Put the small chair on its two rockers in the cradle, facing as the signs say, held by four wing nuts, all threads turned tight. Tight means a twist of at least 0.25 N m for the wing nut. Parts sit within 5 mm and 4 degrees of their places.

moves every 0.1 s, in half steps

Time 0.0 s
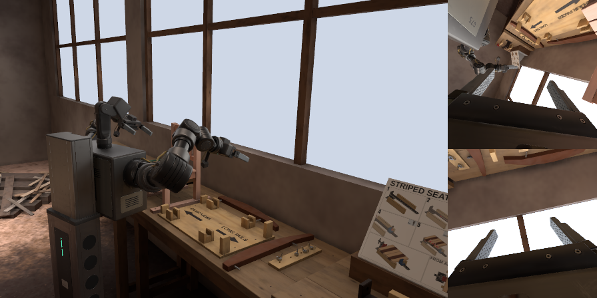C513 R519591615563546562430499572110e465579515 L404582690577537448549518585110e321592768

hold
R500496500 L500496500
R500488500e500488500 L500488500e500488500
R500476500e500476500 L500478500e500476500
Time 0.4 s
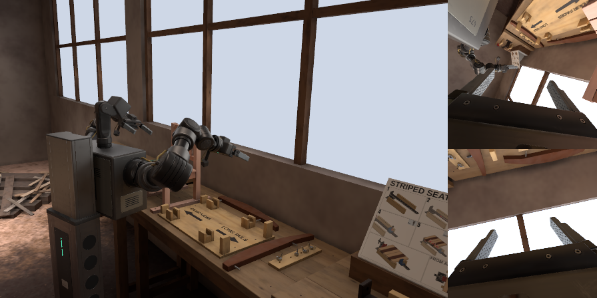C513 R519589615563546562430499572110e465579515 L404580690577537448549518585110e321591768

R500466500e500464500 L499466498e500464500
R500456500e500456500 L499456498e500456500
R500446500e498448501 L500444500e502448499
R499446498e498450501 L500446500e502450499
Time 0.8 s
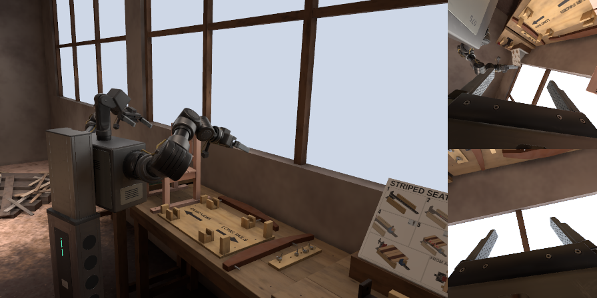C513 R519579615563546562430499572110e465570515 L404570690577537448549518585110e321582768

R499452498e498454501 L500452500e500454500
R500456500e500456500 L500456500e500456500
R500452500e500454500 L500452500e500454500
R500454500e500454500 L500454500e500456500
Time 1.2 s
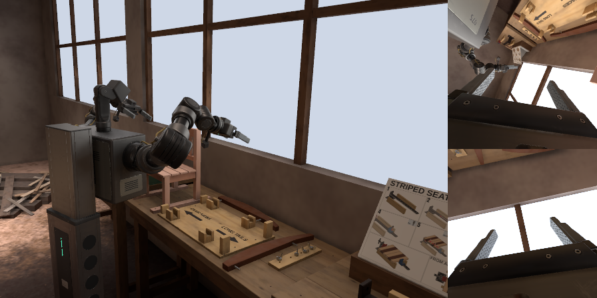C513 R519569615563546562430499572110e465560515 L404561690577537448549518585110e321573767

R500456500e500456500 L500456500e500456500
R498456501e500456500 L500456500e500456500
R500456500e500458500 L500458500e500458500
R500458500e500458500 L500458500e500460500
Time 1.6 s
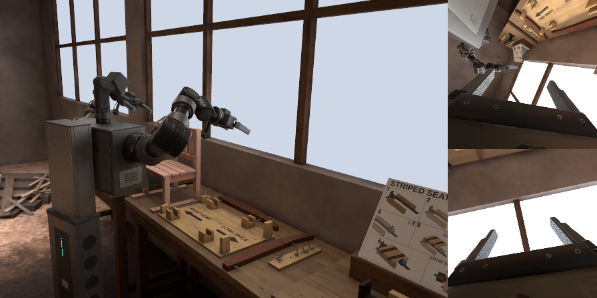C513 R519561615563546562430499572110e465551515 L404552690577537448549518585110e321564767

R500460500e500460500 L500460500e498460501
R500460500e502460499 L500460500e498460501
R500456500e500456500 L498456501e500456500
R500456500e500456500 L498456501e500456500
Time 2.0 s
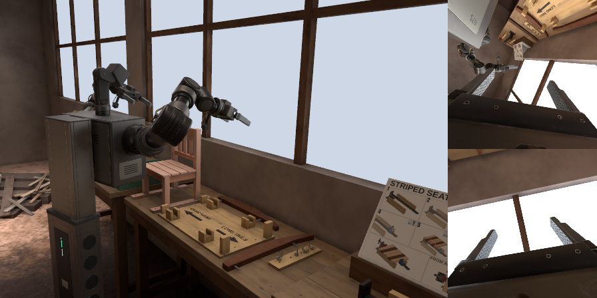C513 R519552615563546562430499572110e465543515 L404543690577537448549518585110e321555767

R500458500e500456500 L500456500e500456500
R500458500e502458499 L500458500e500456500
R500462500e503460500 L500462500e498460501
R500472500e504468499 L500472500e498468501
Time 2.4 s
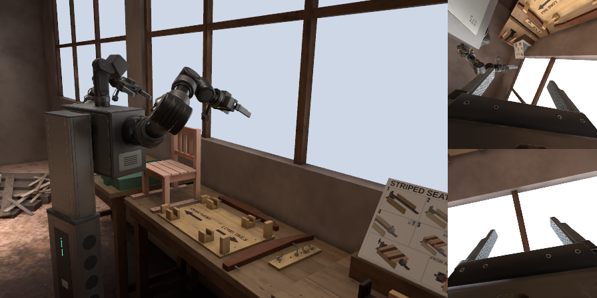C513 R519544615563546562430499572110e465534515 L404535690577537448549518585110e321547768

R498484501 L500486500
hold
hold
hold
hold
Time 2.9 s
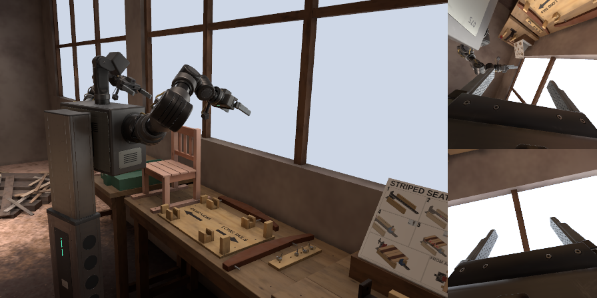C513 R519543615563546562430499572110e465532515 L404534690577537448549518585110e321545768

L499498498 B499500499
B494500491
B485500476
R497498492 B474501458
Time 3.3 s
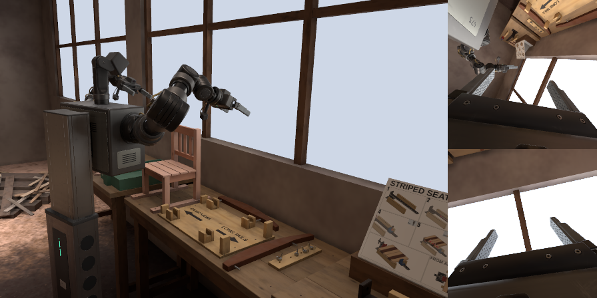C513 R518543610565547560433499574110e460531510 L405535688575537446551519584110e323544767

L496496488 B466502444
R495498484 B459502435
B457503434
L498500501 B458503434
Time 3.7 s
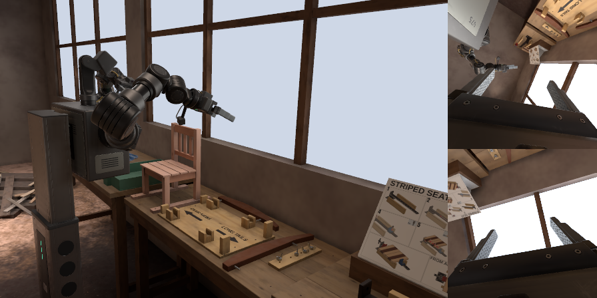C513 R501543568575546548447498585110e427532482 L405534666564538433566518573110e340544760

B462502441
R501498507 B469501454
B479501468
R505500506 B491500483
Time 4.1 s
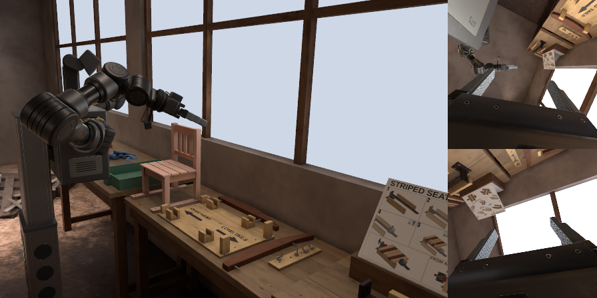C513 R482543538581546536460498592110e397532465 L401534649554537425576518563110e352544752

R509502508 L506502508 B504500492
R511502511 B518500487
B533500474
R507502502 B546499462
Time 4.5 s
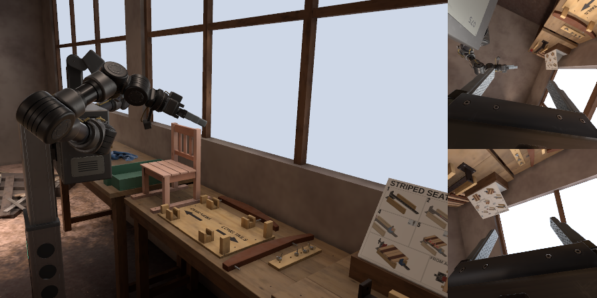C513 R485542537583546533464499593110e398532466 L408534651551537422578518560110e363544755

B554498454
L509500498 B558497451
B559497452
B555498457
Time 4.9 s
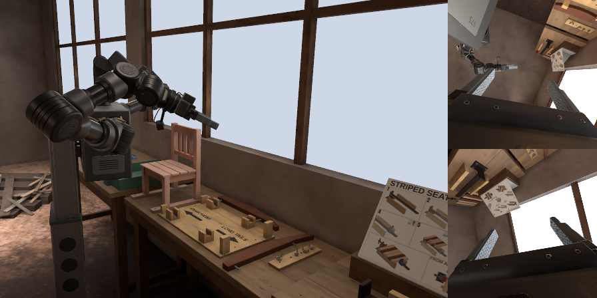C513 R497543529586546521477499597110e399532472 L438534653539537416586518548110e406544762

B547498463
B536499471
R493498498 B521500484
R492496499 L488498497 B508500497
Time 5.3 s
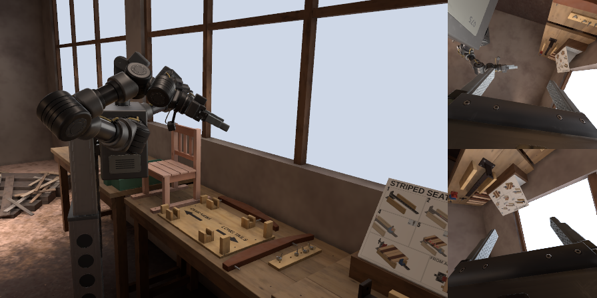C513 R506543524588547513486499599110e402532475 L457534653531538413590519540110e434544764

R490496500 B502500511
B502500527
B505500543
R509502508 L508502507 B508500554
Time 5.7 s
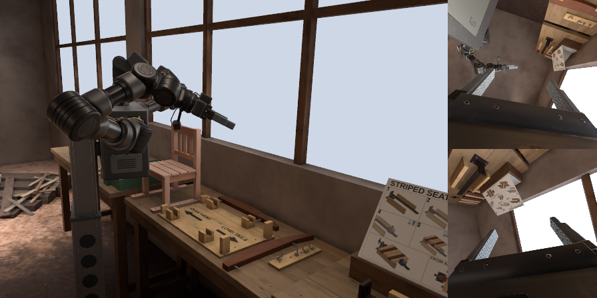C513 R511542533587546519479498598110e413532477 L453534657538537415587518546110e425544768

B510500563
B511500570
B510501573
R496498501 B510501572
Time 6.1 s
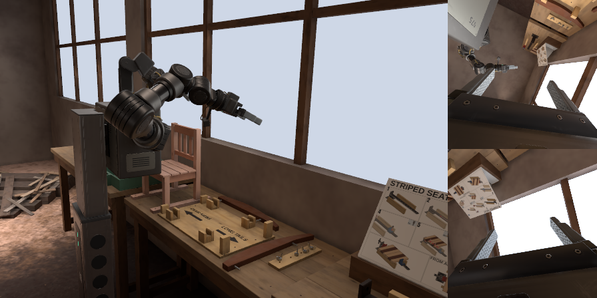C513 R531543563581546536460499592110e445531488 L449534673554537424576518563110e399545775

L497498500 B510501568
B509500558
R502500499 B507500547
B505500534
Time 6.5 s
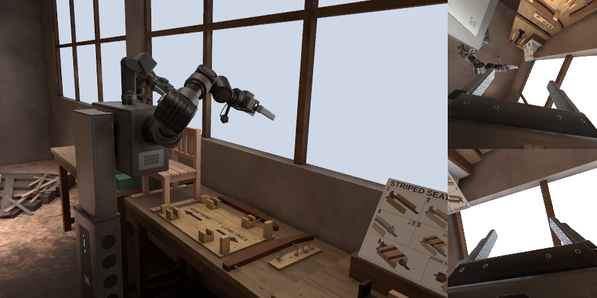C513 R542543592573546550444499583110e472531502 L442534685566537435563518575110e374544776

R497498492 B503500520
hold
R499500496 L502500496
hold
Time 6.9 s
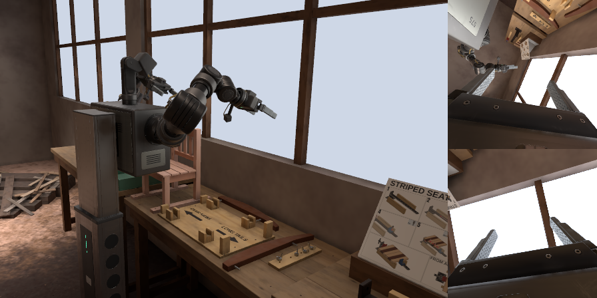C513 R544543597572546553441499581110e476531505 L440534687569537438561518577110e369544776

hold
R500500500
hold
hold
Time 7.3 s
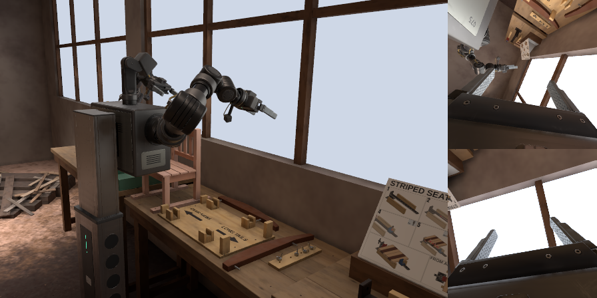C513 R544543596572546552441499581110e476532505 L440534687569537438561518577110e370544776

hold
hold
hold
hold
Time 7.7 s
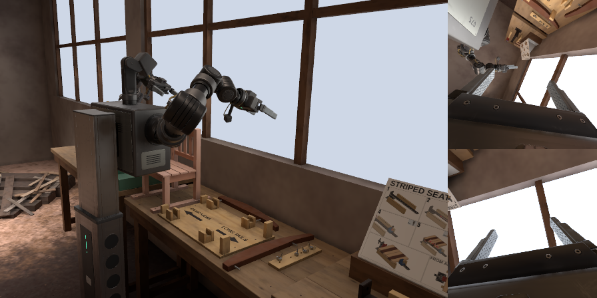C513 R544543596572546552442499581110e476532505 L441534687568537438561518577110e370544776

R508520501498500501474e478482502 L514514502498496507460
R518544501495500504500e456456506 L530530502492492516460
R532570498493502508500e467446513 L546544504488486527460
R540590499490502510500e511470514 L556552507485482537465
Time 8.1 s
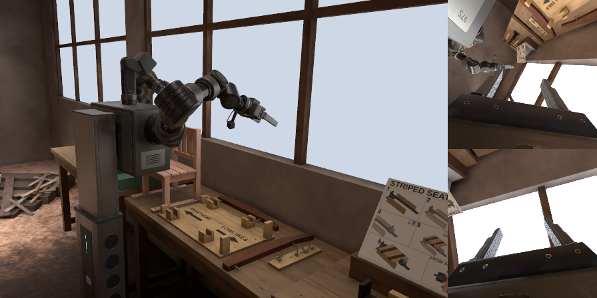C513 R548553596570550550442499582084e471525506 L447540687567543440552530580073e375545775

R548610500487502513500e558500516 L561558506483476543500
R553624500484502515500 L562560505481472548500
R548634496480502520500 L562558505481470550500
R535634496480502523500 L555554505482468552500
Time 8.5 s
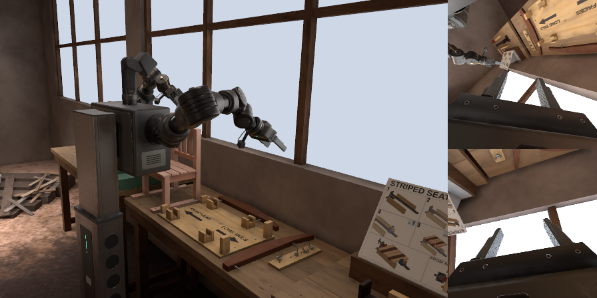C513 R558578596564564543443502582084e485527510 L460552688561558445522554581060e387544772

R518636497480502523500 L548554506482466552500
R502638499480500523500 L546552507482464549500e543470477
R486638498478500524500 L546550507484464548500e539466475
R472638496480498526500 L546548504485464549500e540466474
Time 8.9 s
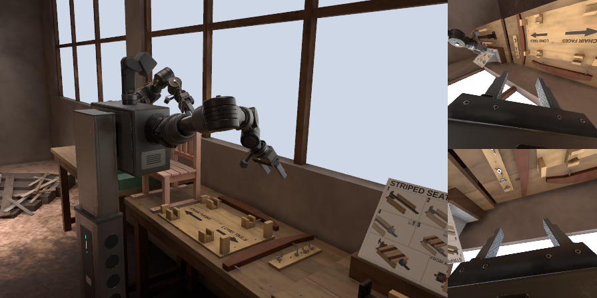C513 R557607596551579532442504582084e502534516 L469563690550571451481564574060e397538767

R463636498482498526500 L546550504485462549500e547470469
R460636498484496525500 L548550506487462548500e550476466
R463636498486496524500 L548550506488460547500e549470462
R468634497487496523500 L548552506490460546500e554478458
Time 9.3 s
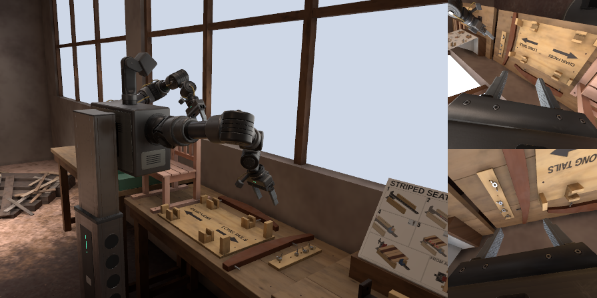C513 R550635595536590525440502580084e514545522 L479574691536582456441557558060e407533760

R476634498490498520500 L552552505492458545500e557478453
R483632498494498515500 L555556505492460545500e561484448
R490624497496498508500 L556556504493462541500e565492444
R496610498 L554554504495466536500e563498444
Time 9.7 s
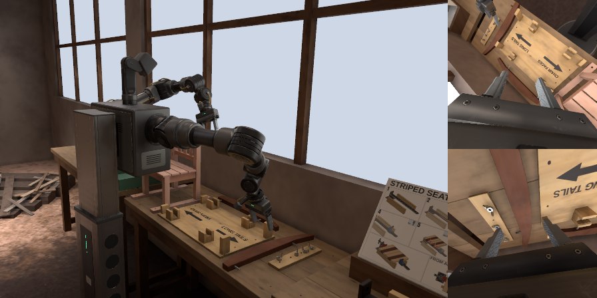C513 R547661595527594521438500579084e522559528 L490585691521589459414537535060e419530750

R500584500 L546546504498474527500e551494448
R500562500 L536536505499482518500e538496458
R497532500 L520518502500490510500
R497510500 L506506501500496503500
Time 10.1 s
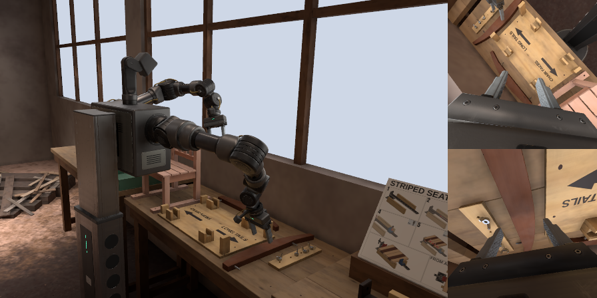C513 R547672595527594521438500579084e524567530 L497591692514591461406525524060e427530741

hold
hold
hold
hold
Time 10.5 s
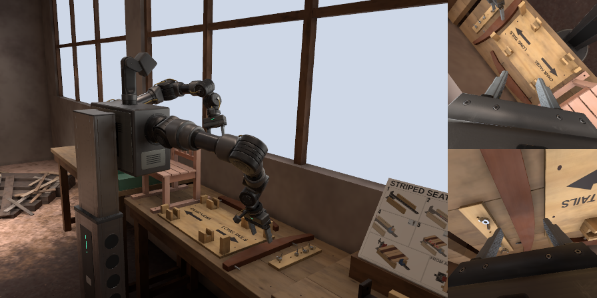C513 R547672595527594521438500579084e524567530 L497591692515591461406526524060e427530741

R506516505
R510534510
R514550512
R515554513
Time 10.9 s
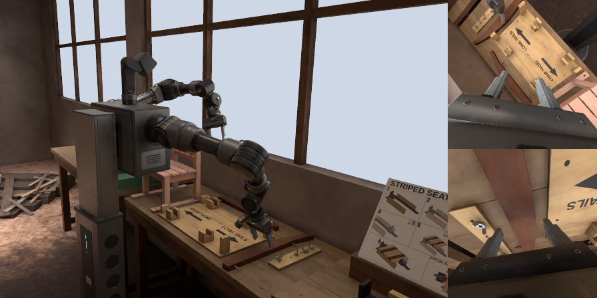C513 R549679597527594521438500579084e526572532 L497591692515591461407526524060e427530741

R514548512501500502500
R510538510
R508530507
R505524506500500500460
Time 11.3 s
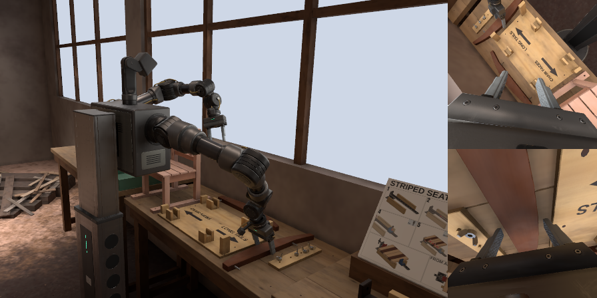C513 R552687599526594522438499579084e527579535 L497591692515591461407526524060e427530741

R504514502500502500460
R503506500499502498460
R501502502499500498460
R500500500500500500490
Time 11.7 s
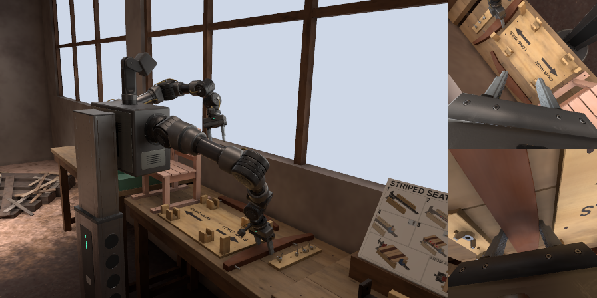C513 R552688599527594521439500579062e527581536 L497591692515591461407526524060e427530741

R500500500500500500490
R500500500500500500490
hold
hold
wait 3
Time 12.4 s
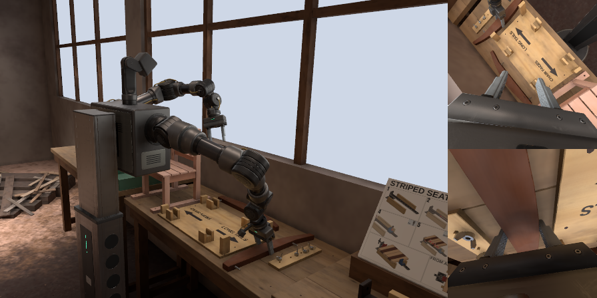C513 R552688599526594522439499579062e527581536 L497591692515591461407526524060e427530741

Re507494509
hold
Re510488510
hold
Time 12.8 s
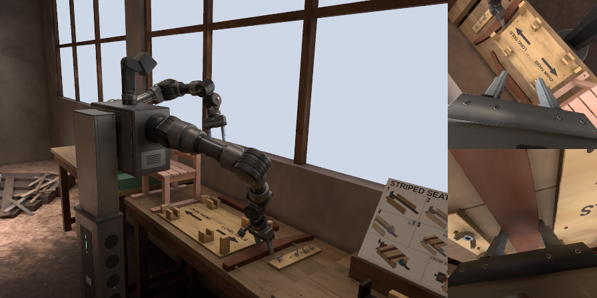C513 R552688599526594522439499579062e528579537 L497591692515591461407526524060e427530741

Re511486511
hold
Re510490513
Re510490513
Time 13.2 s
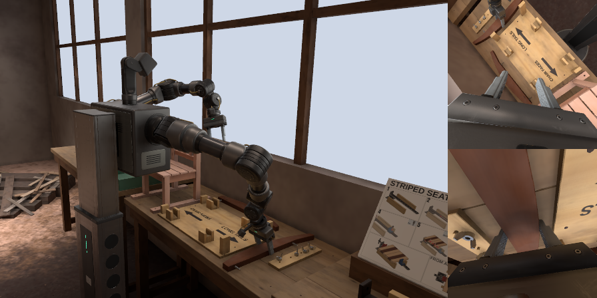C513 R552688599527594522439499579062e530577539 L497591692515591461407526524060e427530741

hold
Re511488514
hold
Re512486516
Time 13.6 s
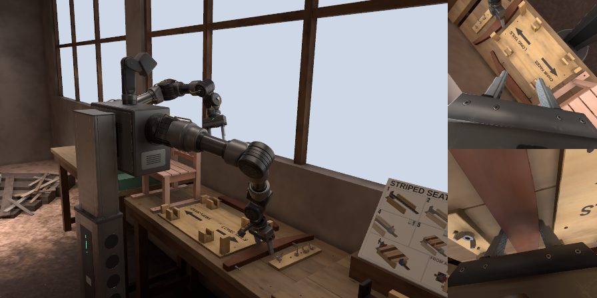C513 R552688599527594522439499579062e532575542 L497591692515591461407526524060e427530741

R499490498
R496474498
R495450496
R494426495 L497498500
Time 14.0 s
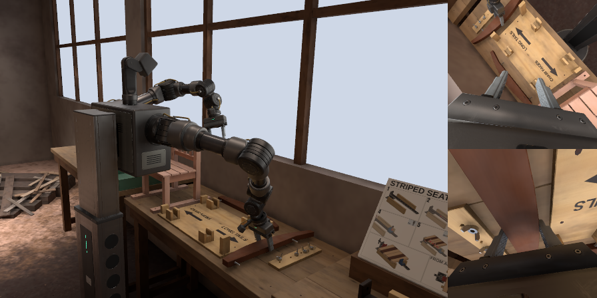C513 R552682598526594521439499579062e531571540 L497591692515591461406526524060e427530741

R489404493503508508500
R485392494505518519500
R485388494508528529500
R484396492507534535500
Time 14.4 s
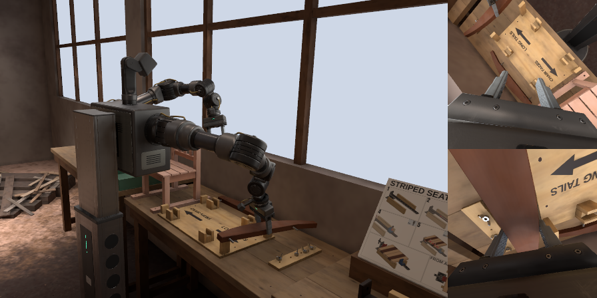C513 R549661597515596522451488586062e524565530 L497591692515591461406526524060e427530741

R484404495505538539500
R482412499502538539500
R480418503501538540500
R476422508499538541500
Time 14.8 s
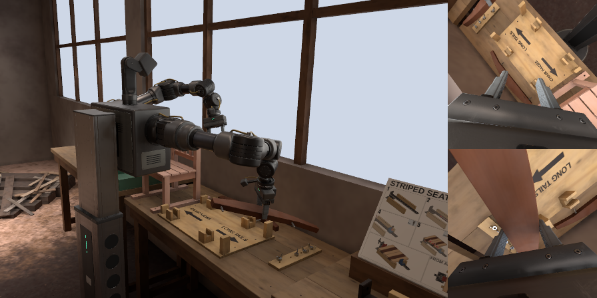C513 R545643596494597523481477595062e522563528 L497591692515591461406526524060e427530741

R474428518496538541500
R474432525491538540500
R473444531488534537500
R473456534489530534500e527484538
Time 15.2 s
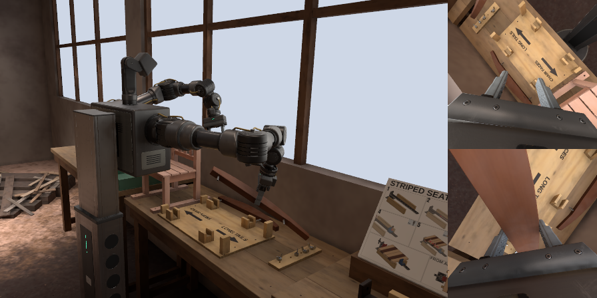C513 R539631601473594521512482598062e527561533 L497591692515591461406526524060e427530741

R470462536487530533500e525476539
R466464541486532534500e530470545 Le500498500
R464466545481532535500e529470554
R464470551478532537500e531468557
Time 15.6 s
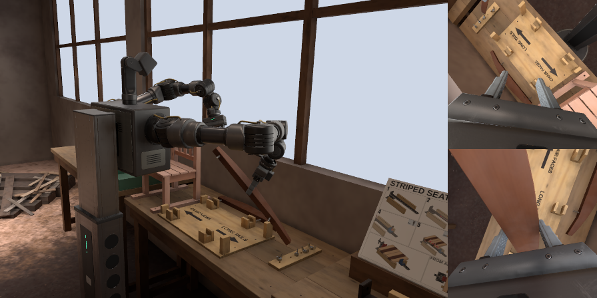C513 R533624609455587518537499593062e533556542 L497591692515591461406526524060e427530741

R463474554474532538500e532464564
R463478554473530536500e530470568
R462482555471528535500e528482569
R462488555469526535500e528494569
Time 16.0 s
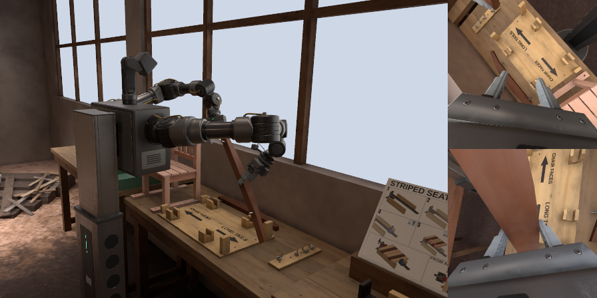C513 R525620621437576513552529580062e540550556 L497591692515591461406526524060e427529741

R462492555466526534500e525498574
R462496555465524533500e522504574
R462498555462522532500e520510578
R460502559462520532500e518518582
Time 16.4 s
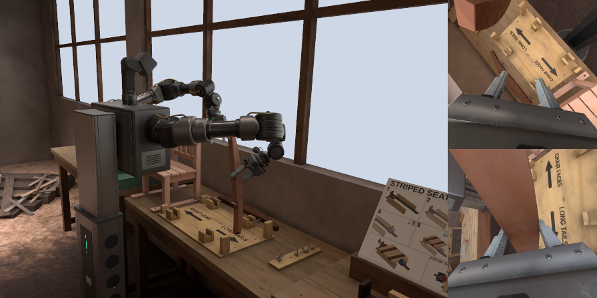C513 R518620632422562507553561559062e545551571 L497591692515591461406526524060e427530741

R460508559459518532500e514520590
R461512561458514530500e514520593
R459518562455512527500e507528601
R456522564454510526500e500540604
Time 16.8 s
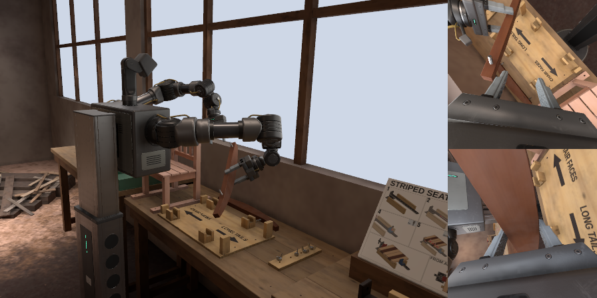C513 R510623645411545498542585530062e547556591 L497591692515591461407526524060e427530741

R456526567454510526500e497546606
R456532570456508524500e486550612
R457532569460504521500e477542611
R463528559468502515500e476536597
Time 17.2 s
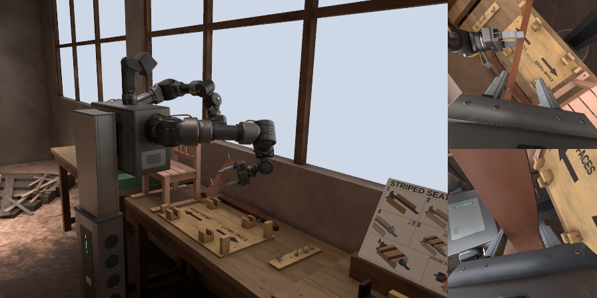C513 R501629659404528491528596500062e545565614 L497591692515591461406526524060e427529741

R473520544479500509500e480524569
R486508521491500505500
R495502504
hold
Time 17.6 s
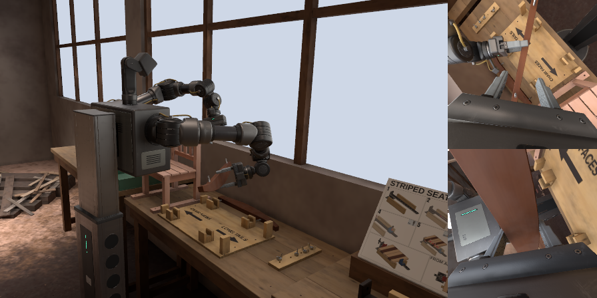C513 R499631663404525489525597494062e542568623 L497591692515591461407526524060e427530741

hold
L503520490
R498498501 L507544482
L511570471
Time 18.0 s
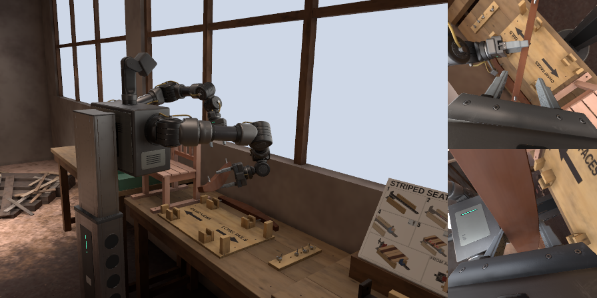C513 R499631663404525489525596494062e542568623 L498597690515591461406526524060e429532741

L515586463
R500498500500500503500 L515596458500498500500
R500498500 L516602455
L514598459
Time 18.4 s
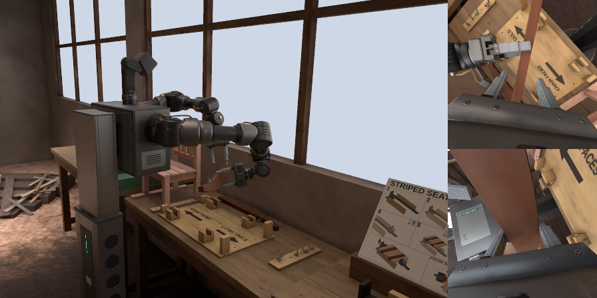C513 R499631663403524489524597494062e542568623 L501616681515591461406526523060e435545738

L513590462
L511574469502500499500
L509556475
L507542482
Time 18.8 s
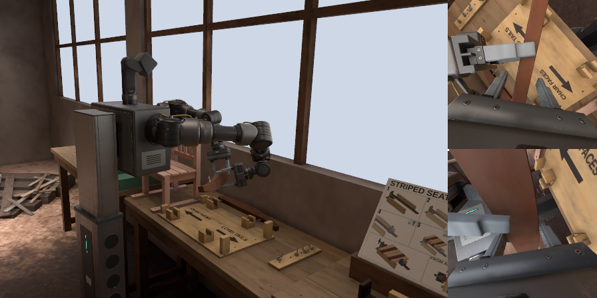C513 R499631663403524489524597494062e542568623 L503631675515591461406526524060e440556733

L505530486500498500460
L502518493500498500460
L500506497500500500460
L499502498500500500460
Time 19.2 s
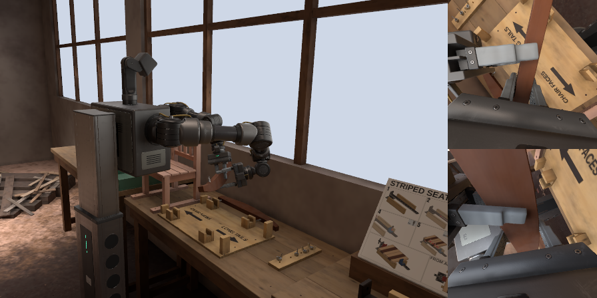C513 R499631663403524489525597494062e542568623 L504634674515591461406525523024e441559732

hold
hold
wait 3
R500500500500500500522
hold
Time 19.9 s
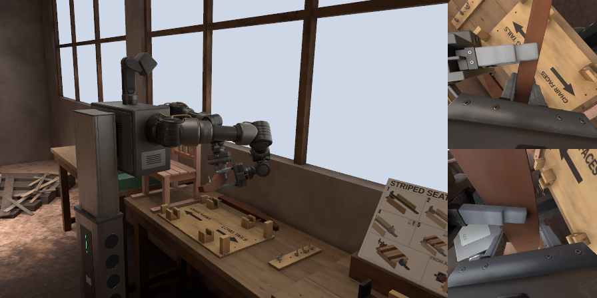C513 R499631663404524489525597494066e542568624 L504634674515591462406525523024e441559732

R500498500
R503498500500502500517
R521494501
R544490504502500499500
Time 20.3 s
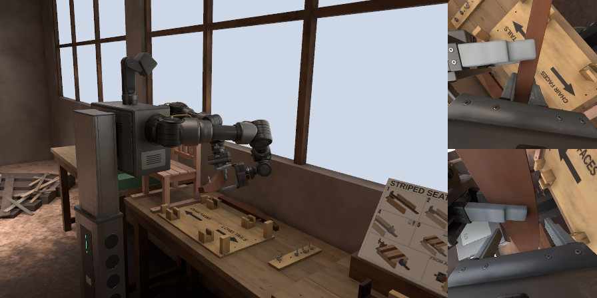C513 R502630663403524490525597494090e542567624 L504634673515591462406525523024e441559731

R564482504507500492500
R572482502513500485500
R559496507528500471500
R542518521541498458500 L500498500
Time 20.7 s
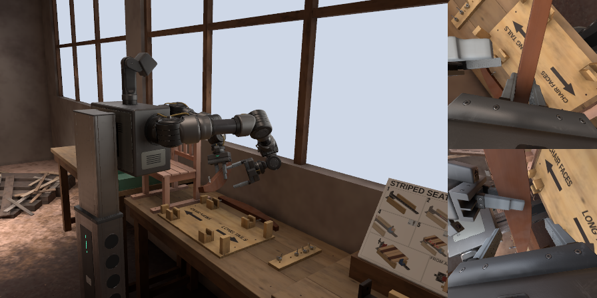C513 R514629665408539494539592507090e541557627 L504634674515591462406526523024e441559732

R535538539546496452500 L501510507500490503500
R536550556544496448500 L503524518498480507500
R538556572544494446500 L506536531497466510500
R541556579541490445500 L507540535497458512500
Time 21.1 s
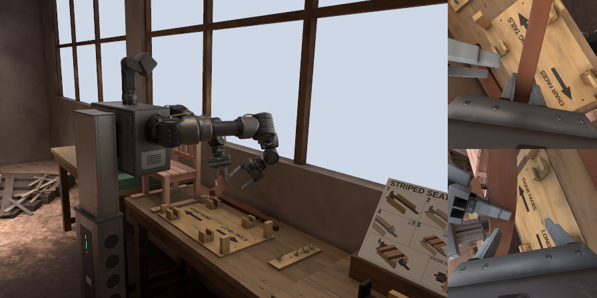C513 R522639676428569508567566535090e544558618 L505640678517592464402521506024e440563732

R550556580537486443500 L507540532497452515500
R557558583536484442500 L508540529495448516500
R563566585535484440500e488504537 L508540529495448514500e498530504
R563574585530484441500 L508542529495448514500
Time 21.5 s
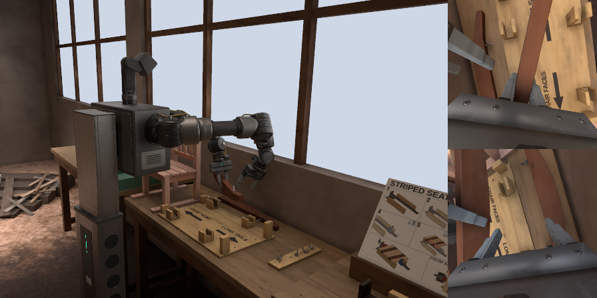C513 R534652693459589521580525554090e542559624 L507649684520593469405510470024e440570733

R554584572524484449500 L508546529495448514500
R539590553515488461500 L506552528495450514500
R522584528507494477500 L504560522497462510500
R507566509503498490500 L504562515496474505500
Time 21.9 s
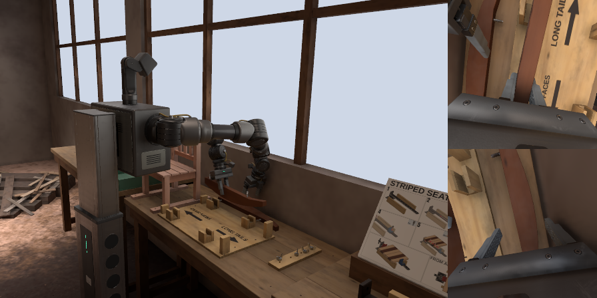C513 R541668703478594527579501561090e538567632 L508661689521594473419501441024e439578731

R499538498 L501552507498488501500
L500538503
L500518500
hold
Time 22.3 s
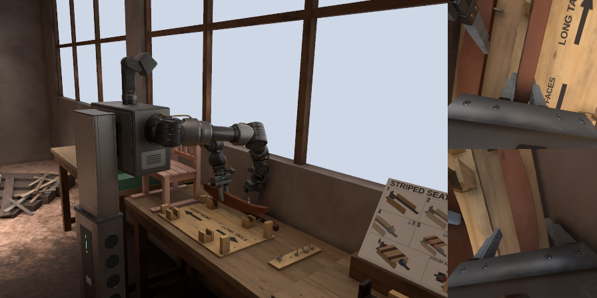C513 R541671702479594527579500561090e538570633 L508668690521594474421501438024e439584729

R500500500
hold
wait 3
L497496500
hold
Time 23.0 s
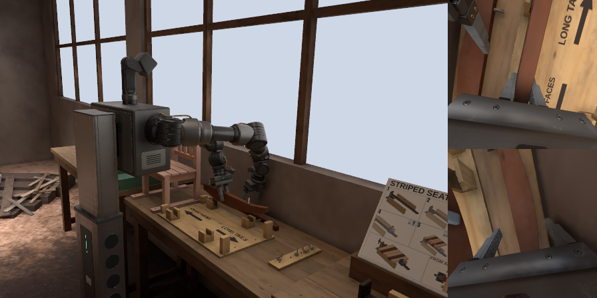C513 R541671702479594527579500561090e538571633 L508667690521594474421501439024e439584730

hold
L500496500
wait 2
R495516504 L504516495495500496500
R492534509 L508534491491500495500
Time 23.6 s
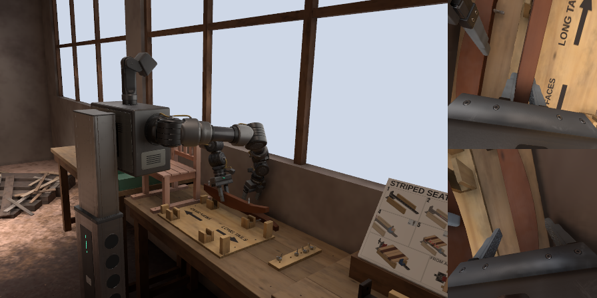C513 R541673703479594527579500561090e537571634 L509669689522593472421500439024e439585730

R487552513 L507544492491498495500
R487556515502500499500 L505540496494498495500
R487552513 L500534497
R490540510 L499524498
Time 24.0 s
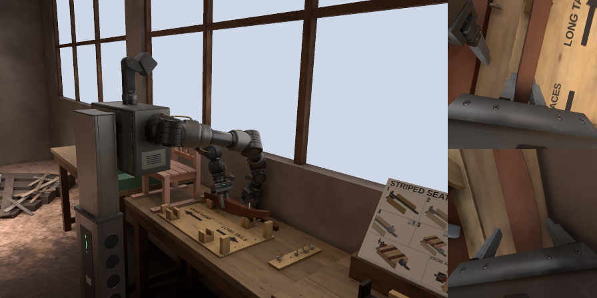C513 R539684706479594527579500562090e534580638 L510677688525592468421500438024e438591728

R493530508 L495512504
R494524505500500500460 L493504508
R495514504500500500460 L493502508500500500500
R497506502500500500460 L495502506
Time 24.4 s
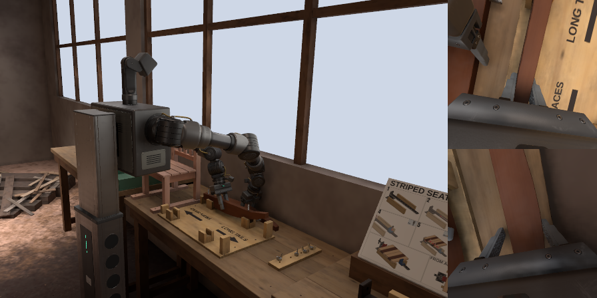C513 R538688707479594527579500561068e531585640 L509679690524592469421500438024e437593728

R498500501500500500460 L495506504503500500500
R499500498500500500460 L498508501504500502500
R499500498500500500490 L498510501505500504500
R499500498500500500490 L498506501502500503500
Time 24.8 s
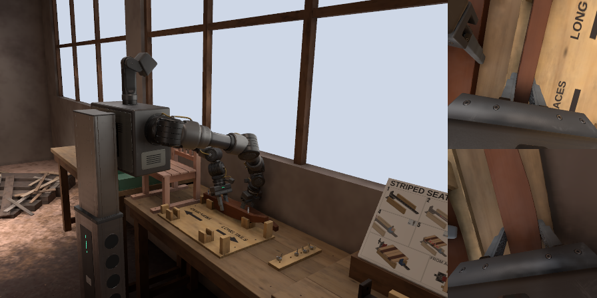C513 R538688707479594527579500562062e531585641 L508681690522594472421500438024e438593726

R500500500500500500490 L500504500
L500504500500500500534
hold
L499504498
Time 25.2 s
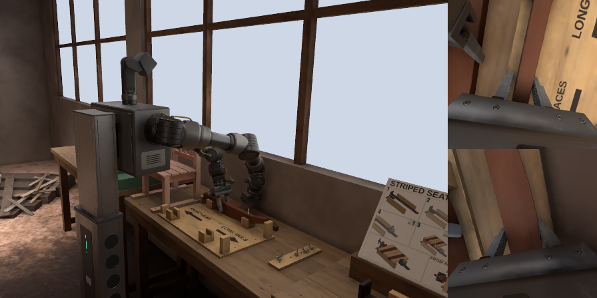C513 R538688707479594527579500562062e531585641 L508682690522594473421500438045e439593725

hold
hold
L500500500
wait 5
L500500500
L500502500
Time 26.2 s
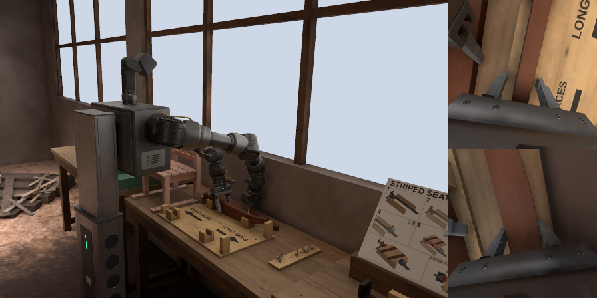C513 R538688707479594527579500562062e531585641 L508682690522594473421500438058e439593725

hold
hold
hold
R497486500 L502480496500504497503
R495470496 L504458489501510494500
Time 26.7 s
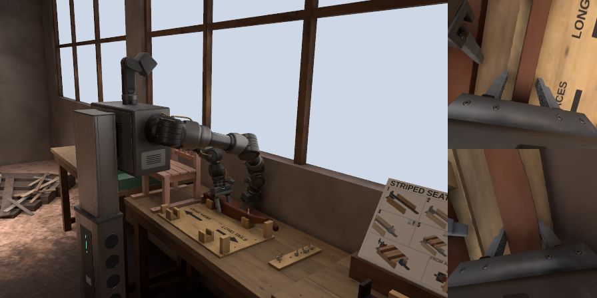C513 R537688707479594527579500562062e531584640 L508681690522594472421501439058e438593725

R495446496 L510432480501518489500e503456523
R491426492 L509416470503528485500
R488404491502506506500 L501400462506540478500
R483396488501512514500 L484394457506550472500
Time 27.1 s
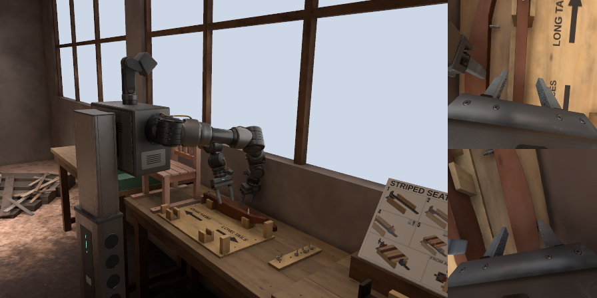C513 R536674706479594528580500560063e536574635 L510665684526592470411511455061e439583731

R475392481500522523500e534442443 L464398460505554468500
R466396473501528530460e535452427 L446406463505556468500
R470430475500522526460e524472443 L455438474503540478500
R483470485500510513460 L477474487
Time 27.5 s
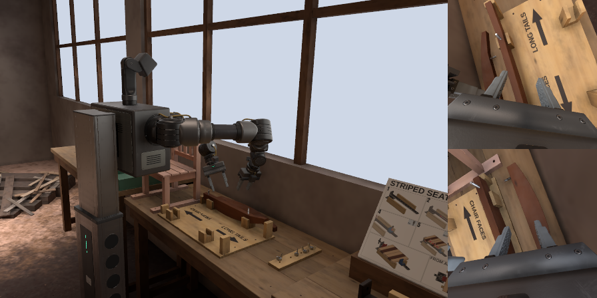C513 R530655701468589533587514547042e543564622 L501647677533587463406531489061e433573742

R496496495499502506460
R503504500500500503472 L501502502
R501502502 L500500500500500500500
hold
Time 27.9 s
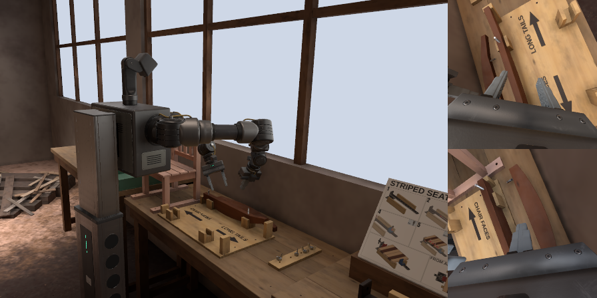C513 R530654701467588533587516546000e543564621 L501647677533587462406532490061e432573743

hold
L500500500
hold
R503504500500500500540 L500500500
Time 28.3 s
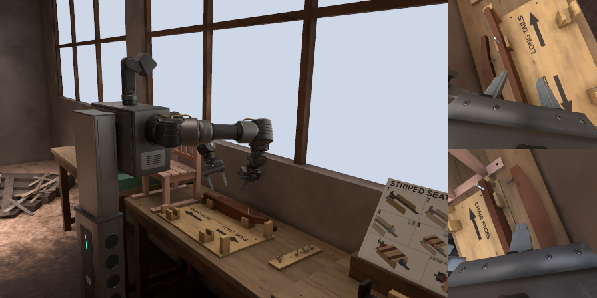C513 R530654701467588533587516546000e543564621 L501647677533587463406532490061e433573742

R513518500501494494540
R526536500500488487540
R540554502500480477540
R546566504499476473540
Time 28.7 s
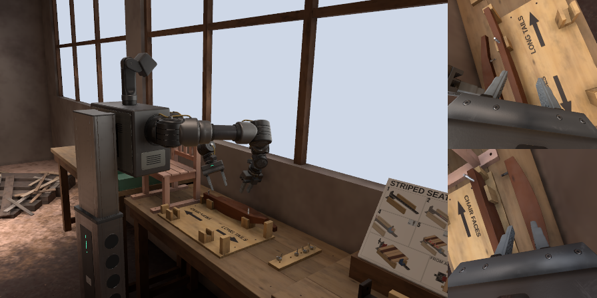C513 R535661701472591531584508553042e541567625 L501646676533587463406532490061e433573742

R538564503498480478540
R523554500497488487528
R509532498499494493500
hold
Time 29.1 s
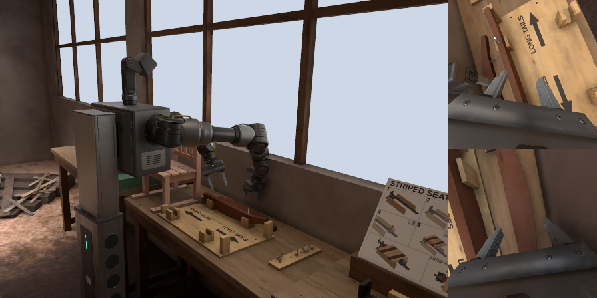C513 R540672701478594527579500562085e539572631 L501647677533587463406532490061e433573742

R500500500
hold
hold
hold
R495516504
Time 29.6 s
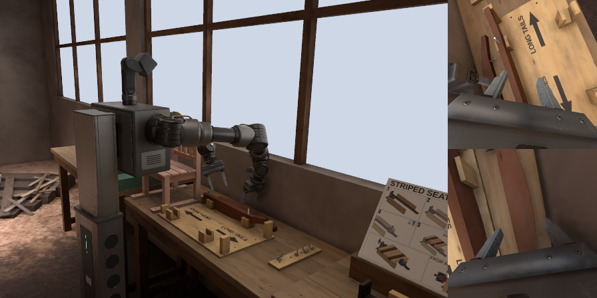C513 R540672701479594527579500562085e539572631 L501647677533587463406532490061e433573742

R492534509
R488550514497500500500
R487554515
R487550515
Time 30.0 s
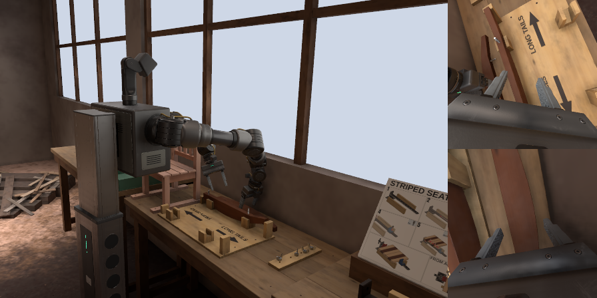C513 R538682704479594526579501562085e535578636 L501647677533587463406532490061e433573742

R490542510
R493530508
R494522505500500500460
R495514504500500500460
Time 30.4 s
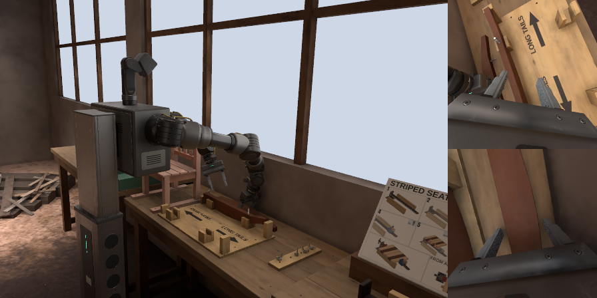C513 R536688705479594526579501562085e532584639 L501647676533587463406532490061e433573742

R498508501500500500460
R498502501
R500500500500500500460
R500498500500500500490
R500498500500500500490
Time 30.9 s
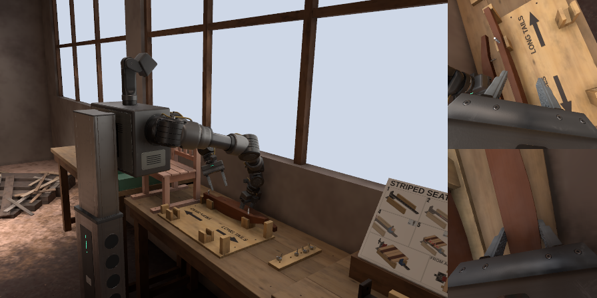C513 R536688706479594526579501562062e531585639 L501647677533587463406532490061e433573742

R500498500500500500490
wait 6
R497496500
hold
hold
R500498500
hold
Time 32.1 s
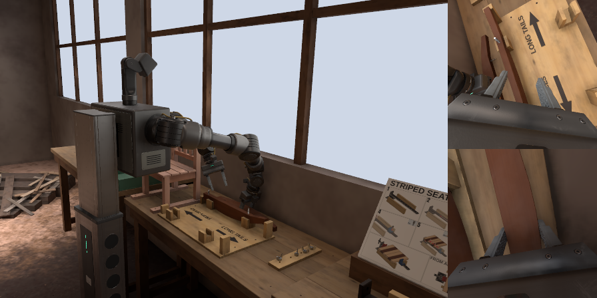C513 R536688706479594526579501562062e532585639 L501647677533587463406532490061e433573742

R499490498 L493492498502502499500
R499478498e509476498 L485480494502506496500
R498458497 L470464491501514492500
R495438496 L452454484503524485500
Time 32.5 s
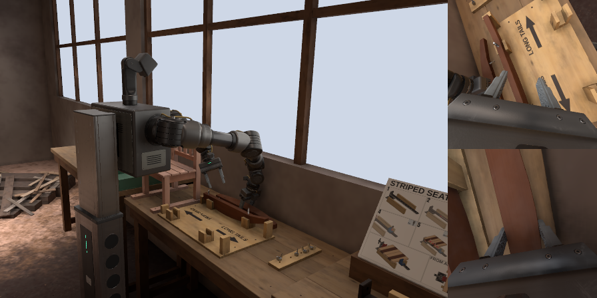C513 R536683705479594526579500562062e533581639 L497642675534586461407536496061e431571744

R492416493501504504500 L440452481505532481500
R488396494502510509500 L434452478504534479500
R483388488502518519500 L440458478504530482500
R474386480501524527500 L452466481503522488500
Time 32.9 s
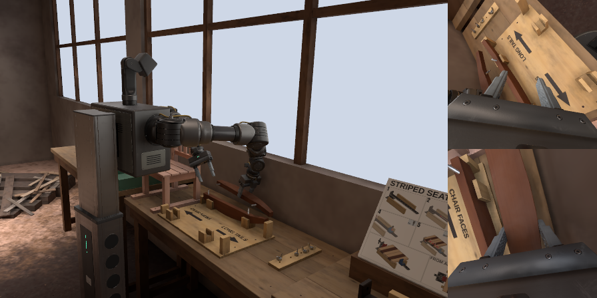C513 R533663704474592529584506554062e539569630 L484633671537582456414548517061e425567751

R463398465501530534500e536460419 L467478487502514493500
R449416451499534538500e532476404 Le494494505
R438440437499534541500e529500394
R434462432498534542500e522518394 L500500500500500500500
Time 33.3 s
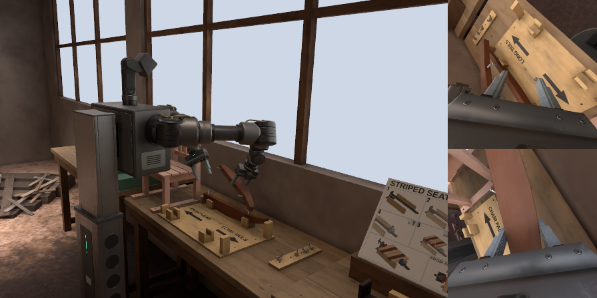C513 R523648693459583537590529533062e545564612 L482631670537582455416550521061e424565753

R435482429496532544500e514532398
R434494428493532546500e506544397 L500500500
R434500428493530546500e501544403
R432502426491528547500e495540405
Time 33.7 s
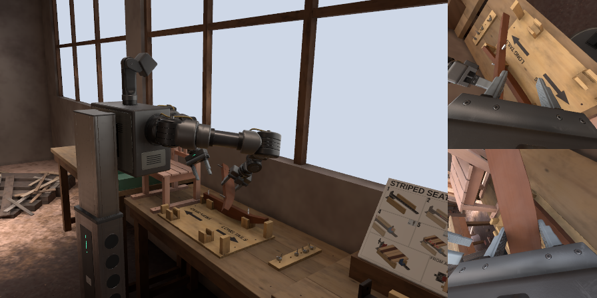C513 R509647679445570545582557511062e547572591 L482631670537582455416550521061e424565753

R429504421491526547500e489536405
R426504418488526547500
R426502418489522544500
R429504418489518539500
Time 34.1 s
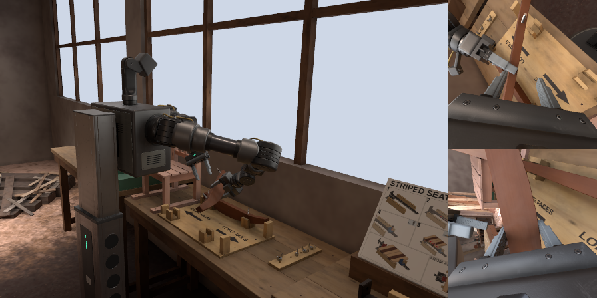C513 R495648663434555551561579494062e544579573 L482631670537582455416550521061e424565753

R439504428492514532500
R450502442493510523500
R467500465497504512500
R485500484499500506500
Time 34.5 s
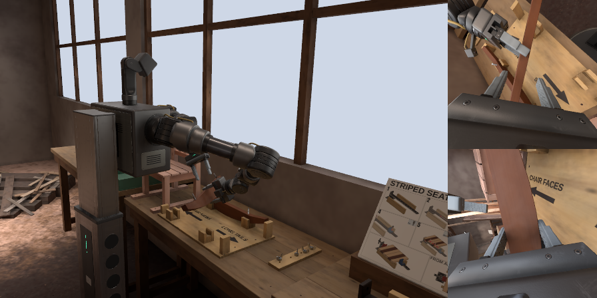C513 R486648653430547553549586487062e540581561 L482631670537582455416550521061e424565753

hold
hold
hold
hold
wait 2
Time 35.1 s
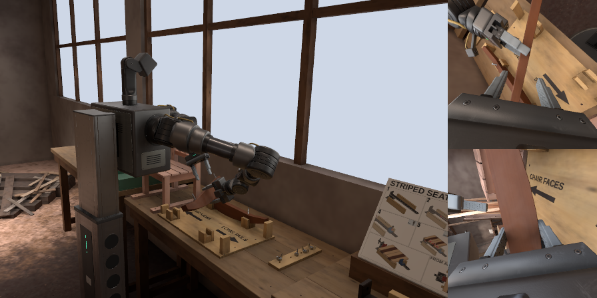C513 R486648653430547553548587487062e540582561 L482631670537582455416550521061e424565753

R500500500
hold
hold
hold
L507518489
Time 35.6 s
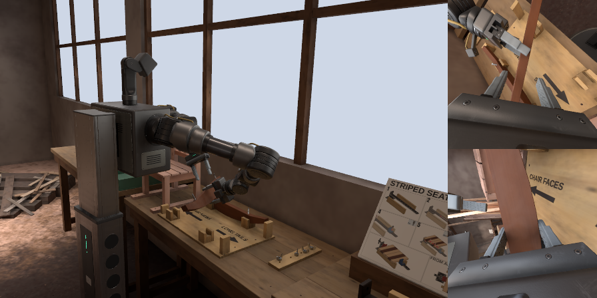C513 R486649653430547553548587487062e540582561 L482631670537582455416550521061e424565753

L517540479
L527560466499502498500
L532566463e529552462
L529560465500500497500e526544465
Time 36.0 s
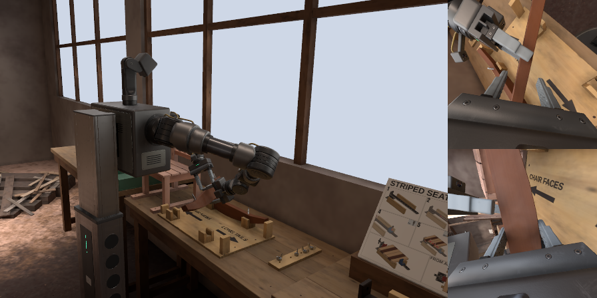C513 R486649653430547553548587487062e540582561 L487643663537581455416550522061e428574747

L522548470
R497498500 L514536479
L511526484499500498460
L508516494500500500460
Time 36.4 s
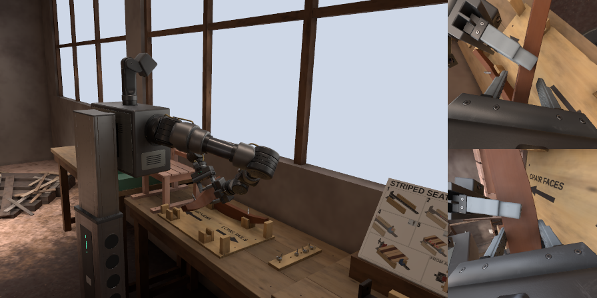C513 R486649653430547553548587487062e540582561 L491650659538581455417551522061e431580742

L503506498500500500460
R500498500 L500502500
L499500498500500500460
L499500498500500500468
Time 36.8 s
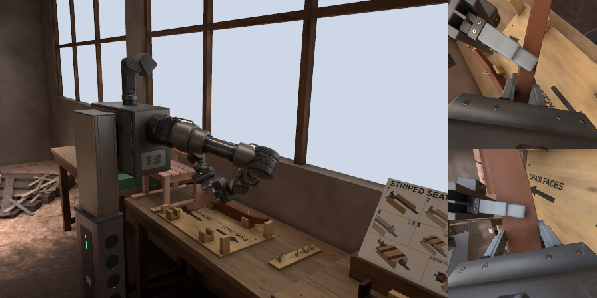C513 R486649653430547553548587487062e540582561 L491651659537581455417551522024e432581741

hold
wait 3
R500498500500500500522
hold
hold
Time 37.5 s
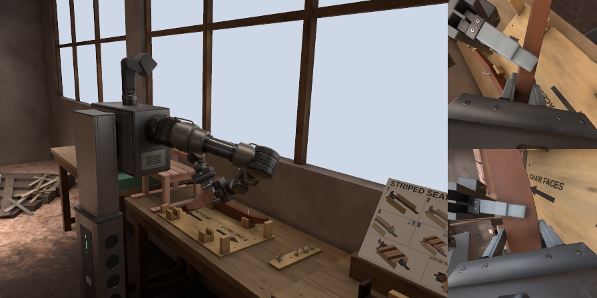C513 R486648653430547553548587488073e540582561 L491651659537581455417551522024e432581741

R502498496
R516490488
R533480474499502498500e495470471 L497496500498498501500
R559478459498506494500 L485498497496492505500
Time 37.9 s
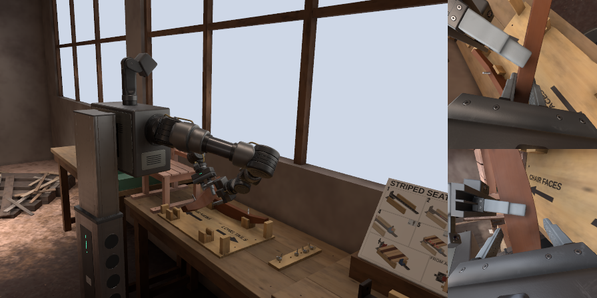C513 R489646651430547553549586487084e540579558 L491651659537581455416551522024e432581741

R582482446494510489500 L471502489496484511500
R605498436491516482500 L459506483495476519500
R618514431486520475500 L452506481492470526500
R624528429481524469500 L452506484492464529500
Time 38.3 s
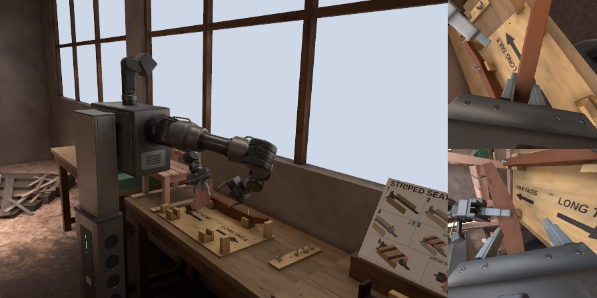C513 R509646638442558557556579477084e534571545 L484652656535584458409541506024e432583740

R627536429480528465470 L453508486493460531500
R627538432478530462500 L455508484493458531500
R629540428475530461500 L455508484495458529500e519496475
R630540427471530459500 L455508484495456526500e517498477
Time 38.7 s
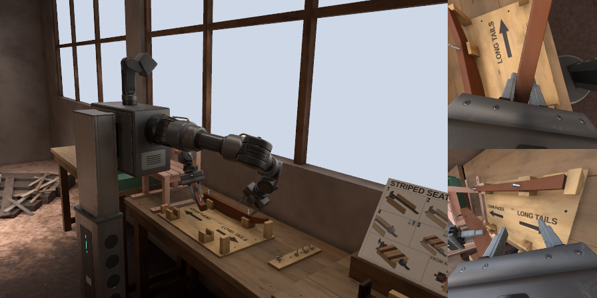C513 R535653624470578555567558454057e529567536 L474654653528589464405520476024e435583736

R630538427471530459500 L455510484497456525500e518500474
R630536427471528459500 L454516483497454525500e518506471
R629536425471526462500 L452524484497458522500
R628536423470526465500 L461536485498468517500
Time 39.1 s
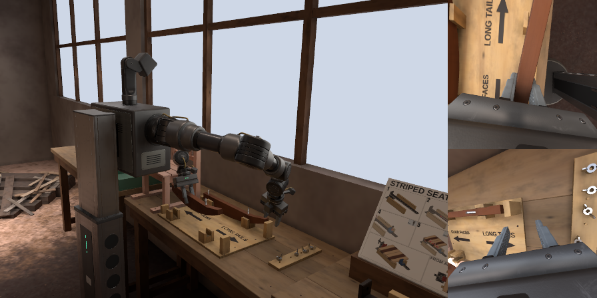C513 R561660608503591541567529432054e528567535 L465657650523593471416504446024e439584730

R626536425471524469500 L471548489500480510500
R614536432475520474500 L484546495499490506500
R597538442481514479500 L493534501
R569540459486510485500e516514528 L498518501
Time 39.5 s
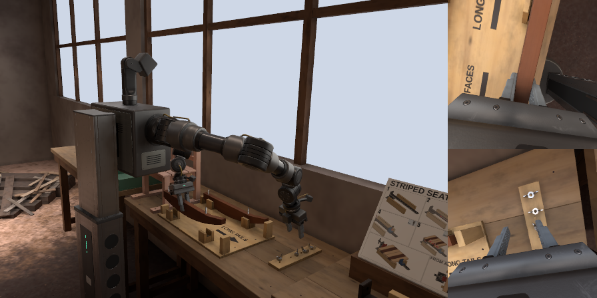C513 R584668594524594524560505420054e531569539 L461666649521594473421500439024e438592727

R543540474491506492500e516510528
R520524490
R508510497
hold
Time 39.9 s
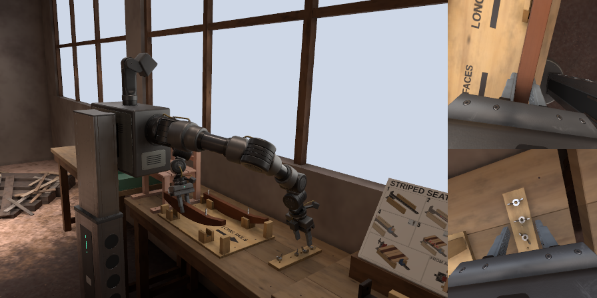C513 R590673590527594519558500418054e533571543 L461667649521594473421500438024e438592727

hold
hold
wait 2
L498496501
hold
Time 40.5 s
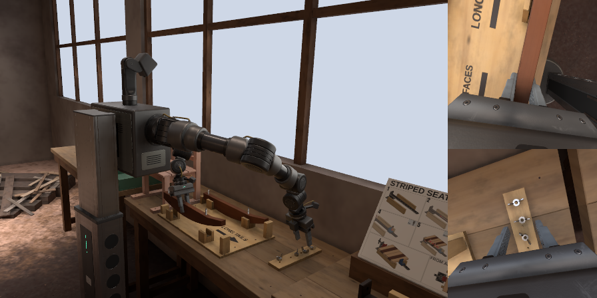C513 R590673590527594519558500418054e533571543 L461667649521594473421500439024e438592727

hold
L500498500
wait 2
R504516505 L505512496496500495500
R509534508502500499500 L508528491494500492500
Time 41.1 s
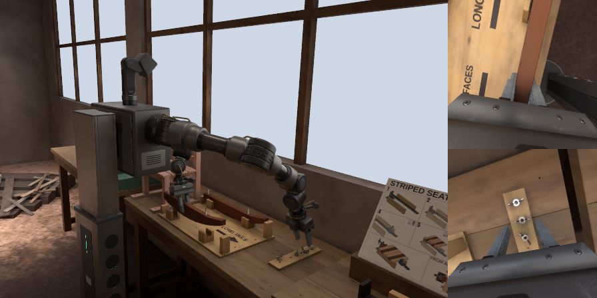C513 R590674591528594519558500418054e534571544 L462668648522594472421500439024e437593727

R510544510 L506540495
R510540510 L503540498495500496500
R509532508 L500534500
R508524507499500498460 L498524501498500497500
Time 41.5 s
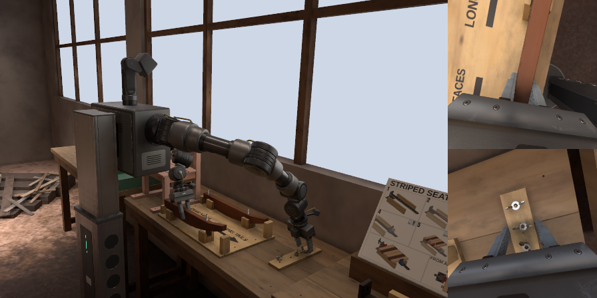C513 R592682592528594520558500418054e536576549 L463676647524592470421500439024e433601728

R504514505499500498460 L496512505
R501506502500500500460 L493506508
L492502509
R499500498500500500460 L493502508500500500500
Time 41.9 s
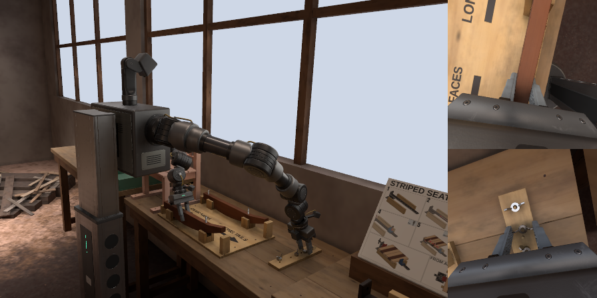C513 R593684593528594520558500418041e537577551 L462678649525592470421501439024e431603730

R498500501500500500490 L496506505502500503500
R500500500500500500490 L498510504505500504500
R500500500500500500490 L498510504505500504500
L500508503
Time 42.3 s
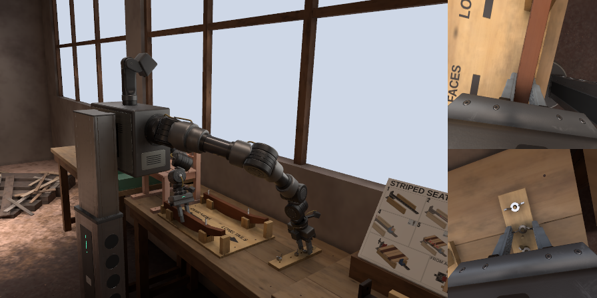C513 R593684593528594520558500418041e537577551 L461680649523593472421501439024e432603728

L498506501501500502500
L498504501500500500534
R498500501 L500502500500500500500
L500502500
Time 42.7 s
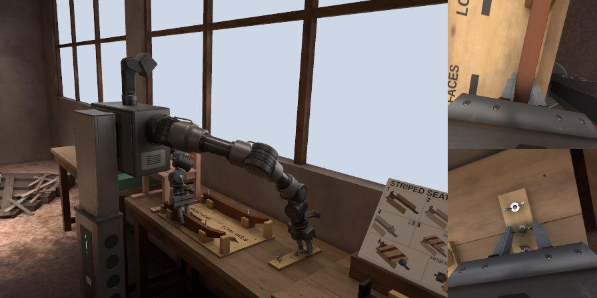C513 R593684593528594520558500418041e537577551 L461681649522594473421501439031e432604727

hold
hold
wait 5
L500500500
L500502500
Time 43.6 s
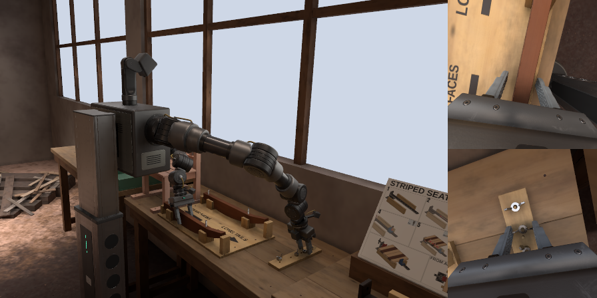C513 R593684593528594520558500418041e537577551 L461681649522594473421501439058e432604727

hold
hold
hold
R500484500 L500478500e511478501
R498466501 L500452500
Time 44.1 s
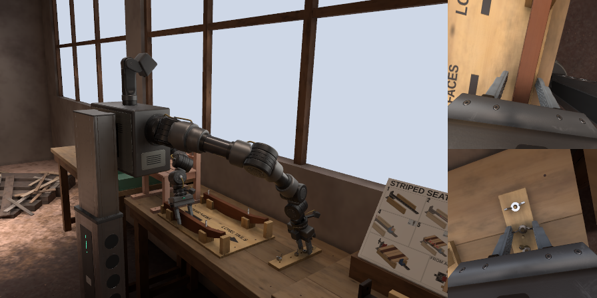C513 R593684593528594520558500418041e537577550 L461680649522594473421500438058e433603727

R497442502500496500500 L500422500
R489428511500490500500 L498404501500500500520
R466420529500484500500 L500382500
R442424553498480501500 L500372500499496498500e536376505
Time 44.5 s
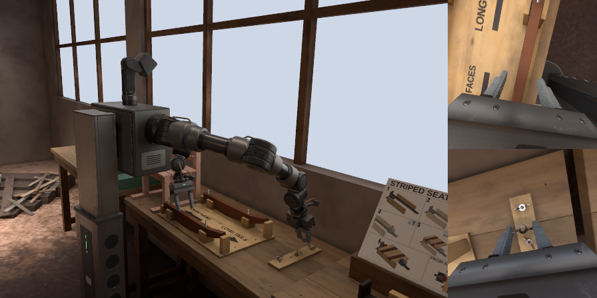C513 R590670596527594522563500422041e534571544 L462662649522594473421501438069e439589728

R423438570498476501500 L502364503491484495500e522366516
R413454580498474501500 L504364512480472490500e494384538
R407468585498470501500 L507374535472462486500
R403474588498468501500 L512390564466456486500
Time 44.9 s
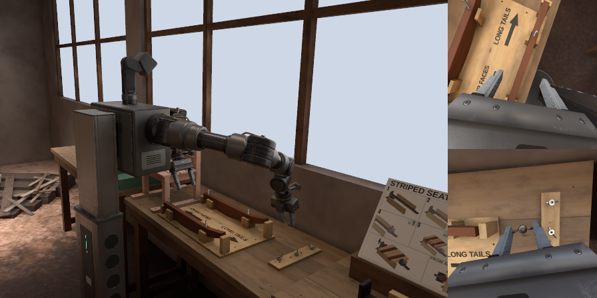C513 R573660611522594525576499435041e534567543 L463634652533588467433498426078e439565735

R403476588498466501500 L517420593462452484500
R403476588498466501500e524496544 L519450612459450483500
R405476586500464503500 L518478618458448482500
R405476586500462503500 L518492621458448482500
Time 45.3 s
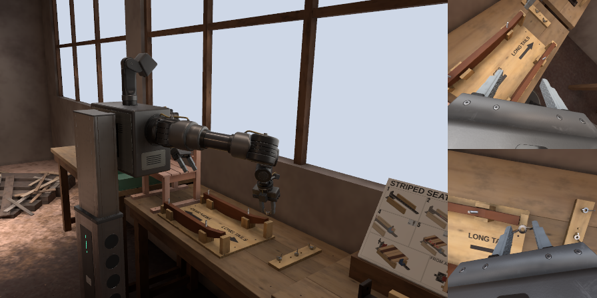C513 R554655628516595529589499455041e538567552 L466622672555573460460481410078e415571760

R402478586498462501500 L514498619455448482500
R401484584498460501500 L508500618455450482500
R403490583498460501500 L496500615455450482500e306618514
R399496586500460503500 L483502612455450482500e307604493
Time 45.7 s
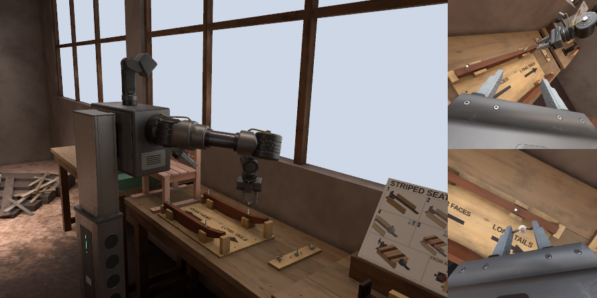C513 R534652646507595531598499481041e544568568 L468621695576553463488456411078e377594770

R401502584501462502500 L464502604455452482500e311582475
R401510584501462502500 L448502599456452479500e315560461
R403516583501460502500 L430500590456452479500e317544450
R403518583501462502500 L419500581453452478500e331526442
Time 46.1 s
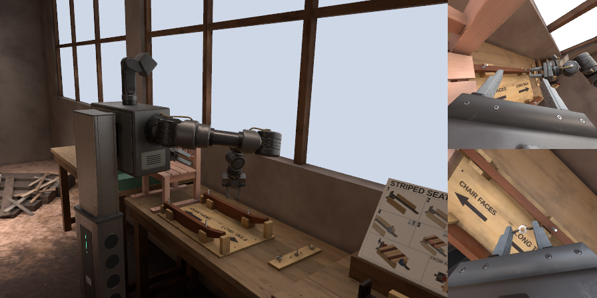C513 R514653663497595531600500508041e547571591 L459621714592533477507430429078e341607764

R404520585503462500500 L409500576453454478500
R403520583503464500500e477522624 L402502573453454478500
R404520582503466500500e469522620 L395502574454454477500
R406522581503468500500e461524616 L389502576453456476500
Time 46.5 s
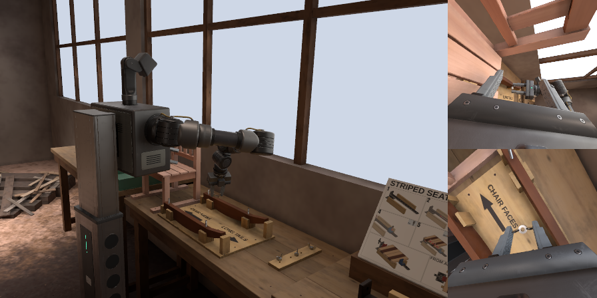C513 R495658681489595531594500534041e543575617 L440620729599514499513409460078e312604753

R406524581501470502500e453526612 L385506580456458476500
R409528581501472502500e445526609 L383506581460462478500
R413542577503474500500 L392506576465466481500
R422558569503476500500 L408506571471472485500
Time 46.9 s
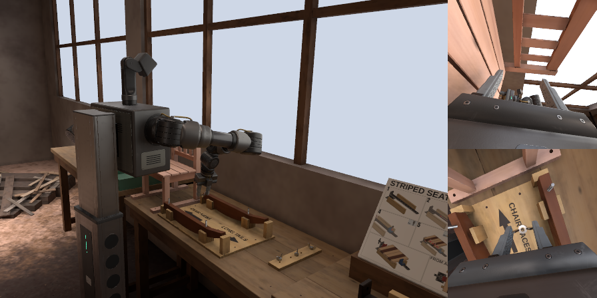C513 R476664697482594528585500552041e533581639 L417620745598503522505401490078e297591748

R446570547503480500500 L447506559481480489500
R468574527503486500500 L482506545489488493500
R487566510 L500504526
R497548502500498500500
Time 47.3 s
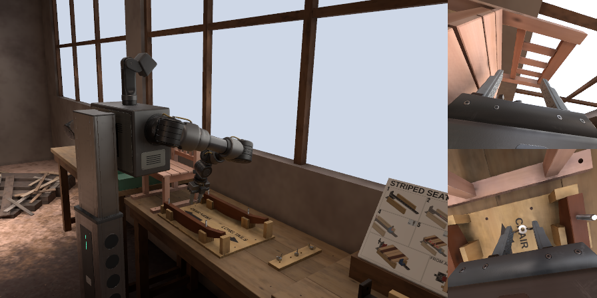C513 R467678705479594527579500561041e525593646 L411621754595499531499400500078e295587748

R502524499
R502508499
hold
hold
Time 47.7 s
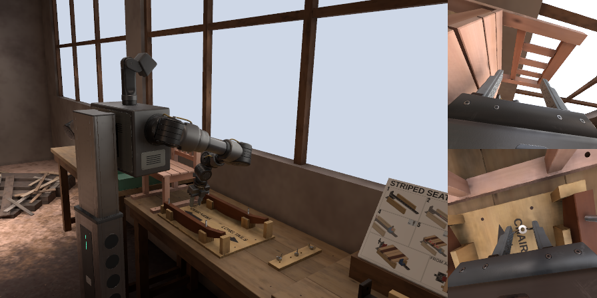C513 R468681705479594527579500561041e524595645 L411621754595500531500400500078e295588748

hold
hold
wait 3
R503508500
R503516500
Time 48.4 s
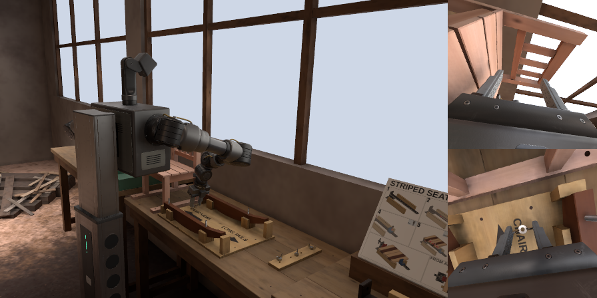C513 R468682705479594527579500561041e524595645 L411621754595500531500400500078e295588748

R500518500501498502500
R497512500501498502513
R500508500
Re498496504
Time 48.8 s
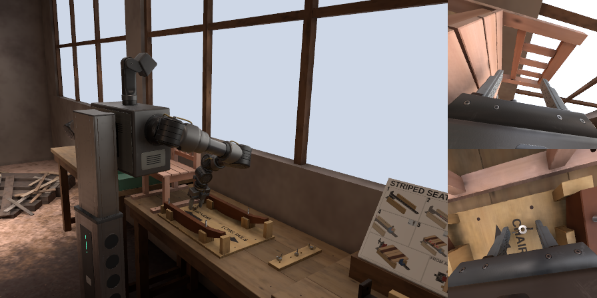C513 R468685705478594527578500562054e523597645 L411621754595500531500400500078e295588748

R500502500
hold
hold
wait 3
R504478495
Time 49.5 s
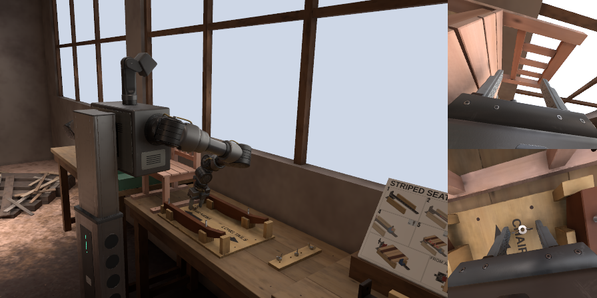C513 R468685705478594527578500562054e523596645 L411621754595500531500400500078e295587748

R507458487500502500500
R522446460500508500500
R534448430500514500500
R549454404500520500500e559470419
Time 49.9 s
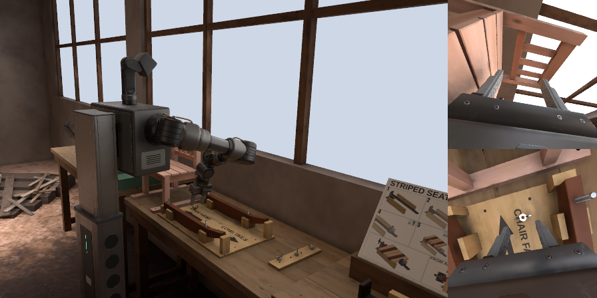C513 R472676697480594529582500558054e530591639 L411621754595500531500400500078e295587748

R558462389500524500500e561468402
R562466384500528500500
R560470382497530500500
R562470378497532500500
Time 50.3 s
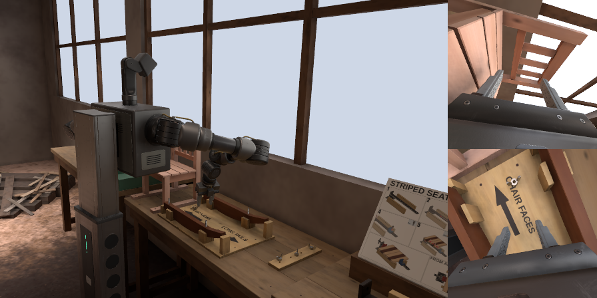C513 R483668674486594532591500541054e541585617 L411621754595500531500400500078e295587748

R564470380500534500500
R565470381500536500500
R566472380498538501500e509460346
R574476387498538501500
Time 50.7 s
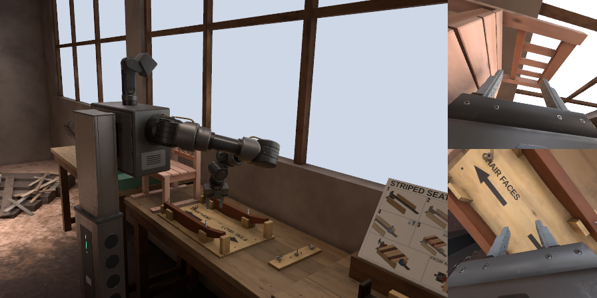C513 R497662650494594534598500517054e546579586 L411621754595500531500400500078e295587748

R585482394500538500500
R600490407499540498500
R613496417499542498500
R622504433498540501500
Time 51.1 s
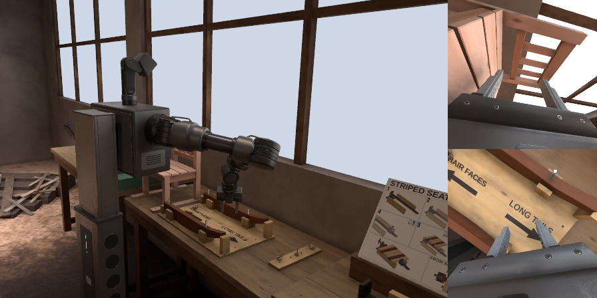C513 R516659630504594534599500489054e539572554 L411621754595500531500400500078e295588748

R627510442500540500500
R633514450500540500500
R633514453499538498500
R634516454499538498500
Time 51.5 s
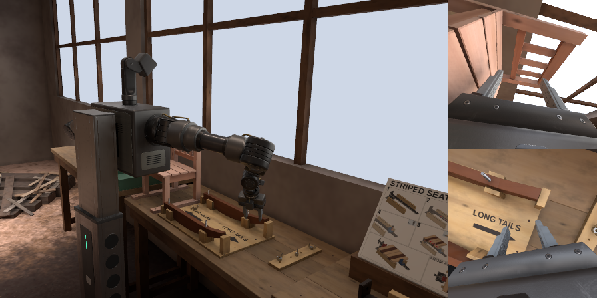C513 R542662619512594532593500462054e532569541 L411621754595500531500400500078e295588748

R631516454500536500500
R631516454500534500500
R631514454499532498500e511496514
R631514457500530497500
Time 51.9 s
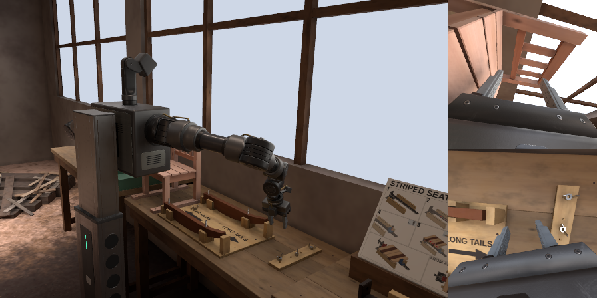C513 R569665609519594527581501441054e533569541 L411621754595500531500400500078e295588748

R629516458500528497500
R618522459500522500500
R603524463500518500500
R573530476499512498500
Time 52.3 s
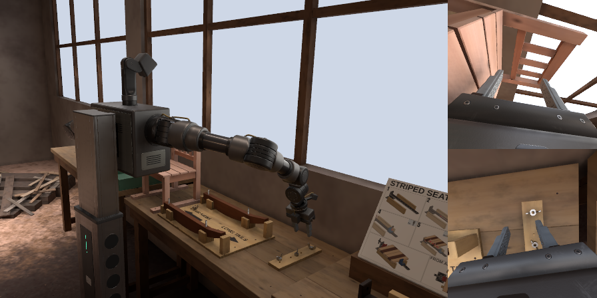C513 R593669600524594524570501429054e537571549 L411621754595500531500400500078e295588748

R543532487499508498500
R516522495
R504508499
hold
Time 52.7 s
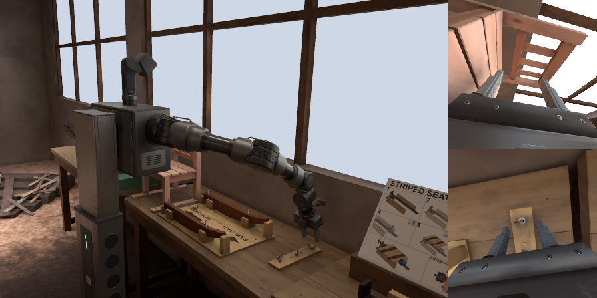C513 R599673598525594523567500426054e538574553 L411621754595500531500400500078e295588748

hold
hold
R500500500
R500504500
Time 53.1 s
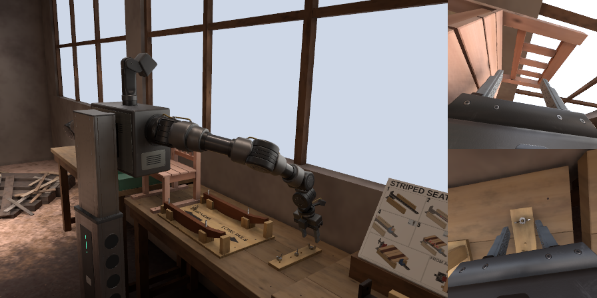C513 R599673598525594523567500426054e538574553 L411621754595500531500400500078e295588748

R504518505
R507532509
R510540510
R509538508
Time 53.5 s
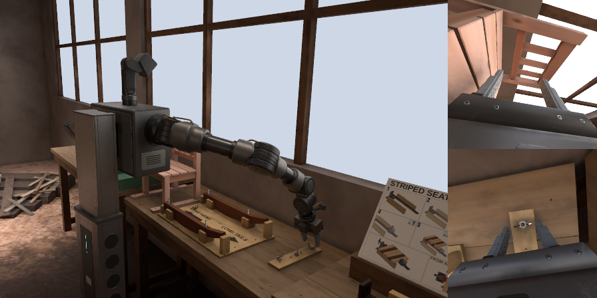C513 R601680600525594523567500426054e539577557 L411621754595500531500400500078e295588748

R508532507
R505524506500498500460
R502516503500498500460
R501508502500500500460
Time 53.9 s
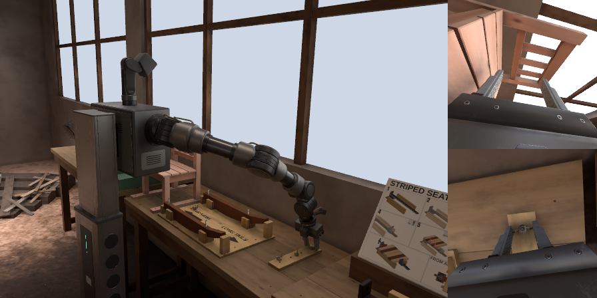C513 R602684601525594523568500427041e540581561 L411621754595500531500400500078e295588748

R500504500500500500490
R500504500500500500490
R500504500500500500490
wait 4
R500488500
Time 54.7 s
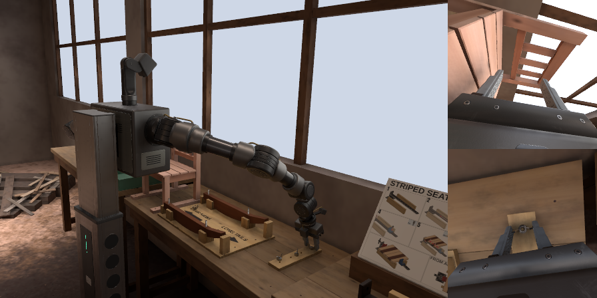C513 R602684601525594523568500427041e540581561 L411621754595500531500400500078e295588748

R500468500
R497442502500496500500
R485424509500492500500e498452471
R457416526500486500500
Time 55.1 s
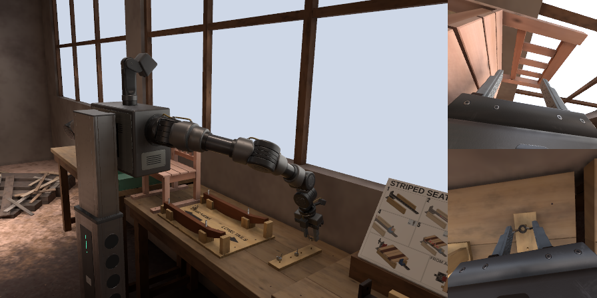C513 R600672602524594524571500429041e540575556 L411621754595500531500400500078e295588748

R430422544500480500500
R407442560500476500500
R398458567498476501500
R391470572500472503500
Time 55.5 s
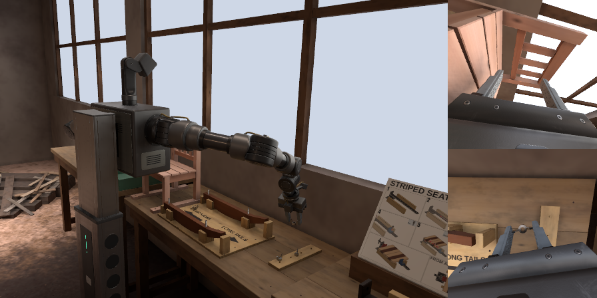C513 R581660614521594527581499441041e537568549 L411621754595500531500400500078e295588748

R390474570500470503500
R387476573501468502500
R387476570500468500500e510494520
R386478571500466500500e516494533
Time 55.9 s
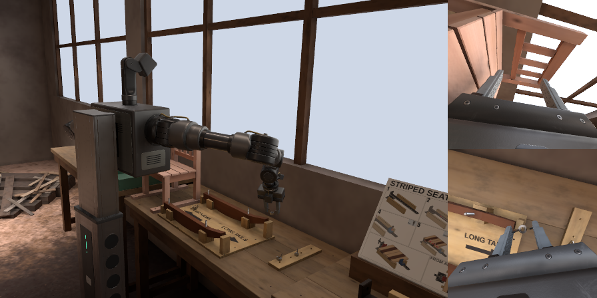C513 R558655629514594531592499461041e538567550 L411621754595500531500400500078e295588748

R388478571500466500500e520492542
R388480571500466503500
R387482573500464503500
R386490571501464502500
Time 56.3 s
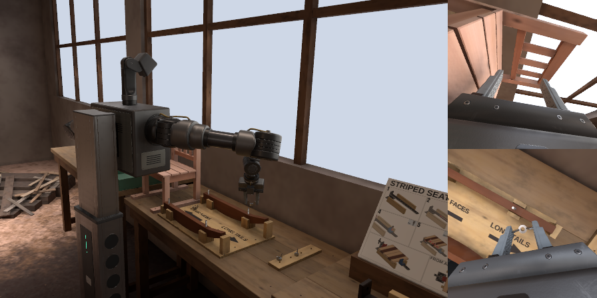C513 R536652643505594533599500484041e542567561 L411621754595500531500400500078e295588748

R387496570500464500500
R387502570500464500500
R387508570500464500500e516512619
R386514571501464502500e509516625
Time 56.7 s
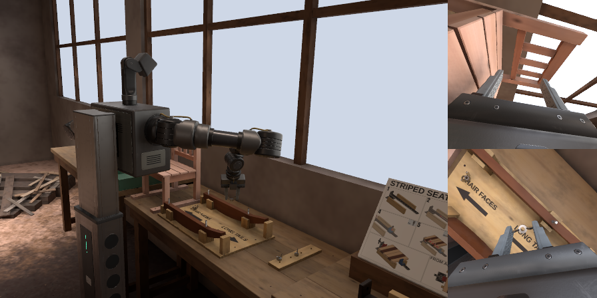C513 R513653658497594534600499510041e547569582 L411621754595500531500400500078e295588748

R387518570501464502500e501520628
R388520567500466503500
R388522567500466500500
R389520569500468500500
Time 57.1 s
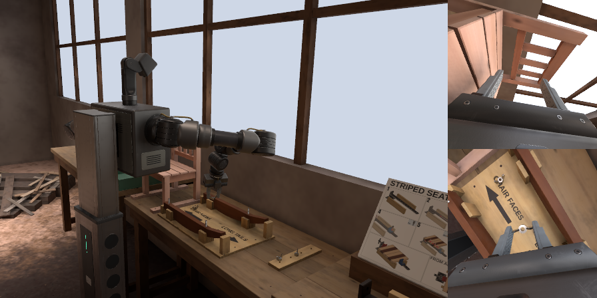C513 R490657672489594532594500534041e545574609 L411621754595500531500400500078e295588748

R387522570500470500500
R390522567501472502500e446524626
R390526567501474502500
R397538563501476502500
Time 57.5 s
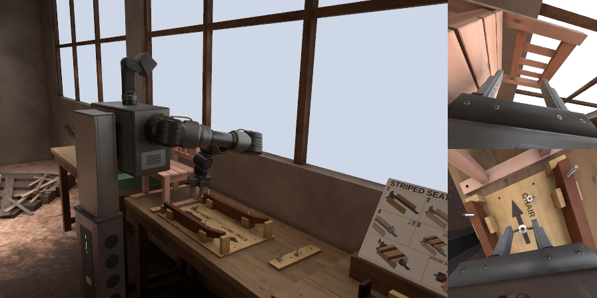C513 R467662686482594529586501551041e535580636 L411621754595500531500400500078e295588748

R405556556500478500500
R433570542502482499500
R463576524503486500500
R486566511
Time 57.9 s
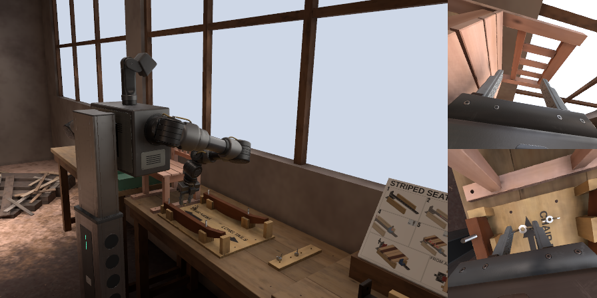C513 R455676694479594527579500561041e523593648 L410621754595500531500400500078e295588748

R497550502
R500526500500500500500
R502510499e498500501
hold
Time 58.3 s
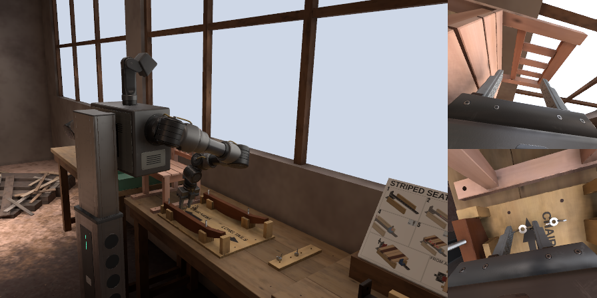C513 R455681694479594527579500562041e522598647 L411621754595500531500400500078e295587748

hold
hold
R502508499
R500518500
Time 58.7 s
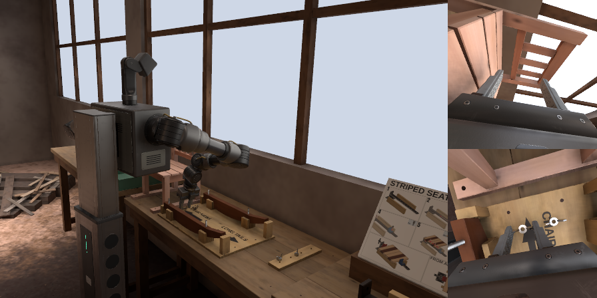C513 R455682694479594527579500562041e522597647 L411621754595500531500400500078e295587748

R500518500
R500512500500500500513
R500506500
R500504500
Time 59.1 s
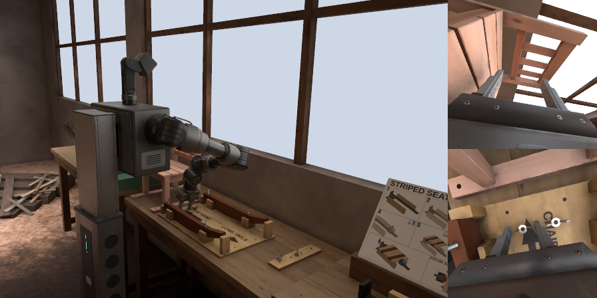C513 R455685694479594527579500562053e521600646 L411621754595500531500400500078e295587748

hold
hold
hold
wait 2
R503480500
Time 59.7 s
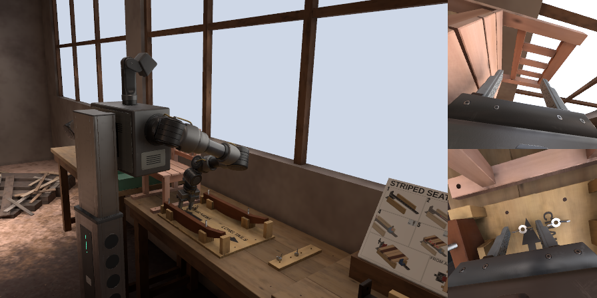C513 R455684694479594527579500562054e521600646 L411621754595500531500400500078e295587748

R502456503502494499500
R509428511505480494500
R512410519509466488504
R519398528511452484500e513400530
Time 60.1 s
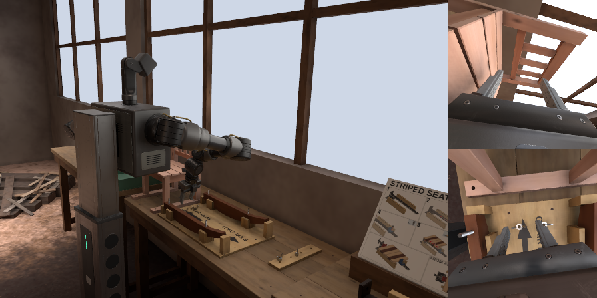C513 R457669697479594527567493574056e523590649 L411621754595500531500400500078e295588748

R522396531512442483500e510396525
R523402533514438482500e506402518
R522408528515438481500e509408508
R521414530515438481500
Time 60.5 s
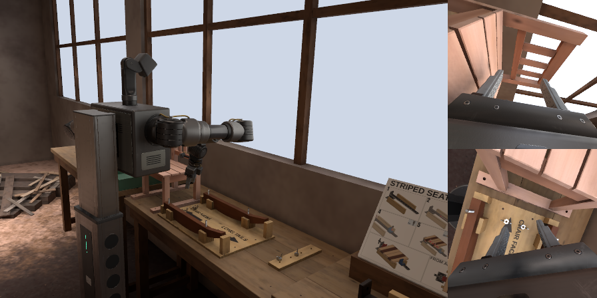C513 R462650703480594528528478593058e525569653 L411621754595500531500400500078e295588748

R519420528514438482500
R518424526512438480500
R521424527514438479500
R520426525514438479500
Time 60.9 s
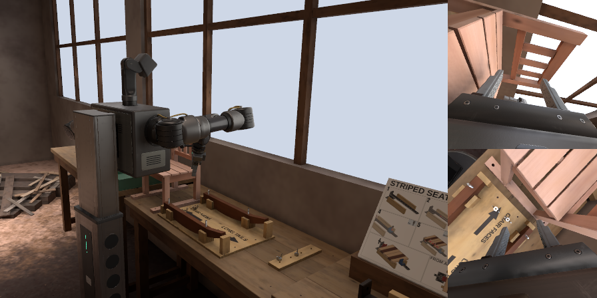C513 R465634709481594528483469593058e525555653 L411621754595500531500400500078e295588748

R520428525514438482500
R517428525514438482500
R518428526512438480500e489432493
R519430528514438479500e488436494
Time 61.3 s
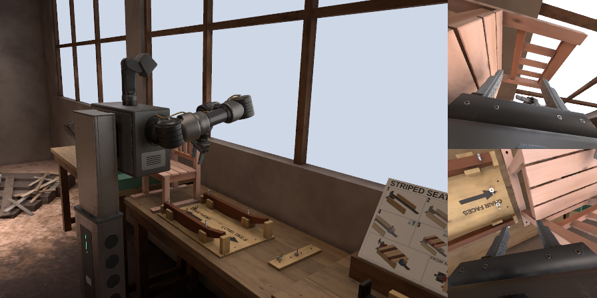C513 R469619714481594528441466573058e524542651 L411621754595500531500400500078e295588748

R521432530514440479500e487440493
R522432528512440480500e485444491
R523430530512438480500e481442492
R524428534512436480500
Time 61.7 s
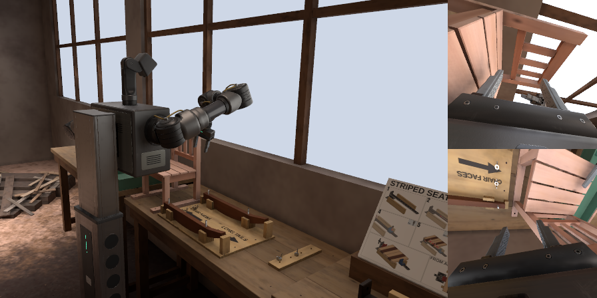C513 R474605720482594529412472538058e521530650 L411621754595500531500400500078e295588748

R525430536512438480500
R529426541514438479500
R530424542514438479500
R534420547511438479500
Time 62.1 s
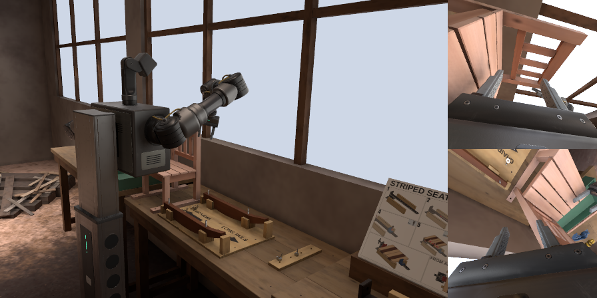C513 R480590728483594530401484494058e515519649 L411621754595500531500400500078e295588748

R535418551511438479500
R536420556511444481500
R535430554511454484500
R525460549507468489500
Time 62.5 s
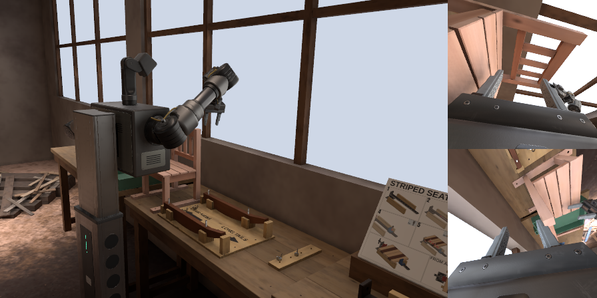C513 R487574739483594530409497458058e504510653 L411621754595500531500400500078e295588748

R514490537504480492500
R506504521502490496500
hold
hold
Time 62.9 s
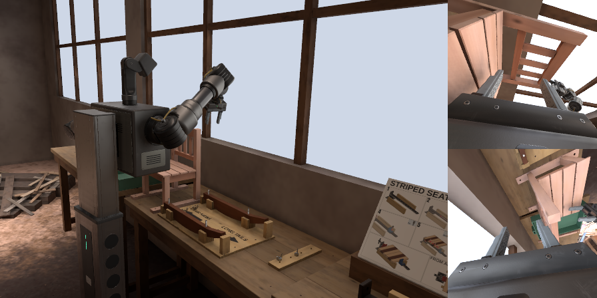C513 R488575743484594530412500452058e499510657 L411621754595500531500400500078e295588748

hold
hold
B498500505
B492500519
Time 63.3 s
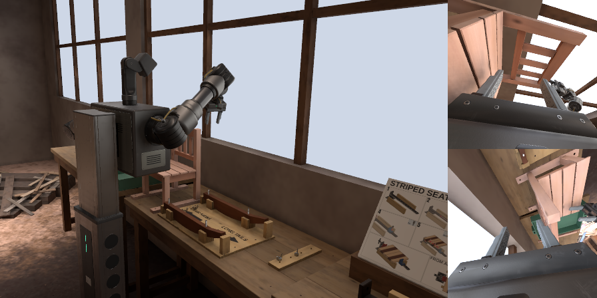C513 R487575744483594530412500452058e499510657 L409621754595500532500400500078e294588747

R497500500 B485500537
R490496497 L492498496 B481499550
B480499552
R494498499 B483499541
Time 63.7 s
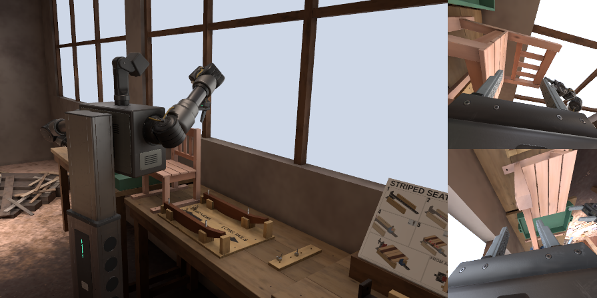C513 R462574749480594527420500440058e489510665 L384621748589499545500400500078e274587727

B491500521
R514504502
L514500505
hold
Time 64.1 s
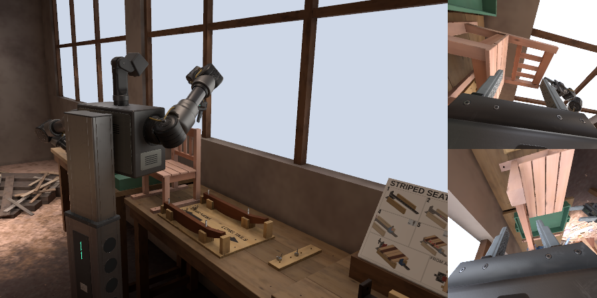C513 R461575750479594527421500438058e486510667 L383621748588500547500400500078e269587721

R496498498
hold
hold
hold
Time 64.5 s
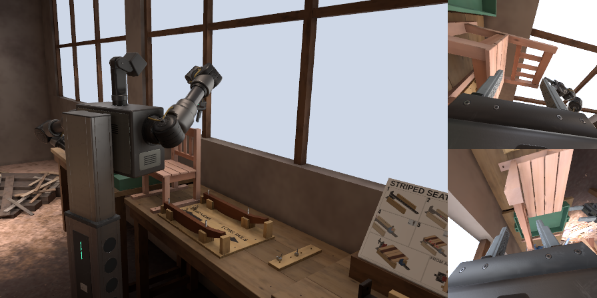C513 R459574750479594527421500438058e486510667 L382621747588500547500400500078e269588721

hold
hold
hold
L500502497
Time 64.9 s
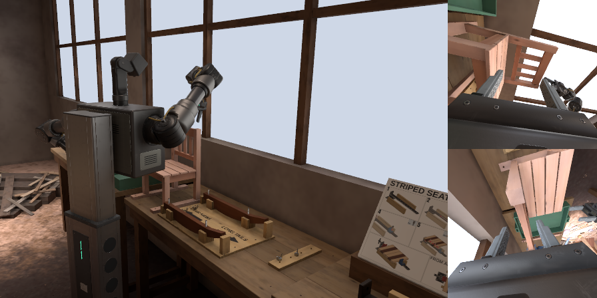C513 R460574750479594527421500438058e486510667 L382621747588500547500400500078e269588721

L508522494
R501504502 L519546488
R496518505 L528572481
R489536509 L537588479
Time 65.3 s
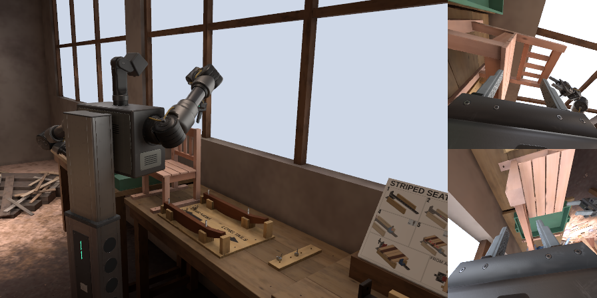C513 R459577751479594527421500438058e486511667 L386632745588500547500400500078e271597718

R483556513 L552592485
R482566516 L566580497
R485560514 L567552511
R490546513 L558524519
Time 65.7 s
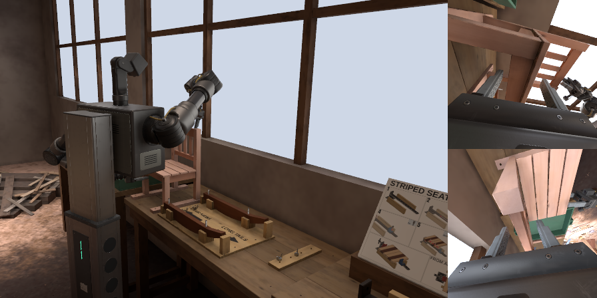C513 R456589754479594527421500438058e486517672 L398645745588499547499400499078e281616714

R492534509 L543506520
R494526505500500500460 L529500515498500501460
R497514502502500499460 L515500509498500501460
R498506501502500499460 L508500504500500500460
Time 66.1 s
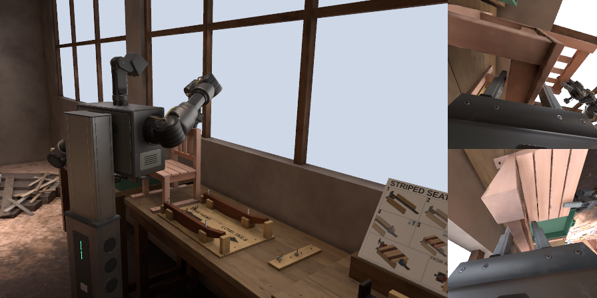C513 R455593755479594527421500438031e485521674 L404646748588500547500400500055e286620715

R500502500500500500462 L503500500500500500460
R500500500 L500500500500500500460
L500500500500500500490
L500500500500500500490
L500500500500500500490
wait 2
R498486497 L502486499
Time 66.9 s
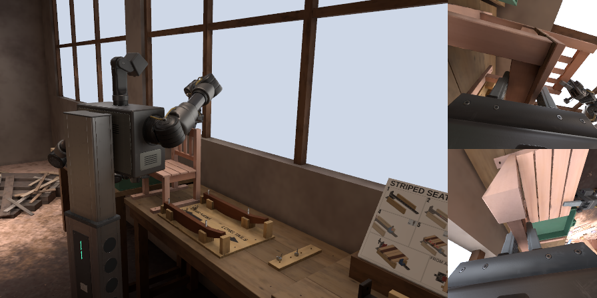C513 R455593755479594527421500439018e485521674 L404646748588500547500400500050e286620715

R499470496 L505470496
R502444493 L506442495e493480518
R504422489 L508422491e494474522
R506406485 L509406488e493470523
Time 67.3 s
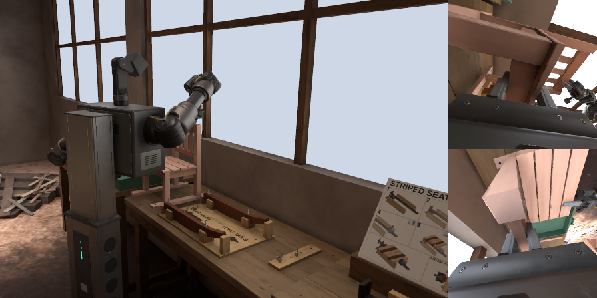C513 R456585755479594526421499439018e484517672 L405638747588501547500400501050e284617718

R508400484503500500500 L511400489e496472524
R512400476503508500500 L514400495502510499500
R516400465503518500500 L517402499502520499500
R524418449503526500500 L524418499503528498500
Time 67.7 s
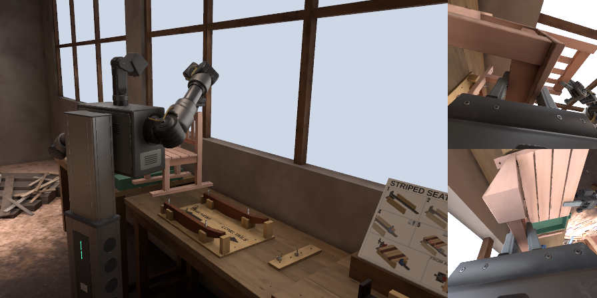C513 R459567750481594527417499444018e481506666 L407620746591501541500400501050e283608725

R529438437503528500500 L531436494504532499500
R533460429503530500500 L538458491504534499500
R535474427503532500500 L543472490503534500500
R530486428502532499500 L544486488503532500500
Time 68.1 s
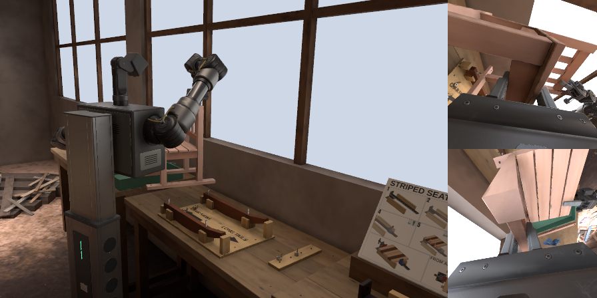C513 R466559737488594532407500464018e492500654 L414612745598500519500400501050e284599732

R526490429500532500500 L543490490502532499500
R523494432499530498500 L543494490502532499500
R520494431500530500500 L544494488503532500500
R520496431500530500500e528484451 L546494487503530500500
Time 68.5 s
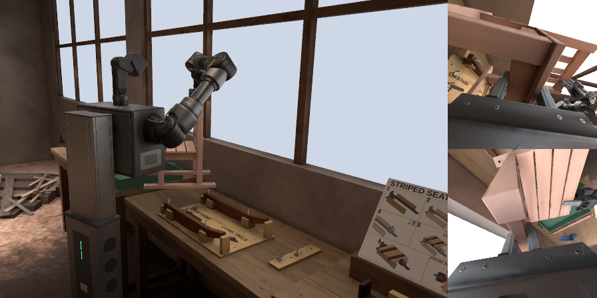C513 R471559724495594534401499487018e502498644 L423611743600501495501400501050e291600738

R520496431499532498500e514474446 L549494488502532499500
R517496434499532498500e508474451 L550496486502532499500
R514496433499532498500e508480455 L552496485503530498500
R513496435499530498500e507480457 L553498484503530498500
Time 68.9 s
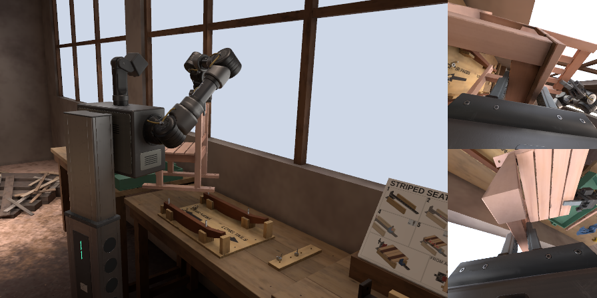C513 R475559711503594534401499511018e505494634 L432612741596501471501400501050e303602744

R514496433499532498500e498472451 L558498483502530499500
R515498435499532498500e496474452 L560498479502530499500
R514498433499532498500e500480457 L563498474502530499500
R516498432499532498500e505488461 L567498468502530499500
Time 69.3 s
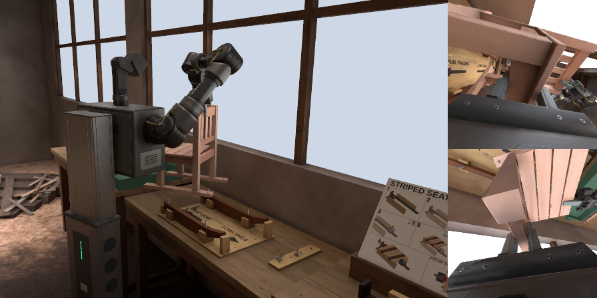C513 R478560698511594533406499534018e506490624 L444612737586500449501400500050e321603751

R517500431499530498500e505488458 L570500466502528499500
R519502437499526498500e500484454 L566502464502524499500
R518500448499520498500e493480455 L555500467502518499500
R510496467e492486471 L533498477
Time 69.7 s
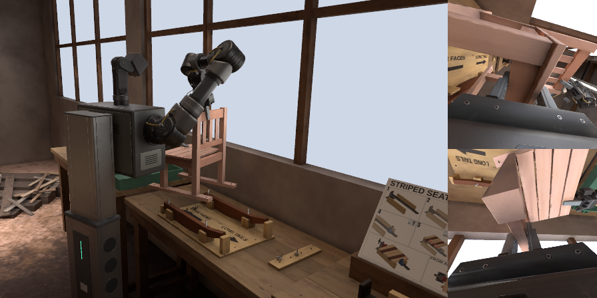C513 R482561686517594530414499551018e507488615 L456613731575500434501400500050e340602754

R499496486497504500500e493492488 L513496487502502499500
Re494496499
L500496500
R497496500
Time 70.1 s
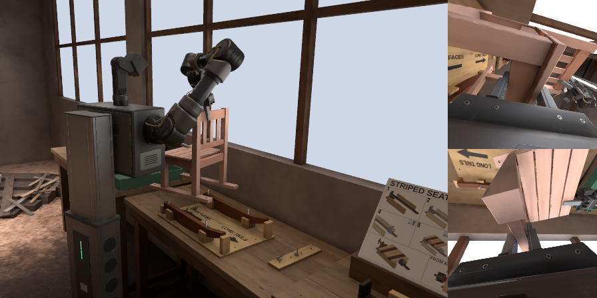C513 R482561684518594530415500553018e506487613 L457614730574500432501400500050e342602754

B499500496
B497500483
B494500466
R497494492 L504494492 B490500450
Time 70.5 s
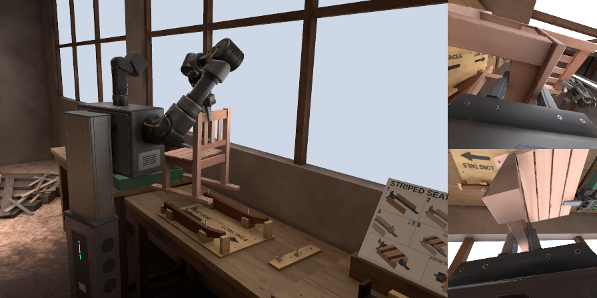C513 R485561679519594529418500557018e505487607 L462614726570500429501400500050e348602756

R500494490 B488501440
B487501433
L504494492 B487501433
B488501439
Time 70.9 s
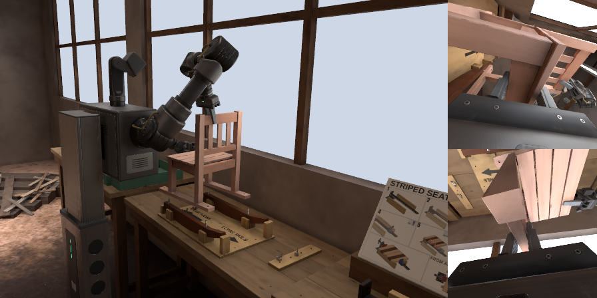C513 R492561654524594525430499572018e498487580 L479613704555501417501400500050e372602756

B490500450
L498496501 B493500465
B496500482
R495496506 L500496503
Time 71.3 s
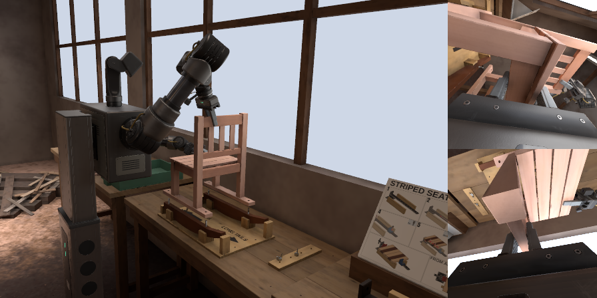C513 R493561639527594522439499579018e491487565 L485613690546500411501400500050e386602754

L498496504
hold
L500496497
hold
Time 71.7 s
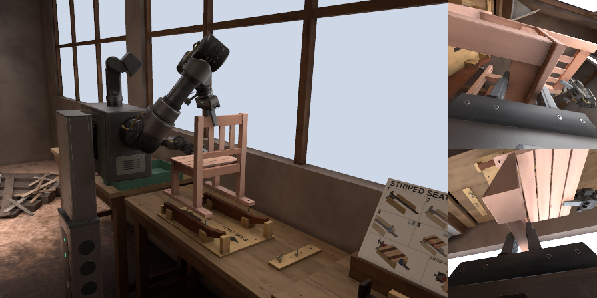C513 R493561640527594522439499579018e491487565 L485614692546500411501400500050e385602755

hold
hold
hold
R495510504499500498500 L497512502499500498500
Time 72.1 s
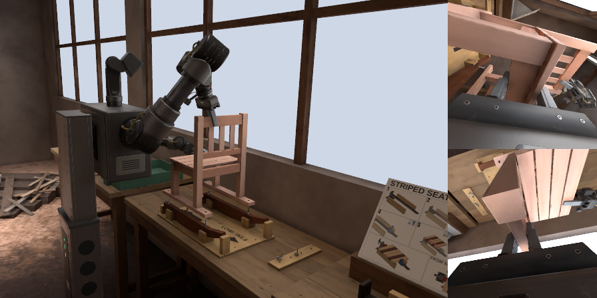C513 R493561640527594522439499579018e491487565 L485613691546500411501400500050e386602755

R494524505 L498526504
R495520504 L498522501
L500506500
hold
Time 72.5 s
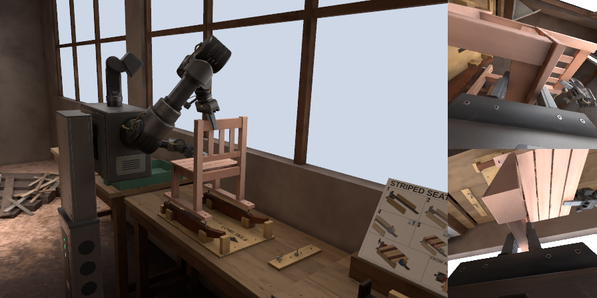C513 R493565641527594521439500579018e492488568 L485618692546500411500400500050e386603754

R495494496
hold
hold
hold
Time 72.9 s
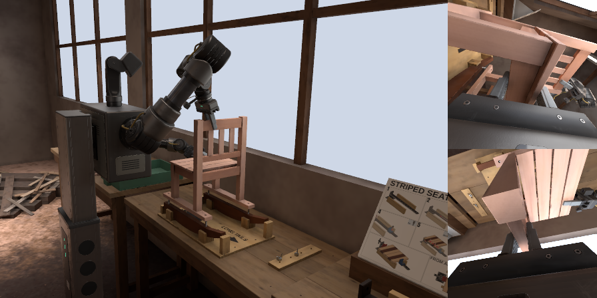C513 R493565641527594521439500579018e492488568 L485618692546500411500400500050e386603754

hold
hold
R493494498
hold
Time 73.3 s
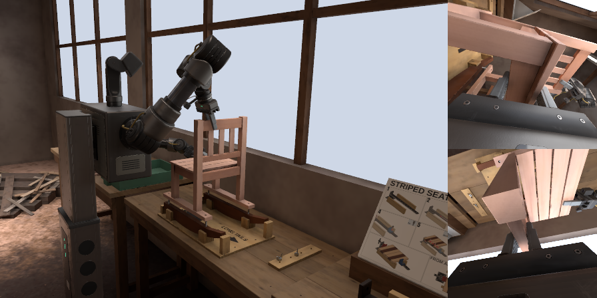C513 R493565641528594521439500579018e492488568 L485618692546500411500400500050e386603754

hold
hold
R499498498500498500500 L498500497500498500500
R498502497 L498504497
R498510497499498498500 L498512497500498500500
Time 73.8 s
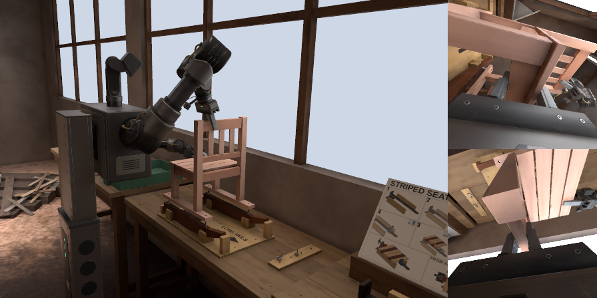C513 R493566641527594522439500579018e493489568 L485618692546500411500400500050e386604754

R496512498 L500514497
R497508500 L499510498
hold
R496496498500498500500
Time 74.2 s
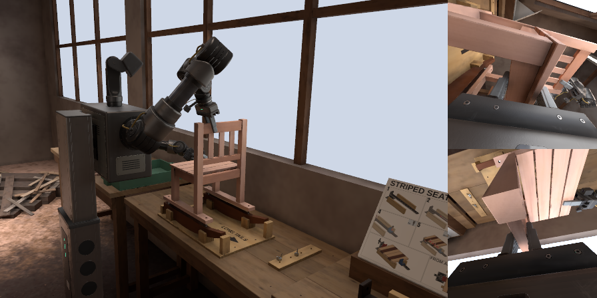C513 R493568641528594521438500579018e494489569 L485621692546500411500400500050e386605753

L498496497
hold
R496502498 L499504498
R497514500 L499516498
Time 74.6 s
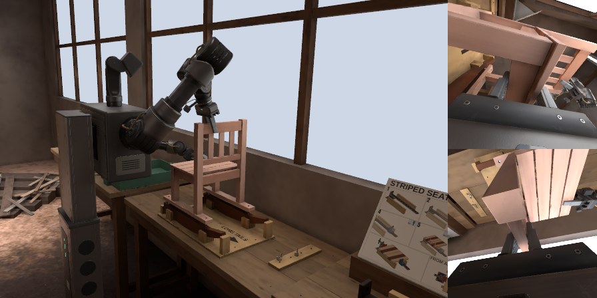C513 R493569641528594522438500579018e494490569 L485621692546500411500400500050e386605753

R497522500 L499524498
R496522498 L499524498
R496512498 L500514497
L498504497
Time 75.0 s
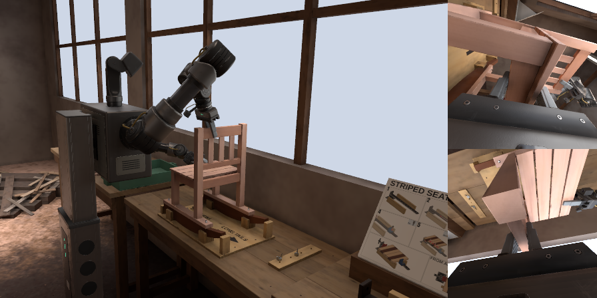C513 R493574641528594522438500579018e496492571 L485626692546500411500400500050e386607752

L498500497
R496498498
hold
R497500500500498500540 L499502498500498500528
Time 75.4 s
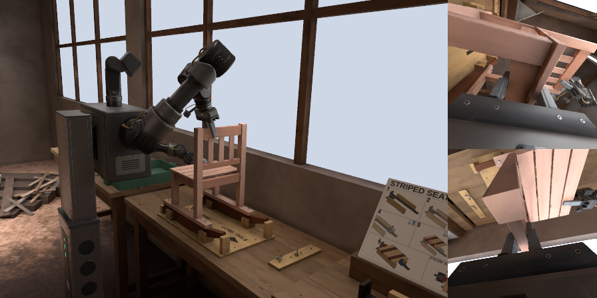C513 R493574641528594522438500579018e496492571 L485626692546500411500400500050e386607752

hold
L498502501
L498500501500500500500
R500496497 L498502504
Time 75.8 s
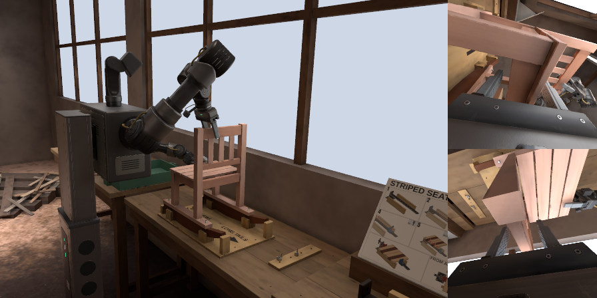C513 R492574641528594522438500578058e496492571 L485627692547500412500400500078e386607752

R496478495 L491500517
R491452492e473476478 L478500537
R486424488500504500500e459466466 L465500560505500496500
R489408483501510502500e455466459 L454508574514502495500
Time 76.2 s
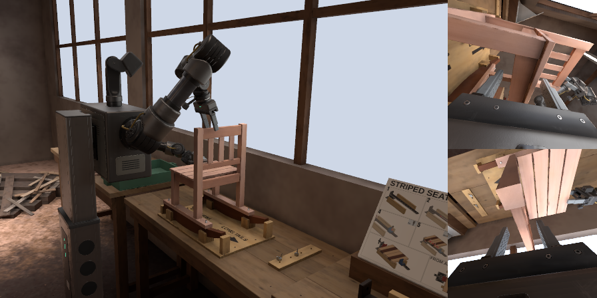C513 R491563639528594522439500579058e492488567 L480627701547501412498400498078e382605754

R521430471505528504500 L449522565530504489500
R559468462512548506500 L450538544548506483500
R583520463515562509500 L456550519557510479500
R589556471517566509496e538532483 L464554503560512479476
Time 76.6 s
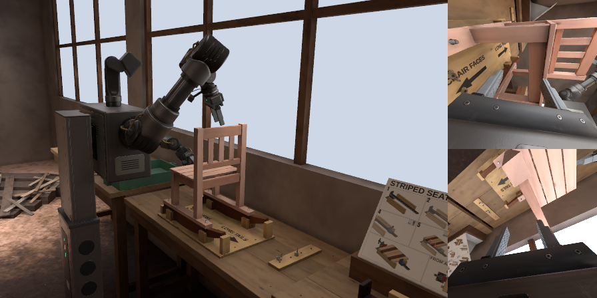C513 R502559632530593519469490595058e492488558 L470635709544524414485407466078e376594760

R581572477517566509500e538534493 L468554492560516479500
R571570480516566508500 L469552489560520479500
R563564484518566507500 L469548483558522480500e513456510
R563562484518566507500 L474548482558524483500
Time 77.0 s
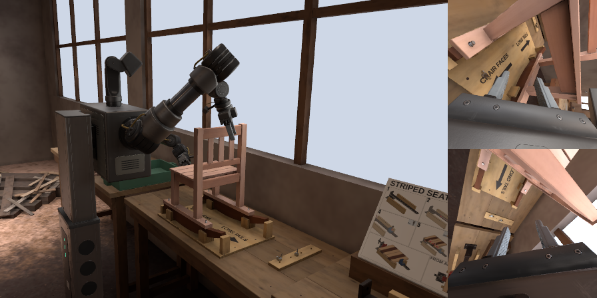C513 R517573628533593516516478596054e500496558 L464646706539552424466431436054e376586763

R562562482518564507500 L478546482556526484500
R562562482518566507500 L478548479556530484500
R558558483519566505500 L477548480556532487500
R556554484519566505500e527538502 L475548481555534490500
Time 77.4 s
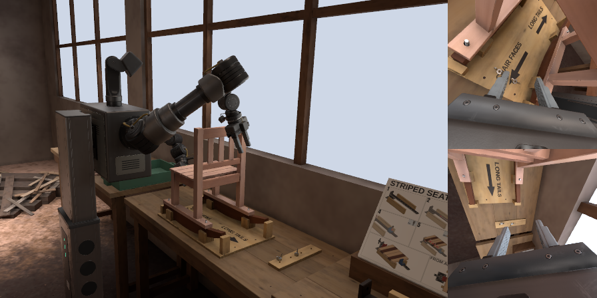C513 R529586625535593512558468575054e508505558 L459656702531575442445464424054e382580763

R553554484519564505500e524536502 L474548480554536491500
R553554484519564505500e524536502 L474550480551536494500
R552556482521566504500 L477552480546534497500
R551556481520566502500 L478552482540530499500
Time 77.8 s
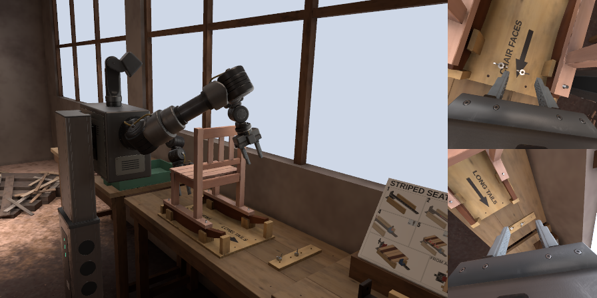C513 R540597621537593508586463536054e513513558 L454666698523590464426492433054e393578760

R547556479518564504500 L483550485528522501500e550508476
R544556478520564502500 L487544490517514499500e534510481
R541556478520564502500 L495528496507506499500e515508491
R540558477520564502500 L497510500503502500500e505506496
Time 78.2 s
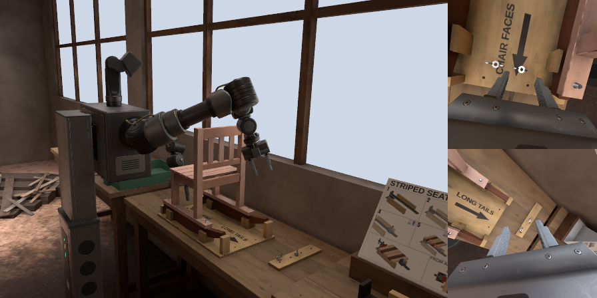C513 R549609617537593504592463489054e518521558 L452674697521594472420500440054e400580756

R539560472520566502500
R538562471518566501500
R537564469520566500500
R535566467520564500500e515544493
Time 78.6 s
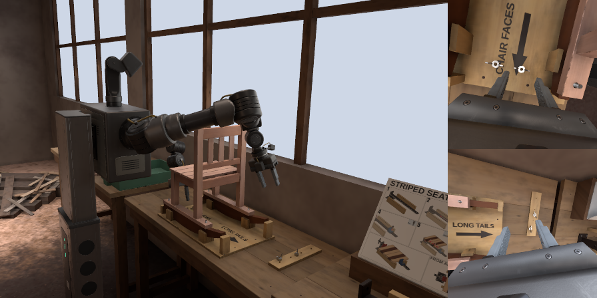C513 R557622611537593499577469444054e522532558 L452674697520594473420500440054e400581756

R533566467520564500500
R531568465520566500500e514558489
R533570464520566500500e514570482
R536572462519564498500
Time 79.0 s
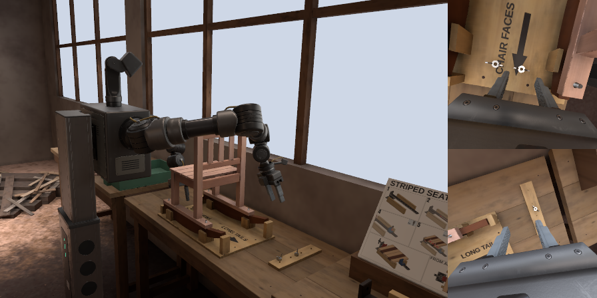C513 R564636604536593495542479412054e525543555 L452674697520594473420500440054e400581756

R538578461519564498500e509568485
R538580458519566498500e507574487
R540586457519566498500e503578485
R543592454518564497500e502582486
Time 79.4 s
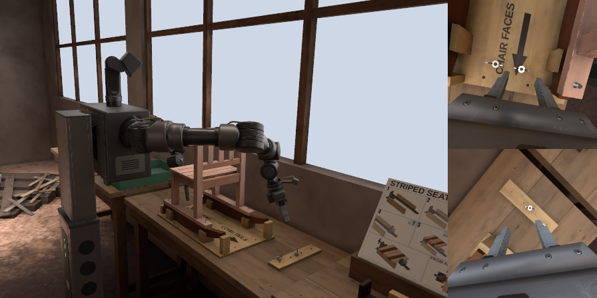C513 R572653595533594491498491400054e526558553 L452674697520594472420500440054e400580756

R541596455516558495500e498580491
R537592459515550496500e496582498
R526576472510534497500e493570498
R515558483506520498500e493556501
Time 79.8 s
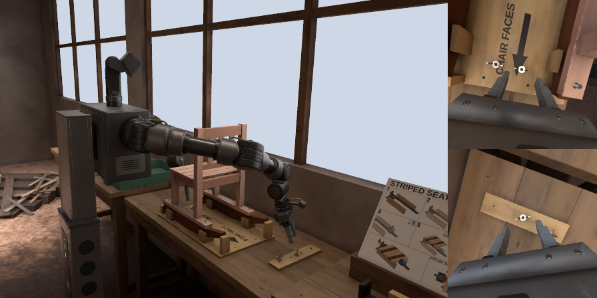C513 R578671587532594488467500406054e526574552 L452674697520594473420500440054e400580756

R506532495e496532505
Re498512501
hold
hold
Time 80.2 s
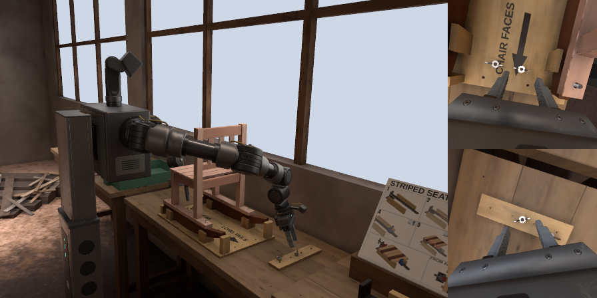C513 R579673587532594488465500406054e525578553 L452674697520594472420499440054e400581756

hold
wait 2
R500500503
hold
hold
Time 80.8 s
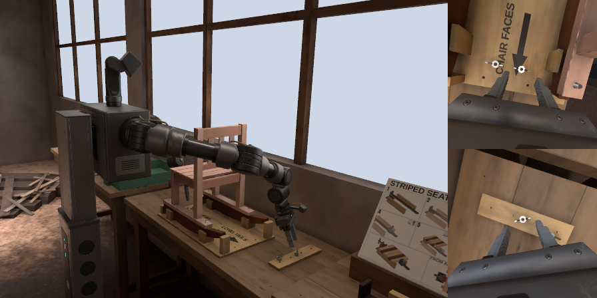C513 R579673587532594489465500406054e525578553 L452674697520594472420499440054e400581756

hold
R508516497 L507518492500498500500
R515532493498502501500e495532514 L515534486
R517542492 L516542485500498500500
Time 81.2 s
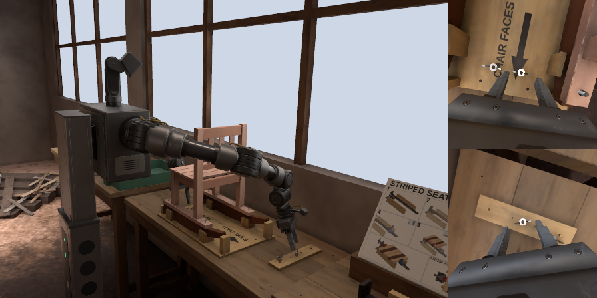C513 R581677587532594488464500407054e525581554 L454678695520594473421499439054e402583754

R515540493 L513538487
R512532496 L507534489
R506524495500500497460 L504526492502498499460
R504514499502500499460 L502514496502498499460
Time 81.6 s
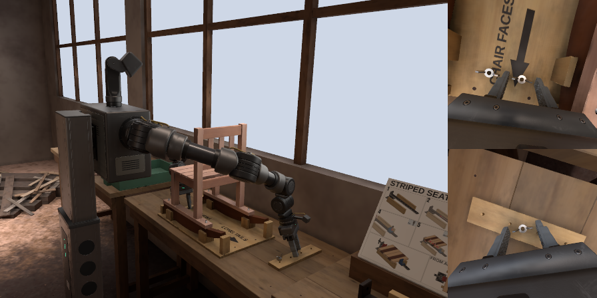C513 R583684586532594488464500407054e524586557 L456684693521594473421500438046e404589752

R502508499500500500460 L502506499500500500460
R500502500500500500460 L503502500500500500460
R500500500500500500490
R500502500500500500490 L500502500
R500500500500500500490
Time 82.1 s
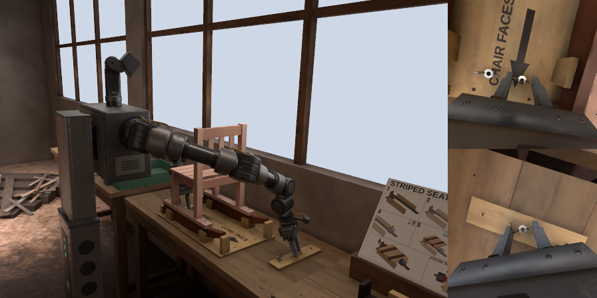C513 R583684586532594488464500407041e524586558 L456684693521594473421500438041e404589751

hold
hold
hold
R500486500 L498488501
R501468502500498500500 L495468504500504500500
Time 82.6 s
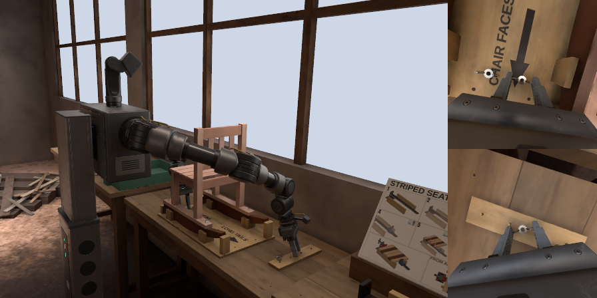C513 R583683586532594488464500407041e524586557 L456684693521594473421500438041e404589752

R499444506500488503500 L492442506500516500500
R491428512499476506500 L484424505500530500500e502432516
R474422535498462507500 L472416496501546502500
R458426560499448508500 L462416484501560502500
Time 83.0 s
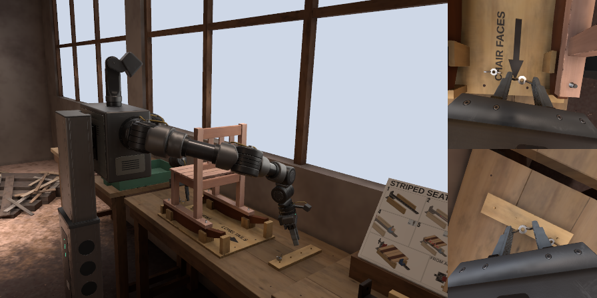C513 R581670589531595492479499402041e525578552 L453670694516594470411500454041e404577755

R448444576499440508500e506458498 L453424468501566502500
R444460584500436510500 L444434457498566501500
R443474583501436507500 L439450451498560501500
R446480580502436506500 L444466450498550501500
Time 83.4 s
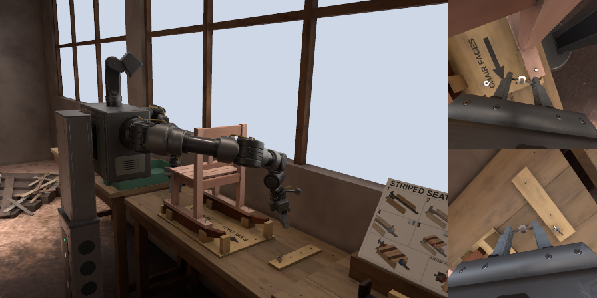C513 R570661605526596505523498403041e526571552 L442657686501594467400500497041e407566754

R447482579502434503500 L458492459498532501500
R446484577502436503500 L478514474498516501500
R445484579504436502500e503488520 L490518487
R444484581506436501500e504486525
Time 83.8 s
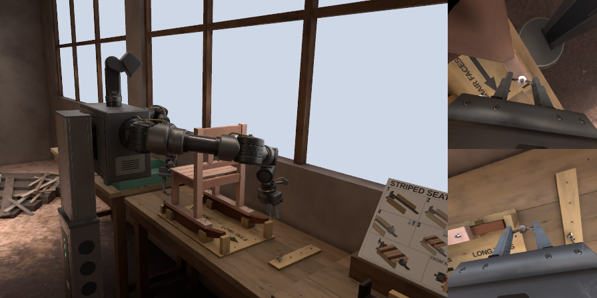C513 R559658621519597517564501423041e526569556 L436657680495594466401500513041e410567752

R444482581504436499500e503488530
R441482581506436498500e503494533
R437480589508436497500e503492543
R434484592509440495500e502494549
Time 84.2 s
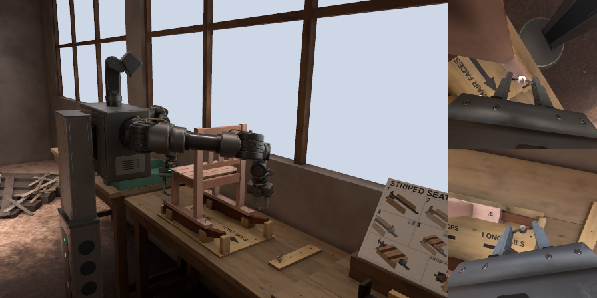C513 R548654638511596528591502459041e527567563 L436657680495594466401500513041e410567752

R437492589508450497500e500500553
R448504576505462496500e498508550
R466518554503476498500e498514542
R485524529e497514525
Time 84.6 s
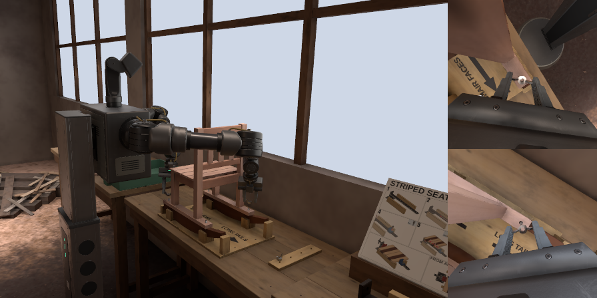C513 R537654654504594533599500487041e527568573 L436657680496594466401500512041e410567752

R496520511503496500500
hold
hold
hold
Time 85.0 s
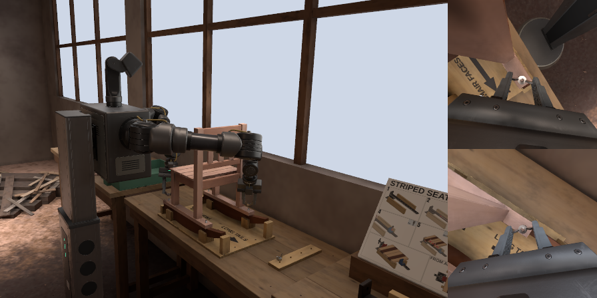C513 R537657655504594535599500488041e527570574 L436657680495594466401500512041e410567752

hold
R500510500499502498500 L500510500
R501520502 L502520499500498500500
R500522503 L502520499
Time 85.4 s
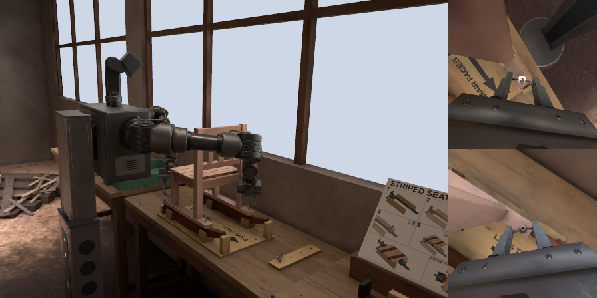C513 R537659655504594534599500488041e527571575 L436659680496594466401500512041e410569752

R501514502500502500500 L501512502
R499510498 L500508500
R499508498 L500510500
R499510498 L500510500e502502499
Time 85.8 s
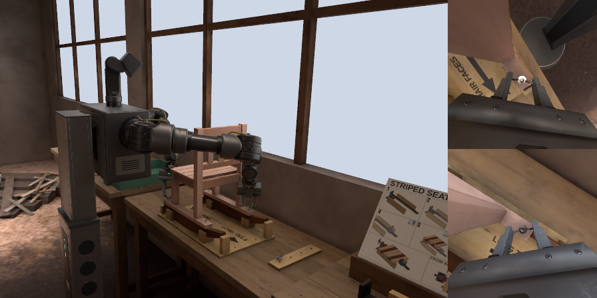C513 R537661656505594534599500487041e527572575 L436661680496594466401500512041e411571751

R499514498 L500508500e502500499
L500506500
L500504500
hold
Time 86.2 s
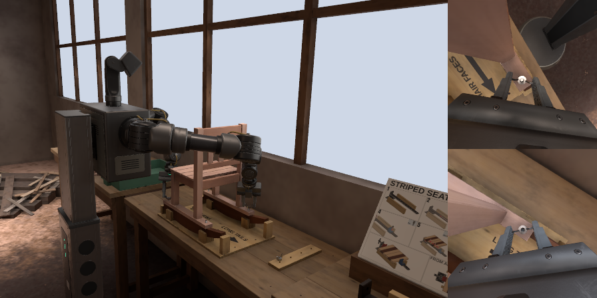C513 R537661656505594535599499487041e527572576 L436662680496594466401500512041e411571751

hold
R499504496
R499494496
R499482498
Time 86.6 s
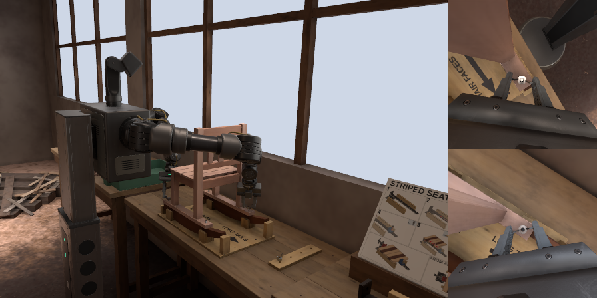C513 R537661656505594534599500487041e527572575 L436662680496594466401500512041e411571751

R500474500
R500482500
hold
hold
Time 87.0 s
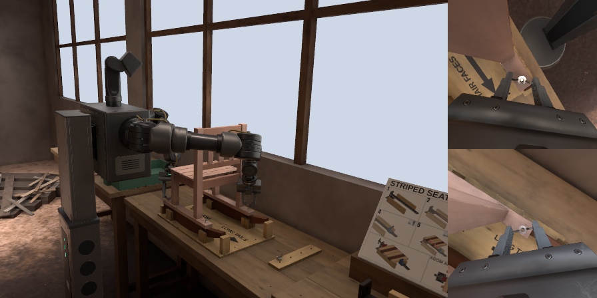C513 R537658655505594534599500487041e527570575 L436662680496594466401500512041e411571751

R500510500515504496500
R500516500528506491500
R500518497525506493500
R502510499
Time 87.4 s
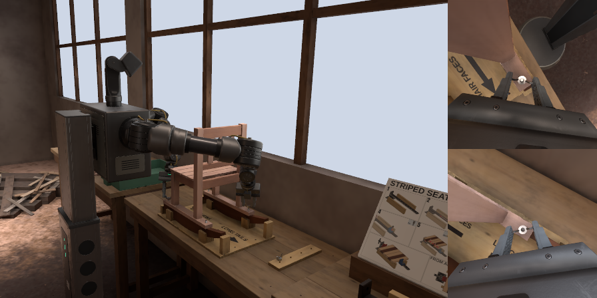C513 R537660655510589545599498484041e526575566 L436662680496594466401500512041e411571751

R500508503
R500510503
R500512500
R500510500
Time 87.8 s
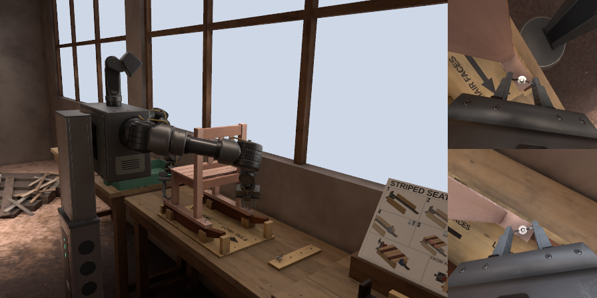C513 R537662656510588547599498483041e526577566 L436662680496594466401500512041e411571751

hold
hold
R500502500500500500517 L500502500500500500517
hold
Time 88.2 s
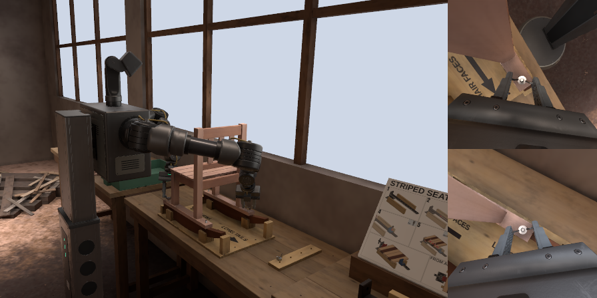C513 R537662656510588547599498483041e526577566 L436662680496594466401500512041e411571751

hold
R500500497497500500500 L500500503
R500500480482498503500 L499500518
R502500463471496508500 L494502535500502500500
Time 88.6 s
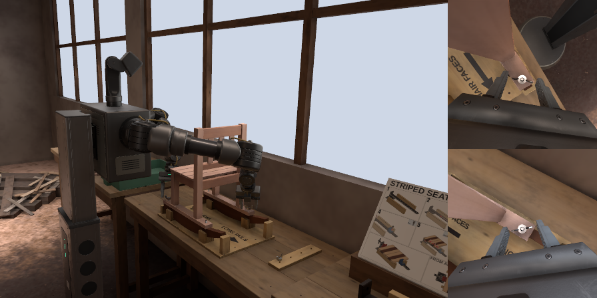C513 R537663654509590543599498484058e526576567 L436662681496594466401500512058e410571752

R517498464478496507500e504472525 L481502538
R530500477490498503500 L470500526
R521500504498496501500 L479500493500498500500
R502500532498494501500 L497500464500494500500
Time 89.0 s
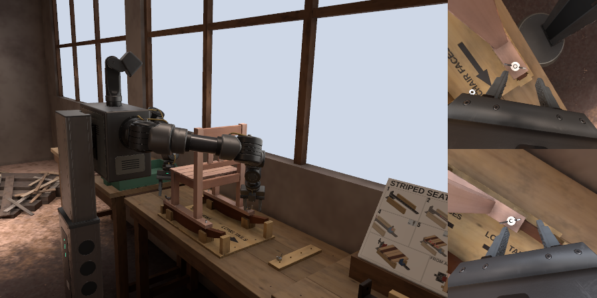C513 R541663650505594534599500486058e527573570 L432663686496594466401500512058e404571755

R497500548500492500500 L506500449500492500500
R503500553500492500500 L499500450500492500500
R520500545502492499500 L480500458500492500500
R536498530502492499500 L463500468498492501500e503510498
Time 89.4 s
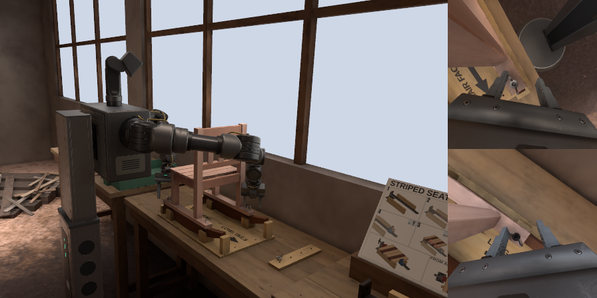C513 R542663659502594534600500492058e526573580 L432663676498594466400500506058e410573751

R546498507500492500500 L451500490498492501500e481506512
R546498487500492500500 L453500511500492500500
R532500470500494497500 L465500530500492500500
R514502456500494497500 L485502542500492500500
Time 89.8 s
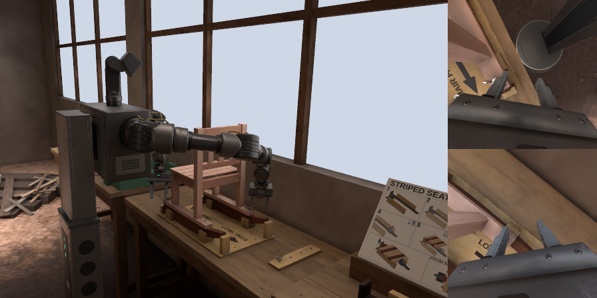C513 R550663658500594534600500498058e526573582 L423663677500594466400500500058e404574755

R498502451500492500500 L501502547500492500500
R488502449500492500500 L514502547501492502500
R467500467500490500500e505490461 L533500533500492500500
R453500488500490500500 L547500512500492500500
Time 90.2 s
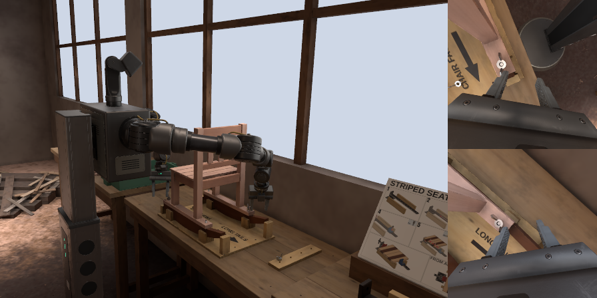C513 R547663649499594534600500503057e527572573 L426663685501594466400500495057e397573759

R455500514498490501500 L545500486500490500500
R464500535498492501500 L537500466500490500500
R477500548500492500500 L524498453502490499500
R489500554501492502500 L511498449500492500500e546506472
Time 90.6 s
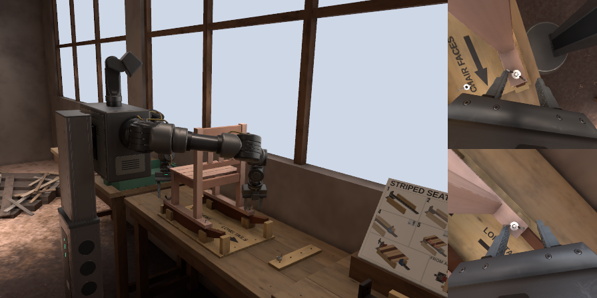C513 R540663654497594533600500509058e526572577 L433663681503594466401499488057e405574755

R510500548501492502500 L489500450499492498500e531508481
R528500539500492500500 L469500461499492498500
R543500520500492500500 L454500480500492500500
R546498500500492500500 L452500500500494500500
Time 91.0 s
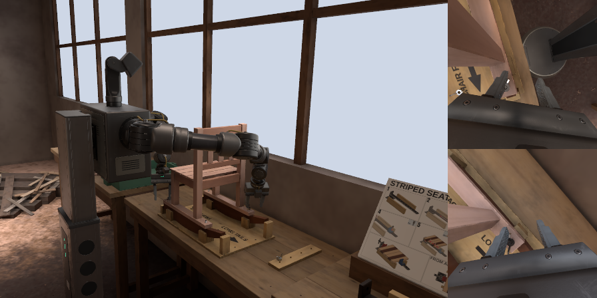C513 R544663662494594533599501516059e525572587 L429663673506594467402500482059e409576752

R538498478502492499500 L460502521498494501500
R523500462500492497500 L475502537498492501500
R508502451499492498500 L490502546500492500500
R500502447499492498500 L500502548501492502500
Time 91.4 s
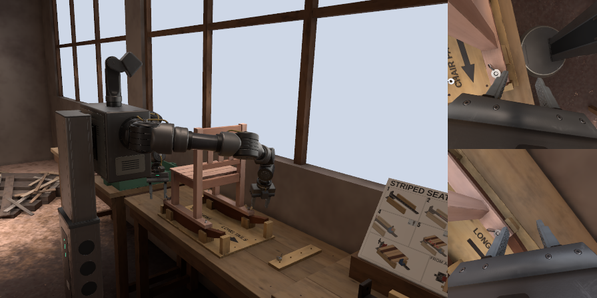C513 R550663656493594533598500521058e526572584 L423663679508594466402500478057e399576757

R476500463500492500500e507488457 L524500537500490500500
R458500479500492500500 L543500522500490500500
R454500503500492500500 L547500499500490500500
R458502525498490501500 L543500477500492500500
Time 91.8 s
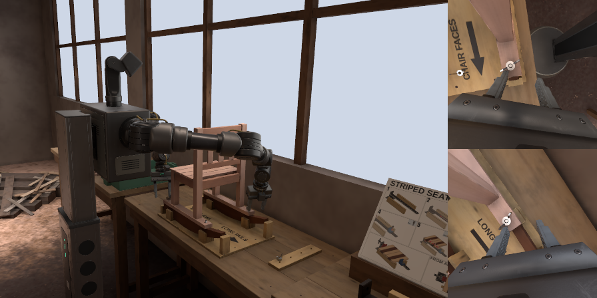C513 R543663651492594533597499526057e527570577 L429663684509594467404500472057e398575758

R468500543500490503500 L532500460502492499500
R480500549501492502500 L520500451502492499500
R499498551503492500500 L501500449500492500500e546510472
R518500546500492500500 L482500454500492500500e536508477
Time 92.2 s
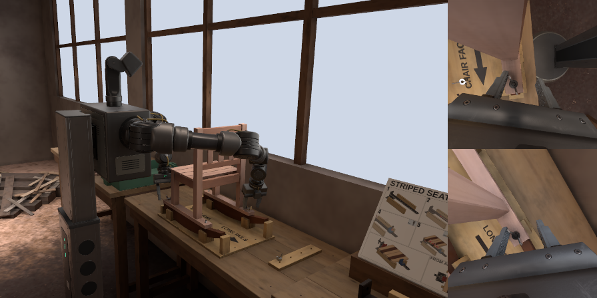C513 R540663660489594532595500532058e525571585 L434663675511594468406500466058e408577752

R536500530500492500500 L462500471500492500500
R545498513500492500500 L453500488500492500500
R543500487502492499500 L456500512498492501500
R533500467500492497500 L465500530498492501500
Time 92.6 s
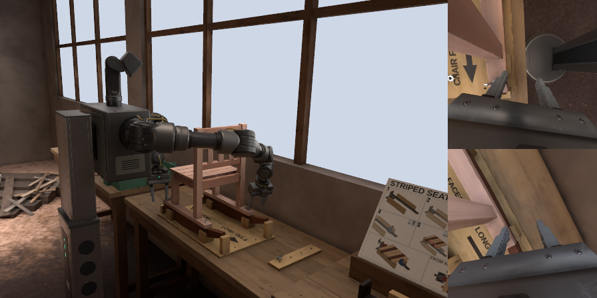C513 R547663663486594532592501538058e523571594 L426663672514594469408500461058e408578752

R519502452499494498500 L479502544498492501500
R509500450500492500500 L487502548501492502500
R484500457500492500500 L512500544500492500500
R462500471500492500500 L535500531500492500500
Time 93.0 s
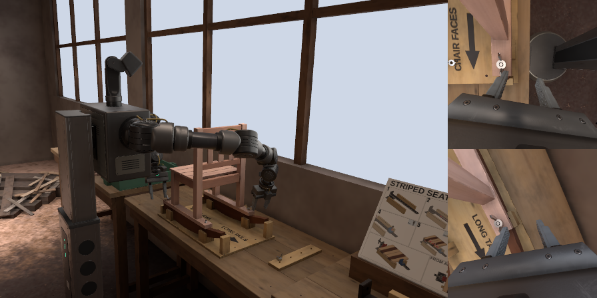C513 R548663654485594531590500543057e525570586 L424663681515594469410500456057e397577758

R454500493500492500500 L548500506500490500500
R454502513498490501500e501492507 L549500485502490499500
R460502533498490501500 L541500468502492499500
R470500543500492500500 L529500460500492500500e560498466
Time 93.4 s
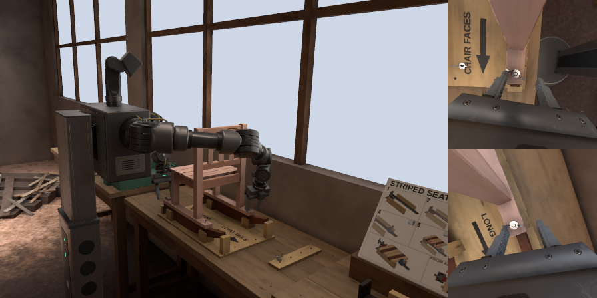C513 R540664655484594529588500548058e525569585 L433663679517594471413500450058e403577755

R488498553501492502500 L512500450500492500500
R506500551501492502500 L494500449499492498500
R528500536500492500500 L471498462499492498500
R542500521500492500500 L457500480500492500500
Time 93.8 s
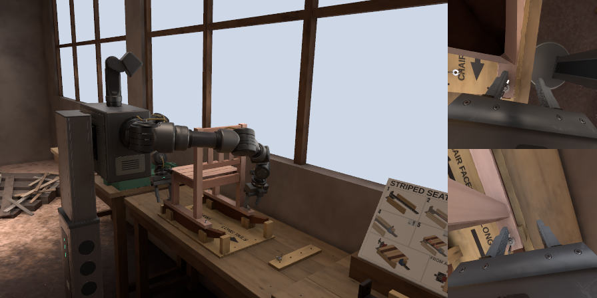C513 R541664664481594528585501553059e522570596 L433663671519594471416500445059e412578749

R544498498502492499500 L454500503498492501500
R536500477502494499500 L462502519498494501500
R520502477 L478502520500496500500
R513502487499498498500 L487502510501498502500
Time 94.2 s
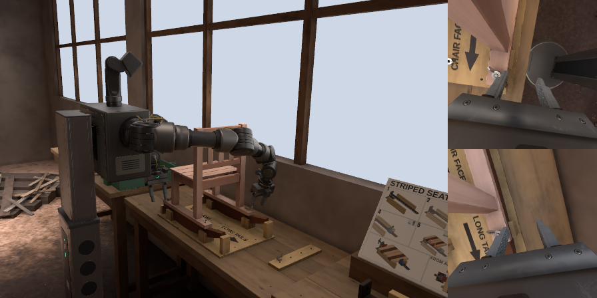C513 R548664662480594528582500557058e521571600 L426664673520594472419500442058e407580752

hold
R500500500
hold
hold
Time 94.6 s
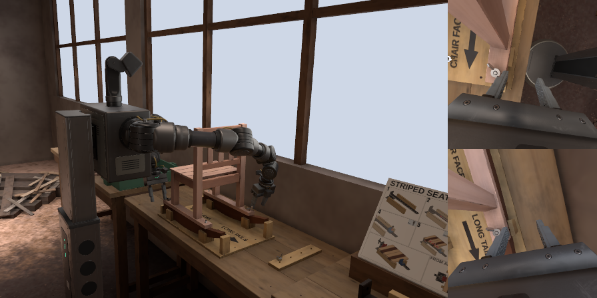C513 R548664662480594527582501557058e521571600 L425664673520594472419500441058e407580752

hold
R499500498
hold
R499500498
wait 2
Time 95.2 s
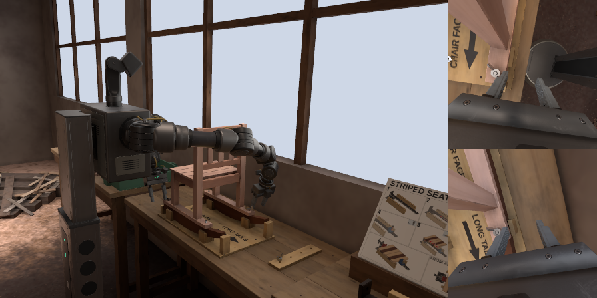C513 R548664662480594528582500557057e521571600 L425664673520594472419500441058e407580752

R507500479500498500500 L493500518500496500500
R509500463500494500500 L490500536500494500500
R496500455500492500500 L504500545500492500500
R472498464500490500500 L527500538500492500500
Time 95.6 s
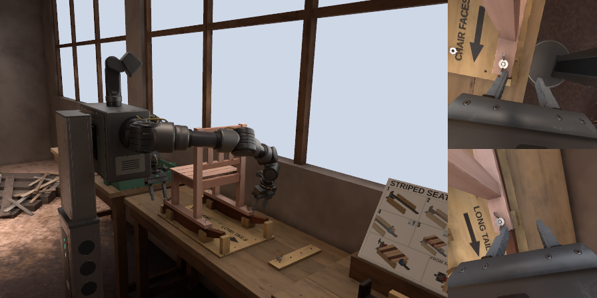C513 R547664656479594527580500560057e523570595 L425664679521594473421500438057e400580756

R457498483500490500500 L543500517500492500500
R453500501500492500500 L550500499502492499500
R460500511 L543500490502494499500
R469500509 L532500493
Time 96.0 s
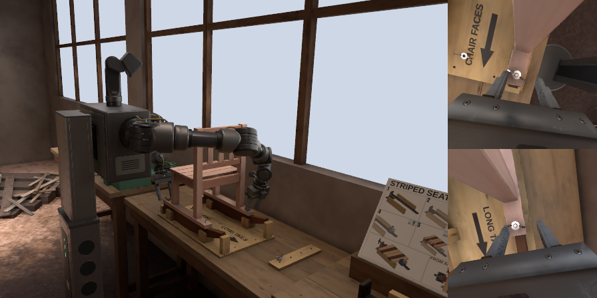C513 R539664655479594526577500564058e525569589 L434664679522594474424500435057e403578755

R477498503 L520500500e514490495
R484500495501500502463 L515500506500500500463
R491498492 L508500507
L505500504
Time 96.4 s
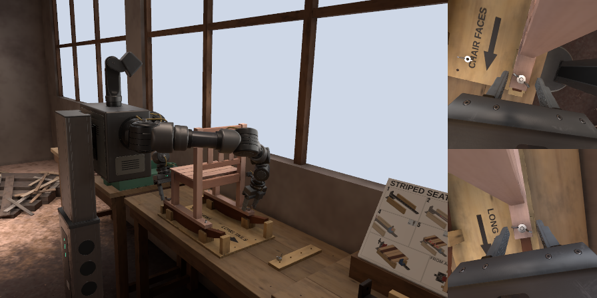C513 R536664655478594526577500564049e525569587 L436664680522594474424500435049e405577754

R499500498
hold
hold
R496500501498502501500 L498500501500502500500
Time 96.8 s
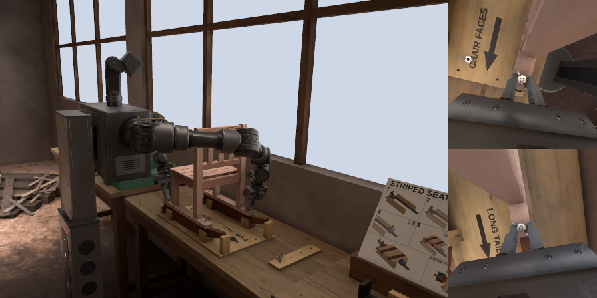C513 R537664655478594527577500564022e525569587 L437664680522594474424500434022e405577754

R496500501498514501500 L498500501500516500500
R496500501500530500500e504498476 L498500501500530500500
R496500501500538500500 L498500501500538500500
R496500501500540500497 L500500500499542498500
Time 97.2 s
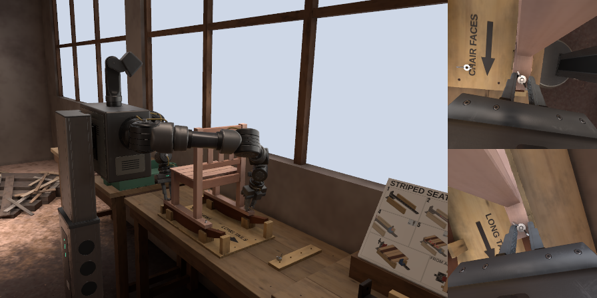C513 R537664654484594530588500548024e526569583 L437664680517594470413500450023e404576755

R496500501500540500500 L500500500499542498497
R496500501501540502505 L498498501500540500500
R496500501501528502500 L498500501500528500505
hold
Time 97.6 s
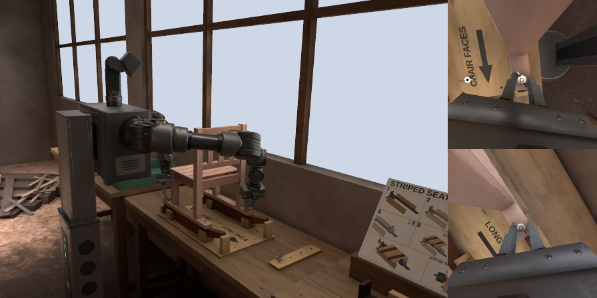C513 R537664654491594533596499529024e526570579 L437664680510594468405500468024e405575754

hold
hold
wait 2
R495498504500496503520 L500498500499498498520
R495498504500490503500 L500496500499490498500
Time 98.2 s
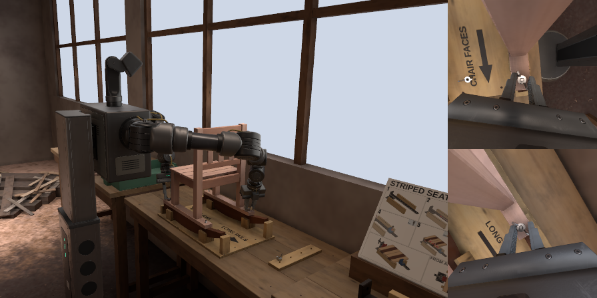C513 R537664655489594532595500532031e526570579 L437664680511594468406500466025e405575755

R495496504501490502500
R499494498500496500516 L498494501500498500522
R504478492 L500478503
R509462483 L503458510500498500500
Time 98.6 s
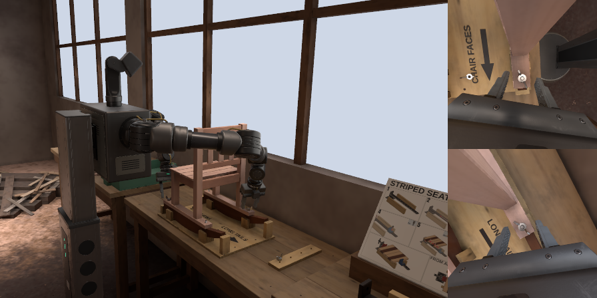C513 R537661654488594532594500535054e526569579 L437661681512594468407500464054e404574755

R518452458500496500500 L521444527500494500500
R526452429499492498500 L544444544500488500500e489438511
R536460403499488498500 L573462565500482500500
R543470386497486500500 L589492573500478500500
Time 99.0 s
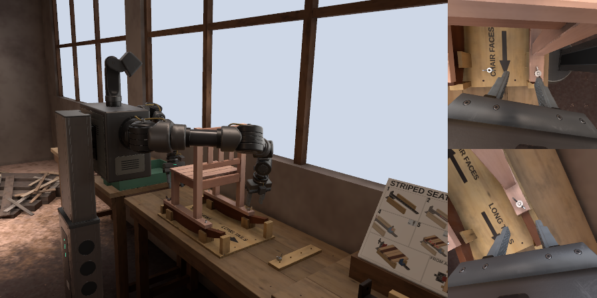C513 R543652639487594531592499540054e527562568 L447651691516594469411500455054e402564757

R547480378497482500500e495470422 L592534573500474500500
R547490378497480500500 L582568566500474500500
R546504376497478500500 L566586555500478500500
R543516376498478501500 L552586544500482500500
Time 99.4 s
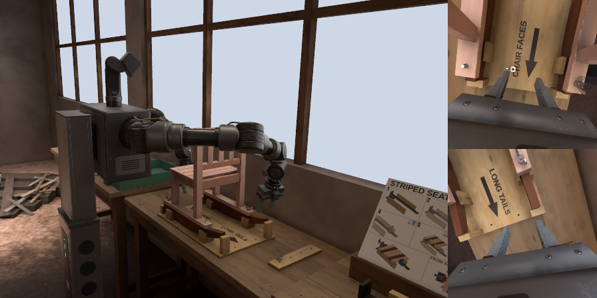C513 R552651613483595527585500553054e526558552 L463664703520594472419499441054e404571756

R542530378498478501500 L534572527502488499500e516542485
R544544380500480500500 L518556514
R541554387501480502500 L505532506502498499500
R538558392501482502500e498546497
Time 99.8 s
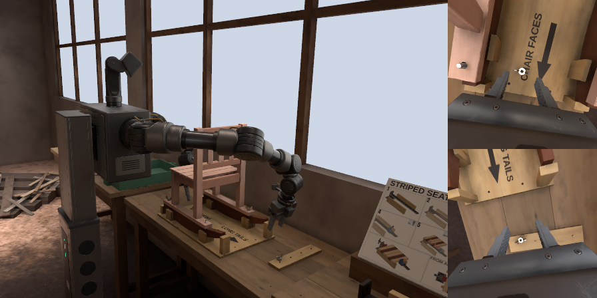C513 R560660589478594525576501565054e525562546 L467674706521594473422500438054e406578753

R534558403501484502500e500554510
R529558420501490502500 L500502500
R521554443500494500500
R513544467502496499500
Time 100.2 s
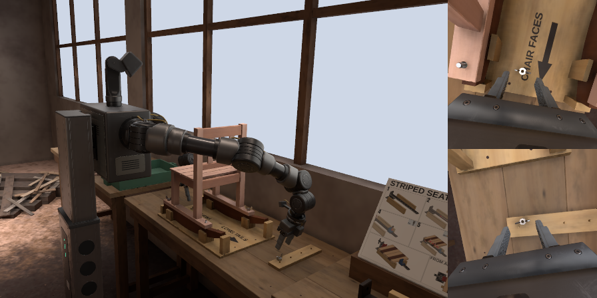C513 R566671575476594524572501570054e525572550 L467674707521594473422500438054e406578753

R505526486
hold
R500500500499500498500
hold
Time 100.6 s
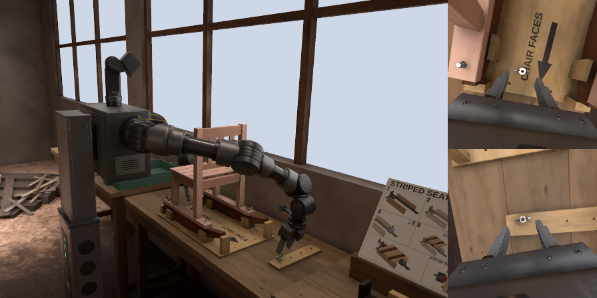C513 R566673573476594525571500570054e525575551 L467674707521594473422500438054e406578753

hold
R495518506 L504516495
R490534513 L507532489
R488542514498500501500 L509540485
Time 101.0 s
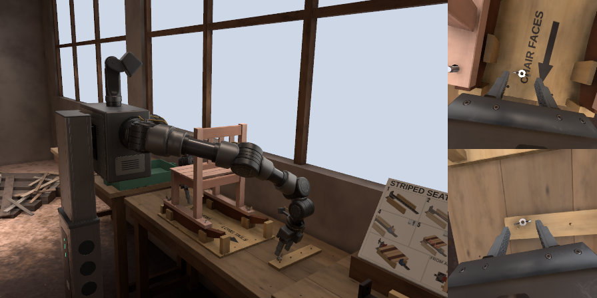C513 R565678575476594524571500570054e525577551 L468678705521594473422500438054e407580752

R490538513 L510538490
R492532509 L505532491
R492524506500500500460 L504524492500500500460
R495514504500500500460 L502514496500498500460
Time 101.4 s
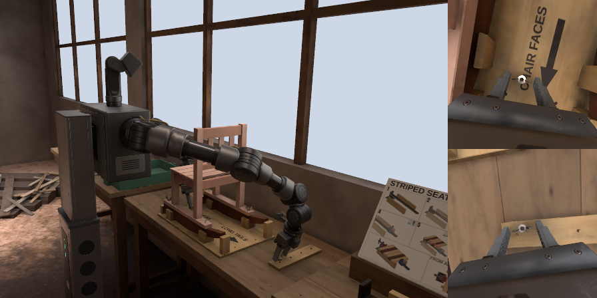C513 R563684577475594524571501570052e524582554 L469684703521594473422500438042e409585749

R497506502500500500460 L502506499500498500460
R500502500502500499460 L500504500500500500490
R500502500500500500490 L500504500500500500490
R500502500500500500490 L500504500500500500490
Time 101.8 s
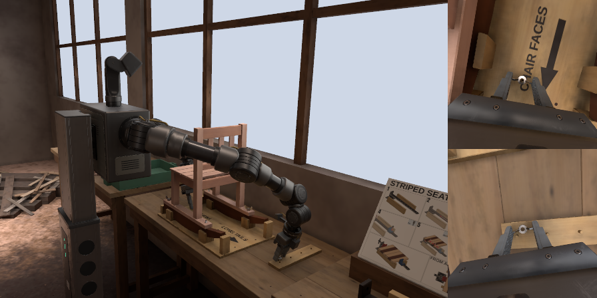C513 R563684577476594524571501570041e524583554 L469684703521594473422500437041e409586749

R500502500500500500490
hold
hold
hold
R498486501 L498490501
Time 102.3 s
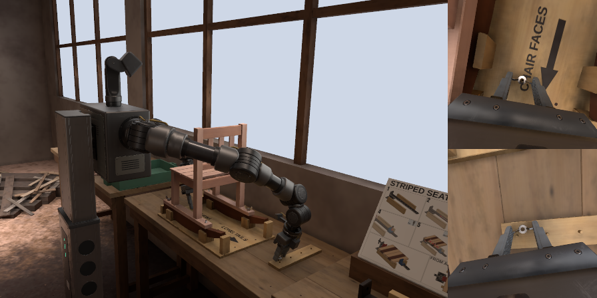C513 R563684577476594524571500570041e524583554 L469684703521594473422500437041e409586749

R491468505 L498474504
R472452516 L498450507
R444446526500498500500 L497432512
R418446541 L507414522e493434518
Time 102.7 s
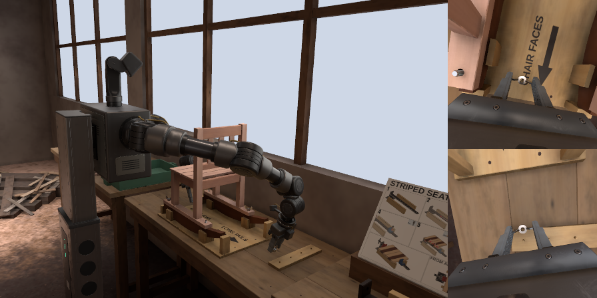C513 R555675581476594524571500570041e524575544 L469674705522594473422500437041e407580752

R398452551 L523408533500502500500
R386456558501496502500e485470445 L546410546
R383458558e491476462 L560426552
R381460559500496503500 L566446550
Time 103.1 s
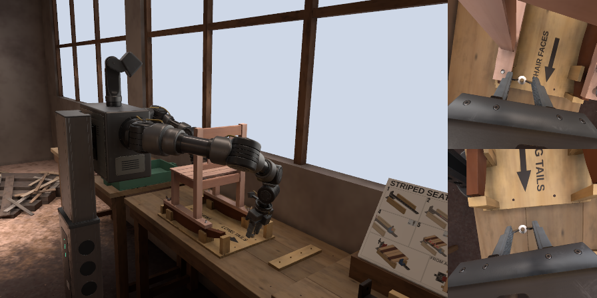C513 R533666592476594524570500572041e521568532 L478657714521594473422500438041e409567753

R383462558 L562470541
R384462560501496502500 L544498524
R383462558 L525518509
R381462559e514490535 L508518501
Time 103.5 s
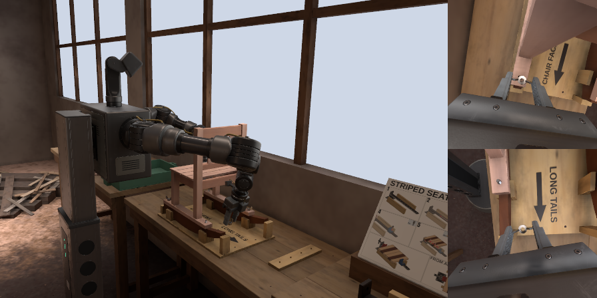C513 R509658604476594523569500573041e521567532 L486657718521594473421499438041e415566748

R386466558500498503500
R393474555
R409488546
R439508532500498500500
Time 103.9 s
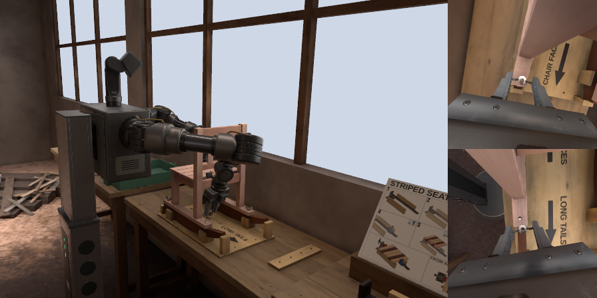C513 R489654615475594523568501573041e524566543 L486657718521594473422500438041e415567748

R466524519
R486520508
hold
hold
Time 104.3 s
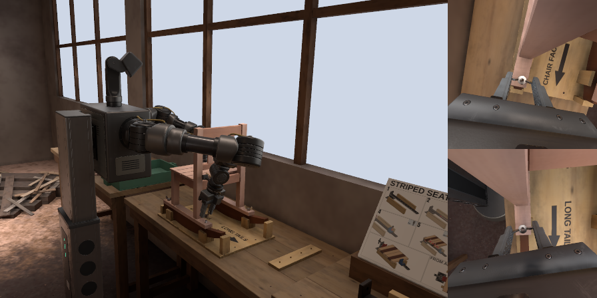C513 R487657617475594522567501574041e525569548 L486657718521594473422500438041e415567748

hold
R499512498501500502500 L498510501500502500500
R499522498 L498520501498504501500
R500522497 L500520500
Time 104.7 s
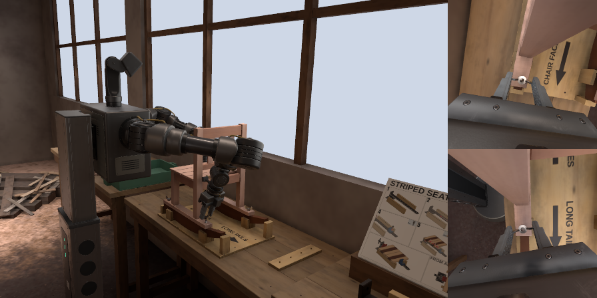C513 R486660616474594523567501574041e525571547 L486660718520594472421499439041e416568748

R499514498 L500512500
R499508498 L500508500
R497508500 L498508501
R500508500 L500510500
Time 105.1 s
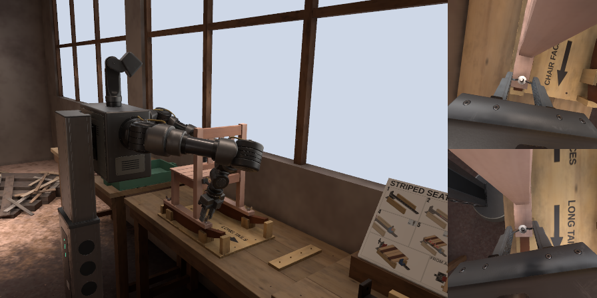C513 R486662616474594523567500574041e525573547 L486661719520594472420499439041e416570747

R500508500 L500510500
R500506500
hold
hold
R500502500500500500517 L500502500500500500517
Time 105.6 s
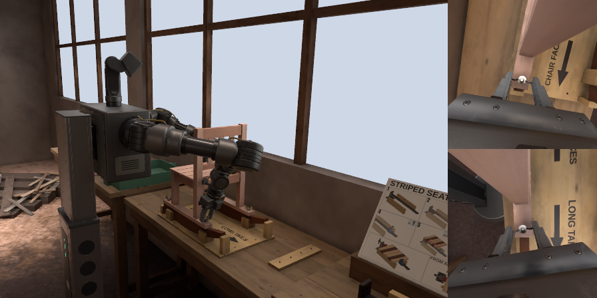C513 R486662616474594523567501574041e525573548 L486662719520594472420499439041e416570747

hold
hold
R498500501 L500502497
R486500508 L511502489
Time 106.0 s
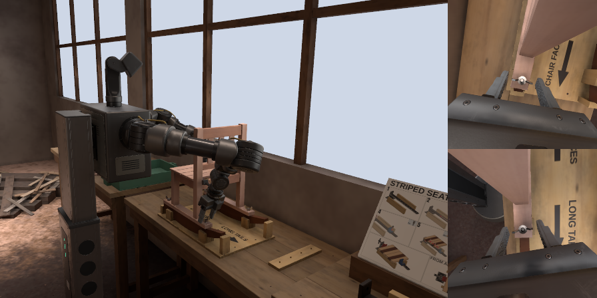C513 R486663616474594523567501574058e525573548 L486662718520594472420499439058e416570747

R473500514 L524502482502500499500
R461500502499498498500 L537502489
R465500487e502502506 L538500506
R493500478500496500500e498494484 L512498519500496500500
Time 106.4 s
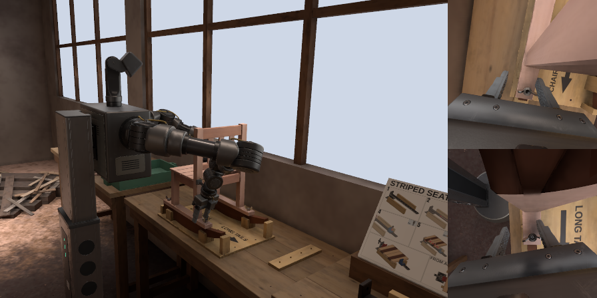C513 R480663616474594522567501575058e525575551 L493663717521594472421500439058e421571743

R527500479500494500500 L478498524500494500500
R540500477500492500500 L462500532500492500500
R539500469500492500500 L464502538500492500500e465492530
R527500459500494500500 L481502548501492502500
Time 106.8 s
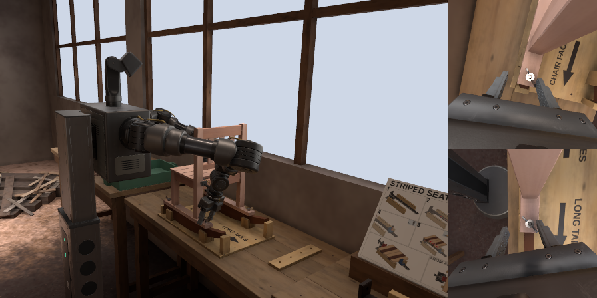C513 R487663611473594521562500578058e524573544 L487663724522594474424500435058e416571747

R506500452500492500500 L504500548500492500500
R481502456500492500500 L527500538500492500500
R465502469500492500500 L540500522500492500500
R457500490500492500500 L544498501502490499500
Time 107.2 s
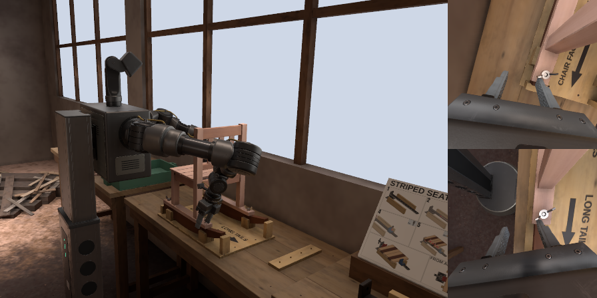C513 R483663603472594520558500581058e522573537 L492663731523594475428499431058e418571746

R457500513500492500500 L540500479502490499500
R461500531500490500500 L532500463500492500500
R465500537498490501500e517504565 L524500456500492500500
R492500545500492500500 L500502454500492500500
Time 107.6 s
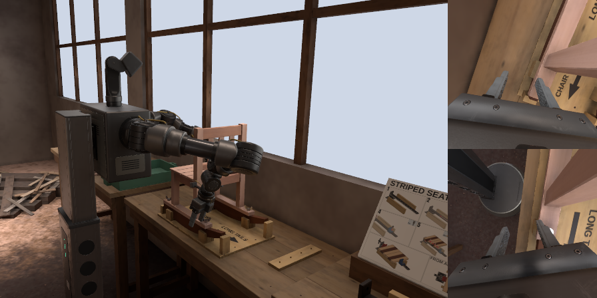C513 R476663609471594518553501585057e524574546 L498663724525594477432500427057e423572741

R517498545500492500500 L475502458500492500500
R536498530500492500500 L458500479500492500500
R547498512503492500500 L450500498499492498500
R552500492502492499500 L451500518500490500500
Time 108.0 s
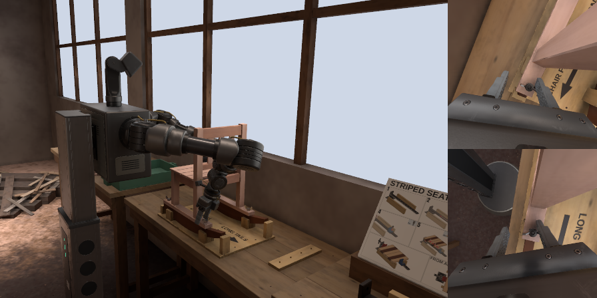C513 R483663613469594516548500588057e525573551 L490663721527594478437501423057e417573746

R548502480502492499500 L455502527498492501500
R536502465500492500500 L473502541498492501500e469492522
R517502454500492500500 L492502549500492500500
R492500453499492498500 L517500545500492500500
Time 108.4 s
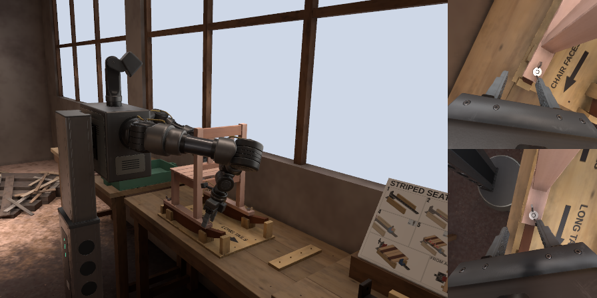C513 R489663606469594515543500590059e524571543 L486663729528594479441500419058e411572751

R472500461499492498500 L533500533500492500500
R460500481498492501500 L543498512500492500500
R456500502498492501500 L544500488502492499500
R456500522500492500500e512504544 L539500469500492500500
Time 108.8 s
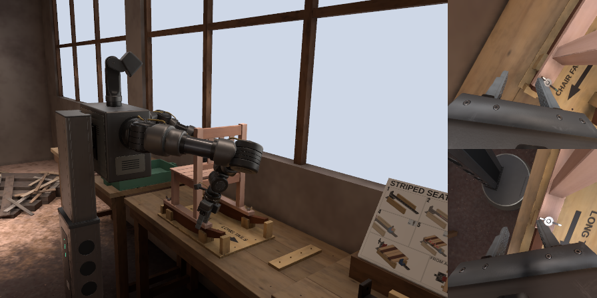C513 R481663604469594513538500592058e523572542 L493663730528594481446500416058e416573747

R459500529501490502500 L532500463500492500500
R482500542501490502500 L511498456500492500500
R506500546500492500500 L486500455502490499500
R529500538500492500500 L464500470500490500500
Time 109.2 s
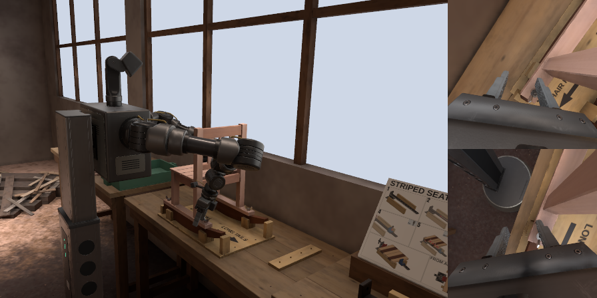C513 R479663611467594511533501595056e526573552 L494663722530594484451500413056e418574745

R543498522500492500500 L452500484499492498500
R551500504500492500500 L449502506500492500500
R552500492502492499500 L451502518498492501500e456494532
R546502477502492499500 L463502534498492501500
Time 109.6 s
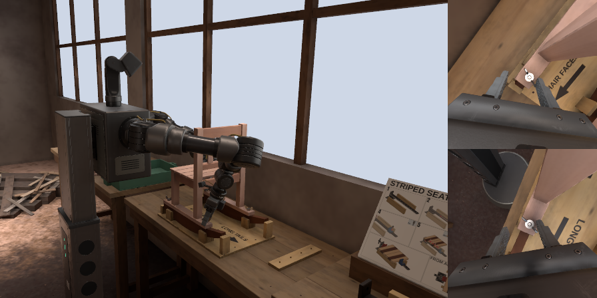C513 R488663611467594509527500596058e526571553 L485663724531594485456500410058e411574751

R527500459500492500500 L484500545500492500500
R503500452500492500500 L507500548500492500500
R483500455500492500500 L525500542500492500500
R467502470499492498500e498498491 L537500522500492500500
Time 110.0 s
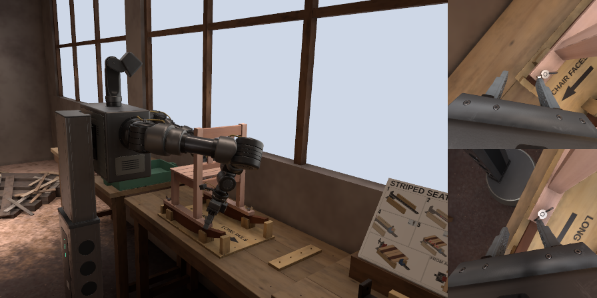C513 R488663603466594507521500598058e525570545 L487663732531594486461499408058e408574752

R454500490500492500500 L546500500500492500500
R453500511500492500500 L545500480502492499500
R455500520498490501500 L541498471502490499500
R471500535500490500500 L521500458502490499500
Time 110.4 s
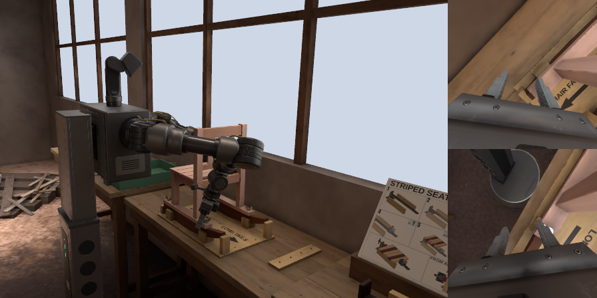C513 R480664605466594505515501599057e525571550 L495663728532594489467500406057e415575747

R493498546501492502500 L496500452500492500500
R519498544501492502500 L472500461500492500500
R537498532501492502500 L458500475499492498500
R549500515500492500500 L449502494500492500500e461498528
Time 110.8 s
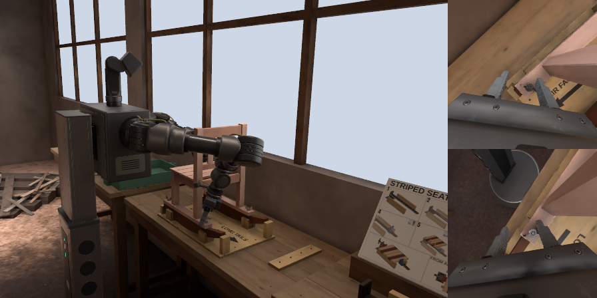C513 R484663612465594503510501600057e527571558 L489663722533594491473500404057e414576748

R552502502502492499500 L449502506498492501500e462496527
R548502483500492497500 L457502526498492501500e464494525
R534500466500492500500 L472500539500492500500e464498523
R513500455500492500500 L494500548500492500500e483498511
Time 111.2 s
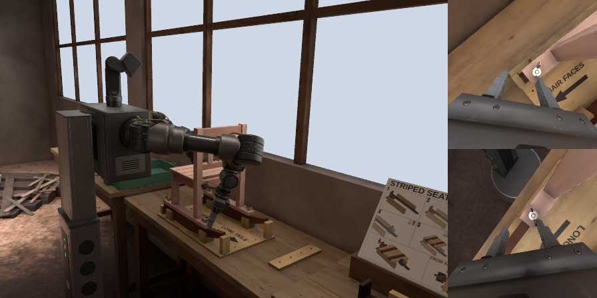C513 R492664608465594501504500600059e526569555 L482664728533594492478500402058e406575754

R494500454500492500500 L514500545500492500500
R473500462499492498500 L533500530500492500500
R462502481500492500500 L541498511502492499500
R469500496 L532498498
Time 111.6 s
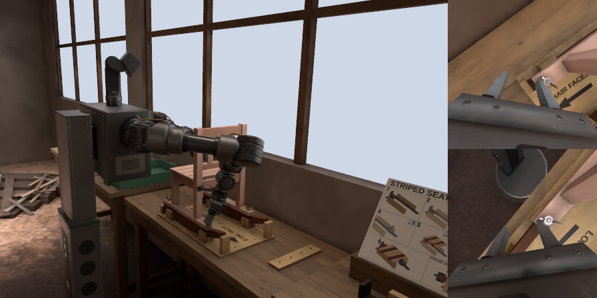C513 R487664602466594500499499600058e526569550 L488664733533594494483500401058e409575752

R484500499498498501500
hold
hold
hold
hold
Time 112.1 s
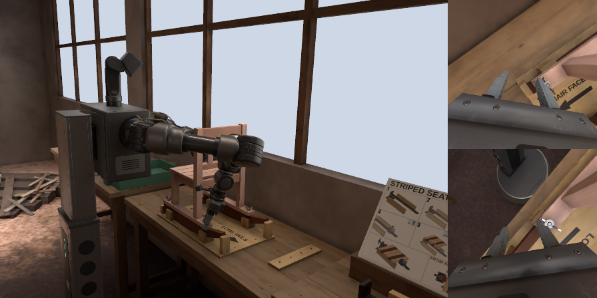C513 R486664602466594499499500600058e526570551 L489664733534594494483500401057e410575751

R480500503500496500500 L518500491500496500500
R463500511500492500500e505502532 L534500481500492500500
R466500529500490500500e506502551 L529500465500492500500
R486500544500492500500e505502559 L507500454500492500500
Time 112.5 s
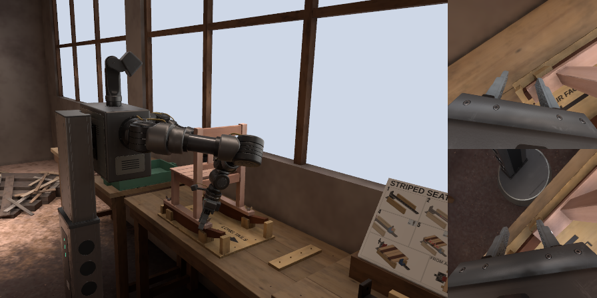C513 R481664605466594498494500600057e526570557 L493664729534594496487500401057e414576748

R510500545501492502500e504496548 L481500456500492500500
R526500540501492502500e503494536 L465500464499492498500
R531500529 L462502477
R524500524 L471502482498498501500
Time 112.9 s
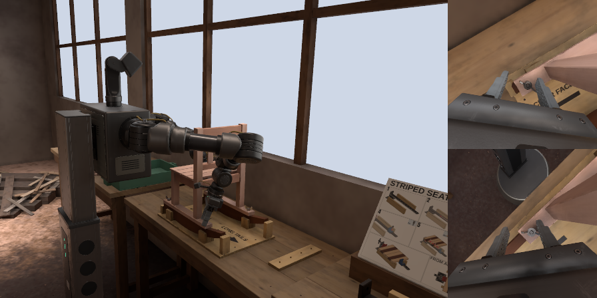C513 R485664612465594496490500599057e527569564 L488663722535594497492500400057e412577749

R515502519 L485502487
R504502515500500500463 L495502486500500500463
R500500510 L499500488
hold
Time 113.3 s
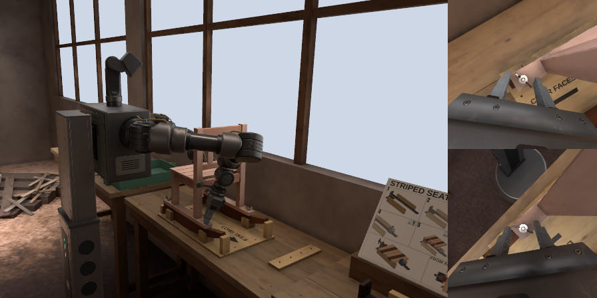C513 R487664615465594496490500599039e527570567 L486664720534594497492500400041e412578749

R498498501 L500498497
R498500497
hold
R499500498500502500500 L502498503500502500500
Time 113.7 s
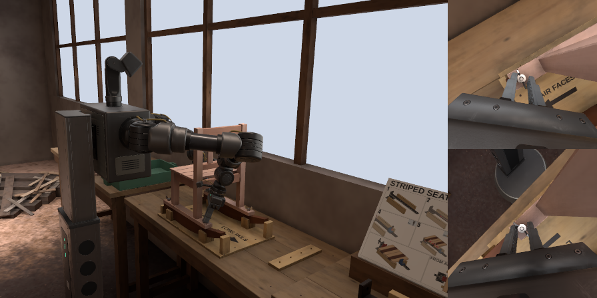C513 R487664616466594496489500599022e527569567 L486664719534594497492500400022e412578749

R499500498500516500500 L502498503500516500500
R499500498500530500500 L502498503500530500500
R499500498500538500500 L504498502502538499500
R499500498498542501497 L504498502500540497497e498486504
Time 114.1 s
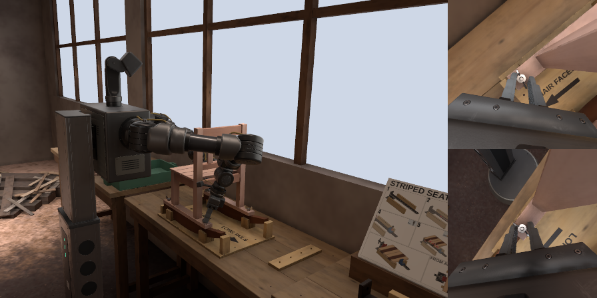C513 R487664616466594503509500600023e527571563 L486664719532594491473500404024e411577750

R499500498498542501500 L504498502500542497500
R499500498500540503500 L504498502500540497505
R499500498501528502500 L504498502502528499500
hold
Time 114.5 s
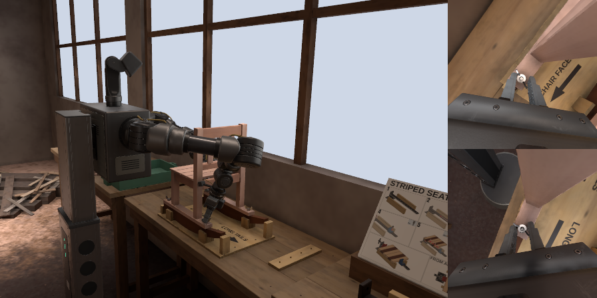C513 R487664616467594510529500596024e526572557 L485664719530594485454500411024e412575750

R499500498500506500505
hold
hold
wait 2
R499498498500496503520 L506498501499496498520
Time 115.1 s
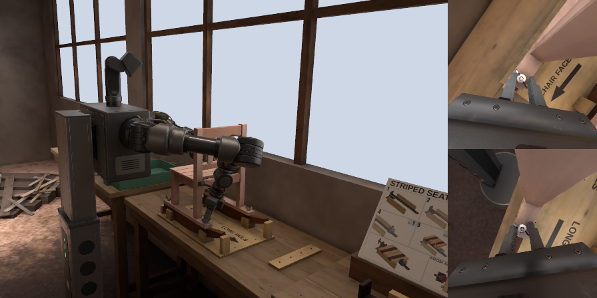C513 R487664616468594510529500596024e526572557 L485664719530594485454500411024e412575750

R499498498500490503500 L506496501499490498500
R499496498500492500500 L506494501499492498500
R502494499 L503492500
R502482496 L497482502
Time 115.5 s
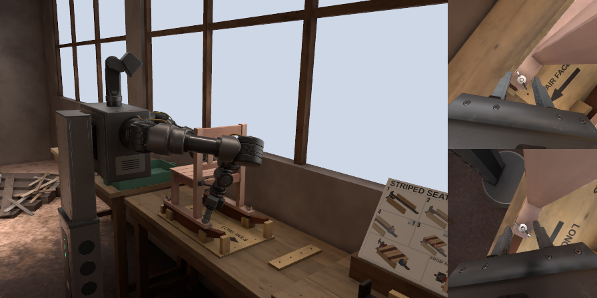C513 R487663616467594508524500597044e527571558 L486663719531594485459499409044e412575750

R505466494501500502512 L493466508502500499512
R512452483e500458474 L486452518
R524446472500500500500e498452461 L476444531500500500500
R537448453e491458439 L463446547
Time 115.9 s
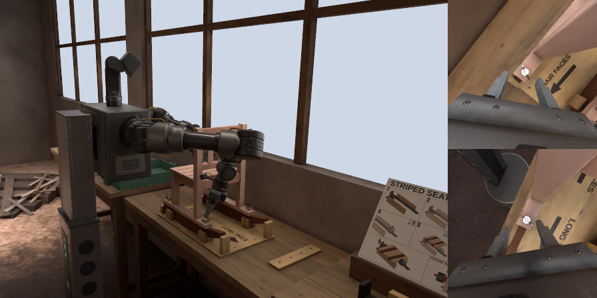C513 R490653611467594508524500597056e526564553 L483653724531594486459500409056e408569753

R547454440 L451454561
R547460436 L449462562
R544464443 L456464557e444470526
R536472455 L464472545e458474520
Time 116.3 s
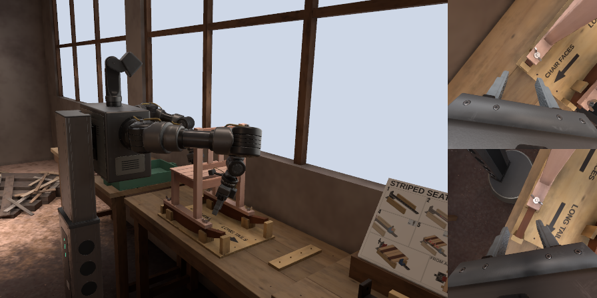C513 R499645599467594508524500597056e523558537 L473645736531594486459500409056e396563760

R527482466 L473482534
R515490481 L485492519
hold
hold
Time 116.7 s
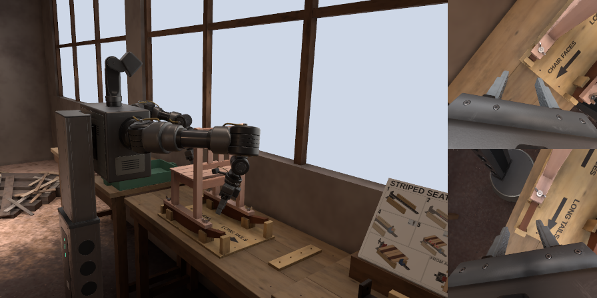C513 R502643596466594508524500597056e521557533 L471643739531594486459500409056e391561762

hold
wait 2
R501502502
hold
hold
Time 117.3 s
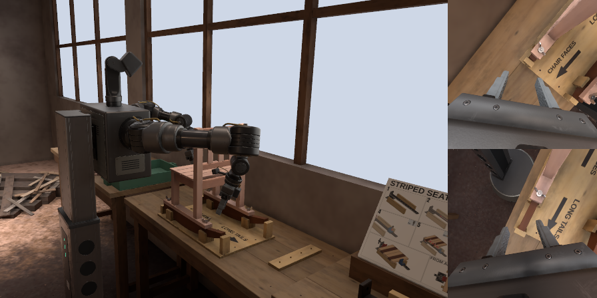C513 R502644596466594508524500597056e521557533 L471643739531594486459500409056e391561762

hold
hold
hold
hold
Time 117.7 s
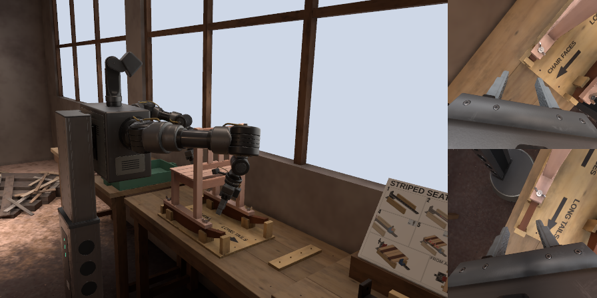C513 R502644596467594508524500597056e521557533 L471643739531594486459500409056e391561762

hold
hold
hold
hold
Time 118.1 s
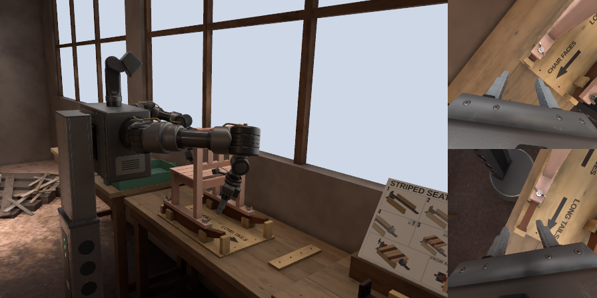C513 R502644596467594508524500597056e521557533 L471643739531594486459500409056e392561762

done
